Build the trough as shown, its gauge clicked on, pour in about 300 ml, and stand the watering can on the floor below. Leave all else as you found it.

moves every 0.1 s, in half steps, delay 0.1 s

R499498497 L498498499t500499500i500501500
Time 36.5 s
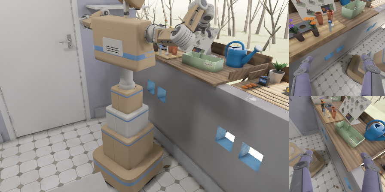C526 R583562585504567574599490504126t500426646i500574647e544547503 L461596749573567487488494401126t500575646i500426647e372560720

Lt500488500i500512500
L499502497i500512500
Lt500489500i500511500
R497498498 Lt500493500i500511500
L498498499t500494500i500511500
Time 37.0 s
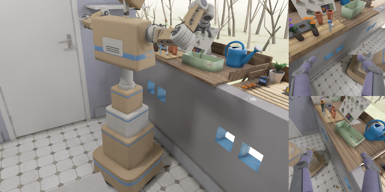C526 R583562585504567574599490504126t500426646i500574647e544547503 L461597749573567487488494401108t500563646i500438647e372560720

Lt500495500i500511500
Lt500494500i500511500
Lt500493500i500511500
L498496496t500492500i500511500
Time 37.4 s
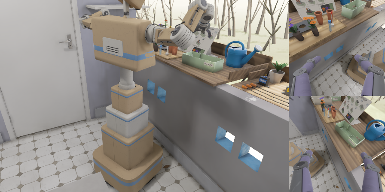C526 R583562585504567574599490504126t500426646i500574647e544547503 L461597749573567487488494401088t500555646i500450647e372560720

L498494496t500492500i500511500
L498494496t500492500i500512500
Lt500492500i500512500
Lt500492500i500511500
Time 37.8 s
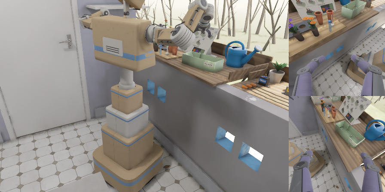C526 R583562585504567574599490504126t500426646i500574647e544547503 L461596748573567487488494401066t500546646i500463647e371560720

Lt500490500i500506500
Lt500488500i500504500
R499494497 L498494499t500492500
R499484497e500486500 L498484499t500489497i500518494e502492501
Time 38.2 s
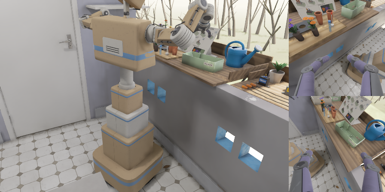C526 R583562585504567574599490504126t500426646i500574647e544547503 L461596748573567487488494401044t500534647i500473647e371560720

R498470499e500472500 L499470497t500496500i500500499e502480501
R497456498e500462500 L498456496t500498500i500497500e505472503
R497452498e502458501 L498450496e507470504
R499454497e500458500 L498454499e508468503
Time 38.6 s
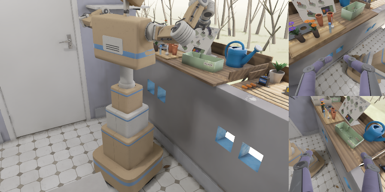C526 R583557585504567574599490503126t500426646i500574647e544542503 L461591748573567487488494401032t500526646i500478645e372556720

R499462497e500464500 L498462499e503468502
R499462497e500466500 L498462499e504470501
R497466498e501470498 L499466497e502472501
R498464499e501466498 L499464497e502470501
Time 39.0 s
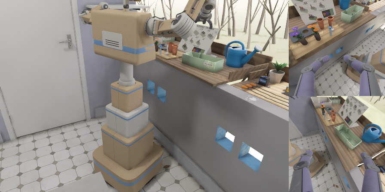C526 R583548585504567574599490504126t500426646i500574647e544533503 L461582748573567487488494401036t500527646i500474646e373550721

R499462497e498462499 L499460497e502466501
R499462497e498464499 L498462499e504468501
R498464496e498466499 L497464498e502470501
R497462498e501466498 L498462496e502470501
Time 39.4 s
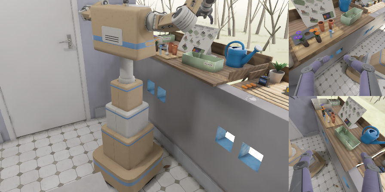C526 R583541585504567574599490504126t500426646i500574647e544526503 L461575748573567487488494401036t500527646i500474646e373543721

R497460498e501462498 L499460497e502466501
R498456499e500456500 L498456499e503462502
R499460497e498460499 L498458499e502464501
R499472497e498470499 L499470497e500472500
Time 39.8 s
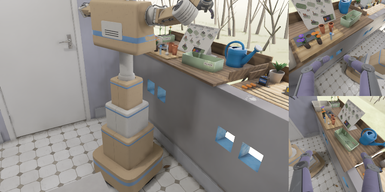C526 R583533585504567574599490504126t500426646i500574647e544518503 L461567748573567487488494401036t500527646i500474646e374536721

Re499484497 Le501486498
hold
hold
hold
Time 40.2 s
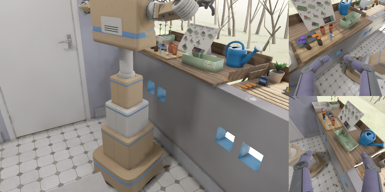C526 R583530585504567574599490504126t500426646i500574647e544514502 L461564748573567487488494401036t500527646i500474646e374532721

hold
hold
B499499495
B497498487
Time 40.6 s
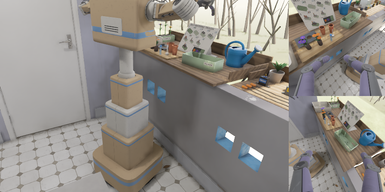C526 R583530585504567574599490503126t500426646i500574647e544514502 L461564748573567487488494401036t500527646i500474646e374533721

B495496478
B493495469
B491494460
L499496497 B489492451
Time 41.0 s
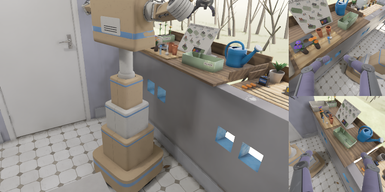C526 R580530574509567573599490496126t500426646i500574647e537514496 L471564746572567482481494402036t500527646i500474646e380532724

B487491443
B485490436
B484489431
B482488426
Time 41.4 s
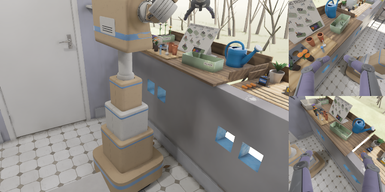C526 R571530549522567571597490480126t500426646i500574647e517514480 L492564736568567470464494407036t500527646i500474646e398532730

B481488420
B480487417
B480487416
B480487413
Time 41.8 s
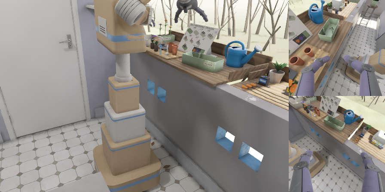C526 R552530517537567564590490458126t500426646i500574647e485514463 L518564718559567455444494417036t500527646i500474646e424532733

B480487413
B480487414
B480487418
B481487421
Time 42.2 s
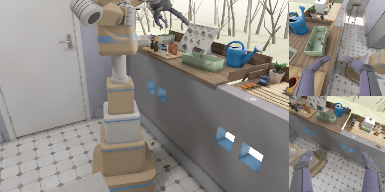C526 R525530489552567553577490437126t500426646i500574647e446514453 L541564692546567442425494434036t500527646i500474646e454533730

B483488427
B484490431
B485490436
B487491443
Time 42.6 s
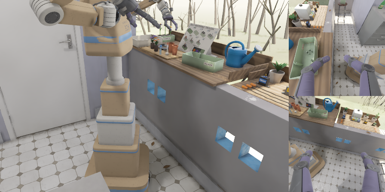C526 R496530471562567541562490422126t500426646i500574647e410514452 L555564666533567433413494451036t500527646i500474646e478533721

B489492452
B491494459
B493495469
B495496477
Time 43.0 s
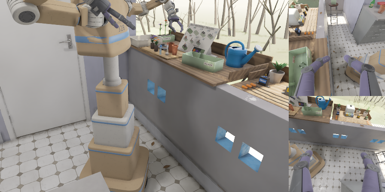C526 R476530463567567532551490415126t500426646i500574647e387514456 L560564648524567430407494463036t500527646i500474646e493533712

B497498488
hold
hold
hold
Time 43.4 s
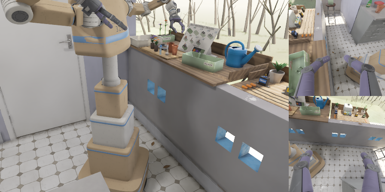C526 R471530461568567530548490413126t500426646i500574647e380514458 L561564644522567429406494466036t500527646i500474646e497533709

hold
hold
hold
L498498501
L505498504503498496500
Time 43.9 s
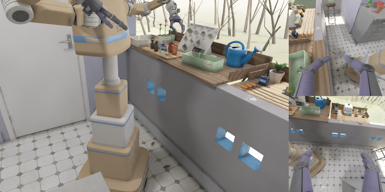C526 R472530461568567530549490413126t500426646i500574647e380514458 L561564644522567429406494466036t500527646i500474646e497533709

L517500511506494490500
L534500520510488485500
L550498532513482479500
L565494544518476471500
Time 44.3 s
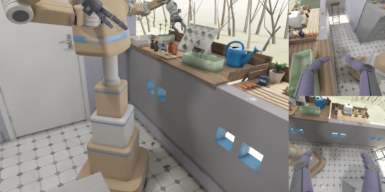C526 R472530461568567530549490413126t500426646i500574647e380514458 L567564647531568434408503460036t500527646i500474646e497532709

L575488557523470467500
L585478572525464463500
L591466589529458457500
L589452606532450455500e488498507
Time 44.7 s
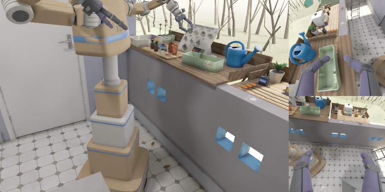C526 R472530461568567530549490413126t500426646i500574647e380514458 L585562661559566455423531444036t500527646i500474646e496532710

L581436625534444454500e489500504
L567420637534438454500e490498506
L546408648534432454500e486494508
L522396659533426452500e485496506
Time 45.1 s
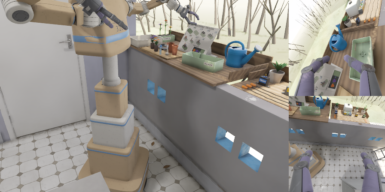C526 R472530461568567530549490413126t500426646i500574647e380514458 L602548688588548499464564433036t500527646i500474646e494531711

L496386669529420454500e489500504
L470392677523412460500e502510499
L443408690511400466500e517522493
L411436689490396474500e526538481
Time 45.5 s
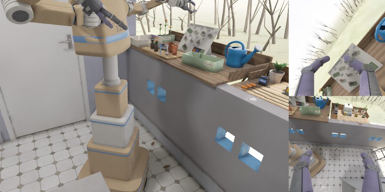C526 R472530461568567530549490413126t500426646i500574647e380514458 L600526725581518556522579443036t500527646i500474646e492531712

L390466664464404481500e537546475
L391498620443428484500e539544471
L407522579434452484500e537534472
L423550552435468486500e529530470
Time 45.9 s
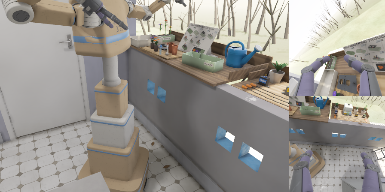C526 R472530462568567530549490413126t500426646i500574647e381514458 L580521756541532585563558448036t500527646i500474646e499540707

L433574532432476489500
L448588513434484493500
L462588498441490496500
L472586486445496496500
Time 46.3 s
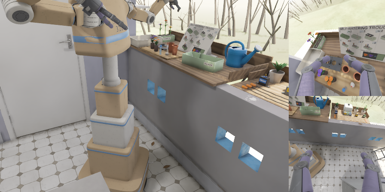C526 R472530462568567530549490413126t500426646i500574647e380514458 L567538761534566567573526437036t500527646i500474646e505546701

L479574479452498497500
L486560478462500498500
L490540483472502499500
L493524488483502498500
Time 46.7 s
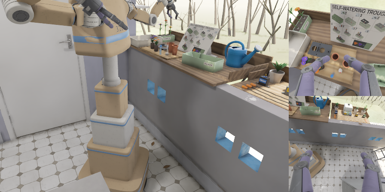C526 R472530462568567530549490413126t500426646i500574647e381514458 L564553757535583544574504433036t500527646i500474646e509550697

L496508493493500499500
L496498497
hold
hold
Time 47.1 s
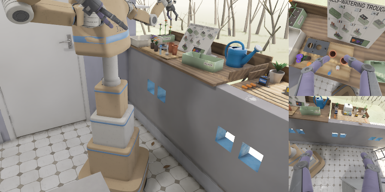C526 R472530462568567530549490413126t500426646i500574647e381514458 L564555756536585539574500432036t500527646i500474646e509550695

L483516486503498496500
L470538471506498494500
L456558458506496494500
L450566455507496496500
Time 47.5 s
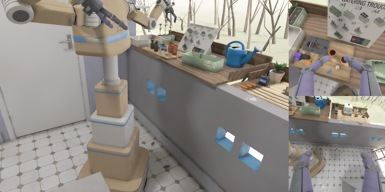C526 R472530462568567530549490413126t500426646i500574647e380514458 L560561752538583541574500433036t500527646i500474646e508557693

L446570452505496497500
L446572452502494499500
L449572453
L450574455497494504500
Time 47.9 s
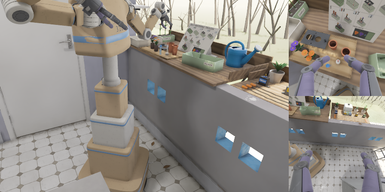C526 R472530461568567530549490413126t500426646i500574647e381514458 L549577741538581545577500436036t500527646i500474646e495580682

L459572463494496506500
L470568475492496507500
L489556492492498507500
L502540508494498506500
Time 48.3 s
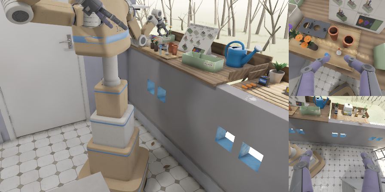C526 R472530461568567530549490413126t500426646i500574647e381514458 L543590736534583543578500438036t500527646i500474646e488586676

L506522510
L504508507
hold
hold
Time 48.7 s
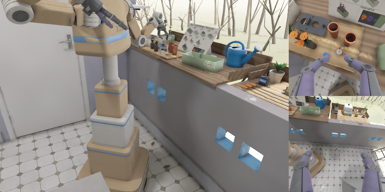C526 R472530461568567530549490413126t500426646i500574647e381514458 L544595737532585542579500438036t500527646i500474646e487587676

hold
L510512506t500495500i500504500
L523530512
L530544518t500495500i500504500
L530546520499500498500t500496500i500504500
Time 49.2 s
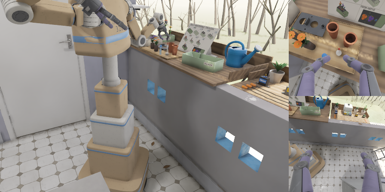C526 R472530461568567530549490413126t500426646i500574647e380514458 L546598738532585542579500438031t500523646i500476646e487587676

L525544520t500496499i500505499
L520540519t500484494i500522492
L512530514t500494498i500508498
L506520510t500487495i500519492
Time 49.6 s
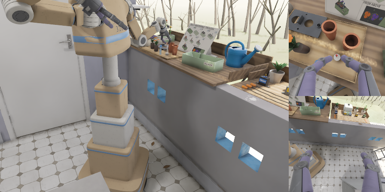C526 R472530461568567530549490413126t500426646i500574647e381514458 L552607743533585541579500438016t500516645i500484645e488586676

L503510505t500509504i500490505
L500506504
Li500487505
L498498501
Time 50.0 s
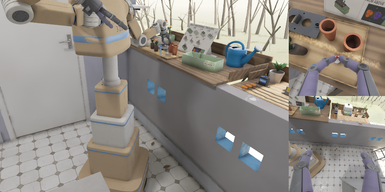C526 R472530461568567530549490413126t500426646i500574647e381514458 L553611744533585541579500438011t500515645i500487645e489586676

hold
hold
L495498496
L494498494t500494500i500505500
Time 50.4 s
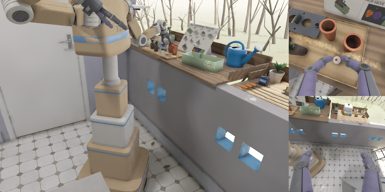C526 R472530461568567530549490413126t500426646i500574647e381514458 L553611744533585541579500438021t500519646i500481646e488586676

L495498496
Lt500494499
Lt500494500i500505500
Lt500495500i500505500
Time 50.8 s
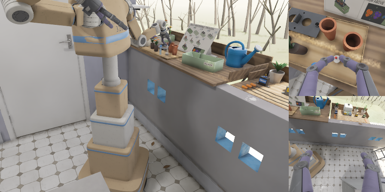C526 R472530461568567530549490413126t500426646i500574647e381514458 L553611743533585541579500438011t500513646i500486646e488587676

Lt500495500i500505500
Lt500495500i500505500
Lt500498499i500502499
Lt500497499i500504498
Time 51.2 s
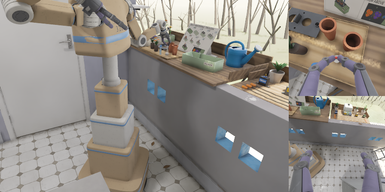C526 R472530461568567530549490413126t500426646i500574647e381514458 L553611743533585541579500438003t500508647i500489647e488587676

Lt500498498
Lt500496499i500506498
hold
hold
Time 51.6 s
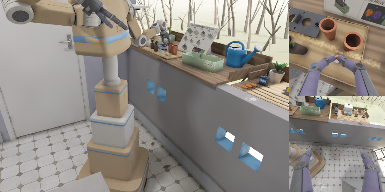C526 R472530461568567530549490413126t500426646i500574647e381514458 L553611743533585541579500438002t500508646i500489647e488587676

L499464498500502500500
L502432492500506500500
L516418471500510500500
L532424446500514500500
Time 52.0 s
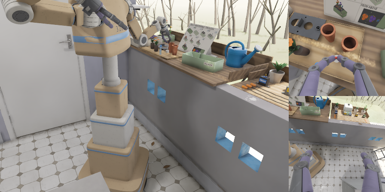C526 R472530461568567530549490413126t500426646i500574647e381514458 L553602742534585541577500436002t500508647i500489647e490585677

L545436425500518500500
L553450414500520500500e537490480
L556464412498518501500
L558468411498518501500
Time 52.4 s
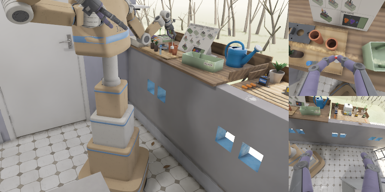C526 R472530461568567530549490413126t500426646i500574647e380514458 L563591726538585537569500427002t500508647i500489647e496583675

L564478410497520499500
L570486411499520498500
L573494418499520498500
L579498420499520498500
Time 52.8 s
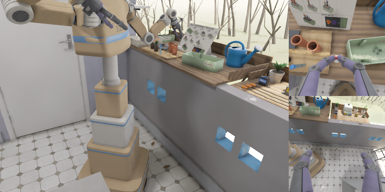C526 R472530461568567530549490413126t500426646i500574647e380514458 L577587708543585531559501419002t500508647i500489647e503581671

L583498422499520498500
L585498426499520498500
L586498427499520498500
L585498426497520499500
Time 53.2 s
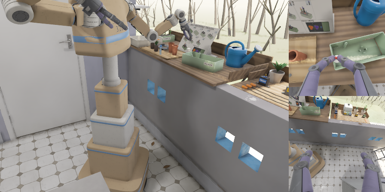C526 R472530461568567530549490413126t500426646i500574647e380514458 L595587692546585525547501412002t500508647i500489647e511576667

L585498426499520498500
L585498426499520498500
L585500426499520498500
L580508430499520498500
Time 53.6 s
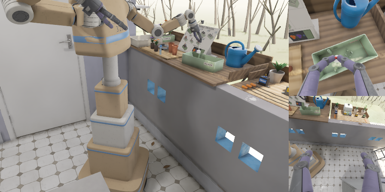C526 R472530461568567530549490413126t500426646i500574647e380514458 L613587676549585518534501406002t500508647i500489647e521567661

L563536444499518498500
L543562462499516498500
L522566481499512498500
L506552494
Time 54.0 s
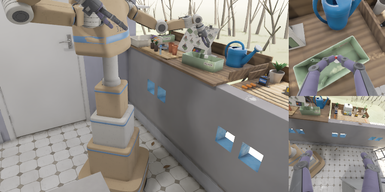C526 R472530461568567530549490413126t500426646i500574647e380514458 L625596665550585513523501403002t500508647i500489647e528557655

L498532501499504498500
L497514502
hold
L498498501499500498500
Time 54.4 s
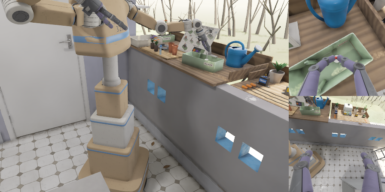C526 R472530461568567530549490413126t500426646i500574647e380514459 L625602665551585511521500402002t500508647i500489647e528558654

L498498501
hold
hold
L495498496
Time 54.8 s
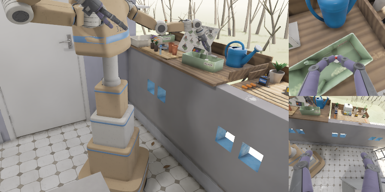C526 R472530461568567530549490413126t500426646i500574647e380514458 L626602665552585511521500402002t500508647i500489647e528558654

L495500491e499500503
L496510493
L496520500
L496532500
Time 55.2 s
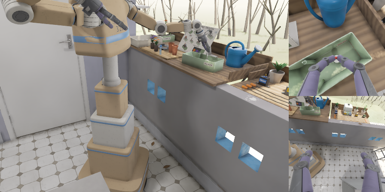C526 R472530461568567530549490413126t500426646i500574647e380514458 L625604663552585511521500402002t500508647i500489647e527559655

L497536502
L497532502
L497522502t500497499i500504499
L498510501t500499500i500501500
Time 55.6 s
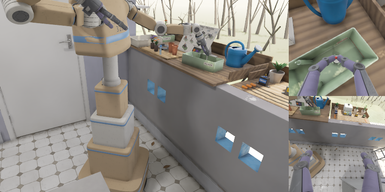C526 R472530461568567530549490413126t500426646i500574647e380514458 L625611663552585511521500402002t500508647i500489647e527560654

L497504502t500501500i500499500
L497498502t500504500i500497500
Lt500506500i500495500
Lt500517499i500485499
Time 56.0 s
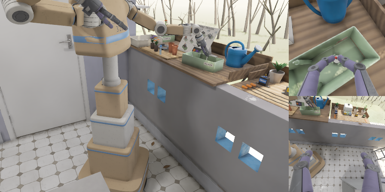C526 R472530461568567530549490413126t500426646i500574647e380514458 L625612663552585511521500402006t500510647i500487647e527560654

Lt500514499i500489499
Lt500509499
Li500498500
hold
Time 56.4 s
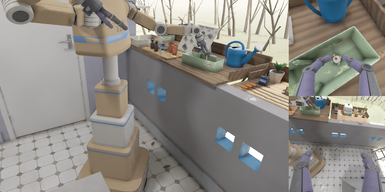C526 R472530461568567530549490413126t500426646i500574647e380514458 L625612663552585511521500402032t500525646i500476646e527560654

L496494500
L484474500499500503500
L469456501499498503500t500502500i500498500
L456456524498496508500
L449472553496494514500
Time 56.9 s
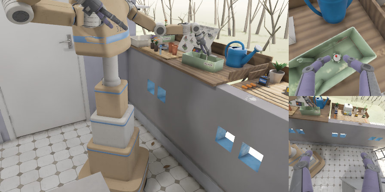C526 R472530461568567530549490413126t500426646i500574647e380514458 L623607663551585511521500402032t500525646i500476647e525563655

L453492576495492516500
L455508584495492516500
L460514584495492516500
L462514576495492516500
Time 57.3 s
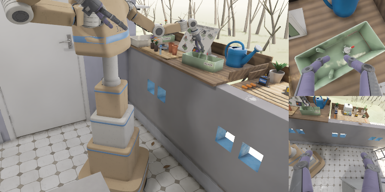C526 R472530461568567530549490413126t500426646i500574647e380514458 L613605676542590511526499403036t500526646i500474647e523565660

L468510559498494513500
L474508544499496510500
L485504522
L493498508
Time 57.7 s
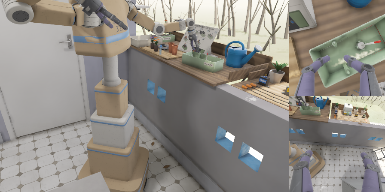C526 R472530461568567530549490413126t500426646i500574647e380514458 L606609689532594510530500405036t500526646i500474647e523562665

hold
L498496501
hold
B500507500
B499519499
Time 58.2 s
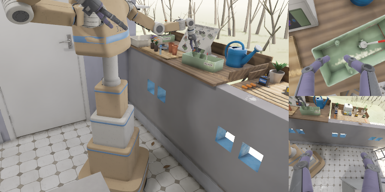C526 R472530461568567530549490413126t500426646i500574647e380514458 L606609690532594510530500405036t500526646i500474647e523562666

B499532498
B499544498
B499552499
B498560498
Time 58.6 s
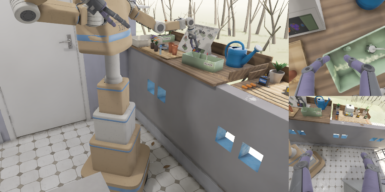C526 R474530475568567530548490413126t500426646i500574647e382514470 L609608704532594510530500405036t500526646i500474647e525562677

B498560498
B498560498
B499556498
B499548498
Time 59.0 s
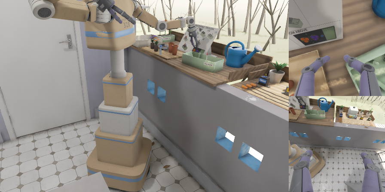C526 R478530500568567529548490413126t500426646i500574647e386514495 L615609728532594510529500404036t500526646i500474647e530562701

B499539499
B499526500
hold
hold
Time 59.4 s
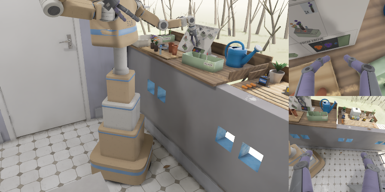C526 R481529515568567529548490413126t500426646i500574647e389514511 L618609742532594509529500404036t500526646i500474647e534562717

hold
hold
hold
hold
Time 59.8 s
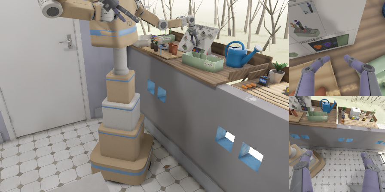C526 R480530513568567529547490412126t500426646i500574647e389514512 L617608740532594510529500404036t500526646i500474647e534562717

hold
hold
hold
L479494524500498500500
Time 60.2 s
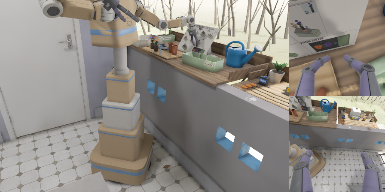C526 R481530513568567529547490413126t500426646i500574647e389514512 L618609741532594510529500404036t500526646i500474647e534562717

L460494551500496500500
L444494576500494500500
L437492584500494500500
L433492589500492500500
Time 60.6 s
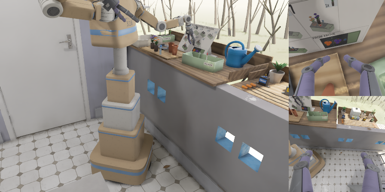C526 R481530513568567529548490413126t500426646i500574647e389514512 L610608751532594511532500405036t500526646i500474647e530566720

L434492586500492500500
L435492583501492502500
L432490583501492502500
L428490580501492502500
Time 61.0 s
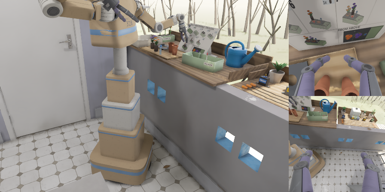C526 R481530513568567529547490413126t500426646i500574647e389514511 L596607769531594512537500407036t500526646i500474647e524570726

L427490578500492500500
L424492573500494500500
L419490572501492502500
L414492567501492502500
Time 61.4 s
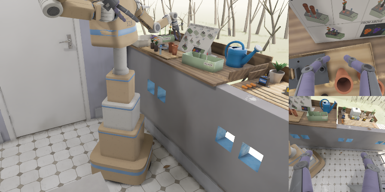C526 R481530514568567529547490413126t500426646i500574647e389514511 L581605785531594513542499409036t500526646i500474647e519571731

L413492561501492502500
L411490558501492502500
L408490557501492502500
L407490555501494502500
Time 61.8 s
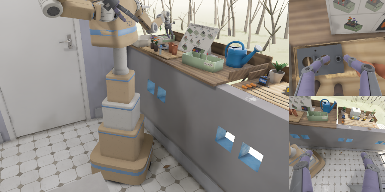C526 R481530514568567529547490413126t500426646i500574647e389514511 L563604798530594515547500412036t500526646i500474647e513573736

L407492555501494502500
L415500553500492500500
L428510548500492500500
L459522533501494502500
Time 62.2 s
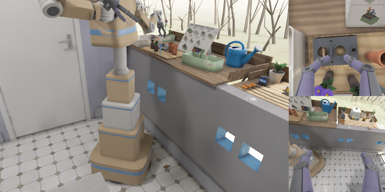C526 R481530514568567529548490413126t500426646i500574647e389514511 L545604810529594517551499414036t500526646i500474647e508573741

L489530518
L504524507
L504512502
hold
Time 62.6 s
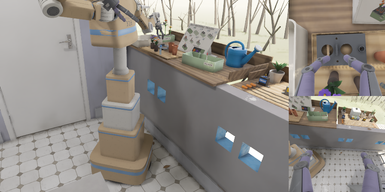C526 R481530514568567529547490413126t500426646i500574647e389514511 L542609814528594517552500415036t500526646i500474647e504573743

hold
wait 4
L501498497
hold
L499496498
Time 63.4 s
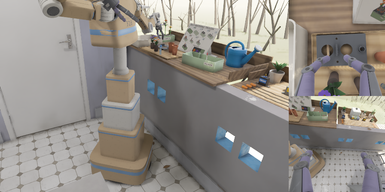C526 R481530514568567529547490413126t500426646i500574647e389514511 L543609813528594518552500415036t500526646i500474647e504574743

hold
hold
L506524503500498500500
L513552506
L517564509e485498511
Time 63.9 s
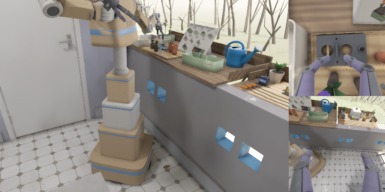C526 R480530514568567529547490413126t500426646i500574647e389514511 L543611814528594518553500415036t500526646i500474647e504574743

L518560511499500498500t500495500i500505500
L516550507
L510538506i500505500
L504518502t500496499i500506498
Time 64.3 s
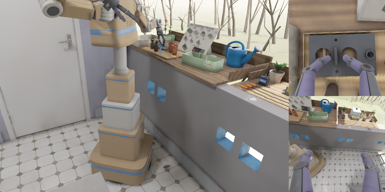C526 R481530514568567529547490413126t500426646i500574647e389514511 L547625816528595517553499415028t500522646i500478647e501572746

Lt500484494i500523491
Lt500493498i500510497
Lt500486495i500521492
Lt500477488i500531481
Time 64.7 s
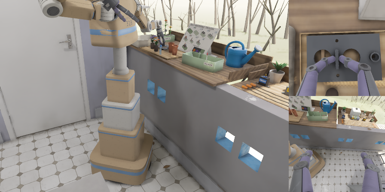C526 R481530514568567529547490413126t500426646i500574647e389514511 L547627816528594517553499415005t500512643i500491642e501572746

Lt500465475i500545460
Li500543461
Lt500465474i500545460
Lt500466476
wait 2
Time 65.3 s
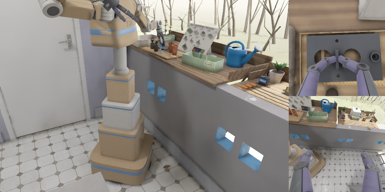C526 R481530514568567529547490413126t500426646i500574647e389514511 L547627816528594517553499415000t500510642i500493642e501572746

L499466498502498499500
L501434497502496499500
L504408495503492498500
L508396491504490495500
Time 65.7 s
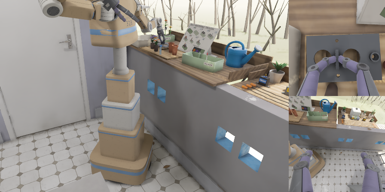C526 R481530514568567529547490413126t500426646i500574647e389514511 L548619816528594519555500416000t500510642i500493642e502573745

L513392483506486494500
L518394478506484494500
L526396469507482492500
L533404461507482492500
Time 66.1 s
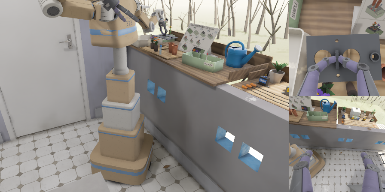C526 R481530514568567529547490413126t500426646i500574647e389514511 L552595812530591527564502424000t500510642i500493642e508572742

L545424446507482492500
L556444433508482493500
L564470422508482493500
L565488417507484492500
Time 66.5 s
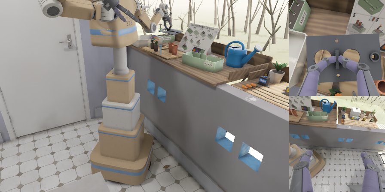C526 R481530514568567529547490413126t500426646i500574647e389514511 L561583801530588536573503432000t500510642i500493642e511572739

L564498410507484492500e500522472
L559502409507484492500
L554512409507484492500
L549524412507484492500
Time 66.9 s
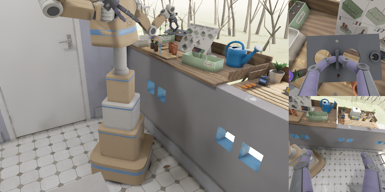C526 R481530513568567529547490413126t500426646i500574647e389514511 L576584781530584545582502442000t500510642i500493642e510577734

L541544423507484492500
L532560438507484492500
L519560457503488494500
L512548472501492495500
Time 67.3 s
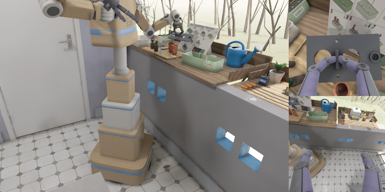C526 R481530513568567529547490413126t500426646i500574647e389514511 L583593768528580553587501451000t500510642i500493642e507578735

L504526486501496497500
hold
hold
hold
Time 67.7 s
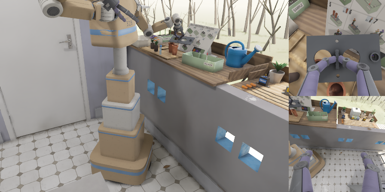C526 R481530513568567529547490413126t500426646i500574647e389514511 L584598766528579554588501453000t500510642i500493642e505579736

hold
L498496501499500498500
L499496503
hold
hold
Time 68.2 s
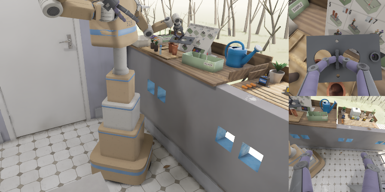C526 R481530513568567529547490413126t500426646i500574647e389514511 L584598766528580553588500453000t500510642i500493642e505579736

hold
B500497500
B500488500
B501475500
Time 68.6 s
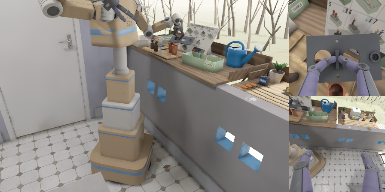C526 R481529513568567529547490413126t500426646i500574647e389514511 L584598766528580553588500453000t500510642i500493642e505579735

B501462500
B501451499
L496492493 B501443499
B502439499
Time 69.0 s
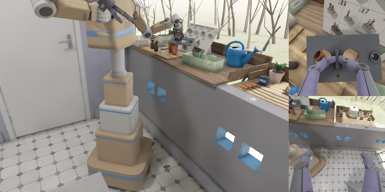C526 R477530496568567529547490412126t500426646i500574647e386514497 L580598749528580553588500453000t500510642i500493642e502579722

B502438500
B501443500
B501449500
B501457499
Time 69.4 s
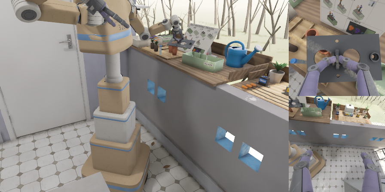C526 R472530472568567529547490412126t500426646i500574647e381514473 L575598724529579554588500453000t500510642i500493642e497579697

B500469499
B500483500
hold
hold
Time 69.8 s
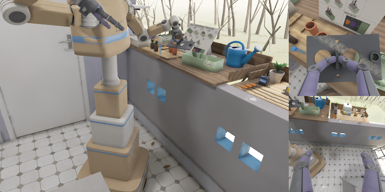C526 R469530460568567529547490412126t500426646i500574647e378514460 L573597713529579554588500453000t500510642i500493642e494579684

hold
hold
hold
hold
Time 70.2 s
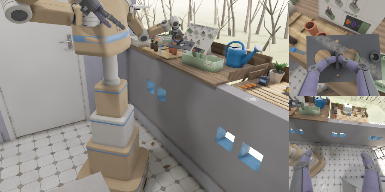C526 R469530462568567529547490412126t500426646i500574647e378514460 L573598714528580553588500453000t500510642i500493642e494579684

hold
hold
L525496483495508503500
L553492460491514508500
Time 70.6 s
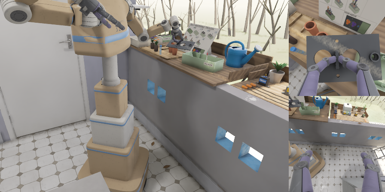C526 R469530462568567529547490412126t500426646i500574647e378514460 L574598714529580553588500453000t500510642i500493642e494579684

L575488441485520511500
L582488434484524512500
L587488427482526513500
L583488424482526513500
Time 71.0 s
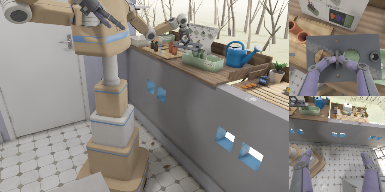C526 R470530462568567529547490412126t500426646i500574647e378514460 L590597701528587540580502440000t500510642i500493642e508574676

L577488426484524512500
L571490431484522509500
L550504451488518507500
L527516471491514505500
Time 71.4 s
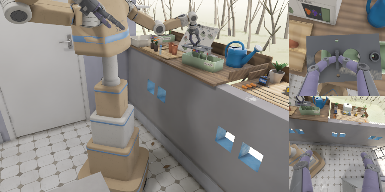C526 R469530461568567529547490412126t500426646i500574647e378514460 L605596687525593526569501428000t500510642i500493642e524560666

L511516487
L502508496497502499500
hold
hold
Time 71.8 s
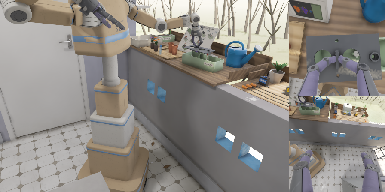C526 R469530462568567529547490412126t500426646i500574647e378514460 L608599683525594522566500425000t500510642i500493642e527556663

hold
hold
L501496509497504499500
L502498515495506499500
L501512513
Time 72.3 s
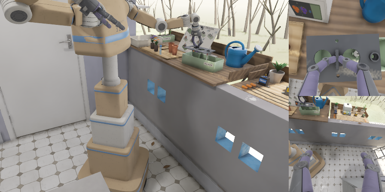C526 R469530461568567529547490412126t500426646i500574647e378514460 L609599684525595520565499424000t500510642i500493642e527556663

L499528505
L497538502
L496538500
L497534499
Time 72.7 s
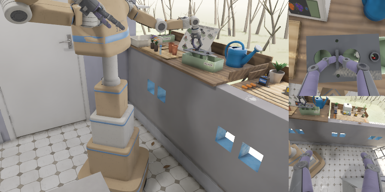C526 R469530462568567529547490412126t500426646i500574647e378514460 L609606685526595519564498423000t500510642i500493642e527556664

L497528499
L496518500
L497518502
L497518502
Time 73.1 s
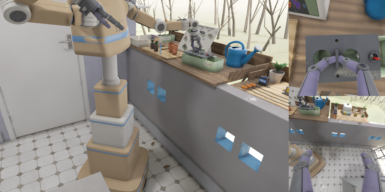C526 R469530461568567529547490412126t500426646i500574647e378514460 L609609685527594519564497423000t500510642i500493642e527557663

hold
hold
hold
L497508502
L497500502
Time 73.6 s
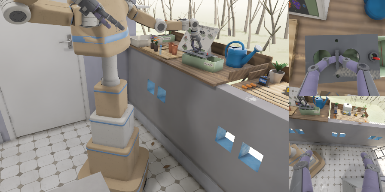C526 R469530461568567529547490412126t500426646i500574647e378514460 L609609685527594519564497423000t500510642i500493642e527556663

L494496501
L491494501
hold
L491496501
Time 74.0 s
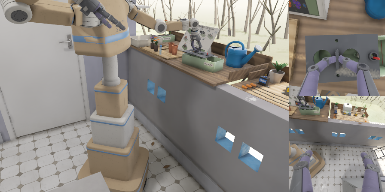C526 R470530462568567529547490412126t500426646i500574647e378514460 L609608685526595519564498423000t500510642i500493642e526558663

L494498501
L496502500
L498506501
L498508501
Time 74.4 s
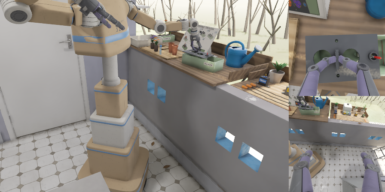C526 R469530462568567529547490412126t500426646i500574647e378514460 L608609685526595519564498423000t500510642i500493642e526559664

L498508501
L498510501
L498504501
hold
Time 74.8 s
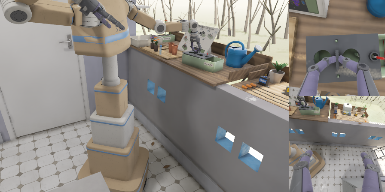C526 R469530461568567529547490412126t500426646i500574647e378514460 L608611685526595519564498423000t500510642i500493642e526559663

hold
hold
Lt500481490i500527484
Lt500501500i500501500
Lt500502500i500499500
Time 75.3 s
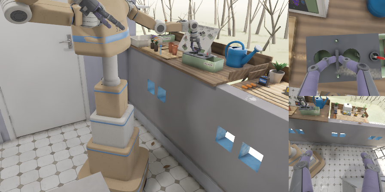C526 R469530461568567529547490412126t500426646i500574647e378514460 L608611685526595519564498423001t500510643i500493642e526559663

Lt500504500i500497500
Lt500510501i500489501
Lt500514502i500484503
L497498502t500510502i500485503
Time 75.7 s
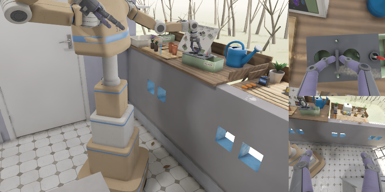C526 R469530461568567529547490412126t500426646i500574647e378514460 L608611685526595519564498423010t500515643i500488643e526559663

Lt500505502i500491503
Lt500502501i500497501
hold
L492482498
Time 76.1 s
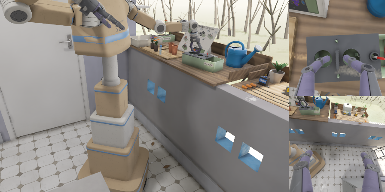C526 R469530462568567529547490412126t500426646i500574647e378514460 L608611685526595519564498423035t500526646i500474646e526559663

L483454494502500499500
L463440508505496497500t500502500i500498500
L438448533510492494500
L420468557511488491500
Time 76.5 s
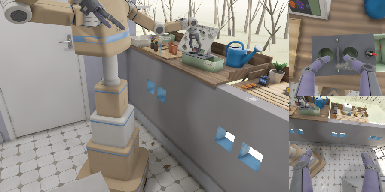C526 R469530461568567529547490412126t500426646i500574647e378514460 L605604685527594521565498424036t500527646i500474646e523563664

L415486572513486490500
L413494578513486490500
L413496578514486492500
L411496574514486492500e428540527
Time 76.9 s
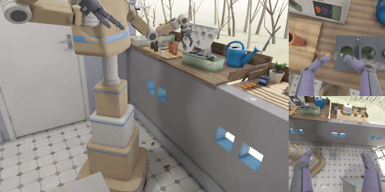C526 R469530462568567529547490412126t500426646i500574647e378514460 L588600698531590531571500430039t500528646i500473646e509576671

L409496571516486491500
L406496565515488489500
L401494561515488489500
L400494555514486492500
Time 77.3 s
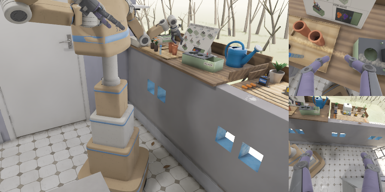C526 R469530462568567529547490412126t500426646i500574647e378514460 L570599713535583543577501436039t500528646i500472646e493585676

L398496552514486492500
L397496545514486492500
L393496543515486489500e399518493
L399498542513486490500e402512487
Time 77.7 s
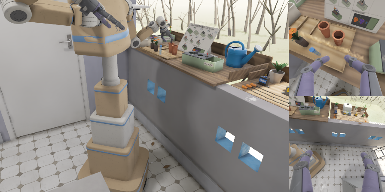C526 R469530462568567529547490412126t500426646i500574647e378514460 L549598724536576554583501444039t500528646i500472646e473590677

L406504545513486490500e403504489
L433512543512490493500
L472524539509494495500
L499524531503496498500
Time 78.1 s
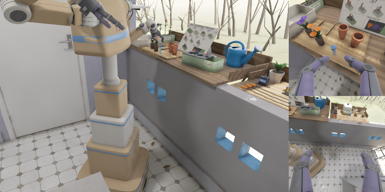C526 R469530461568567529547490412126t500426646i500574647e378514460 L531599733536568563587500451039t500528646i500472646e455591674

L506514518
L504504507
hold
hold
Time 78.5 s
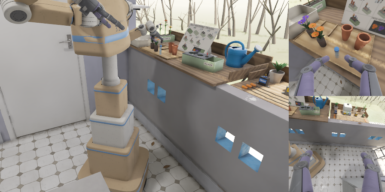C526 R469530462568567529547490412126t500426646i500574647e378514460 L531603737535567565588500452039t500528646i500472646e451589678

hold
hold
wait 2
L502500499
hold
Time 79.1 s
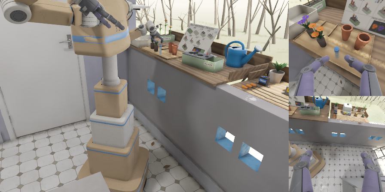C526 R469530462568567529547490412126t500426646i500574647e378514460 L531603737535567565588500452039t500528646i500472646e451589678

hold
hold
L511518519
L519536537502498499500
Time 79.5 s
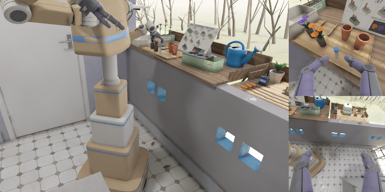C526 R469530462568567529547490412126t500426646i500574647e378514460 L531603737535567565588500452039t500528646i500472646e451589679

L525546548
L524544546
L521536536t500496499i500506499
L513526527t500497500i500503500
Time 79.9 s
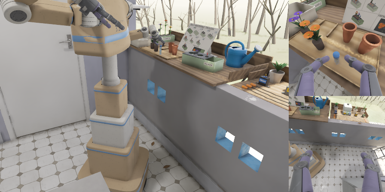C526 R469530462568567529547490412126t500426646i500574647e378514460 L536613746535567566588500453039t500528646i500473646e453585685

L509512516t500496499i500507498
L503504505t500499501i500500501
Lt500496499i500506499
Lt500497501i500502501
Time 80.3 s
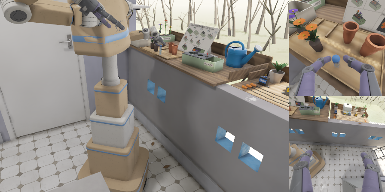C526 R469530462568567529547490412126t500426646i500574647e378514460 L538615749535567566588500453030t500524646i500477646e455585686

Lt500496501i500504501
Lt500497501i500503501
Lt500495500i500504500
Lt500494500i500505500
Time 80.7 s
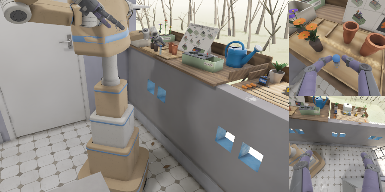C526 R469530462568567529547490412126t500426646i500574647e378514460 L538615749535567566588500453022t500520646i500481647e455585686

Lt500495500i500505500
Lt500499499i500502499
Lt500495497i500509496
Lt500490495i500516493
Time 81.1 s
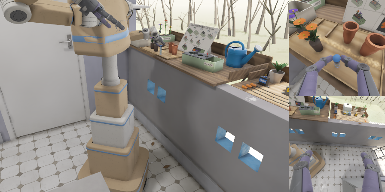C526 R469530462568567529547490412126t500426646i500574647e378514460 L538615749535567566588500453017t500517646i500483647e455585686

Lt500487495i500519492
hold
hold
L502466499500502500500
L506436494500506500500
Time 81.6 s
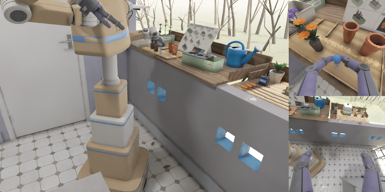C526 R469530462568567529547490412126t500426646i500574647e378514460 L538615749535567566588500453015t500516645i500485646e455585686

L522426474500512500500
L540438454500516500500
L560450436500520500500
L568466426500520500500
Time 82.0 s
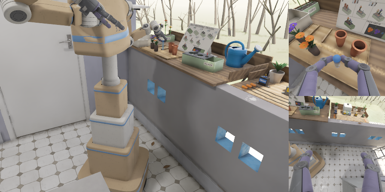C526 R469530462568567529547490412126t500426646i500574647e378514460 L544601742541566562584500445015t500516645i500485646e462589681

L571474422500522500500
L571476422498522501500
L571476422498522501500
L572478424500522500500
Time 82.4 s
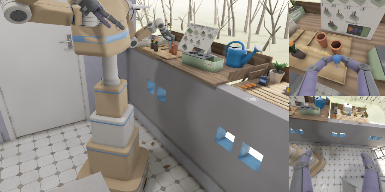C526 R469530462568567529547490412126t500426646i500574647e378514460 L559596726550567555574500433015t500516645i500485646e471589679

L573478423500522500500
L573478426499522498500
L574478425499522498500
L574480428499522498500
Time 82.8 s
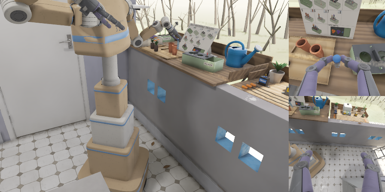C526 R469530462568567529547490412126t500426646i500574647e378514460 L574592710557567547563500423015t500516645i500485646e482588678

L575480429500522500500
L576480431498522501500
L576480431497522499500
L577480430499522498500e562474480
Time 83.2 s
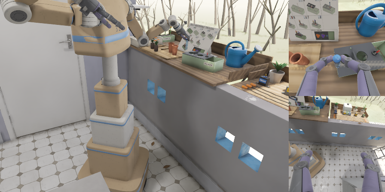C526 R469530461568567529547490412126t500426646i500574647e378514460 L591588695563567538551501414015t500516645i500485646e494584675

L579480429499522498500e562468483
L576480431499522498500e560466480
L577480430499522498500e558462473
L574482432499522498500e554460474
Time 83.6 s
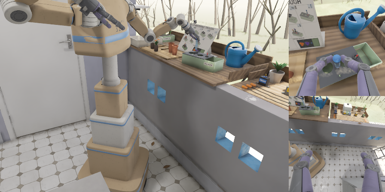C526 R469530461568567529547490412126t500426646i500574647e378514460 L607585680569567528538501407015t500516645i500485646e507578671

L575480434499522498500
L566486439499520498500
L545500458497516499500
L525514476497512499500
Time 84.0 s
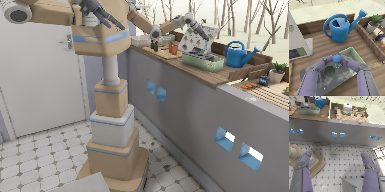C526 R469530461568567529547490412126t500426646i500574647e378514460 L622582666572567518524501403015t500516645i500485646e518569666

L509516492
L502508499
L498502501
hold
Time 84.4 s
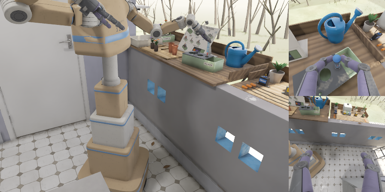C526 R469530461568567529547490412126t500426646i500574647e378514460 L625585664573567515521500402015t500516645i500485646e520568664

hold
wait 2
L495496503
hold
hold
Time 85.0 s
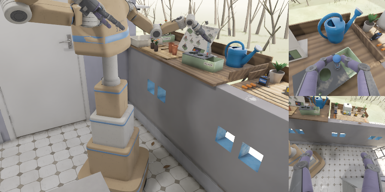C526 R469530461568567529547490412126t500426646i500574647e378514460 L625584664573567515521500402015t500516645i500485646e519568664

hold
L501500502502500499500
L501504502503500498500
L497508502503500498500
L492514502503500494500
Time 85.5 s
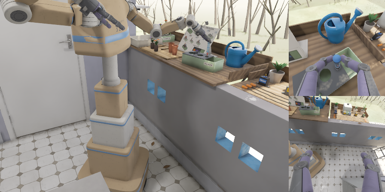C526 R469530461568567529547490412126t500426646i500574647e378514460 L625585664573566516521501402015t500516645i500485646e519568665

L488516500504500486500
L486518499503500482500
L481520499503500477500
L480520498504500475500
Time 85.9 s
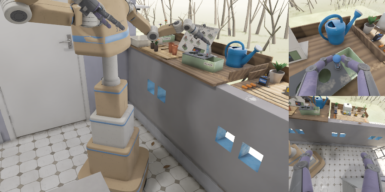C526 R469530461568567529547490412126t500426646i500574647e378514460 L623589664579558518521501402015t500516645i500485646e514572669

L482518497505500476500e466512538
L487512498504502484500
L491506501501502490500
L496502500500500496500
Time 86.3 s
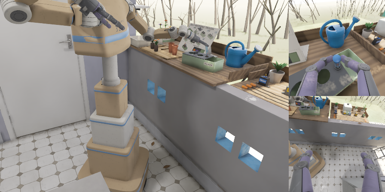C526 R469530461568567529547490412126t500426646i500574647e378514460 L620592663587546519520501402015t500516645i500485646e507575676

L498498501501500497500
hold
hold
L498500504
L496504505497500499500
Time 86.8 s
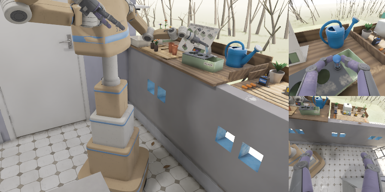C526 R469530461568567529547490412126t500426646i500574647e378514460 L620593663587545519520501402015t500516645i500485646e506576676

L496506505
L497504502
L496502500
hold
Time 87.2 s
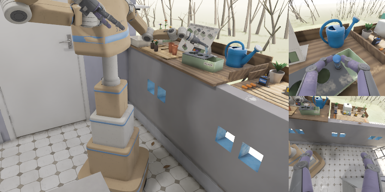C526 R469530461568567529547490412126t500426646i500574647e378514460 L620594663588545518520500402015t500516645i500485646e505576676

L490500499
L488498500499500503500
L497496502499500510500
L509494504497500518500
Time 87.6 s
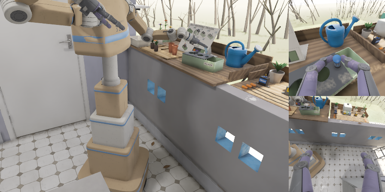C526 R469530461568567529547490412126t500426646i500574647e378514460 L619594663587545518520500402015t500516645i500485646e504577677

L517494506495500524500
L517494506493500525500
L517496506493500525500
L516496504494500522500
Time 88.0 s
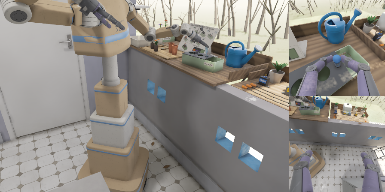C526 R469530461568567529547490412126t500426646i500574647e378514460 L621594664580558517520500402015t500516645i500485646e511574671

L512496505496500514500
L506498503
L504498502
L501498502
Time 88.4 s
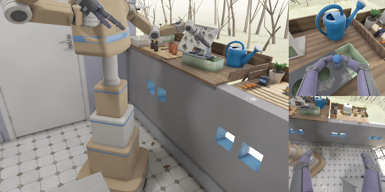C526 R469530461568567529547490412126t500426646i500574647e378514460 L624594664573567515520499402015t500516645i500485646e517570667

L501498502
hold
hold
hold
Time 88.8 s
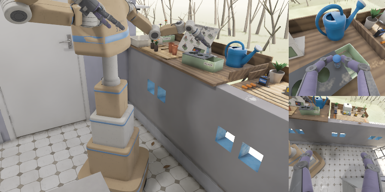C526 R469530461568567529547490412126t500426646i500574647e378514460 L625595664573566515520500402015t500516645i500485646e517570667

Lt500478489i500533482
L497498502t500465478i500548463
L497504502t500460471i500553453
L497508502t500460471i500553453
L498512501
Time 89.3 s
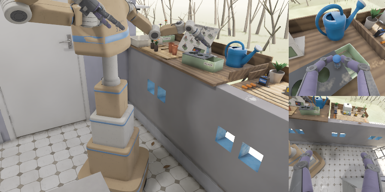C526 R469530461568567529547490412126t500426646i500574647e378514460 L625595664573566515520499402013t500515645i500485646e517570667

L497516502t500461473
L498520504t500462473i500553452
L498524504
L499526503
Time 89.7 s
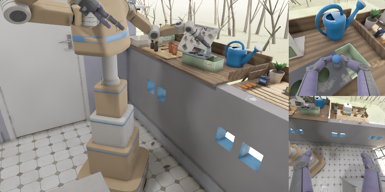C526 R469530461568567529547490412126t500426646i500574647e378514460 L625596664574565515520499402012t500514644i500485645e517570667

L498524504500500504500
L497518502
L497510502
L497502502
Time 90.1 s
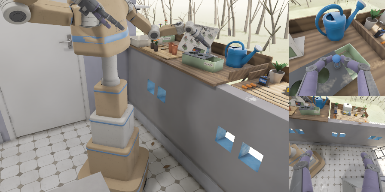C526 R469530461568567529547490412126t500426646i500574647e378514460 L625596664574565515521499402012t500514644i500485645e517570667

L497496502
L497492502
L497488502e503494505
L497488502
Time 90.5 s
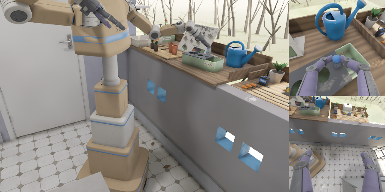C526 R470530461568567529547490412126t500426646i500574647e378514460 L625595664573567515520500402012t500514644i500485645e517570666

L497490502
hold
hold
hold
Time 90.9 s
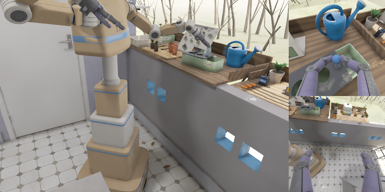C526 R469530461568567529547490412126t500426646i500574647e378514460 L625594664573567515520500402012t500514644i500485645e517569667

L498502501
L498504501t500469481i500545468
L497504502t500488495i500518493
Lt500501500i500499500
Lt500503500i500497500
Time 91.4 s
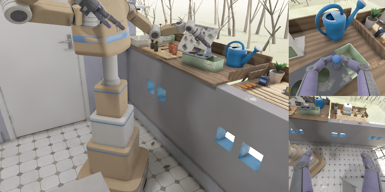C526 R469530461568567529547490412126t500426646i500574647e378514460 L625595664573567515520500402013t500515644i500485646e517570667

Lt500504500i500496500
Lt500513500i500488500
Lt500514501
Lt500509501
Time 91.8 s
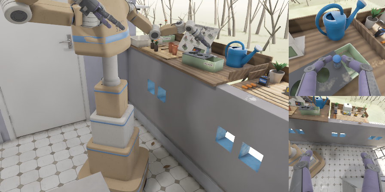C526 R469530461568567529547490412126t500426646i500574647e378514460 L625595664573567515520500402025t500521645i500479646e517570667

hold
hold
L494494501
L474476499500498500500
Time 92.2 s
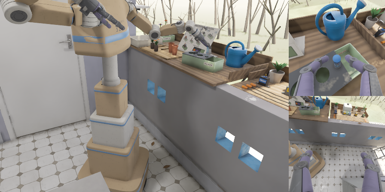C526 R469530461568567529547490412126t500426646i500574647e378514460 L625595664573567515520500402042t500530646i500471646e517570667

L450458501499496503500t500507500i500493500
L435460531498492504500t500519500i500481500
L432476567497486506500
L435490592497482506500t500512500i500487500
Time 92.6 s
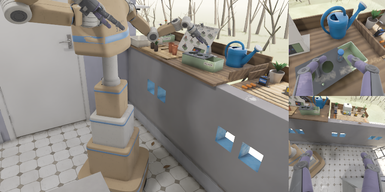C526 R469530461568567529547490412126t500426646i500574647e378514460 L615589668571568517524499403064t500541646i500461647e513574667

L440500601497482506500
L441504603498482508500
L440504604498482508500
L438502598498482508500
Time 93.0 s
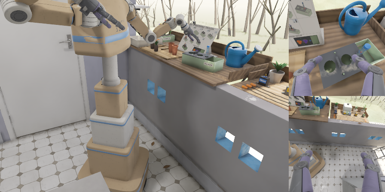C526 R469530462568567529547490412126t500426646i500574647e378514460 L601589691565572525537498407080t500549646i500452646e507579668

L435502595498482508500
L429502594498482508500
L427502590497482506500
L423502586497480506500
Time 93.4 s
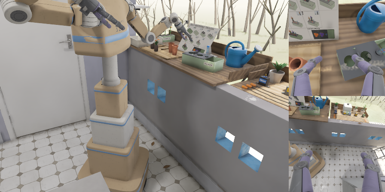C526 R469530462568567529547490412126t500426646i500574647e378514460 L589590708559575530547498412080t500549646i500452646e505581668

L417504585498480508500e495498512
L417502580498482508500e498496513
L419504579496482509500
L422508577496482509500
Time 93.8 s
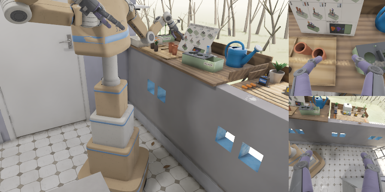C526 R469530462568567529547490412126t500426646i500574647e378514460 L573591725551579535558498419080t500549646i500452646e504581669

L434514570498484508500
L465524555499488505500
L495532535499492503500
L505522516
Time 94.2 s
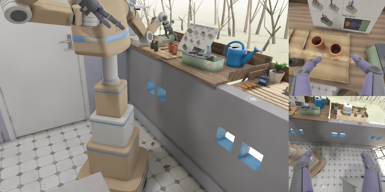C526 R469530462568567529547490412126t500426646i500574647e378514460 L563596738544582538566500425080t500549646i500452646e501581674

L503508505
L500500500
hold
L497498499500500500500
hold
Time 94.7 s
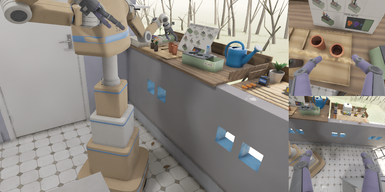C526 R469530462568567529547490412126t500426646i500574647e378514460 L563598739543582538567500425080t500549646i500452646e498581677

hold
hold
hold
L499496498
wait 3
L510520510
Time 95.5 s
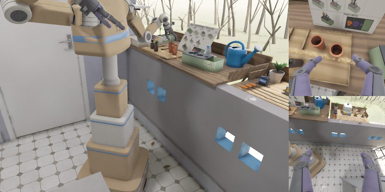C526 R469530462568567529547490412126t500426646i500574647e378514460 L564598739543582538567500425080t500549646i500452646e498581677

L524544521
L528554528
L525552527t500498500i500501500
L520544523t500494500i500508500
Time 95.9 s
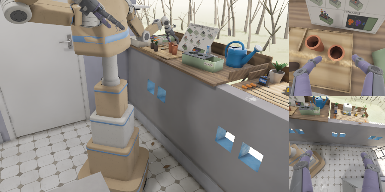C526 R469530462568567529547490412126t500426646i500574647e378514460 L568606742542582538567500425080t500549646i500452646e494580683

L514534517t500496500i500504500
L507516508t500493500i500510500
Lt500501500i500499500
Lt500501500
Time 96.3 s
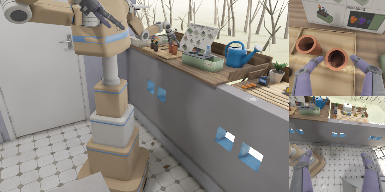C526 R469530462568567529547490412126t500426646i500574647e378514460 L571613746543582538567500425069t500543646i500458646e493578687

Lt500496500i500505500
Lt500495500i500505500
Lt500495500
Lt500495500i500505500
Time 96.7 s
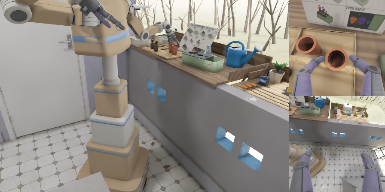C526 R469530462568567529547490412126t500426646i500574647e378514460 L571613746543582538567500425062t500540646i500461646e493578687

Lt500495500i500505500
Lt500495500i500505500
Lt500499500i500501500
Lt500494499i500510498
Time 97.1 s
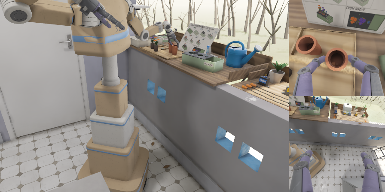C526 R469530462568567529547490412126t500426646i500574647e378514460 L571613746543582538567500425055t500536646i500464647e493578687

Lt500487497i500520495
Lt500483496i500526493
Lt500483496
Lt500482496i500526494
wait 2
L500466500500504500500
L502432496500512500500
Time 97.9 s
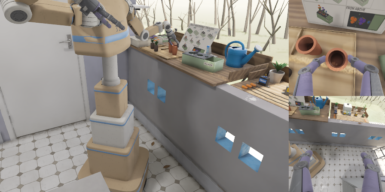C526 R469530462568567529547490412126t500426646i500574647e378514460 L571613746543582538567500425052t500534646i500466646e493578687

L511412482500522500500e544476493
L522412466500530500500e557470486
L531422454500536500500e562466480
L538436446500538500500
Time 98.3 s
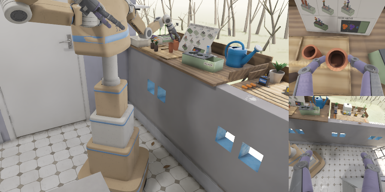C526 R469530462568567529547490412126t500426646i500574647e378514460 L574598742548582532556500417052t500534646i500466646e501574685

L541448442500538500500
L542456437500538500500
L542470432498538501500
L541484428498538501500
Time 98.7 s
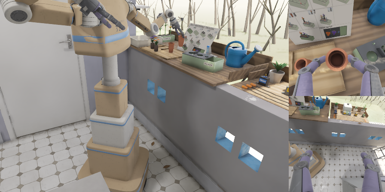C526 R470530462568567529547490412126t500426646i500574647e378514460 L583587730555582518531501405052t500534646i500466646e513566679

L540494424499540498500
L539496420499540498500
L536496417500538500500
L533496417500538500500
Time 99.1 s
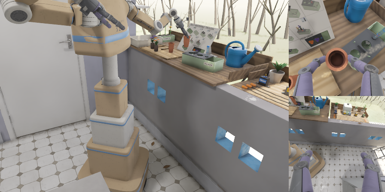C526 R469530462568567529547490412126t500426646i500574647e378514460 L592586714558582502504500400052t500534646i500466646e520562673

L531496418500538500500e521478481
L525498428498534501500
L518510448497526499500
L508520474499518498500
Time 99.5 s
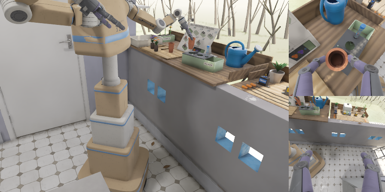C526 R469530462568567529547490412126t500426646i500574647e378514460 L599586697556582487477500403052t500534646i500466646e525558668

L501518490500510500500
hold
L497500499
hold
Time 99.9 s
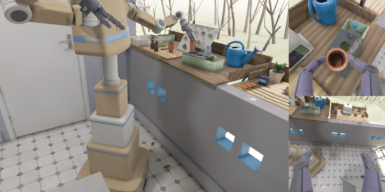C526 R469530462568567529547490412126t500426646i500574647e378514460 L600589693554582482469500405052t500534646i500466646e524559669

hold
hold
L498500501
L499506503
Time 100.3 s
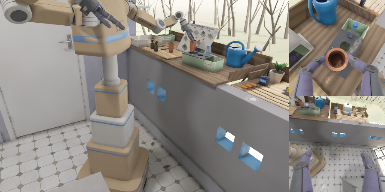C526 R469530462568567529547490412126t500426646i500574647e378514460 L600589693554582482469500405052t500534646i500466646e524559669

L498520501
L498536501
L498552501
L497560502
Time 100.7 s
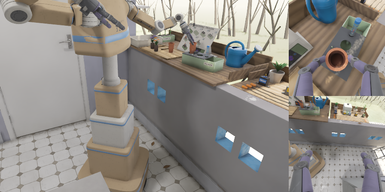C526 R469530462568567529547490412126t500426646i500574647e378514460 L601596693554582482469500405052t500534646i500466646e522561670

L496562500499502498500
L497558499
L497548499
L497542499t500487498i500520496
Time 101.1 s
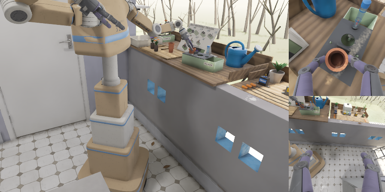C526 R469530462568567529547490412126t500426646i500574647e378514460 L600608693555582482469500405052t500534646i500466646e517567673

L500520500t500496499i500507499
Lt500501500i500499500
L497498499t500503500i500497500
Lt500504500i500495500
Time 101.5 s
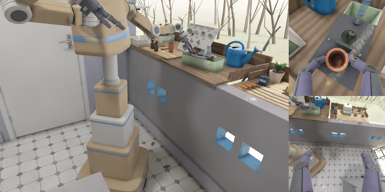C526 R469530462568567529547490412126t500426646i500574647e378514460 L601613693555582482468500405055t500536646i500465646e515569673

Lt500509500i500490500
Lt500507500i500489500
Li500489500
Lt500501500i500492500
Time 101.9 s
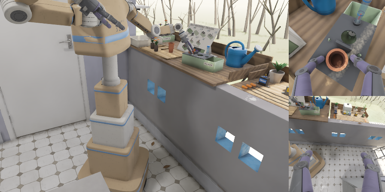C526 R469530462568567529547490412126t500426646i500574647e378514460 L601613693555582482468500405071t500544646i500457646e515569673

hold
L494494501500498500500
L481470506500494500500i500499500
L463448519500488500500t500504500i500499500
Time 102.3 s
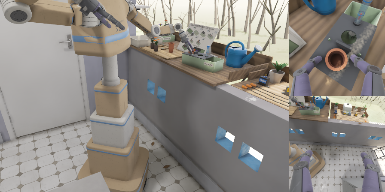C526 R469530462568567529547490412126t500426646i500574647e378514460 L600612693555582482469500405077t500545646i500451646e515569673

L451444544500478500500i500501500
L449456564500468500500
L453468578500462500500
L457478582500460500500
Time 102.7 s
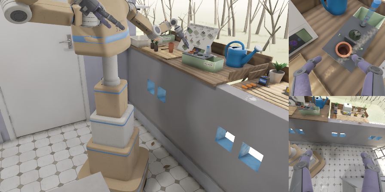C526 R469530461568567529547490412126t500426646i500574647e378514460 L591602703558581492487500401080t500548646i500451646e516570669

L457482582500460500500
L455484581500460500500
L455484579500460500500
L454484577502460499500
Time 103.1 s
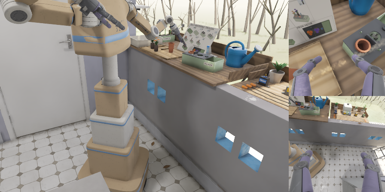C526 R469530462568567529547490412126t500426646i500574647e378514460 L582599720558581508515500401080t500549646i500452646e512572672

L452482576502460499500e468510532
L448482574500460500500e467508535
L447484572500460500500
L446484570502460499500
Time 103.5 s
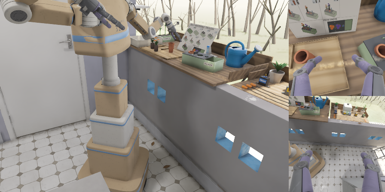C526 R469530462568567529547490412126t500426646i500574647e378514460 L573596736553581524542499409080t500549646i500452646e507574678

L444484571503460501500
L443484570501460502500
L448490567500462500500
L461500561502464499500
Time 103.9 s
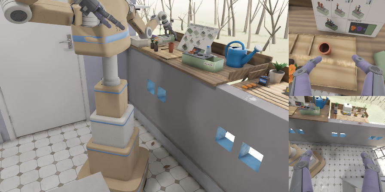C526 R469530462568567529547490412126t500426646i500574647e378514460 L561594751544581538566500425080t500549646i500452646e500575685

L481514548502472499500
L500526532500482500500
L506522518500492500500
hold
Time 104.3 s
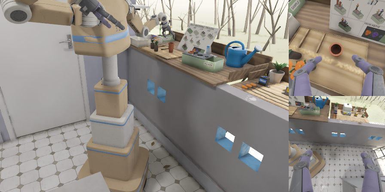C526 R469530462568567529547490412126t500426646i500574647e378514460 L559598761537581546578500438080t500549646i500452646e492573692

L498498501502498499500
hold
hold
hold
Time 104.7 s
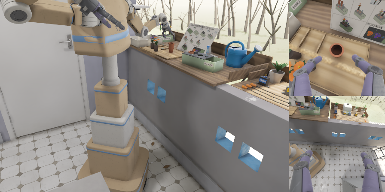C526 R469530462568567529547490412126t500426646i500574647e378514460 L559598761536581546579500439080t500549646i500452646e492573692

L509520511500502500500
L519544526
L522554534
L521552532t500499500i500501500
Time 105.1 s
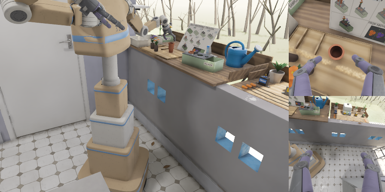C526 R469530462568567529547490412126t500426646i500574647e378514460 L561604765536581546578500438080t500549646i500452646e492571694

L518542527t500495500i500508500
L513532518t500496500i500504500
L506516510t500494500i500509500
Lt500499500i500500501
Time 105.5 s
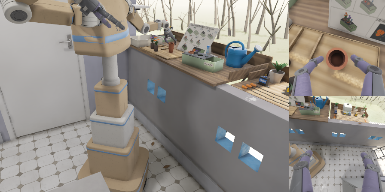C526 R469530462568567529547490412126t500426646i500574647e378514460 L565613770536581546578500438072t500545646i500456646e494566697

Lt500495500i500509500
Lt500496500i500505500
Lt500495500
Lt500495500i500505500
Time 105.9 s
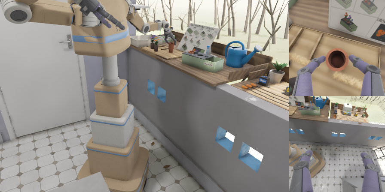C526 R469530462568567529547490412126t500426646i500574647e378514460 L565613770537581546578500438060t500540646i500463647e494565698

Lt500495500i500505500
Lt500495500i500501500
Lt500495499i500508499
Lt500488498i500518496
Lt500484496i500527493
hold
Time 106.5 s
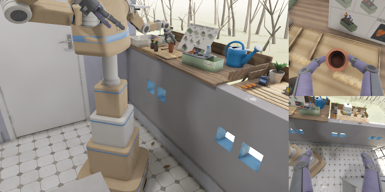C526 R469530462568567529547490412126t500426646i500574647e378514460 L565613770537581546578500438054t500536646i500465646e494566698

Lt500482496i500526493
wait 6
L498464497500506500500e496494509
L501430495500510500500
L514410480500518500500
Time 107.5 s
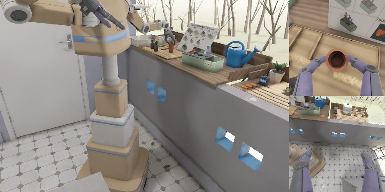C526 R469530462568567529547490412126t500426646i500574647e378514460 L565611770537581546578500437053t500535646i500466646e494565698

L531408461500526500500
L544418445500532500500
L554426434500536500500
L559434429500538500500
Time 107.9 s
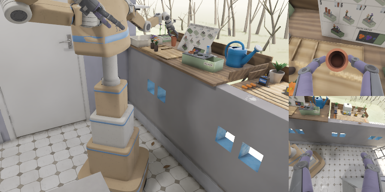C526 R469530462568567529547490412126t500426646i500574647e378514460 L571594763544581539566500425053t500535646i500466646e498562698

L558438428500540500500
L557446423497540499500e545462486
L558454420497538499500
L558466416499538498500
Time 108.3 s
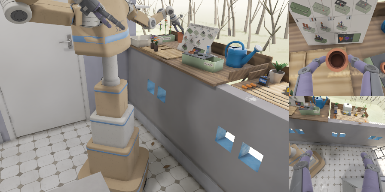C526 R470530462568567529547490412126t500426646i500574647e378514460 L584582748553581526543501410053t500535646i500466646e508556694

L558480409499540498500
L554490405500538500500
L548494403500538500500
L546498400499538498500
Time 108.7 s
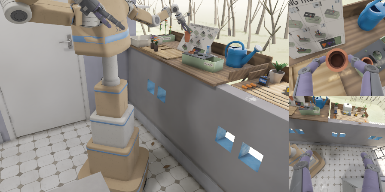C526 R469530462568567529547490412126t500426646i500574647e378514460 L596578729558581511518500402053t500535646i500466646e516552689

L542500400497538499500
L536506398497538499500
L531510397500536500500
L528516396500538500500
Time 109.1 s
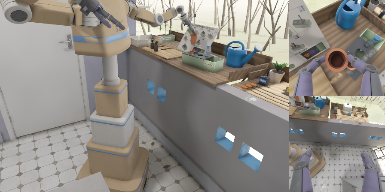C526 R469530462568567529547490412126t500426646i500574647e378514460 L606579708558581495491500400053t500535646i500466646e521550682

L525518398499536498500
L524518401499536498500
L522520409500532500500
L513524439500524500500
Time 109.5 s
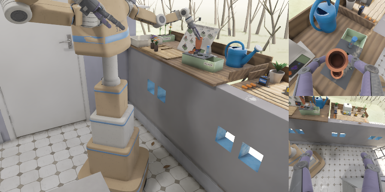C526 R469530462568567529547490412126t500426646i500574647e378514460 L613584684555581478462500407053t500535646i500466646e526549674

L506528466497516499500
L498520489497508499500
L496508498499504498500
hold
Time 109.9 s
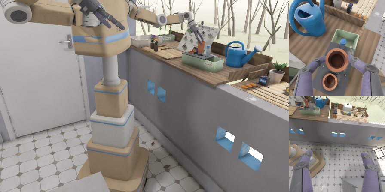C526 R469530462568567529547490412126t500426646i500574647e378514460 L614589677552581472453500412053t500535646i500466646e526550674

hold
hold
L502500499
L504506500
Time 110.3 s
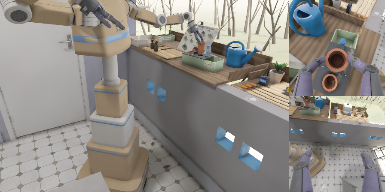C526 R469530462568567529547490412126t500426646i500574647e378514460 L614589677552580472453500412053t500535646i500466646e526550674

L502520499
L499536498
L497552499
L498560501
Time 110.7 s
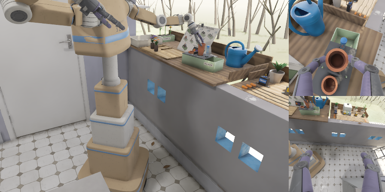C526 R469530462568567529547490412126t500426646i500574647e378514460 L615594676552581472452500412053t500535646i500466646e526551674

L497564502
L497560502
L497548499
L496538498t500487498i500520496
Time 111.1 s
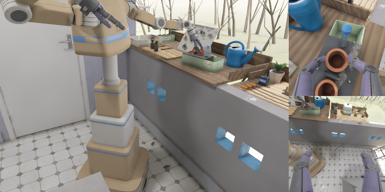C526 R469530462568567529547490412126t500426646i500574647e378514460 L615607677552580472453500412052t500534646i500466646e524554674

L497518499t500496499i500507499
Lt500502500i500499500
Lt500504500i500496500
Lt500505500i500494500
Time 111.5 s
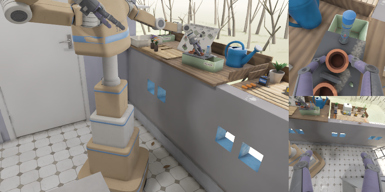C526 R469530462568567529547490412126t500426646i500574647e378514460 L615613676552580472453500412054t500536646i500466646e524555674

Lt500509500i500490500
Lt500506500i500491500
hold
L497492502i500497500
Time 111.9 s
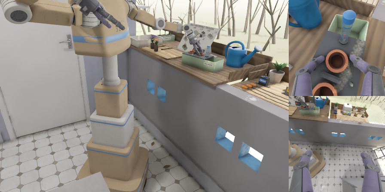C526 R469530462568567529547490412126t500426646i500574647e378514460 L615613676552580472453500412070t500544646i500457646e524555674

L480472509499496498500i500500501
L459450521499492494500i500501500
L433454541498486489500
L417470557498480485500i500501500e445568509
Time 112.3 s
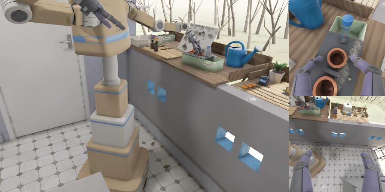C526 R470530462568567529547490412126t500426646i500574647e378514460 L612608678555579473455501411073t500545646i500455647e521560674

L409488566498474485500e437570504
L404498574499470482500e428568507
L404506574500470484500e403564528
L406506570500472484500e385554541
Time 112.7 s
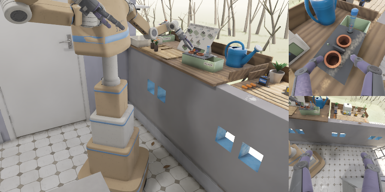C526 R469530462568567529547490412126t500426646i500574647e378514460 L595604692567572484472505404072t500545646i500456647e508575675

L405504568500472484500e378546536
L406504570499472482500e375538523
L410504568499472482500e376528516
L408502569500472484500e384522502
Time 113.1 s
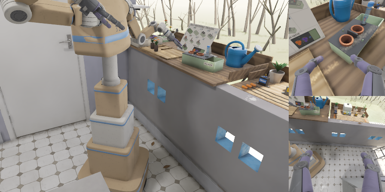C526 R469530462568567529547490412126t500426646i500574647e378514460 L576605707577564499493507400072t500545646i500456647e483585682

L411502570499472487500e408520484
L412502571500470488500
L414504570499470491500
L412504571499470494500
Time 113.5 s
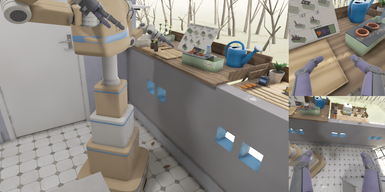C526 R469530462568567529547490412126t500426646i500574647e378514460 L557606721582556515514506401072t500545646i500456647e463589680

L415504572498470497500
L415504572498470497500
L417504573497470499500
L417504573497470499500
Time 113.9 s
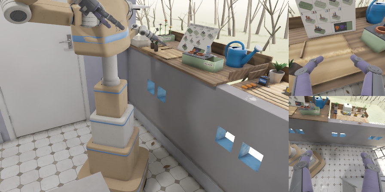C526 R469530462568567529547490412126t500426646i500574647e378514460 L539607737579553532535503406072t500545646i500456647e453590676

L417504573497470502500
L417506573497470502500
L427508574497470502500
L441512571497472502500
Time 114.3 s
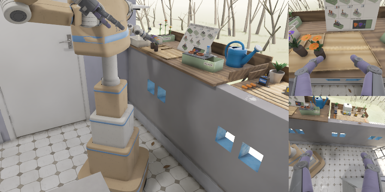C526 R469530462568567529547490412126t500426646i500574647e378514460 L521608753570554546554501416072t500545646i500456647e447589677

L476518555497480502500
L506522538498488504500
L516516521498494504500
L511506507
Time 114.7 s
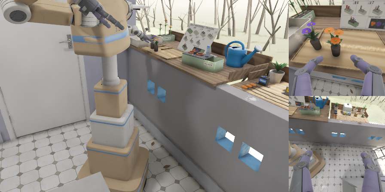C526 R469530462568567529547490412126t500426646i500574647e378514460 L515612765562556554565500424072t500545646i500456647e448588680

hold
hold
hold
hold
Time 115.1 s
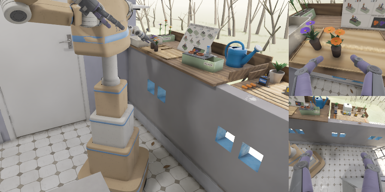C526 R469530462568567529547490412126t500426646i500574647e378514460 L516613766561557554566500425072t500545646i500456647e449587680

hold
hold
hold
L503500501
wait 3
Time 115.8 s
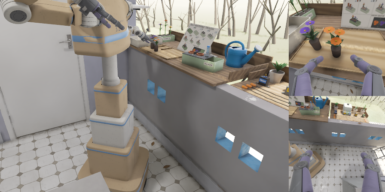C526 R469530462568567529547490412126t500426646i500574647e378514460 L516613766561557554566500425072t500545646i500456647e449588680

L519514517
L537528536500498500500
L548538544
L547538542t500495500i500505500
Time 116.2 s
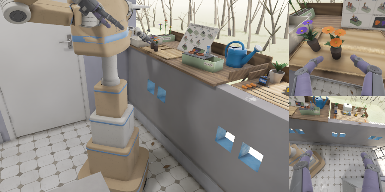C526 R469530462568567529547490412126t500426646i500574647e378514460 L520616769561557554567500425072t500545646i500456647e452587683

L538532534
L528524525t500495500i500505500
L514512513t500499500i500501500
Lt500496500i500506500
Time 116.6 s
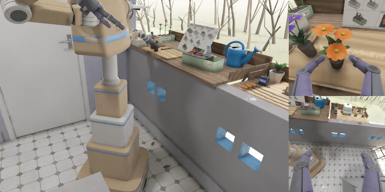C526 R469530462568567529547490412126t500426646i500574647e378514460 L528623777561557555567500426063t500540646i500460647e460584688

Lt500498500i500503500
Lt500496500i500505500
Lt500496500i500504500
Lt500495500i500505500
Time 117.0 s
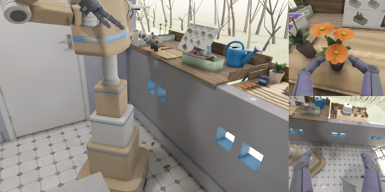C526 R469530462568567529547490412126t500426646i500574647e378514460 L528624777561557555567500426057t500537646i500464647e460584689

Lt500495500i500505500
Lt500495500i500505500
Lt500495500i500505500
Lt500495500i500505500
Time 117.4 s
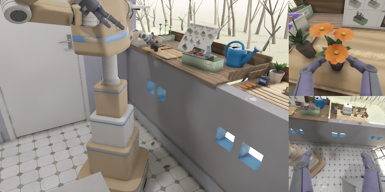C526 R469530462568567529547490412126t500426646i500574647e378514460 L528624777561557555567500426044t500531646i500470647e460584689

Lt500495500i500505500
Lt500495500i500505500
Lt500498500i500505499
Lt500495498i500510497
L500498500t500494498i500511497
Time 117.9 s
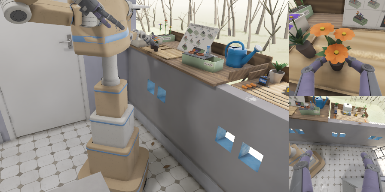C526 R469530462568567529547490412126t500426646i500574647e378514460 L528624777561557555567500426038t500527646i500472647e460584689

Lt500492498i500512497
hold
hold
L502466499500502500500
L506436494500506500500
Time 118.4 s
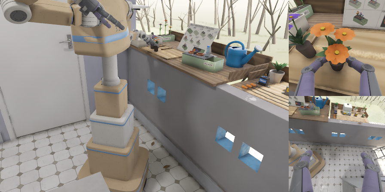C526 R469530462568567529547490412126t500426646i500574647e378514460 L528624777561557555567500426036t500526646i500473647e461584689

L528426477500510500500
L554438457500514500500
L574456444500518500500
L583472436500520500500
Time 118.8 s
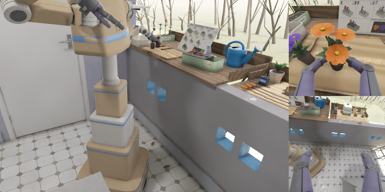C526 R469530462568567529547490412126t500426646i500574647e378514460 L534611773564557551562500422036t500526646i500473647e462583690

L584482433499518498500
L586482432499518498500
L583482432500520500500
L580480431500520500500
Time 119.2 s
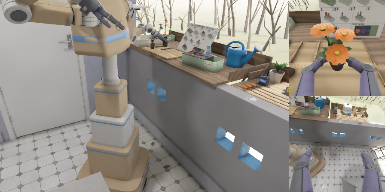C526 R469530462568567529547490412126t500426646i500574647e378514460 L551607759570557542552500414036t500526646i500473647e469584688

L578482427500520500500
L576480424499520498500
L571480420499520498500e532498491
L567482415500520500500e531500489
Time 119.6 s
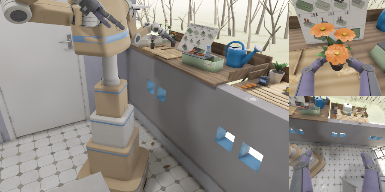C526 R469530462568567529547490412126t500426646i500574647e378514460 L568603744575557532539500408036t500526646i500473647e477584686

L563482413500520500500e533500486
L558482412499518498500e533502481
L554480409499518498500
L551480408500520500500
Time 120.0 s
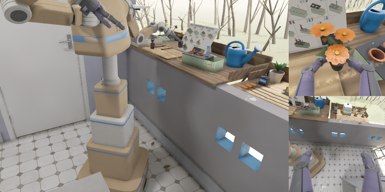C526 R469530462568567529547490412126t500426646i500574647e378514460 L582600726579557522527500404036t500526646i500473647e484584683

L550480407500520500500
L550482407500520500500
L549482409500518500500
L545484421499516498500
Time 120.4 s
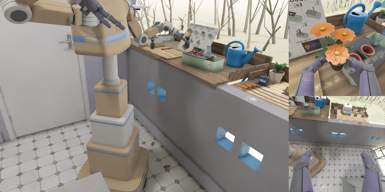C526 R469530462568567529547490412126t500426646i500574647e378514460 L593597706581558511513500401036t500526646i500473647e491584678

L530500444499512498500
L516516468499510498500
L505516488
L500506496
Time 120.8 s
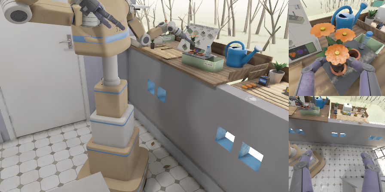C526 R469530461568567529547490412126t500426646i500574647e378514460 L600597693582557504504500400036t500526646i500473647e495584675

hold
hold
L498498501
hold
hold
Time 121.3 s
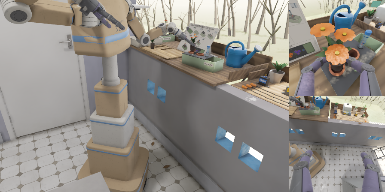C526 R469530462568567529547490412126t500426646i500574647e378514460 L601598692582557503503500400036t500526646i500473647e495584674

hold
L495496503
hold
hold
hold
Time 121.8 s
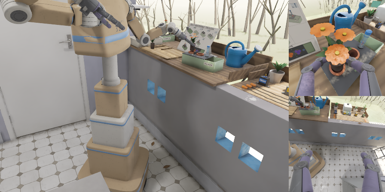C526 R469530462568567529547490412126t500426646i500574647e378514460 L600598693582557503503500400036t500526646i500473647e495584674

L494500501
L490504503
L492514502
L497520502
L497526499
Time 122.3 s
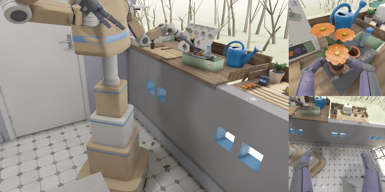C526 R469530462568567529547490412126t500426646i500574647e378514460 L599600693582557503503500400036t500526646i500473647e494585674

L498526501
L498526501
L497526502
L496526500
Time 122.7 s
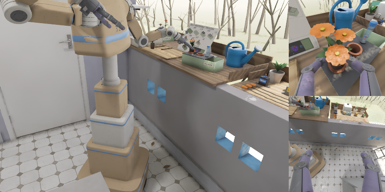C526 R469530462568567529547490412126t500426646i500574647e378514460 L600606693582557503503500400036t500526646i500473647e492586674

L497522499
L498512501
L498502501
hold
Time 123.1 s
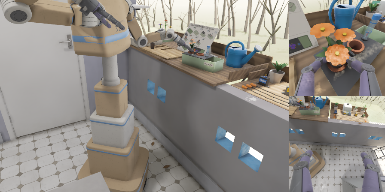C526 R469530462568567529547490412126t500426646i500574647e378514460 L599610693582557503503500400036t500527646i500473647e490587673

hold
Lt500496499i500505499
Lt500501500i500501500
Lt500502500i500498500
Lt500504500i500496500
Lt500507500i500491500
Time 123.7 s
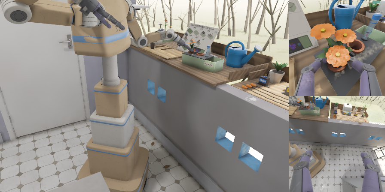C526 R469530461568567529547490412126t500426646i500574647e378514460 L599610693582557503503500400039t500529646i500473647e490587673

Lt500507500i500491500
Lt500504500i500491500
Li500497500
L484488500i500501500
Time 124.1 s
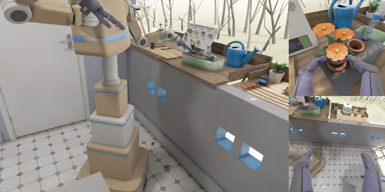C526 R469530462568567529547490412126t500426646i500574647e378514460 L599610693582557503504500400054t500535646i500465647e490587673

L459472501500496500500i500502500
L435464515500490500500t500509500i500492500
L420470534500482500500e451516503
L416484555498476501500
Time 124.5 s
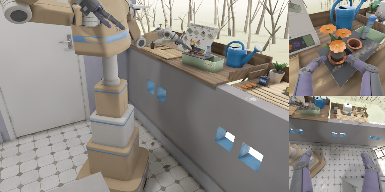C526 R469530462568567529547490412126t500426646i500574647e378514460 L592606694582557506507500400056t500537646i500464647e486589672

L419496567498472501500
L421500575500470500500i500499500
L423502574500470500500
L424502576500468500500
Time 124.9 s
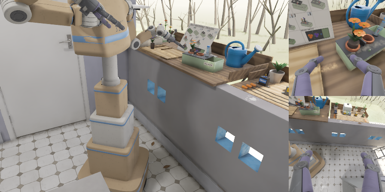C526 R469530462568567529547490412126t500426646i500574647e378514460 L576605707579557520525500403071t500544646i500456647e474592672

L424504576500468500500
L423504579501468502500
L425502578501470502500
L428502579500470500500e464498502
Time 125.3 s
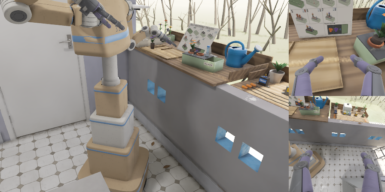C526 R469530462568567529547490412126t500426646i500574647e378514460 L560606723573557537546500411071t500544646i500456647e465594671

L430502579500468500500e465496504
L433502580500468500500
L432502583501468502500
L435504584501470502500
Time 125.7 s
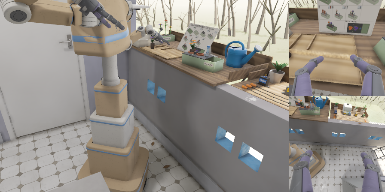C526 R469530462568567529547490412126t500426646i500574647e378514460 L545606740563558552564499423071t500544646i500456647e459593672

L438502584502470499500
L435502588502468499500
L434502586500468500500e487488526
L436502585501468502500
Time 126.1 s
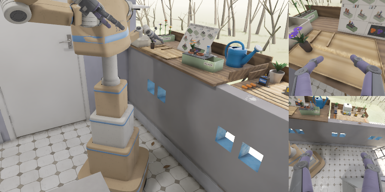C526 R469530462568567529547490412126t500426646i500574647e378514460 L531608758551557564579499438071t500544646i500456647e457592675

L439502586501468502500
L444504583500470500500
L453508582500472500500
L471514570501478502500
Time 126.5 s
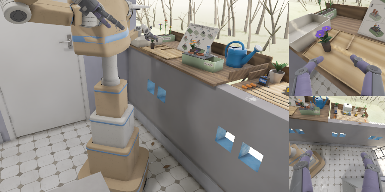C526 R469530462568567529547490412126t500426646i500574647e378514460 L518609776535558574590499457071t500544646i500456647e456588681

L490520554501484502500e513478534
L505516532
L506508515502496499500
L503502505
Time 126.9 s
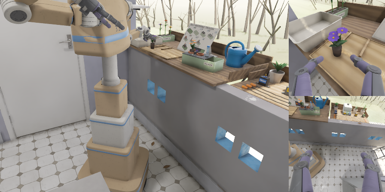C526 R469530462568567529547490412126t500426646i500574647e378514460 L514613788526558577595500468071t500544646i500456647e459584688

hold
hold
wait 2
L501498497
L502498496
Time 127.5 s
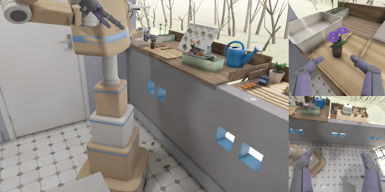C526 R469530462568567529547490412126t500426646i500574647e378514460 L514613789526557578595500469071t500544646i500456647e460584688

hold
L502498499
hold
hold
L508512523
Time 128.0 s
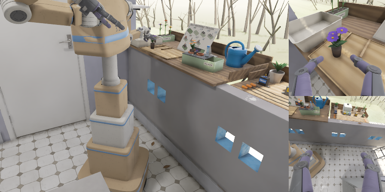C526 R469530462568567529547490412126t500426646i500574647e378514460 L515613788526557578595500469071t500544646i500456647e460584688

L516528548
L521536561
L521536560t500495500i500505500
L515530547
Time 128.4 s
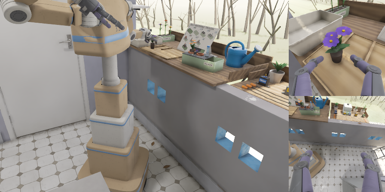C526 R469530462568567529547490412126t500426646i500574647e378514460 L518619798526557578595500469071t500544646i500456647e466580694

L510522533t500495500i500505500
L506510518t500499500i500502500
Lt500495499i500508499
L499496498t500498500i500503500
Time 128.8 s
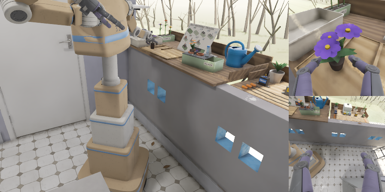C526 R469530462568567529547490412126t500426646i500574647e378514460 L520624804526557578595500469061t500539646i500461647e475572700

Lt500494499i500508499
Lt500495500i500504500
Li500505500
Lt500496501i500504501
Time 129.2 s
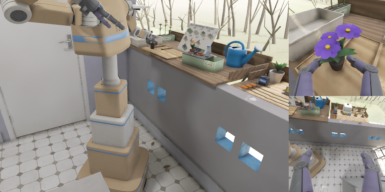C526 R469530462568567529547490412126t500426646i500574647e378514460 L520624804526557578595500469048t500533646i500468646e475572700

Lt500496500i500504500
Lt500495500i500504500
Lt500495500i500505500
Lt500495500
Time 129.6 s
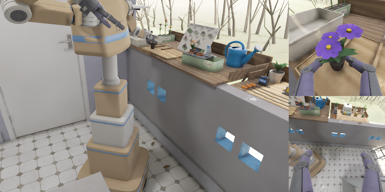C526 R469530462568567529547490412126t500426646i500574647e378514460 L520624804526557578595500469039t500528646i500472646e475572700

Lt500499500i500503500
Lt500496499i500508498
Lt500494498i500511497
Li500510497
Lt500492498i500510497
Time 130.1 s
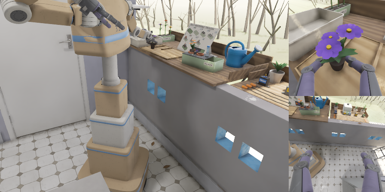C526 R469530462568567529547490412126t500426646i500574647e378514460 L520624804526557578595500469036t500527646i500474646e475572700

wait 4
L499494498
hold
hold
hold
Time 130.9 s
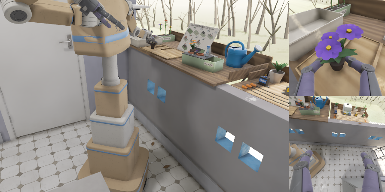C526 R469530462568567529547490412126t500426646i500574647e378514460 L520623804526557578595500469036t500527646i500473646e475572700

L499464498506500499500
L502430496512502497500e465518490
L510404490516502495500e460520486
L521394484519504494500e469518486
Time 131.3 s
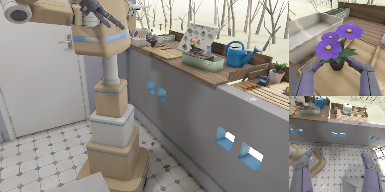C526 R469530462568567529547490412126t500426646i500574647e378514460 L520617804527554580595500468036t500527646i500473646e471574699

L531390478521504493500e479516487
L540392473521504493500e488510491
L541396472520504491500e494506494
L543398471520506491500e499502498
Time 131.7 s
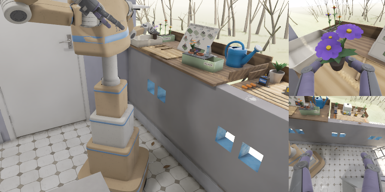C526 R469530462568567529547490412126t500426646i500574647e378514460 L526595800531541586594500466036t500527646i500473646e467577696

L547402466521506493500e501498502
L552410458519506494500e506496503
L560422447517506493500e512494505
L569434435513506495500e517492506
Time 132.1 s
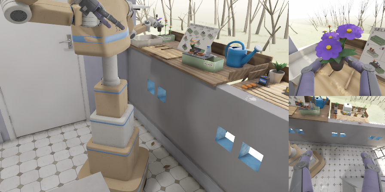C526 R469530462568567529547490412126t500426646i500574647e378514460 L536575793536527589593500462036t500527646i500473646e467577696

L571454427510506497500e522492506
L573470419508506498500e529490506
L574484416503504498500e536486507
L576492415502504499500e544482509
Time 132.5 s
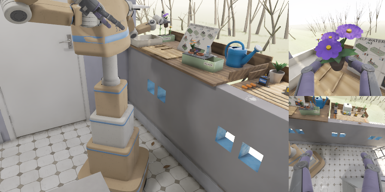C526 R469530462568567529547490412126t500426646i500574647e378514460 L551565778541520589591500458036t500527646i500473646e471575698

L576498415500506500500e552480507
L575498413e560478500
L572496412500504500500e569478492
L570498409500506500500e574484480
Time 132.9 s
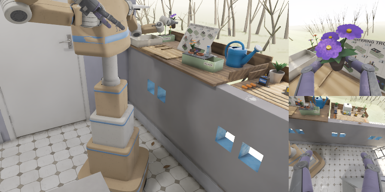C526 R469530462568567529547490412126t500426646i500574647e378514460 L567564760544519588590500455036t500527646i500473646e482571699

L565500408498506501500e575492466
L560498403498506501500e577498453
L554496397500506500500e577510433
L549496396500506500500e571524406
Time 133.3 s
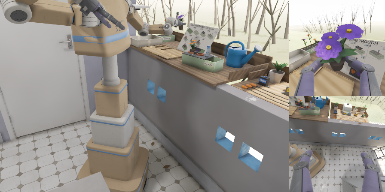C526 R469530462568567529547490412126t500426646i500574647e378514460 L581564741547519586588500452036t500527646i500473646e498569692

L542496393499504498500e561536377
L535498392499504498500e550536365
L530498393500504500500e538526370
L530498391503506501500e529514375
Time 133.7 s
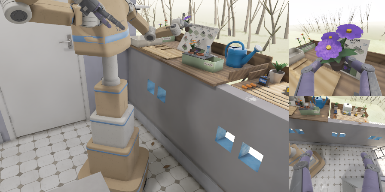C526 R470530462568567529547490412126t500426646i500574647e378514460 L591564719550520584586499449036t500527646i500473646e511575670

L528498392502504499500e521504380
L527504395500504500500e513494382
L526514393498506501500e505490384
L523526395497506502500e495488387
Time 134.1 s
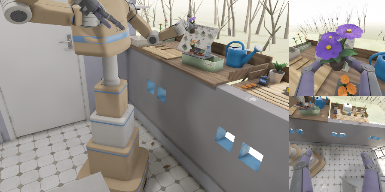C526 R469530461568567529547490412126t500426646i500574647e378514460 L597565696553519583584500446036t500527646i500473646e516576644

L518544402495506503500e487488397
L514558411493506504500e481486411
L507574420491506505500e481490435
L505584433488506507500
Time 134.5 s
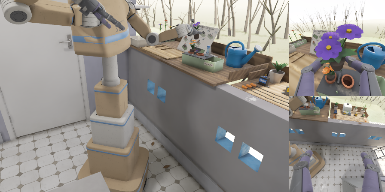C526 R469530461568567529547490412126t500426646i500574647e378514460 L602573675556523580582500443036t500527646i500473646e513574623

L514588460482506513500
L528584489476506518500
L542558524473504520500
L547538549471504521500
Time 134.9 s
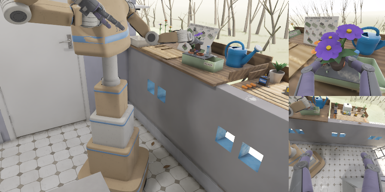C526 R469530461568567529547490412126t500426646i500574647e378514460 L605591665556537574580500440036t500527646i500473646e513571618

L541516551475504517500
L529506543482502513500
L514500524489502509500
L504496511
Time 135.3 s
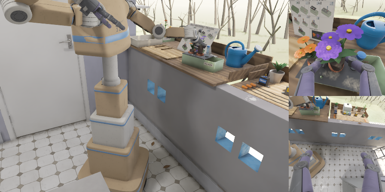C526 R469530461568567529547490412126t500426646i500574647e378514460 L614598674551556565579500438036t500527646i500473646e525559626

hold
L498496504
hold
hold
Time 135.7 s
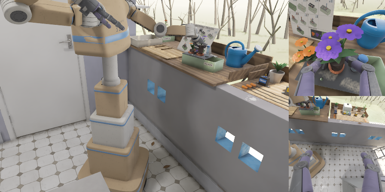C526 R469530461568567529547490412126t500426646i500574647e378514460 L614598675551557564578500438036t500527646i500473646e525559627

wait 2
L498498504
L497500506
hold
L496498505
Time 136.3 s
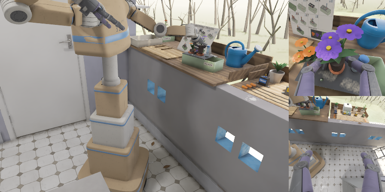C526 R469530461568567529547490412126t500426646i500574647e378514460 L614598675551557564578500438036t500527646i500473646e525559627

hold
hold
L498500504
L497506506
L497518506
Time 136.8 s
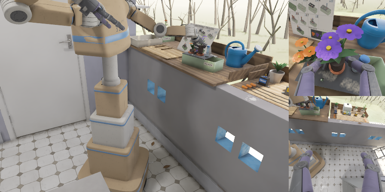C526 R469530461568567529547490412126t500426646i500574647e378514460 L614598676551557564578500438036t500527646i500473646e525560627

L496528505
L497534502
L497536502
L498532504
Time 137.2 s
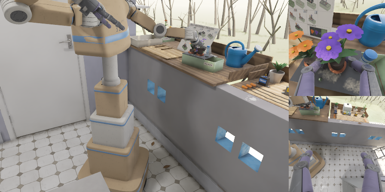C526 R469530461568567529547490412126t500426646i500574647e378514460 L614605676551557564578500438036t500527646i500473646e525561628

L498528504
L497516502
hold
L498498501
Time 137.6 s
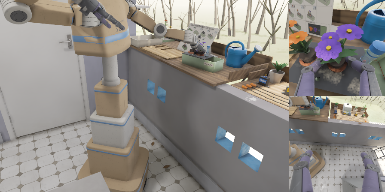C526 R469530461568567529547490412126t500426646i500574647e378514460 L614610676551557564578500438036t500527646i500473646e525561629

hold
hold
Lt500494499i500508499
Lt500498500i500503500
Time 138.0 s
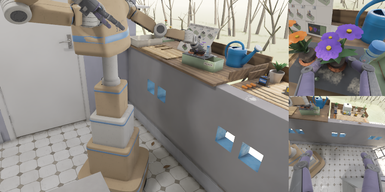C526 R469530461568567529547490412126t500426646i500574647e378514460 L614610676551557564578500438036t500527646i500473646e525561629

Lt500501500i500499500
Lt500503500i500497500
Lt500505500i500495500
Lt500508500i500492500
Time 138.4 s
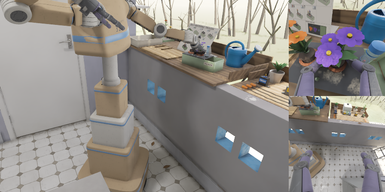C526 R469530461568567529547490412126t500426646i500574647e378514460 L614610676551557564578500438042t500530646i500471647e525561629

Lt500506500i500492500
Li500492500
Li500493500
L496500505i500493500
L492496502i500493500
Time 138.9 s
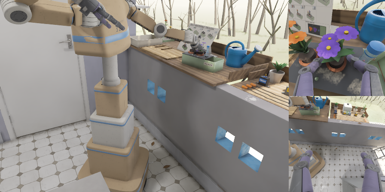C526 R469530461568567529547490412126t500426646i500574647e378514460 L614610676551557564578500438051t500535646i500467646e525560629

L480482486499498498500i500492500
L470460471498498497500t500505500i500487500
L472430472498498492500t500511500i500483500
L484406484497498488500i500492500
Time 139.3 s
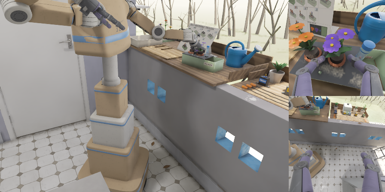C526 R469530461568567529547490412126t500426646i500574647e378514460 L611604672551557564579499438063t500538646i500458646e522564625

L498394501496496486500i500499500
L508392514496496486500e516476500
L512390521497496483500
L511396524497496483500
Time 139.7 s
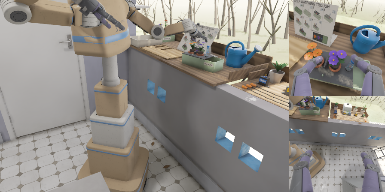C526 R469530461568567529547490412126t500426646i500574647e378514460 L611580672556553564579488440076t500546646i500454646e522562622

L512396530497496483500
L517404541495498484500
L522424563494498482500
L525446583495496480500
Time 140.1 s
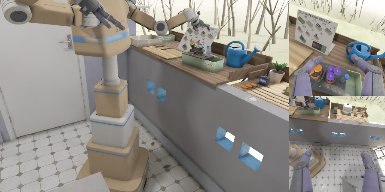C526 R469530461568567529547490412126t500426646i500574647e378514460 L615562678561548563578478442076t500546646i500454646e526555623

L512474597496496481500
L494490605496496481500
L464502597496498481500e480554546
L437512583496498481500
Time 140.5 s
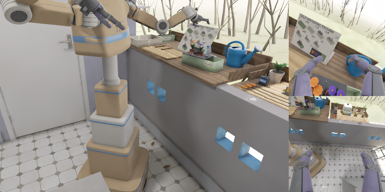C526 R469530461568567529547490412126t500426646i500574647e378514460 L616558698564542564576466445076t500546646i500454646e529555633

L429534561496498481500
L432560546496496481500
L445576532497496483500
L455582521498496485500
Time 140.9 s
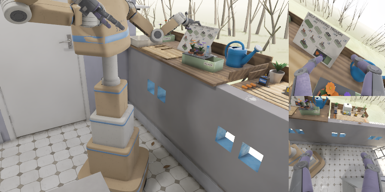C526 R469530461568567529547490412126t500426646i500574647e378514460 L603567710568535564572455448076t500546646i500454646e520571637

L467570514497498488500
L475552509497498490500
L487528505
hold
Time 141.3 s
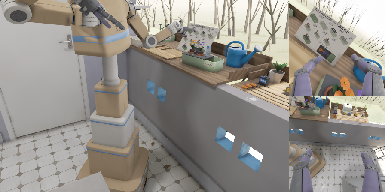C526 R469530461568567529547490412126t500426646i500574647e378514460 L596580712570531564569448450076t500546646i500454646e507583636

hold
hold
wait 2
B505502496
B513507490
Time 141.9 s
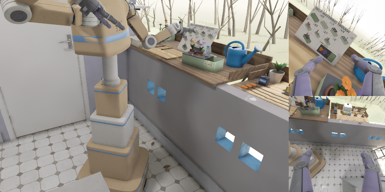C526 R469530461568567529547490412126t500426646i500574647e378514460 L597580712570531564569448450076t500546646i500454646e507583636

B522512483
B530516478
B537519472
B543522468
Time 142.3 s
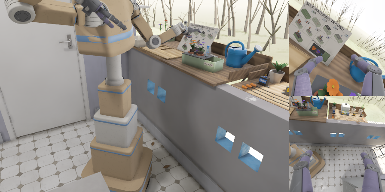C526 R472530463569567526543490410126t500426646i500574647e382514465 L611580708573531561567448447076t500546646i500454646e518583636

B547524465
B549525463
B549525463
B545523466
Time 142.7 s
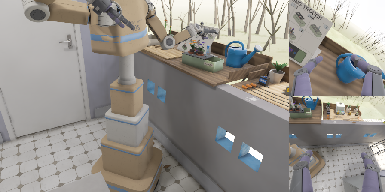C526 R482530465572567519534490407126t500426646i500574647e392514476 L644580695578531554561448441076t500546646i500454646e544583632

B541521470
B535517474
B527514480
B518510486
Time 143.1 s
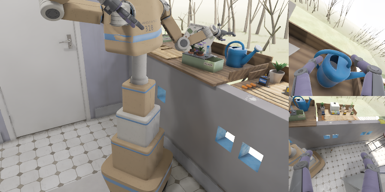C526 R491530466573567513526490404126t500426646i500574647e401514486 L673581681583531547556448435076t500546646i500454646e567583627

B509505493
hold
hold
hold
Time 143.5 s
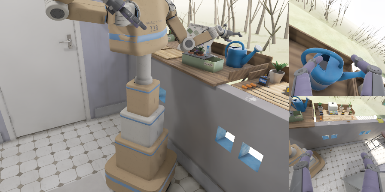C526 R493530466573567511523490403126t500426646i500574647e404514489 L680580676584531544554448434076t500546646i500454646e574583625

hold
hold
hold
hold
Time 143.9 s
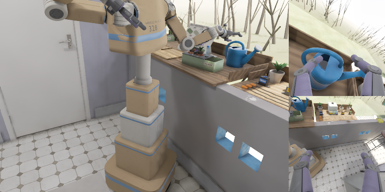C526 R493530466573567511523490403126t500426646i500574647e405514488 L680580676584531544554448434076t500546646i500454646e574583625

hold
hold
hold
L487516490
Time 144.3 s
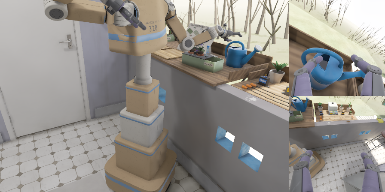C526 R493530466573567511523490403126t500426646i500574647e404514488 L680580676584531544554448434076t500546646i500454646e574583625

L477532480
L492532489
L516520507
L520512514
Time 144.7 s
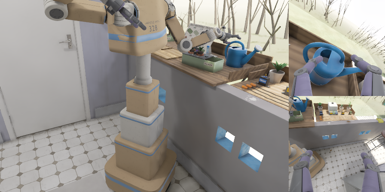C526 R493530466573567511523490403126t500426646i500574647e404514488 L679586673584531544554448434076t500546646i500454646e571585624

L511506511
hold
hold
hold
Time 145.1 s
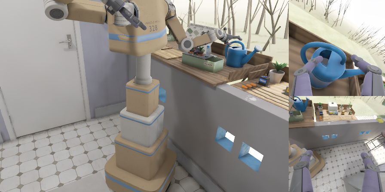C526 R493530466573567511523490403126t500426646i500574647e404514488 L681587675584531544554448434076t500546646i500454646e572584625

L499498501
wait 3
L500498503
hold
hold
L500500503
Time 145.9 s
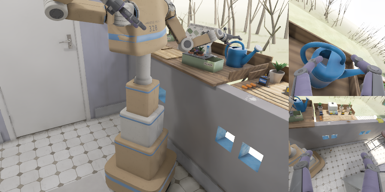C526 R493530466573567511523490403126t500426646i500574647e404514488 L681587674584531544554448434076t500546646i500454646e572584625

hold
L507502507t500495500i500507500
L520506514500498500500t500479497i500531495
L531510520501496499500t500492499i500512499
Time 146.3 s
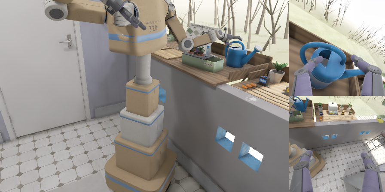C526 R493530466573567511523490403126t500426646i500574647e404514488 L682587675584531544554448434070t500544646i500457646e573584626

L538512524501496499500t500502500i500497500
L537514523i500486502
L530510521
L523506517t500499500i500498500
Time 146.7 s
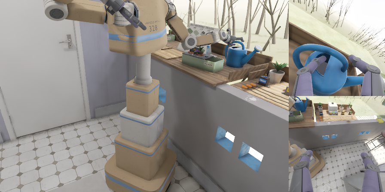C526 R493530466573567511523490403126t500426646i500574647e404514488 L690590679583530547555448435062t500541646i500462646e578581629

L514504511i500501500
L510502510t500495500i500505500
L511502509t500494499i500509499
L511502509t500482496i500527494
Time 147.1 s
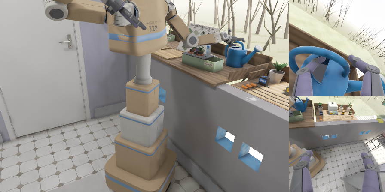C526 R493530466573567511523490403126t500426646i500574647e404514488 L693592681583530547555448435059t500538646i500462646e582579632

L510502510t500495500i500504500
L510504510t500488498i500516497
L511504509t500503502i500496503
L511502509t500490498i500516496
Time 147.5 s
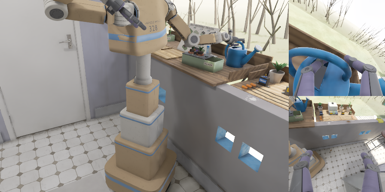C526 R493530466573567511523490403126t500426646i500574647e404514488 L696593683583530547555448435031t500526644i500478644e584577633

L510502510t500501502i500496502
L510502510t500490498i500514496
L511502509t500500502i500495503
L511502509t500497501i500500502
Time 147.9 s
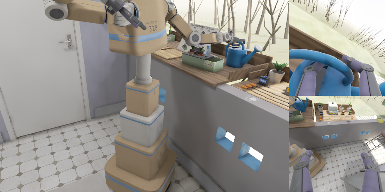C526 R493530466573567511523490403126t500426646i500574647e404514488 L699593684583530547555448435019t500520644i500485644e586576635

L511502509
L510502510t500488496i500518494
L510502510t500496500i500504500
L511502509t500497501i500503501
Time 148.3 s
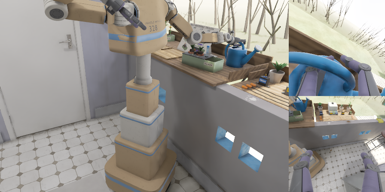C526 R493530466573567511523490403126t500426646i500574647e404514488 L701594686583530547555448435008t500515644i500490644e588573637

L510504507t500500502i500497503
L507502507t500497501
Lt500490496i500514494
Lt500499500i500501500
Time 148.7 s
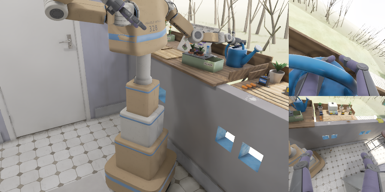C526 R493530466573567511523490403126t500426646i500574647e404514488 L703595687583530547555448435007t500513646i500489646e591571639

Lt500501501
Lt500499502i500500503
Li500502501
Lt500495500i500504500
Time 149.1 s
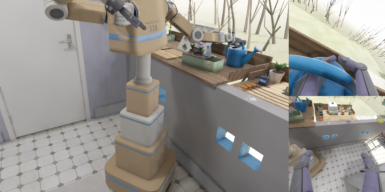C526 R493530466573567511523490403126t500426646i500574647e404514488 L703595687583530546555448435002t500510646i500492647e591571639

Lt500496498i500506497
Lt500482490i500526485
Lt500469478i500543465
Lt500473483i500538472
Lt500481488i500529480
Lt500488493i500521488
L499498501503500503500t500494496i500511494
L499498499513504507500t500501499i500501499
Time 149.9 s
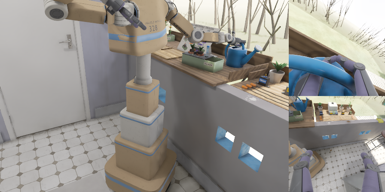C526 R493530466573567511523490403126t500426646i500574647e404514488 L703595687583530546555448435000t500506645i500495645e591571639

L499498499518506510500t500501500i500500499
L499498499520506511500t500501500
L497496500520504511500
L497496500521502513500i500501500
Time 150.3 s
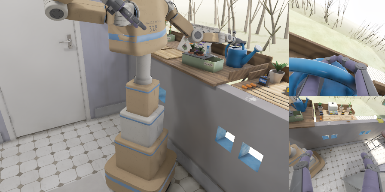C526 R493530466573567511523490403126t500426646i500574647e404514488 L703595686583531547556459428000t500509645i500494645e591571640

L499496501521500513500t500501501i500498502
L499494501524500513500i500499502
L499490501524500513500t500493495i500514492
L497488503523500514500t500475484i500536472
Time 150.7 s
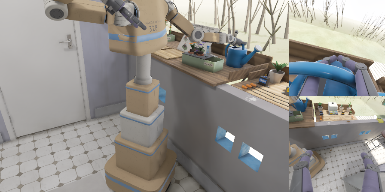C526 R493530466573567511523490403126t500426646i500574647e404514488 L704595686581530551558476422001t500510646i500492647e592570640

L496490504524500516500t500464470i500548449
L496490504527500516500t500465472i500545452
L496490504527500516500i500545454
L494490506528502517500t500466474
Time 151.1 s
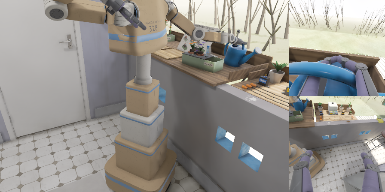C526 R493530466573567511523490403126t500426646i500574647e404514488 L703593686578529556560492420000t500506642i500497643e594567640

L494488506528502517500
L497484506527500516500i500546454
L497484503523500511500t500466474
hold
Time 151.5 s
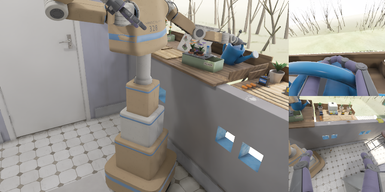C526 R493530466573567511523490403126t500426646i500574647e404514488 L703593687575527560559512420000t500506642i500497643e595565640

hold
hold
hold
L494480500500506503500
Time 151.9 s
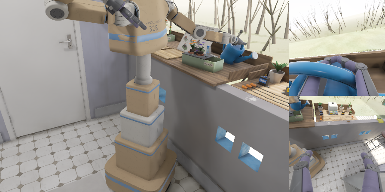C526 R493530466573567511523490403126t500426646i500574647e404514488 L703592687575525561559517421000t500506642i500497643e596565640

L492468500501512504500
L487466499501518504500
L482464496501524504500e460550531
L479468496501530504500
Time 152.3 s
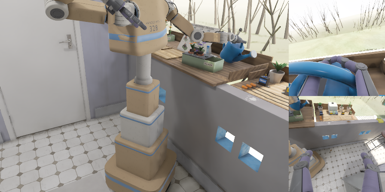C526 R493530466573567511523490403126t500426646i500574647e404514488 L702588687579525556553517417000t500506642i500497643e591571642

L479466496503532503500
L479470498503530503500
L479470496501530501500
L479472496503532503500
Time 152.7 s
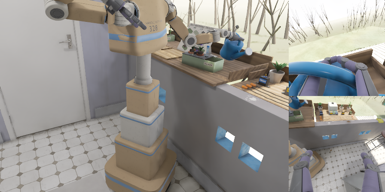C526 R493530467573567511523490403126t500426646i500574647e404514488 L699583686589525538535518408000t500506642i500497643e582581650

L477472497503532503500
L476474498504530501500
L475478497504532501500
L472486494503532503500
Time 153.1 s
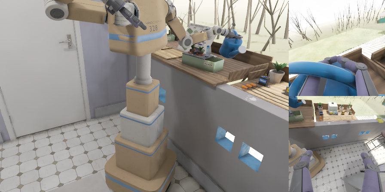C526 R493530466573567511523490403126t500426646i500574647e404514488 L695579684595524518514518403000t500506642i500497643e576584656

L470490493503532503500
L470494493503532503500
L472494494501532501500e497484551
L473498496501532501500
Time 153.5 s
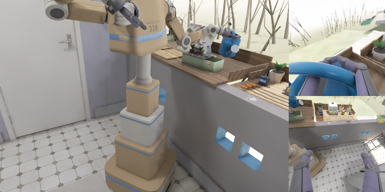C526 R493530466573567511523490403126t500426646i500574647e404514488 L690578682597524497492519402000t500506642i500497643e574584663

L475502494503532503500
L476506496504532501500
L476506496504532501500
L479508496504530501500
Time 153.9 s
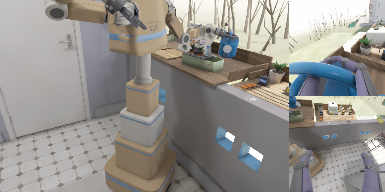C526 R494530467573567511523490403126t500426646i500574647e404514488 L684581680593524473468519407000t500506642i500497643e573579675

L479510496504530501500
L479508496504528501500
L482506496504524501500
L486504497504520501500
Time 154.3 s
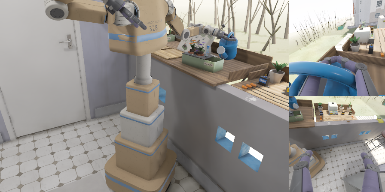C526 R494530467573567511523490403126t500426646i500574647e404514488 L681584679587524456452520415000t500506642i500497643e575573682

L489500497504514501500
L490496499506508500500
L493494499506504500500
hold
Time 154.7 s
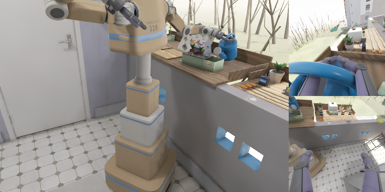C526 R494530467573567511523490403126t500426646i500574647e404514488 L679586678582524447443520420000t500506642i500497643e577567687

L497492500
hold
hold
hold
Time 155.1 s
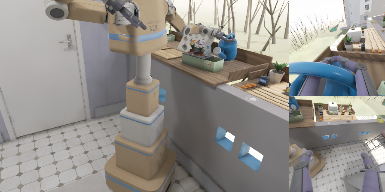C526 R494530467573567511523490403126t500426646i500574647e404514488 L679586678581524447442520421000t500506642i500497643e577567687

hold
L496492499
L494490497
hold
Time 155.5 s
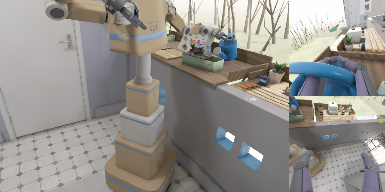C526 R494530467573567511523490403126t500426646i500574647e404514488 L679585678581524447442520421000t500506642i500497643e577567687

hold
hold
L494494494511498494500
L492496491518498487500
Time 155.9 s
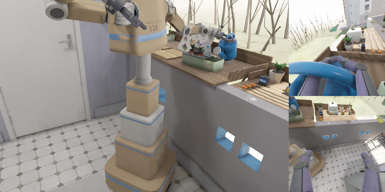C526 R494530467573567511523490403126t500426646i500574647e404514488 L678585678581524447442520421000t500506642i500497643e576568687

L487494490523498483500
L486490489524498482500
L485486487524500485500
L486482489521500487500
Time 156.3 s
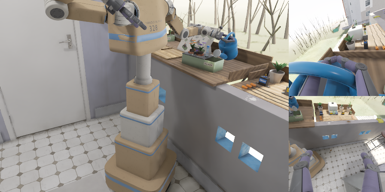C526 R494530467573567511523490403126t500426646i500574647e404514488 L677585676584521451446534423000t500506642i500497643e572574684

L487478490518500487500
L487478490517500489500
L489482491513500493500
L492484494510500493500
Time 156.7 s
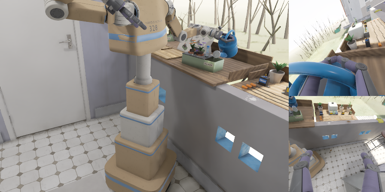C526 R494530467573567511523490403126t500426646i500574647e405514488 L675583674586519453450546427000t500506642i500497643e569578681

L494488497
hold
hold
L496492499
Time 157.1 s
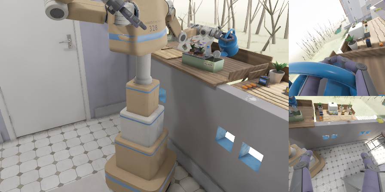C526 R494530467573567511523490403126t500426646i500574647e405514488 L674581673587518453451549428000t500506642i500497643e568579680

hold
L496492499507500499500
hold
hold
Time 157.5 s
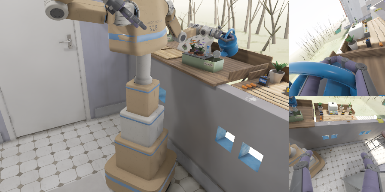C526 R494530467573567511523490403126t500426646i500574647e405514488 L674581673587518454451549428000t500506642i500497643e568579680

L496492499
hold
hold
hold
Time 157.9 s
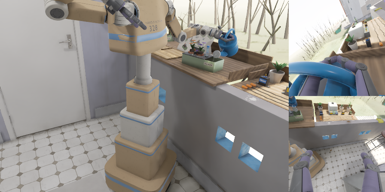C526 R494530467573567511523490403126t500426646i500574647e405514488 L674581673587518454451549428000t500506642i500497643e568579680

hold
hold
hold
hold
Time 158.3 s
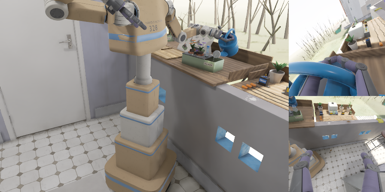C526 R494530467573567511523490403126t500426646i500574647e405514488 L674581673587518454451549428000t500506642i500497643e568579680

hold
L496492499507500499500
hold
L496492499
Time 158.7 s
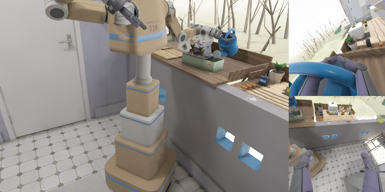C526 R494530467573567511523490403126t500426646i500574647e405514488 L674581673587518454451550428000t500506642i500497643e568579680

hold
hold
hold
hold
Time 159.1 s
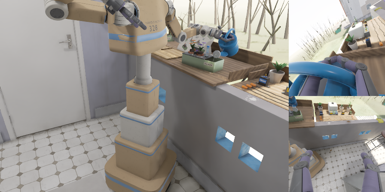C526 R494530467573567511523490403126t500426646i500574647e405514488 L674581673587518454451550428000t500506642i500497643e568580680

L496492499506500497500
hold
L496492499
hold
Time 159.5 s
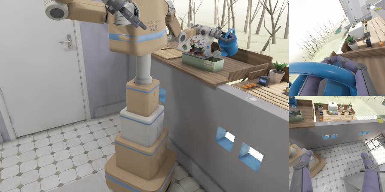C526 R494530467573567511523490403126t500426646i500574647e405514488 L674581673587518454452550428000t500506642i500497643e568580680

hold
hold
hold
hold
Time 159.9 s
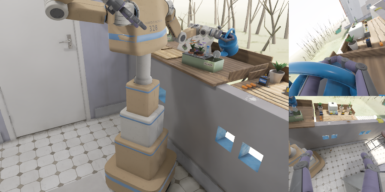C526 R494530467573567511523490403126t500426646i500574647e405514488 L674581672587518454452550428000t500506642i500497643e568580680

L496492499
hold
L496492499
L496492499507500499500
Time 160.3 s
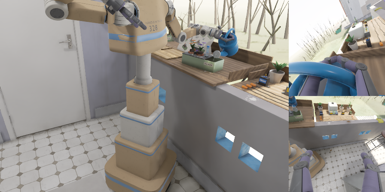C526 R494530467573567511523490403126t500426646i500574647e405514488 L674581672587518454452550428000t500506642i500497643e568580680

hold
hold
hold
hold
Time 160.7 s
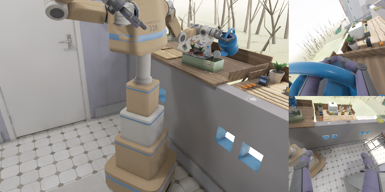C526 R494530467573567511523490403126t500426646i500574647e405514488 L674581672587518454452551429000t500506642i500497643e568580680

hold
hold
L496492499
hold
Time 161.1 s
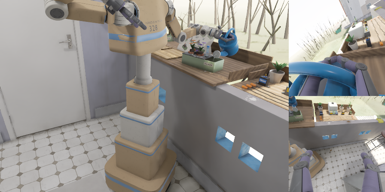C526 R494530467573567511523490403126t500426646i500574647e405514488 L674581672587518454452551429000t500506642i500497643e568580680

hold
hold
hold
hold
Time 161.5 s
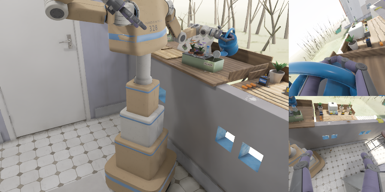C526 R494530467573567511523490403126t500426646i500574647e405514488 L674581672587518454452551429000t500506642i500497643e568580680

L496492499506500497500
hold
hold
hold
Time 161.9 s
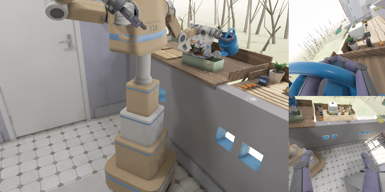C526 R494530467573567511523490403126t500426646i500574647e405514488 L674580672587517454452552429000t500506642i500497643e567580680

hold
hold
L496492499
hold
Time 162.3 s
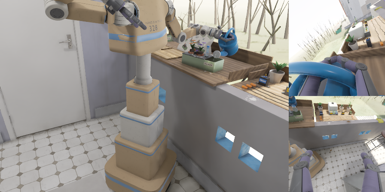C526 R494530467573567511523490403126t500426646i500574647e405514488 L674580672587517454452552429000t500506642i500497643e567580680

hold
hold
L496492499507500499500
hold
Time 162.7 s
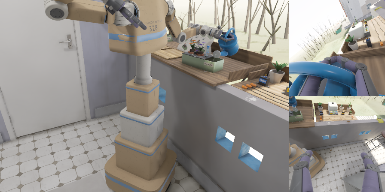C526 R494530467573567511523490403126t500426646i500574647e405514488 L674580672587517454452552429000t500506642i500497643e567580680

hold
hold
hold
hold
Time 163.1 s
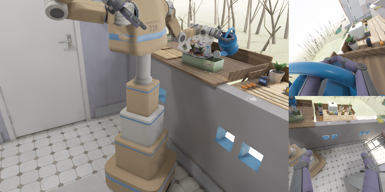C526 R493530467573567511523490403126t500426646i500574647e405514488 L674580672587517454452553430000t500506642i500497643e567580680

hold
hold
L494492500
hold
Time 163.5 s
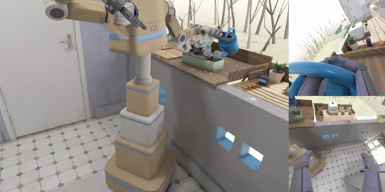C526 R494530467573567511523490403126t500426646i500574647e405514488 L674580672587517454452553430000t500506642i500497643e567580680

L496492499
hold
hold
hold
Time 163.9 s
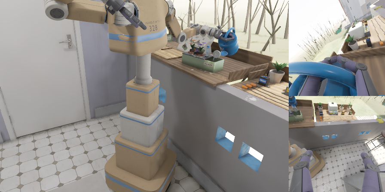C526 R493530467573567511523490403126t500426646i500574647e405514488 L673580672587517454452553430000t500506642i500497643e567580680

L497492500506500497500
hold
hold
hold
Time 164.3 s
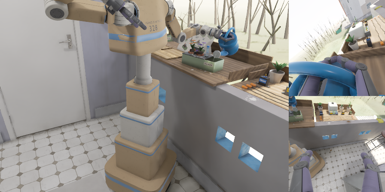C526 R494530467573567511523490403126t500426646i500574647e405514488 L674580672587517454453553430000t500506642i500497643e567580680

hold
hold
L496492499
hold
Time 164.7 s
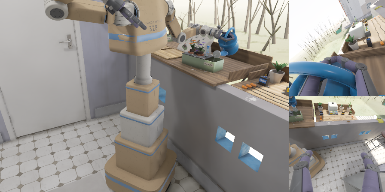C526 R493530467573567511523490403126t500426646i500574647e405514488 L674580672587517454453553430000t500506642i500497643e567580680

hold
L496494499
hold
hold
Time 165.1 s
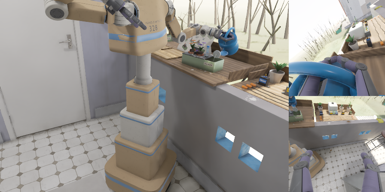C526 R493530467573567511523490403126t500426646i500574647e405514488 L673580672587517454453553430000t500506642i500497643e567581680

hold
hold
L496492499
L496492499506500497500
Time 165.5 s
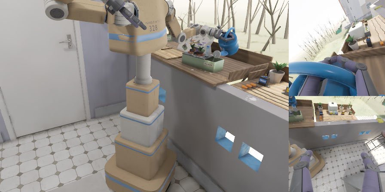C526 R493530466573567511523490403126t500426646i500574647e405514488 L673580672587517454453553430000t500506642i500497643e567581679

hold
hold
hold
hold
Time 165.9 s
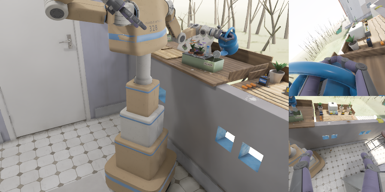C526 R493530466573567511523490403126t500426646i500574647e405514488 L673579672587516454453554430000t500506642i500497643e567581679

L496492499
hold
hold
hold
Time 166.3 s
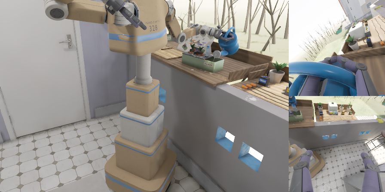C526 R493530466573567511523490403126t500426646i500574647e405514488 L673579672587516454453554430000t500506642i500497643e567581679

L494492500507500499500
hold
hold
hold
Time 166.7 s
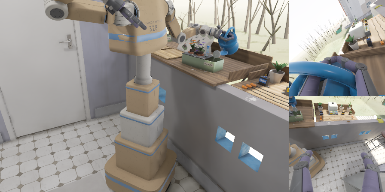C526 R493530466573567511523490403126t500426646i500574647e405514488 L673579672587517455453555431000t500506642i500497643e567581679

hold
hold
hold
hold
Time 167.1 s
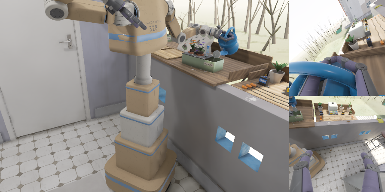C526 R494530466573567511523490403126t500426646i500574647e405514488 L673579672587517455453555431000t500506642i500497643e567581679

hold
hold
hold
L497492497
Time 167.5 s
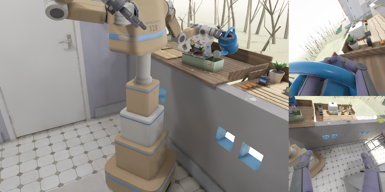C526 R493530466573567511523490403126t500426646i500574647e405514488 L673579672587517455453555431000t500506642i500497643e567581679

L496494499
L500500503500500503500
L504510510494500508500
L511518514489500514500
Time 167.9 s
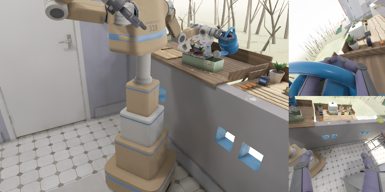C526 R493530466573567511523490403126t500426646i500574647e405514488 L673579672587517454453554430000t500506642i500497643e567581679

L513524518486500517500
L513514518486500517500
L508500514486500514500
L506484509487500504500
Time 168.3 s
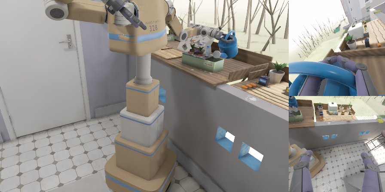C526 R494530466573567511523490403126t500426646i500574647e405514488 L676585675585521452448540425000t500506642i500497643e571576683

L503476503489500494500
L500470503490500487500
L497472500493500484500
L497478500
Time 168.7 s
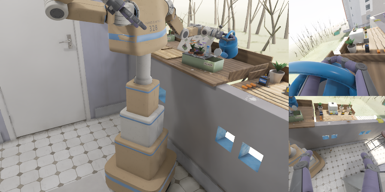C526 R493530466573567511523490403126t500426646i500574647e404514488 L678581676585514450448532421000t500506642i500497643e573573684

L499488499501500496500
hold
L496494499
hold
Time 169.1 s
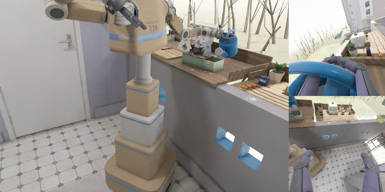C526 R493530467573567511523490403126t500426646i500574647e405514488 L678579676586509449449533420000t500506642i500497643e573574684

hold
L497474500501500501500
L497452500
L497436500500500503500
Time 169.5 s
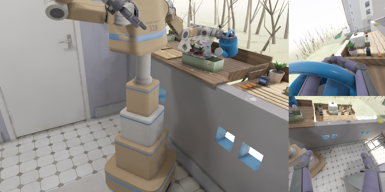C526 R494530467573567511523490403126t500426646i500574647e405514488 L678578676586509449449532420000t500506642i500497643e573574684

L496436499500500503500
L496444499500500503500e503488514
L496458499e497488517
L496474499e497492511
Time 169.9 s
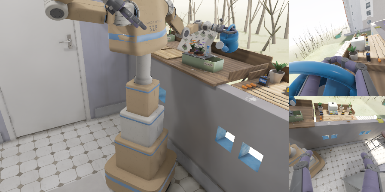C526 R493530466573567511523490403126t500426646i500574647e405514488 L678567676586510449449529419000t500506642i500497643e574572685

L497486500503500500500e499496504
hold
hold
hold
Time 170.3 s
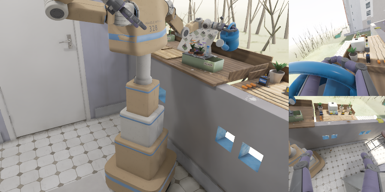C526 R494530467573567511523490403126t500426646i500574647e405514488 L678564676585510449449529419000t500506642i500497643e574571686

B495497495
B486491487
B476485478
B467479471
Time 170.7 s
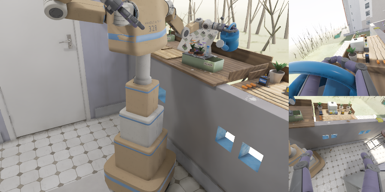C526 R490530467573568509522490403126t500426646i500574647e400514489 L678565673585510448447528420000t500506642i500497643e573571685

L489490497503500500500 B460475464
B453471458
B448469453
B447469452
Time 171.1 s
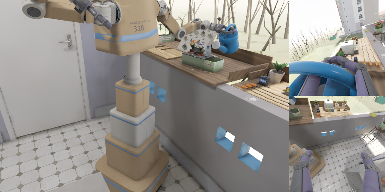C526 R458530467574567502512490401126t500426646i500574647e372514499 L665565653579510439439528426000t500506642i500497643e563571676

B447469452
B449469454
B454472459
B462476465
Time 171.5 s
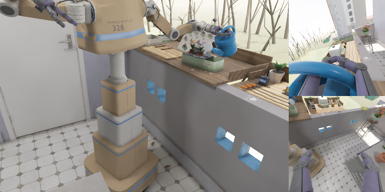C526 R417530473574567492498490401126t500426646i500574647e336514516 L648564630570510429430528435000t500506642i500497643e550571665

B470481473
B479487481
B489493490
hold
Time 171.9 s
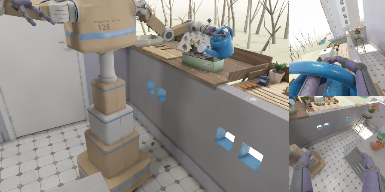C526 R391530479573567486490490401126t500426646i500574647e315514528 L634564616564510424425529441000t500506642i500497643e541571660

hold
hold
hold
hold
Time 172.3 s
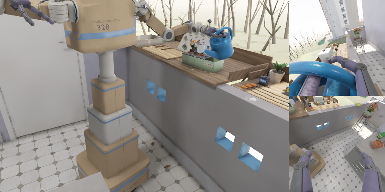C526 R391530479572567485490490401126t500426646i500574647e314514529 L635565615563510423424528441000t500506642i500497643e540571660

L494476490
L499462475
L503444457
L505428447503502499500
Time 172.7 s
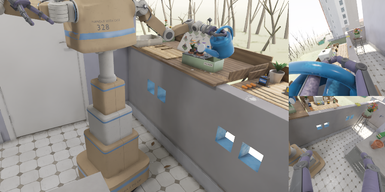C526 R391530480573567485489490401126t500426646i500574647e314514529 L635562613563510423424528441000t500506642i500497643e541571658

L504418440
L504412437
L502412436
L504412437
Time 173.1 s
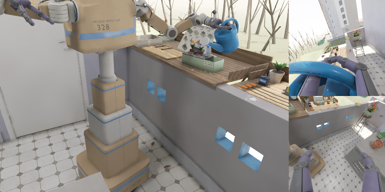C526 R391530479573567485490490401126t500426646i500574647e314514529 L637547601563510423424528442000t500506642i500497643e547566653

L504414437504502497500
L504414437
L499416433503502499500
L494422429
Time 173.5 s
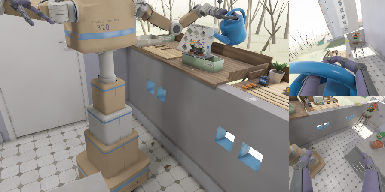C526 R391530479573567485489490401126t500426646i500574647e314514530 L639530587562510422423529443000t500506642i500497643e554556646

L485432420
L475440413501502498500
L460460412
L449476413504502497500
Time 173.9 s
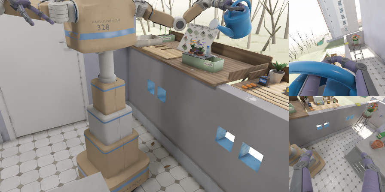C526 R391530479573567485489490401126t500426646i500574647e314514530 L637517571561510422423528443000t500506642i500497643e559548636

L436490420504502497500
L426492429
L415496437503502499500e480534450
L408498447e480530455
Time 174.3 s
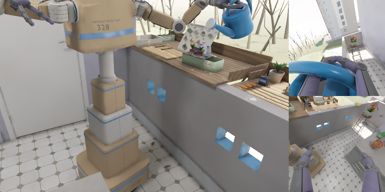C526 R391530479573567486489490401126t500426646i500574647e314514530 L625514554561510421422529444000t500506642i500497643e557552626

L407506458503502499500e480532468
L407520466
L413540478503504499500
L423558489
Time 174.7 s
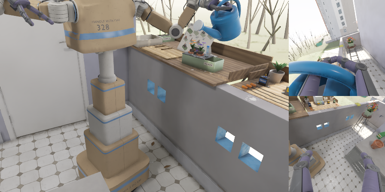C526 R390530479573567486489490401126t500426646i500574647e314514530 L606517544560510421422528444000t500506642i500497643e552559618

L432576498
L438584504
L446588507503502499500
L452588508503504499500
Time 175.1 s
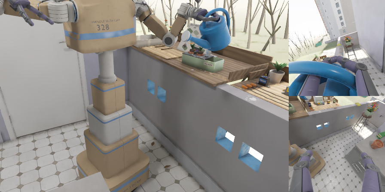C526 R390530479573567486490490401126t500426646i500574647e314514530 L591532542559510420421528445000t500506642i500497643e541575620

L453590511
L453588511
L451590510
L453588511
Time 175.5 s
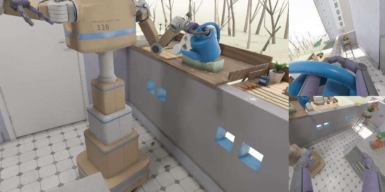C526 R390530479573567486490490401126t500426646i500574647e314514530 L581551544558510419420528447000t500506642i500497643e520591626

L452588512504502497500
L452590512
L453588511
L453590511
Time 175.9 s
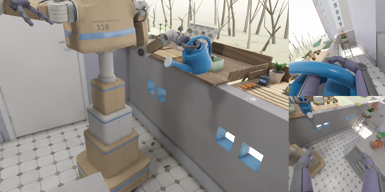C526 R390530479573567486490490401126t500426646i500574647e314514529 L570573546557510419420529447000t500506642i500497643e490598632

L453588511
L455588511503502499500e427490518
L455588511
L455584511e456490527
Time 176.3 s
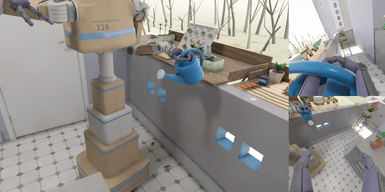C526 R390530479573567486489490401126t500426646i500574647e314514529 L562590547557510418420529448000t500506642i500497643e477597635

L459576511e474494536
L464564509503502499500
L474548508
L480536506
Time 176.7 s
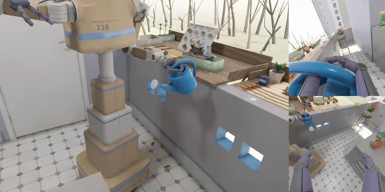C526 R390530479573567486490490401126t500426646i500574647e314514529 L553606549556510418419529448000t500506642i500497643e470595641

L489520504
L496506503
hold
L501496503
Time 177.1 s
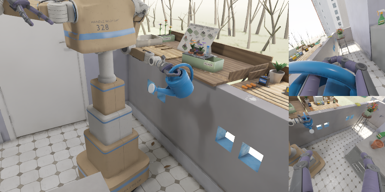C526 R390530479573567486490490401126t500426646i500574647e314514529 L550612549556510418419528448000t500506642i500497643e468595641

hold
hold
hold
hold
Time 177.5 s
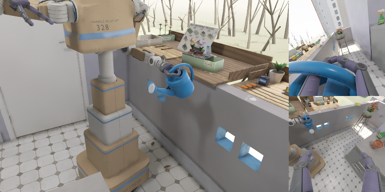C526 R390530479573567486490490401126t500426646i500574647e314514529 L550612549556510418419528449000t500506642i500497643e468595641

L502498505
hold
hold
hold
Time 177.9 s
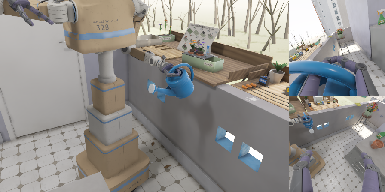C526 R390530479573567486489490401126t500426646i500574647e314514529 L550612550556510418419529449000t500506642i500497643e468595642

R501498503 L501498503
R501504503 L501502503
R500512504e499514502 L501510503e502514501
R500520504e499522502 L501520503e501526503
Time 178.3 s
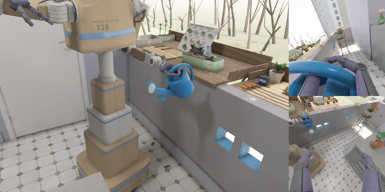C526 R390530479573567486490490401126t500426646i500574647e314514529 L551613550556510418419528449000t500506642i500497643e468595642

R500526504e500530500 L501528503e501534503
R501532503e500536500 L501532503e501538503
R501542503e500544500 L501540503e501542503
R501550503e499548502 L501548503e502544501
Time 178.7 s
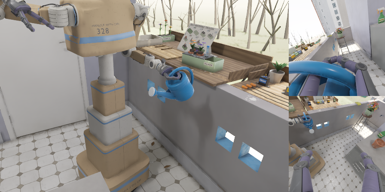C526 R390536479573567486490490401126t500426646i500574647e314520529 L551619550556510418419529449000t500506642i500497643e469601642

R501550503e498548504 L499548502e502544501
R501544503e499546502 L499544502e502544501
R500544504e499546502 L501544503e502544501
R500540504e500542500 L501540503e500544500
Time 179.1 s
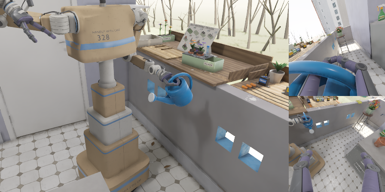C526 R390547479573567486489490401126t500426646i500574647e314530530 L551629549556510418419528449000t500506642i500497643e469610642

R501538503e500540500 L501536503e499542502
R501538503e500540500 L499538502e499542502
R501542503e500544500 L499540502e499542502
R500540504e500542500 L501540503e500542500
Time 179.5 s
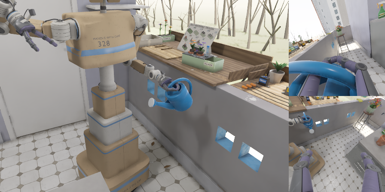C526 R390556479573567486490490401126t500426646i500574647e314539530 L551638549556510418419528449000t500506642i500497643e470619643

R500538504e502540501 L501536503e500542500
R501540503e502542501 L501540503e499544502
R501540503e502542501 L501540503e499544502
R499542502e502544501 L501542503e499544502
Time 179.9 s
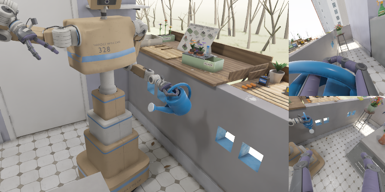C526 R390565479573567486490490401126t500426646i500574647e314548530 L551647549556510418419529449000t500506642i500497643e470628643

R499540502e502544501 L501540503e499544502
R501544503e502546501 L499542502e499544502
R500542504e502544501 L501540503e499544502
R500542504e502544501 L501542503e500544500
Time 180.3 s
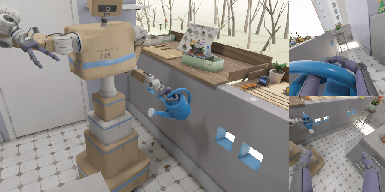C526 R390574479573567486489490401126t500426646i500574647e314557530 L551657549556510418419528449000t500506642i500497643e470637643

R501538503e502542501 L501538503e500542500
R501538503e503540499 L499536502e499542502
R501540503e503542499 L499538502e499542502
R501542503e502544501 L500542504e500542500
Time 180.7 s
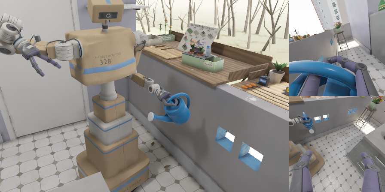C526 R390583479573567486490490401126t500426646i500574647e315566531 L551666550556510418419528449000t500506642i500497643e470646643

R501542503e502542501 L501542503e500542500
R500538504e502540501 L501538503e500542500
R500536504e502540501 L499536502e499542502
R499538502e502542501 L499536502e499542502
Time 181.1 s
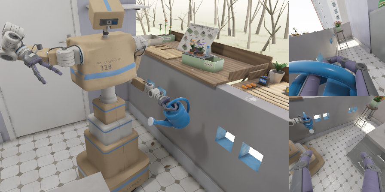C526 R390592479573567486490490401126t500426646i500574647e315575531 L551675550556510418419528449000t500506642i500497643e470655643

R499538502e502542501 L499538502e500542500
R501540503e502542501 L501538503e500542500
R501542503e502542501 L501540503e502542501
R501540503e502542501 L501538503e502542501
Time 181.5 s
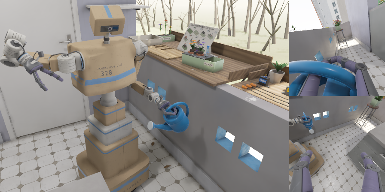C526 R390601479573567486489490401126t500426646i500574647e315584531 L551684550556510418419528449000t500506642i500497643e470664644

R500536504e504540502 L499536502e499542502
R500530504e504536500 L500528500e499542502
R498522504e504528500 L499520502e499534502
R499514502e503520499 L501512503e499522502
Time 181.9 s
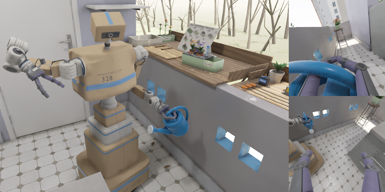C526 R390609479573567486490490401126t500426646i500574647e316593532 L551692550556510418419528449000t500506642i500497643e470673644

hold
hold
hold
R500502504 L499502502
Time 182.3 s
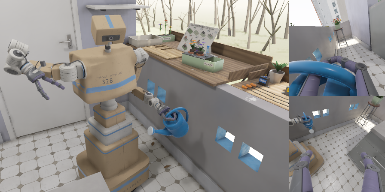C526 R390611479573567486489490401126t500426646i500574647e316595531 L551693550556510418419528449000t500506642i500497643e470675644

R501506503e500510500 L499506502e502508501
R501514503e502516501 L499514502e501518503
R501522503e502524501 L501522503e501526503
R501530503e502532501 L501528503e502532501
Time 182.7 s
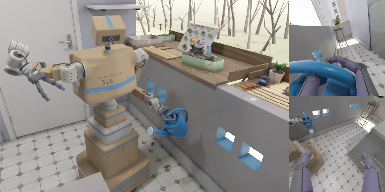C526 R390613479573567486490490401126t500426646i500574647e316597531 L550696550556510418419528449000t500506642i500497643e471677644

R501536503e504538502 L501536503e502538501
R501544503e504544502 L501544503e502542501
R500550504e504550502 L499550502e502542501
R498550504e504548502 L499550502e502542501
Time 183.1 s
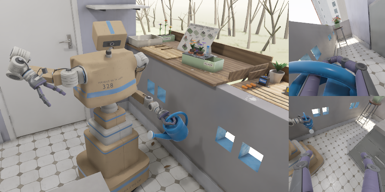C526 R390621479573567486489490401126t500426646i500574647e317605532 L551704550556510418419529449000t500506642i500497643e471684645

R499544502e504544502 L498544504e500542500
R501544503e504542500 L500542504504500500500e500542500
R501538503e504540500 L499538502e500540500
R501538503e504540500 L499538502e502540501
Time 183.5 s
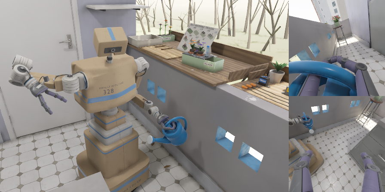C526 R390631479573567486490490401126t500426646i500574647e318615532 L550714550556510418419529449000t500506642i500497643e471693645

R501536503e504538500 L499536502e502540501
R501540503502500501500e504540500 L501538503e500540500
R498540504e506540501 L501540503e500542500
R499542502e505544503 L499542502e500542500
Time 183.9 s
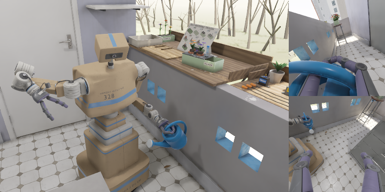C526 R391641479572568486490491401126t500426646i500574647e319625533 L551724550556511418419529449000t500506642i500497643e472704645

R501540503e505544503 L499540502e500542500
R501542503e505544503 L501540503e500542500
R501540503e505542503 L501538503e502542501
R501542503e505546503 L499542502e502542501
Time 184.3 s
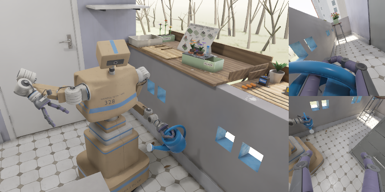C526 R391649479572568486490491401126t500426646i500574647e320632533 L550732550556511418419529449000t500506642i500497643e472710645

R499540502e505544503 L499540502e500542500
R498542504e507544503 L501542503e500542500
R498544504e507546503 L501544503e503542499
R501542503e508544502 L499542502e502542501
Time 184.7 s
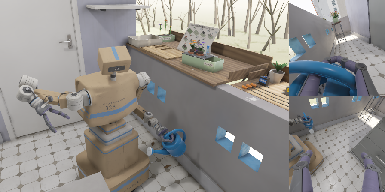C526 R390658479572568486489491401126t500426646i500574647e321641534 L550741550556511418419529449000t500506642i500497643e472719645

R502540501e508542502 L499540502e500540500
R501542503e508544502 L501540503e500540500
R498542504e508544502 L501540503e503540499
R499540502e508542502 L499538502e502538501
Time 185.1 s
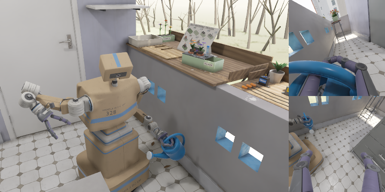C526 R391668479572568486489491401126t500426646i500574647e323651535 L550751550556511418419528449000t500506642i500497643e472727645

R501538503e508540502 L499538502e502538501
R501540503e508542502 L500540500e503540499
R499542502e510542503 L500540500e503540499
R499540502e510542503 L499538502e500540500
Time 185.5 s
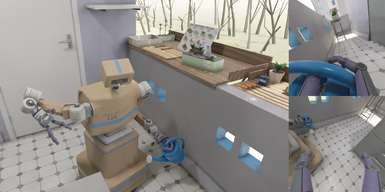C526 R391677479572568486490491401126t500426646i500574647e324660536 L550760550556511418419529449000t500506642i500497643e473735645

R498540504e510544503 L501538503e500540500
R500540504e510544503 L502538501e503540499
R501540503e510542503 L500538500e503540499
R499534502e510538503 L499530502e502538501
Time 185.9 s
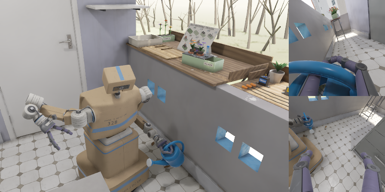C526 R390686479572568486489491401126t500426646i500574647e326669536 L551769550556511418419529449000t500506642i500497643e473744645

R499526502498500499500e510532503 L499524502e501534503
R498516504e508524502 L500514500501500498500e502524501
R498508504e503514499 L500506500e503514499
hold
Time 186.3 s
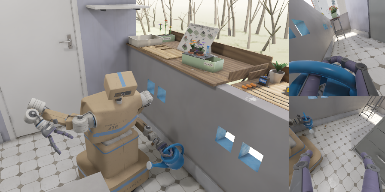C526 R390692479573567486489490401126t500426646i500574647e328676537 L550775550556511418419528449000t500506642i500497643e473751646

hold
L501524503504500500500
L503554504508500502500
L503584504509500504500
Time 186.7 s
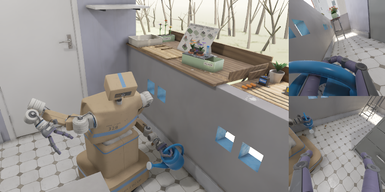C526 R390693479573567486489490401126t500426646i500574647e329677537 L551777550556510418419528449000t500506642i500497643e474751645

L503598504510500507500
L505610504511500510500
L505608504512500508500
L506606505511500510500
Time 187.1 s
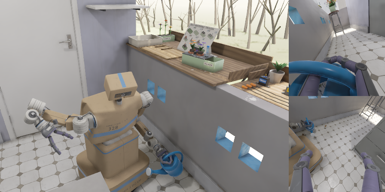C526 R390693479573567486489490401126t500426646i500574647e329677537 L551797550555517418418527450000t500506642i500497643e479755642

L509598504508500511500
L516580508505500513500
L520560510502500514500
L522544510500500513500
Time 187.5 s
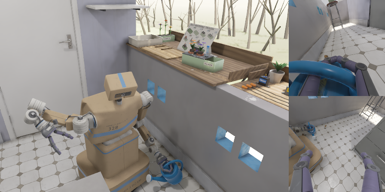C526 R390693479573567486489490401126t500426646i500574647e329677537 L554819551553524419415520451000t500506642i500497643e490760635

L522534510500500513500
L523520511498500519500
L526508510494500522500
L526500510493500523500
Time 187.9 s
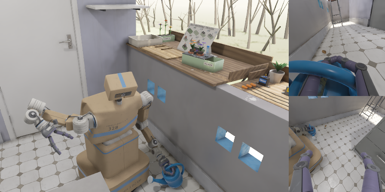C526 R390693479573567486489490401126t500426646i500574647e329677537 L558826553551527418414510450000t500506642i500497643e496761634

L526500510492500525500
L523502511492500525500
L525504512490500526500
L525506512490500526500
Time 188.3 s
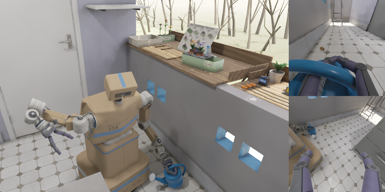C526 R390693479573567486489490401126t500426646i500574647e329677537 L564827555546529416414492450000t500505642i500497643e502761635

L527504509491500524500
L526502510491500524500
L526502510490500526500
L526502510491500524500t500468476i500545457
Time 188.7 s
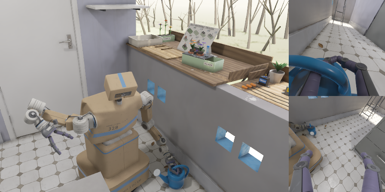C526 R390693479573567486489490401126t500426646i500574647e329677537 L569828557540530414417472451000t500505642i500497643e510761634

L527502509491500524500t500473481i500540465
L524504509491500524500t500479486i500534474
L522502509491500522500t500484490i500527481
L514502507496500513500t500490494i500519488
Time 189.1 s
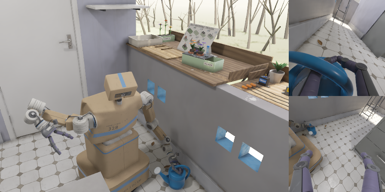C526 R390693479573567486489490401126t500426646i500574647e329677537 L574829559535530411424455454000t500506642i500497643e520760633

L507500503499500506500t500496497i500510494
L502498501499500502500t500502500i500500499
Lt500506501i500494502
hold
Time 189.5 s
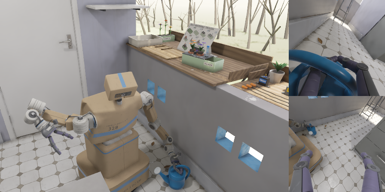C526 R390693479573567486489490401126t500426646i500574647e329677537 L576829560533531411427449455000t500509642i500496643e524759632

Lt500503501i500496502
Lt500485493i500521488
Lt500469481i500541467
Lt500464473i500546453
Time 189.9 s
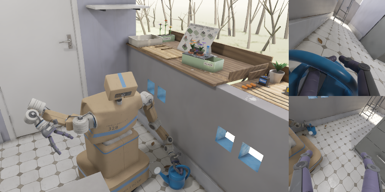C526 R390693479573567486489490401126t500426646i500574647e329677537 L576829560533531411427449455000t500510642i500495644e524759632

L498498499t500471479i500539463
Lt500477485i500534472
Lt500483489i500527479
Lt500489493i500520486
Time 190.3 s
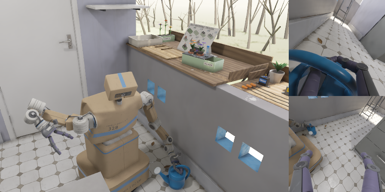C526 R390693479573567486489490401126t500426646i500574647e329677537 L576830560533531411427449455000t500506641i500497642e524759631

Lt500495497i500512493
Lt500502500i500503499
Lt500507502i500493503
Lt500507502i500492504
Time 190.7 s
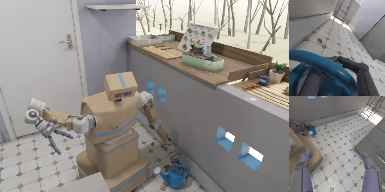C526 R390693479573567486489490401126t500426646i500574647e329677537 L576830560533531411427449455000t500508641i500497642e524759631

Lt500504501i500496502
Lt500483491i500524484
Lt500467478i500543461
Lt500464474i500544454
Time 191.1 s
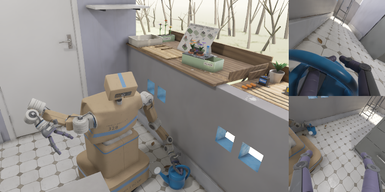C526 R390693479573567486489490401126t500426646i500574647e329677537 L576830560533531411427449455000t500511641i500495643e524759631

Lt500471479i500538463
Lt500477484i500533472
Lt500483489i500527480
Lt500488493i500520487
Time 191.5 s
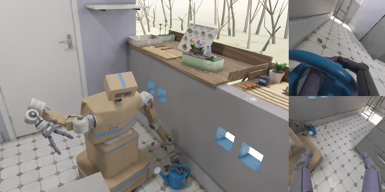C526 R390693479573567486489490401126t500426646i500574647e329677537 L576830560533531411427449455000t500507640i500497641e524759631

Lt500494496i500512493
Lt500501500i500504499
Lt500506502i500495503
Lt500508504i500491505
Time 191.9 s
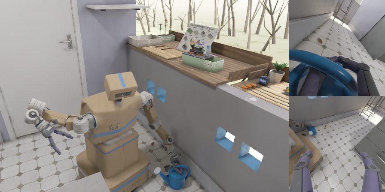C526 R390693479573567486489490401126t500426646i500574647e329677537 L576829560533531411427449455000t500509640i500497641e524759631

Lt500506503i500492504
Lt500487494i500518489
Lt500468480i500541466
Lt500462472i500547452
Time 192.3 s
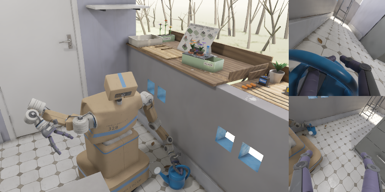C526 R390693479573567486489490401126t500426646i500574647e329677537 L576830560533531411427449455000t500509641i500497642e524759631

Lt500470478i500539462
Lt500476483i500534470
Lt500482488i500528478
Lt500487492i500521485
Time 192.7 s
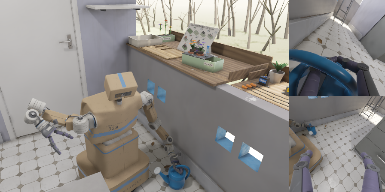C526 R390693479573567486489490401126t500426646i500574647e329677537 L576830560533531411427449455000t500507640i500497641e524759631

Lt500493496i500513492
Lt500499499i500505498
Lt500505502i500497503
Lt500508503i500491505
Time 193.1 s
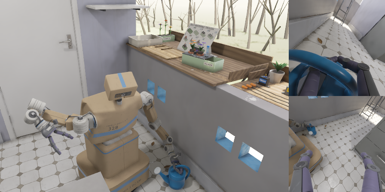C526 R390693479573567486489490401126t500426646i500574647e329677537 L576830560533531411427449455000t500509640i500497642e524759631

Li500492504
Lt500496499i500506497
Lt500476487i500532477
Lt500463475i500547455
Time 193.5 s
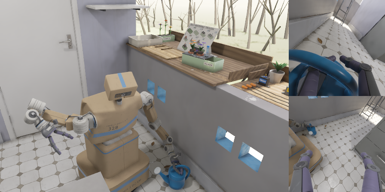C526 R390693479573567486489490401126t500426646i500574647e329677537 L576830560533531411427449455007t500515643i500491645e524759631

Lt500469477i500540460
Lt500475483i500534470
Lt500481487i500528478
Lt500487492i500521485
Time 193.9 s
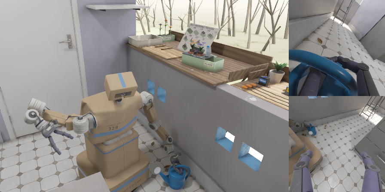C526 R390693479573567486489490401126t500426646i500574647e329677537 L576830560533531411427449455000t500507640i500498641e524759631

Lt500493496i500514492
Lt500499499i500505498
Lt500505502i500497503
Lt500508503i500491505
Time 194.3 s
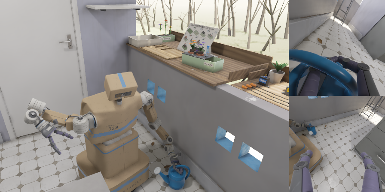C526 R390693479573567486489490401126t500426646i500574647e329677537 L576830560533531411427449455000t500509640i500497641e524759631

hold
Lt500491496i500513492
Lt500472484i500537471
Lt500462472i500547451
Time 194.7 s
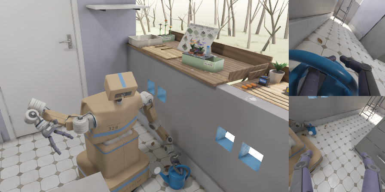C526 R390693479573567486489490401126t500426646i500574647e329677537 L576829560533531411427449455005t500514642i500492645e524759631

Lt500471479i500538464
Lt500477485i500532473
Lt500483489i500526480
Lt500489493i500519487
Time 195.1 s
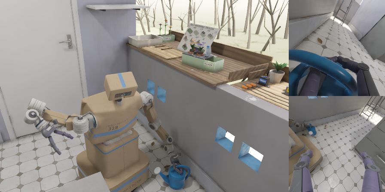C526 R390693479573567486489490401126t500426646i500574647e329677537 L576830560533531411427449455000t500507640i500498641e524759631

Lt500495497i500511494
Lt500501500i500503499
Lt500506503i500494504
Lt500507503i500491505
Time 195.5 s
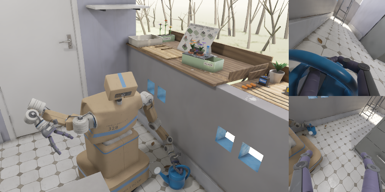C526 R390693479573567486489490401126t500426646i500574647e329677537 L576830560533531411427449455000t500509640i500497641e524759631

hold
Lt500490496i500514492
Lt500472483i500538470
Lt500462472i500548450
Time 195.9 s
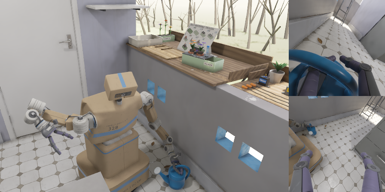C526 R390693479573567486489490401126t500426646i500574647e329677537 L576829560533531411427449455000t500510641i500496642e524759631

Lt500471479i500538463
Lt500477485i500532473
Lt500483490i500526481
Lt500489493i500519487
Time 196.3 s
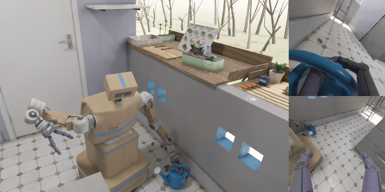C526 R390693479573567486489490401126t500426646i500574647e329677537 L576830560533531411427449455000t500507640i500498641e524759631

Lt500495497i500511494
Lt500501500i500503499
Lt500506503i500494504
Lt500507504i500491505
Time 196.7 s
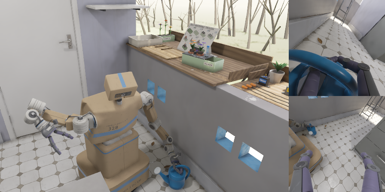C526 R390693479573567486489490401126t500426646i500574647e329677537 L576830560533531411427449455000t500509640i500497641e524759631

Lt500506503
Lt500487493i500519488
Lt500469480i500541465
Lt500462472i500547451
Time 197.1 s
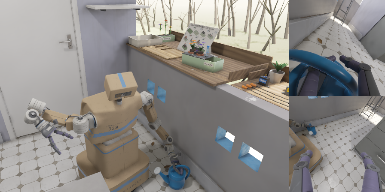C526 R390693479573567486489490401126t500426646i500574647e329677537 L576829560533531411427449455003t500513643i500493644e524759631

Lt500470478i500539462
Lt500476484i500534471
Lt500482488i500528479
Lt500487492i500521485
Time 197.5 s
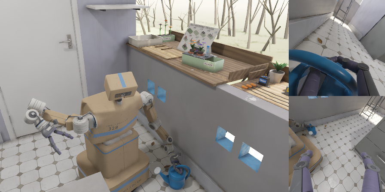C526 R390693479573567486489490401126t500426646i500574647e329677537 L576830560533531411427449455000t500507640i500498641e524759631

Lt500493496i500513492
L496496498t500519504i500485506
L488496497t500516504i500487505
L479494497t500514504i500482506
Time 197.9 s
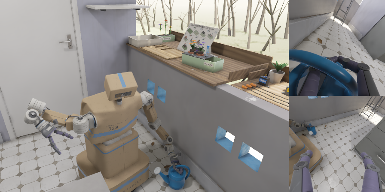C526 R390693479573567486489490401126t500426646i500574647e329677537 L576829559533531411427449455000t500510640i500497642e524759632

L476494499t500501502i500490503
L474494503t500501499i500505497
L480494508t500506501i500498500
L488494512t500502501i500496500
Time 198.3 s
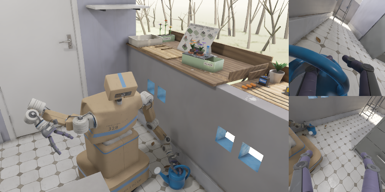C526 R390693479573567486489490401126t500426646i500574647e329677537 L571829559533531411427449455023t500522644i500482647e518760634

L488496516t500502502
L487494518i500494501
L485494522t500500499i500502499
L486494520t500498499i500505498
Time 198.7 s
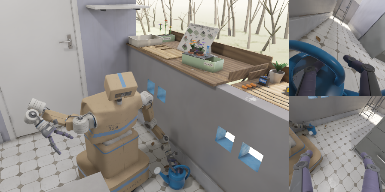C526 R390693479573567486489490401126t500426646i500574647e329677537 L568828562533531411427449455030t500526646i500479647e514760637

L486494520t500499500i500503499
L486494520t500503501i500494501
L486494520t500505501i500490501
L486494520t500507501i500488501
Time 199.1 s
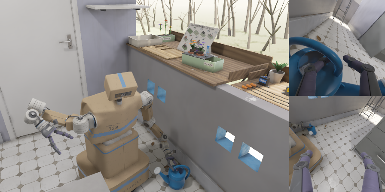C526 R390693479573567486489490401126t500426646i500574647e329677537 L565827567533531411427449455030t500526645i500479646e510759641

L486494520t500504500i500493500
L488494521t500505500i500493500
L487494523i500496500
L485490526
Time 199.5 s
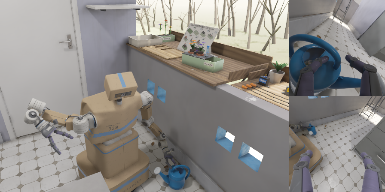C526 R390693479573567486489490401126t500426646i500574647e329677537 L563827571533531411427449455045t500531646i500470647e508759643

L483476536
L481460544
L480452550
L480452550
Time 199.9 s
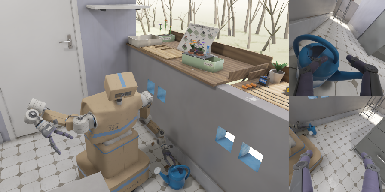C526 R390693479573567486489490401126t500426646i500574647e329677537 L559822578533531411427449455049t500534646i500467647e502756650

L484460543
L491472529
L496484513
L498494504
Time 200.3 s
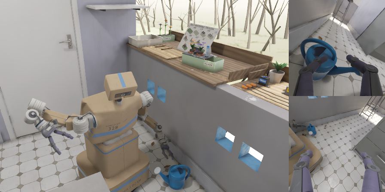C526 R390693479573567486489490401126t500426646i500574647e329677537 L556815586533531411427449455050t500534646i500467647e495752657

hold
hold
hold
hold
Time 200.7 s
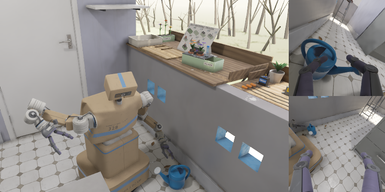C526 R390693479573567486489490401126t500426646i500574647e329677537 L556814587533531411427449455050t500534646i500467647e495752657

hold
hold
hold
hold
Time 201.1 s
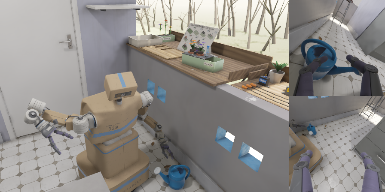C526 R390693479573567486489490401126t500426646i500574647e329677537 L556814587533531411427449455050t500534646i500467647e495752657

hold
hold
hold
hold
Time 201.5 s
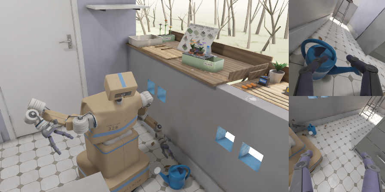C526 R390693479573567486489490401126t500426646i500574647e329677537 L556814587533531411427449455050t500534646i500467647e495752657

hold
hold
hold
hold
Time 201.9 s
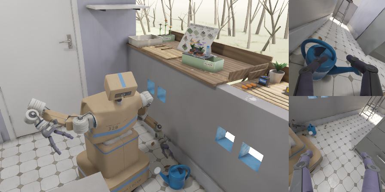C526 R390693479573567486489490401126t500426646i500574647e329677537 L556814587533531411427449455050t500534646i500467647e495752657

done
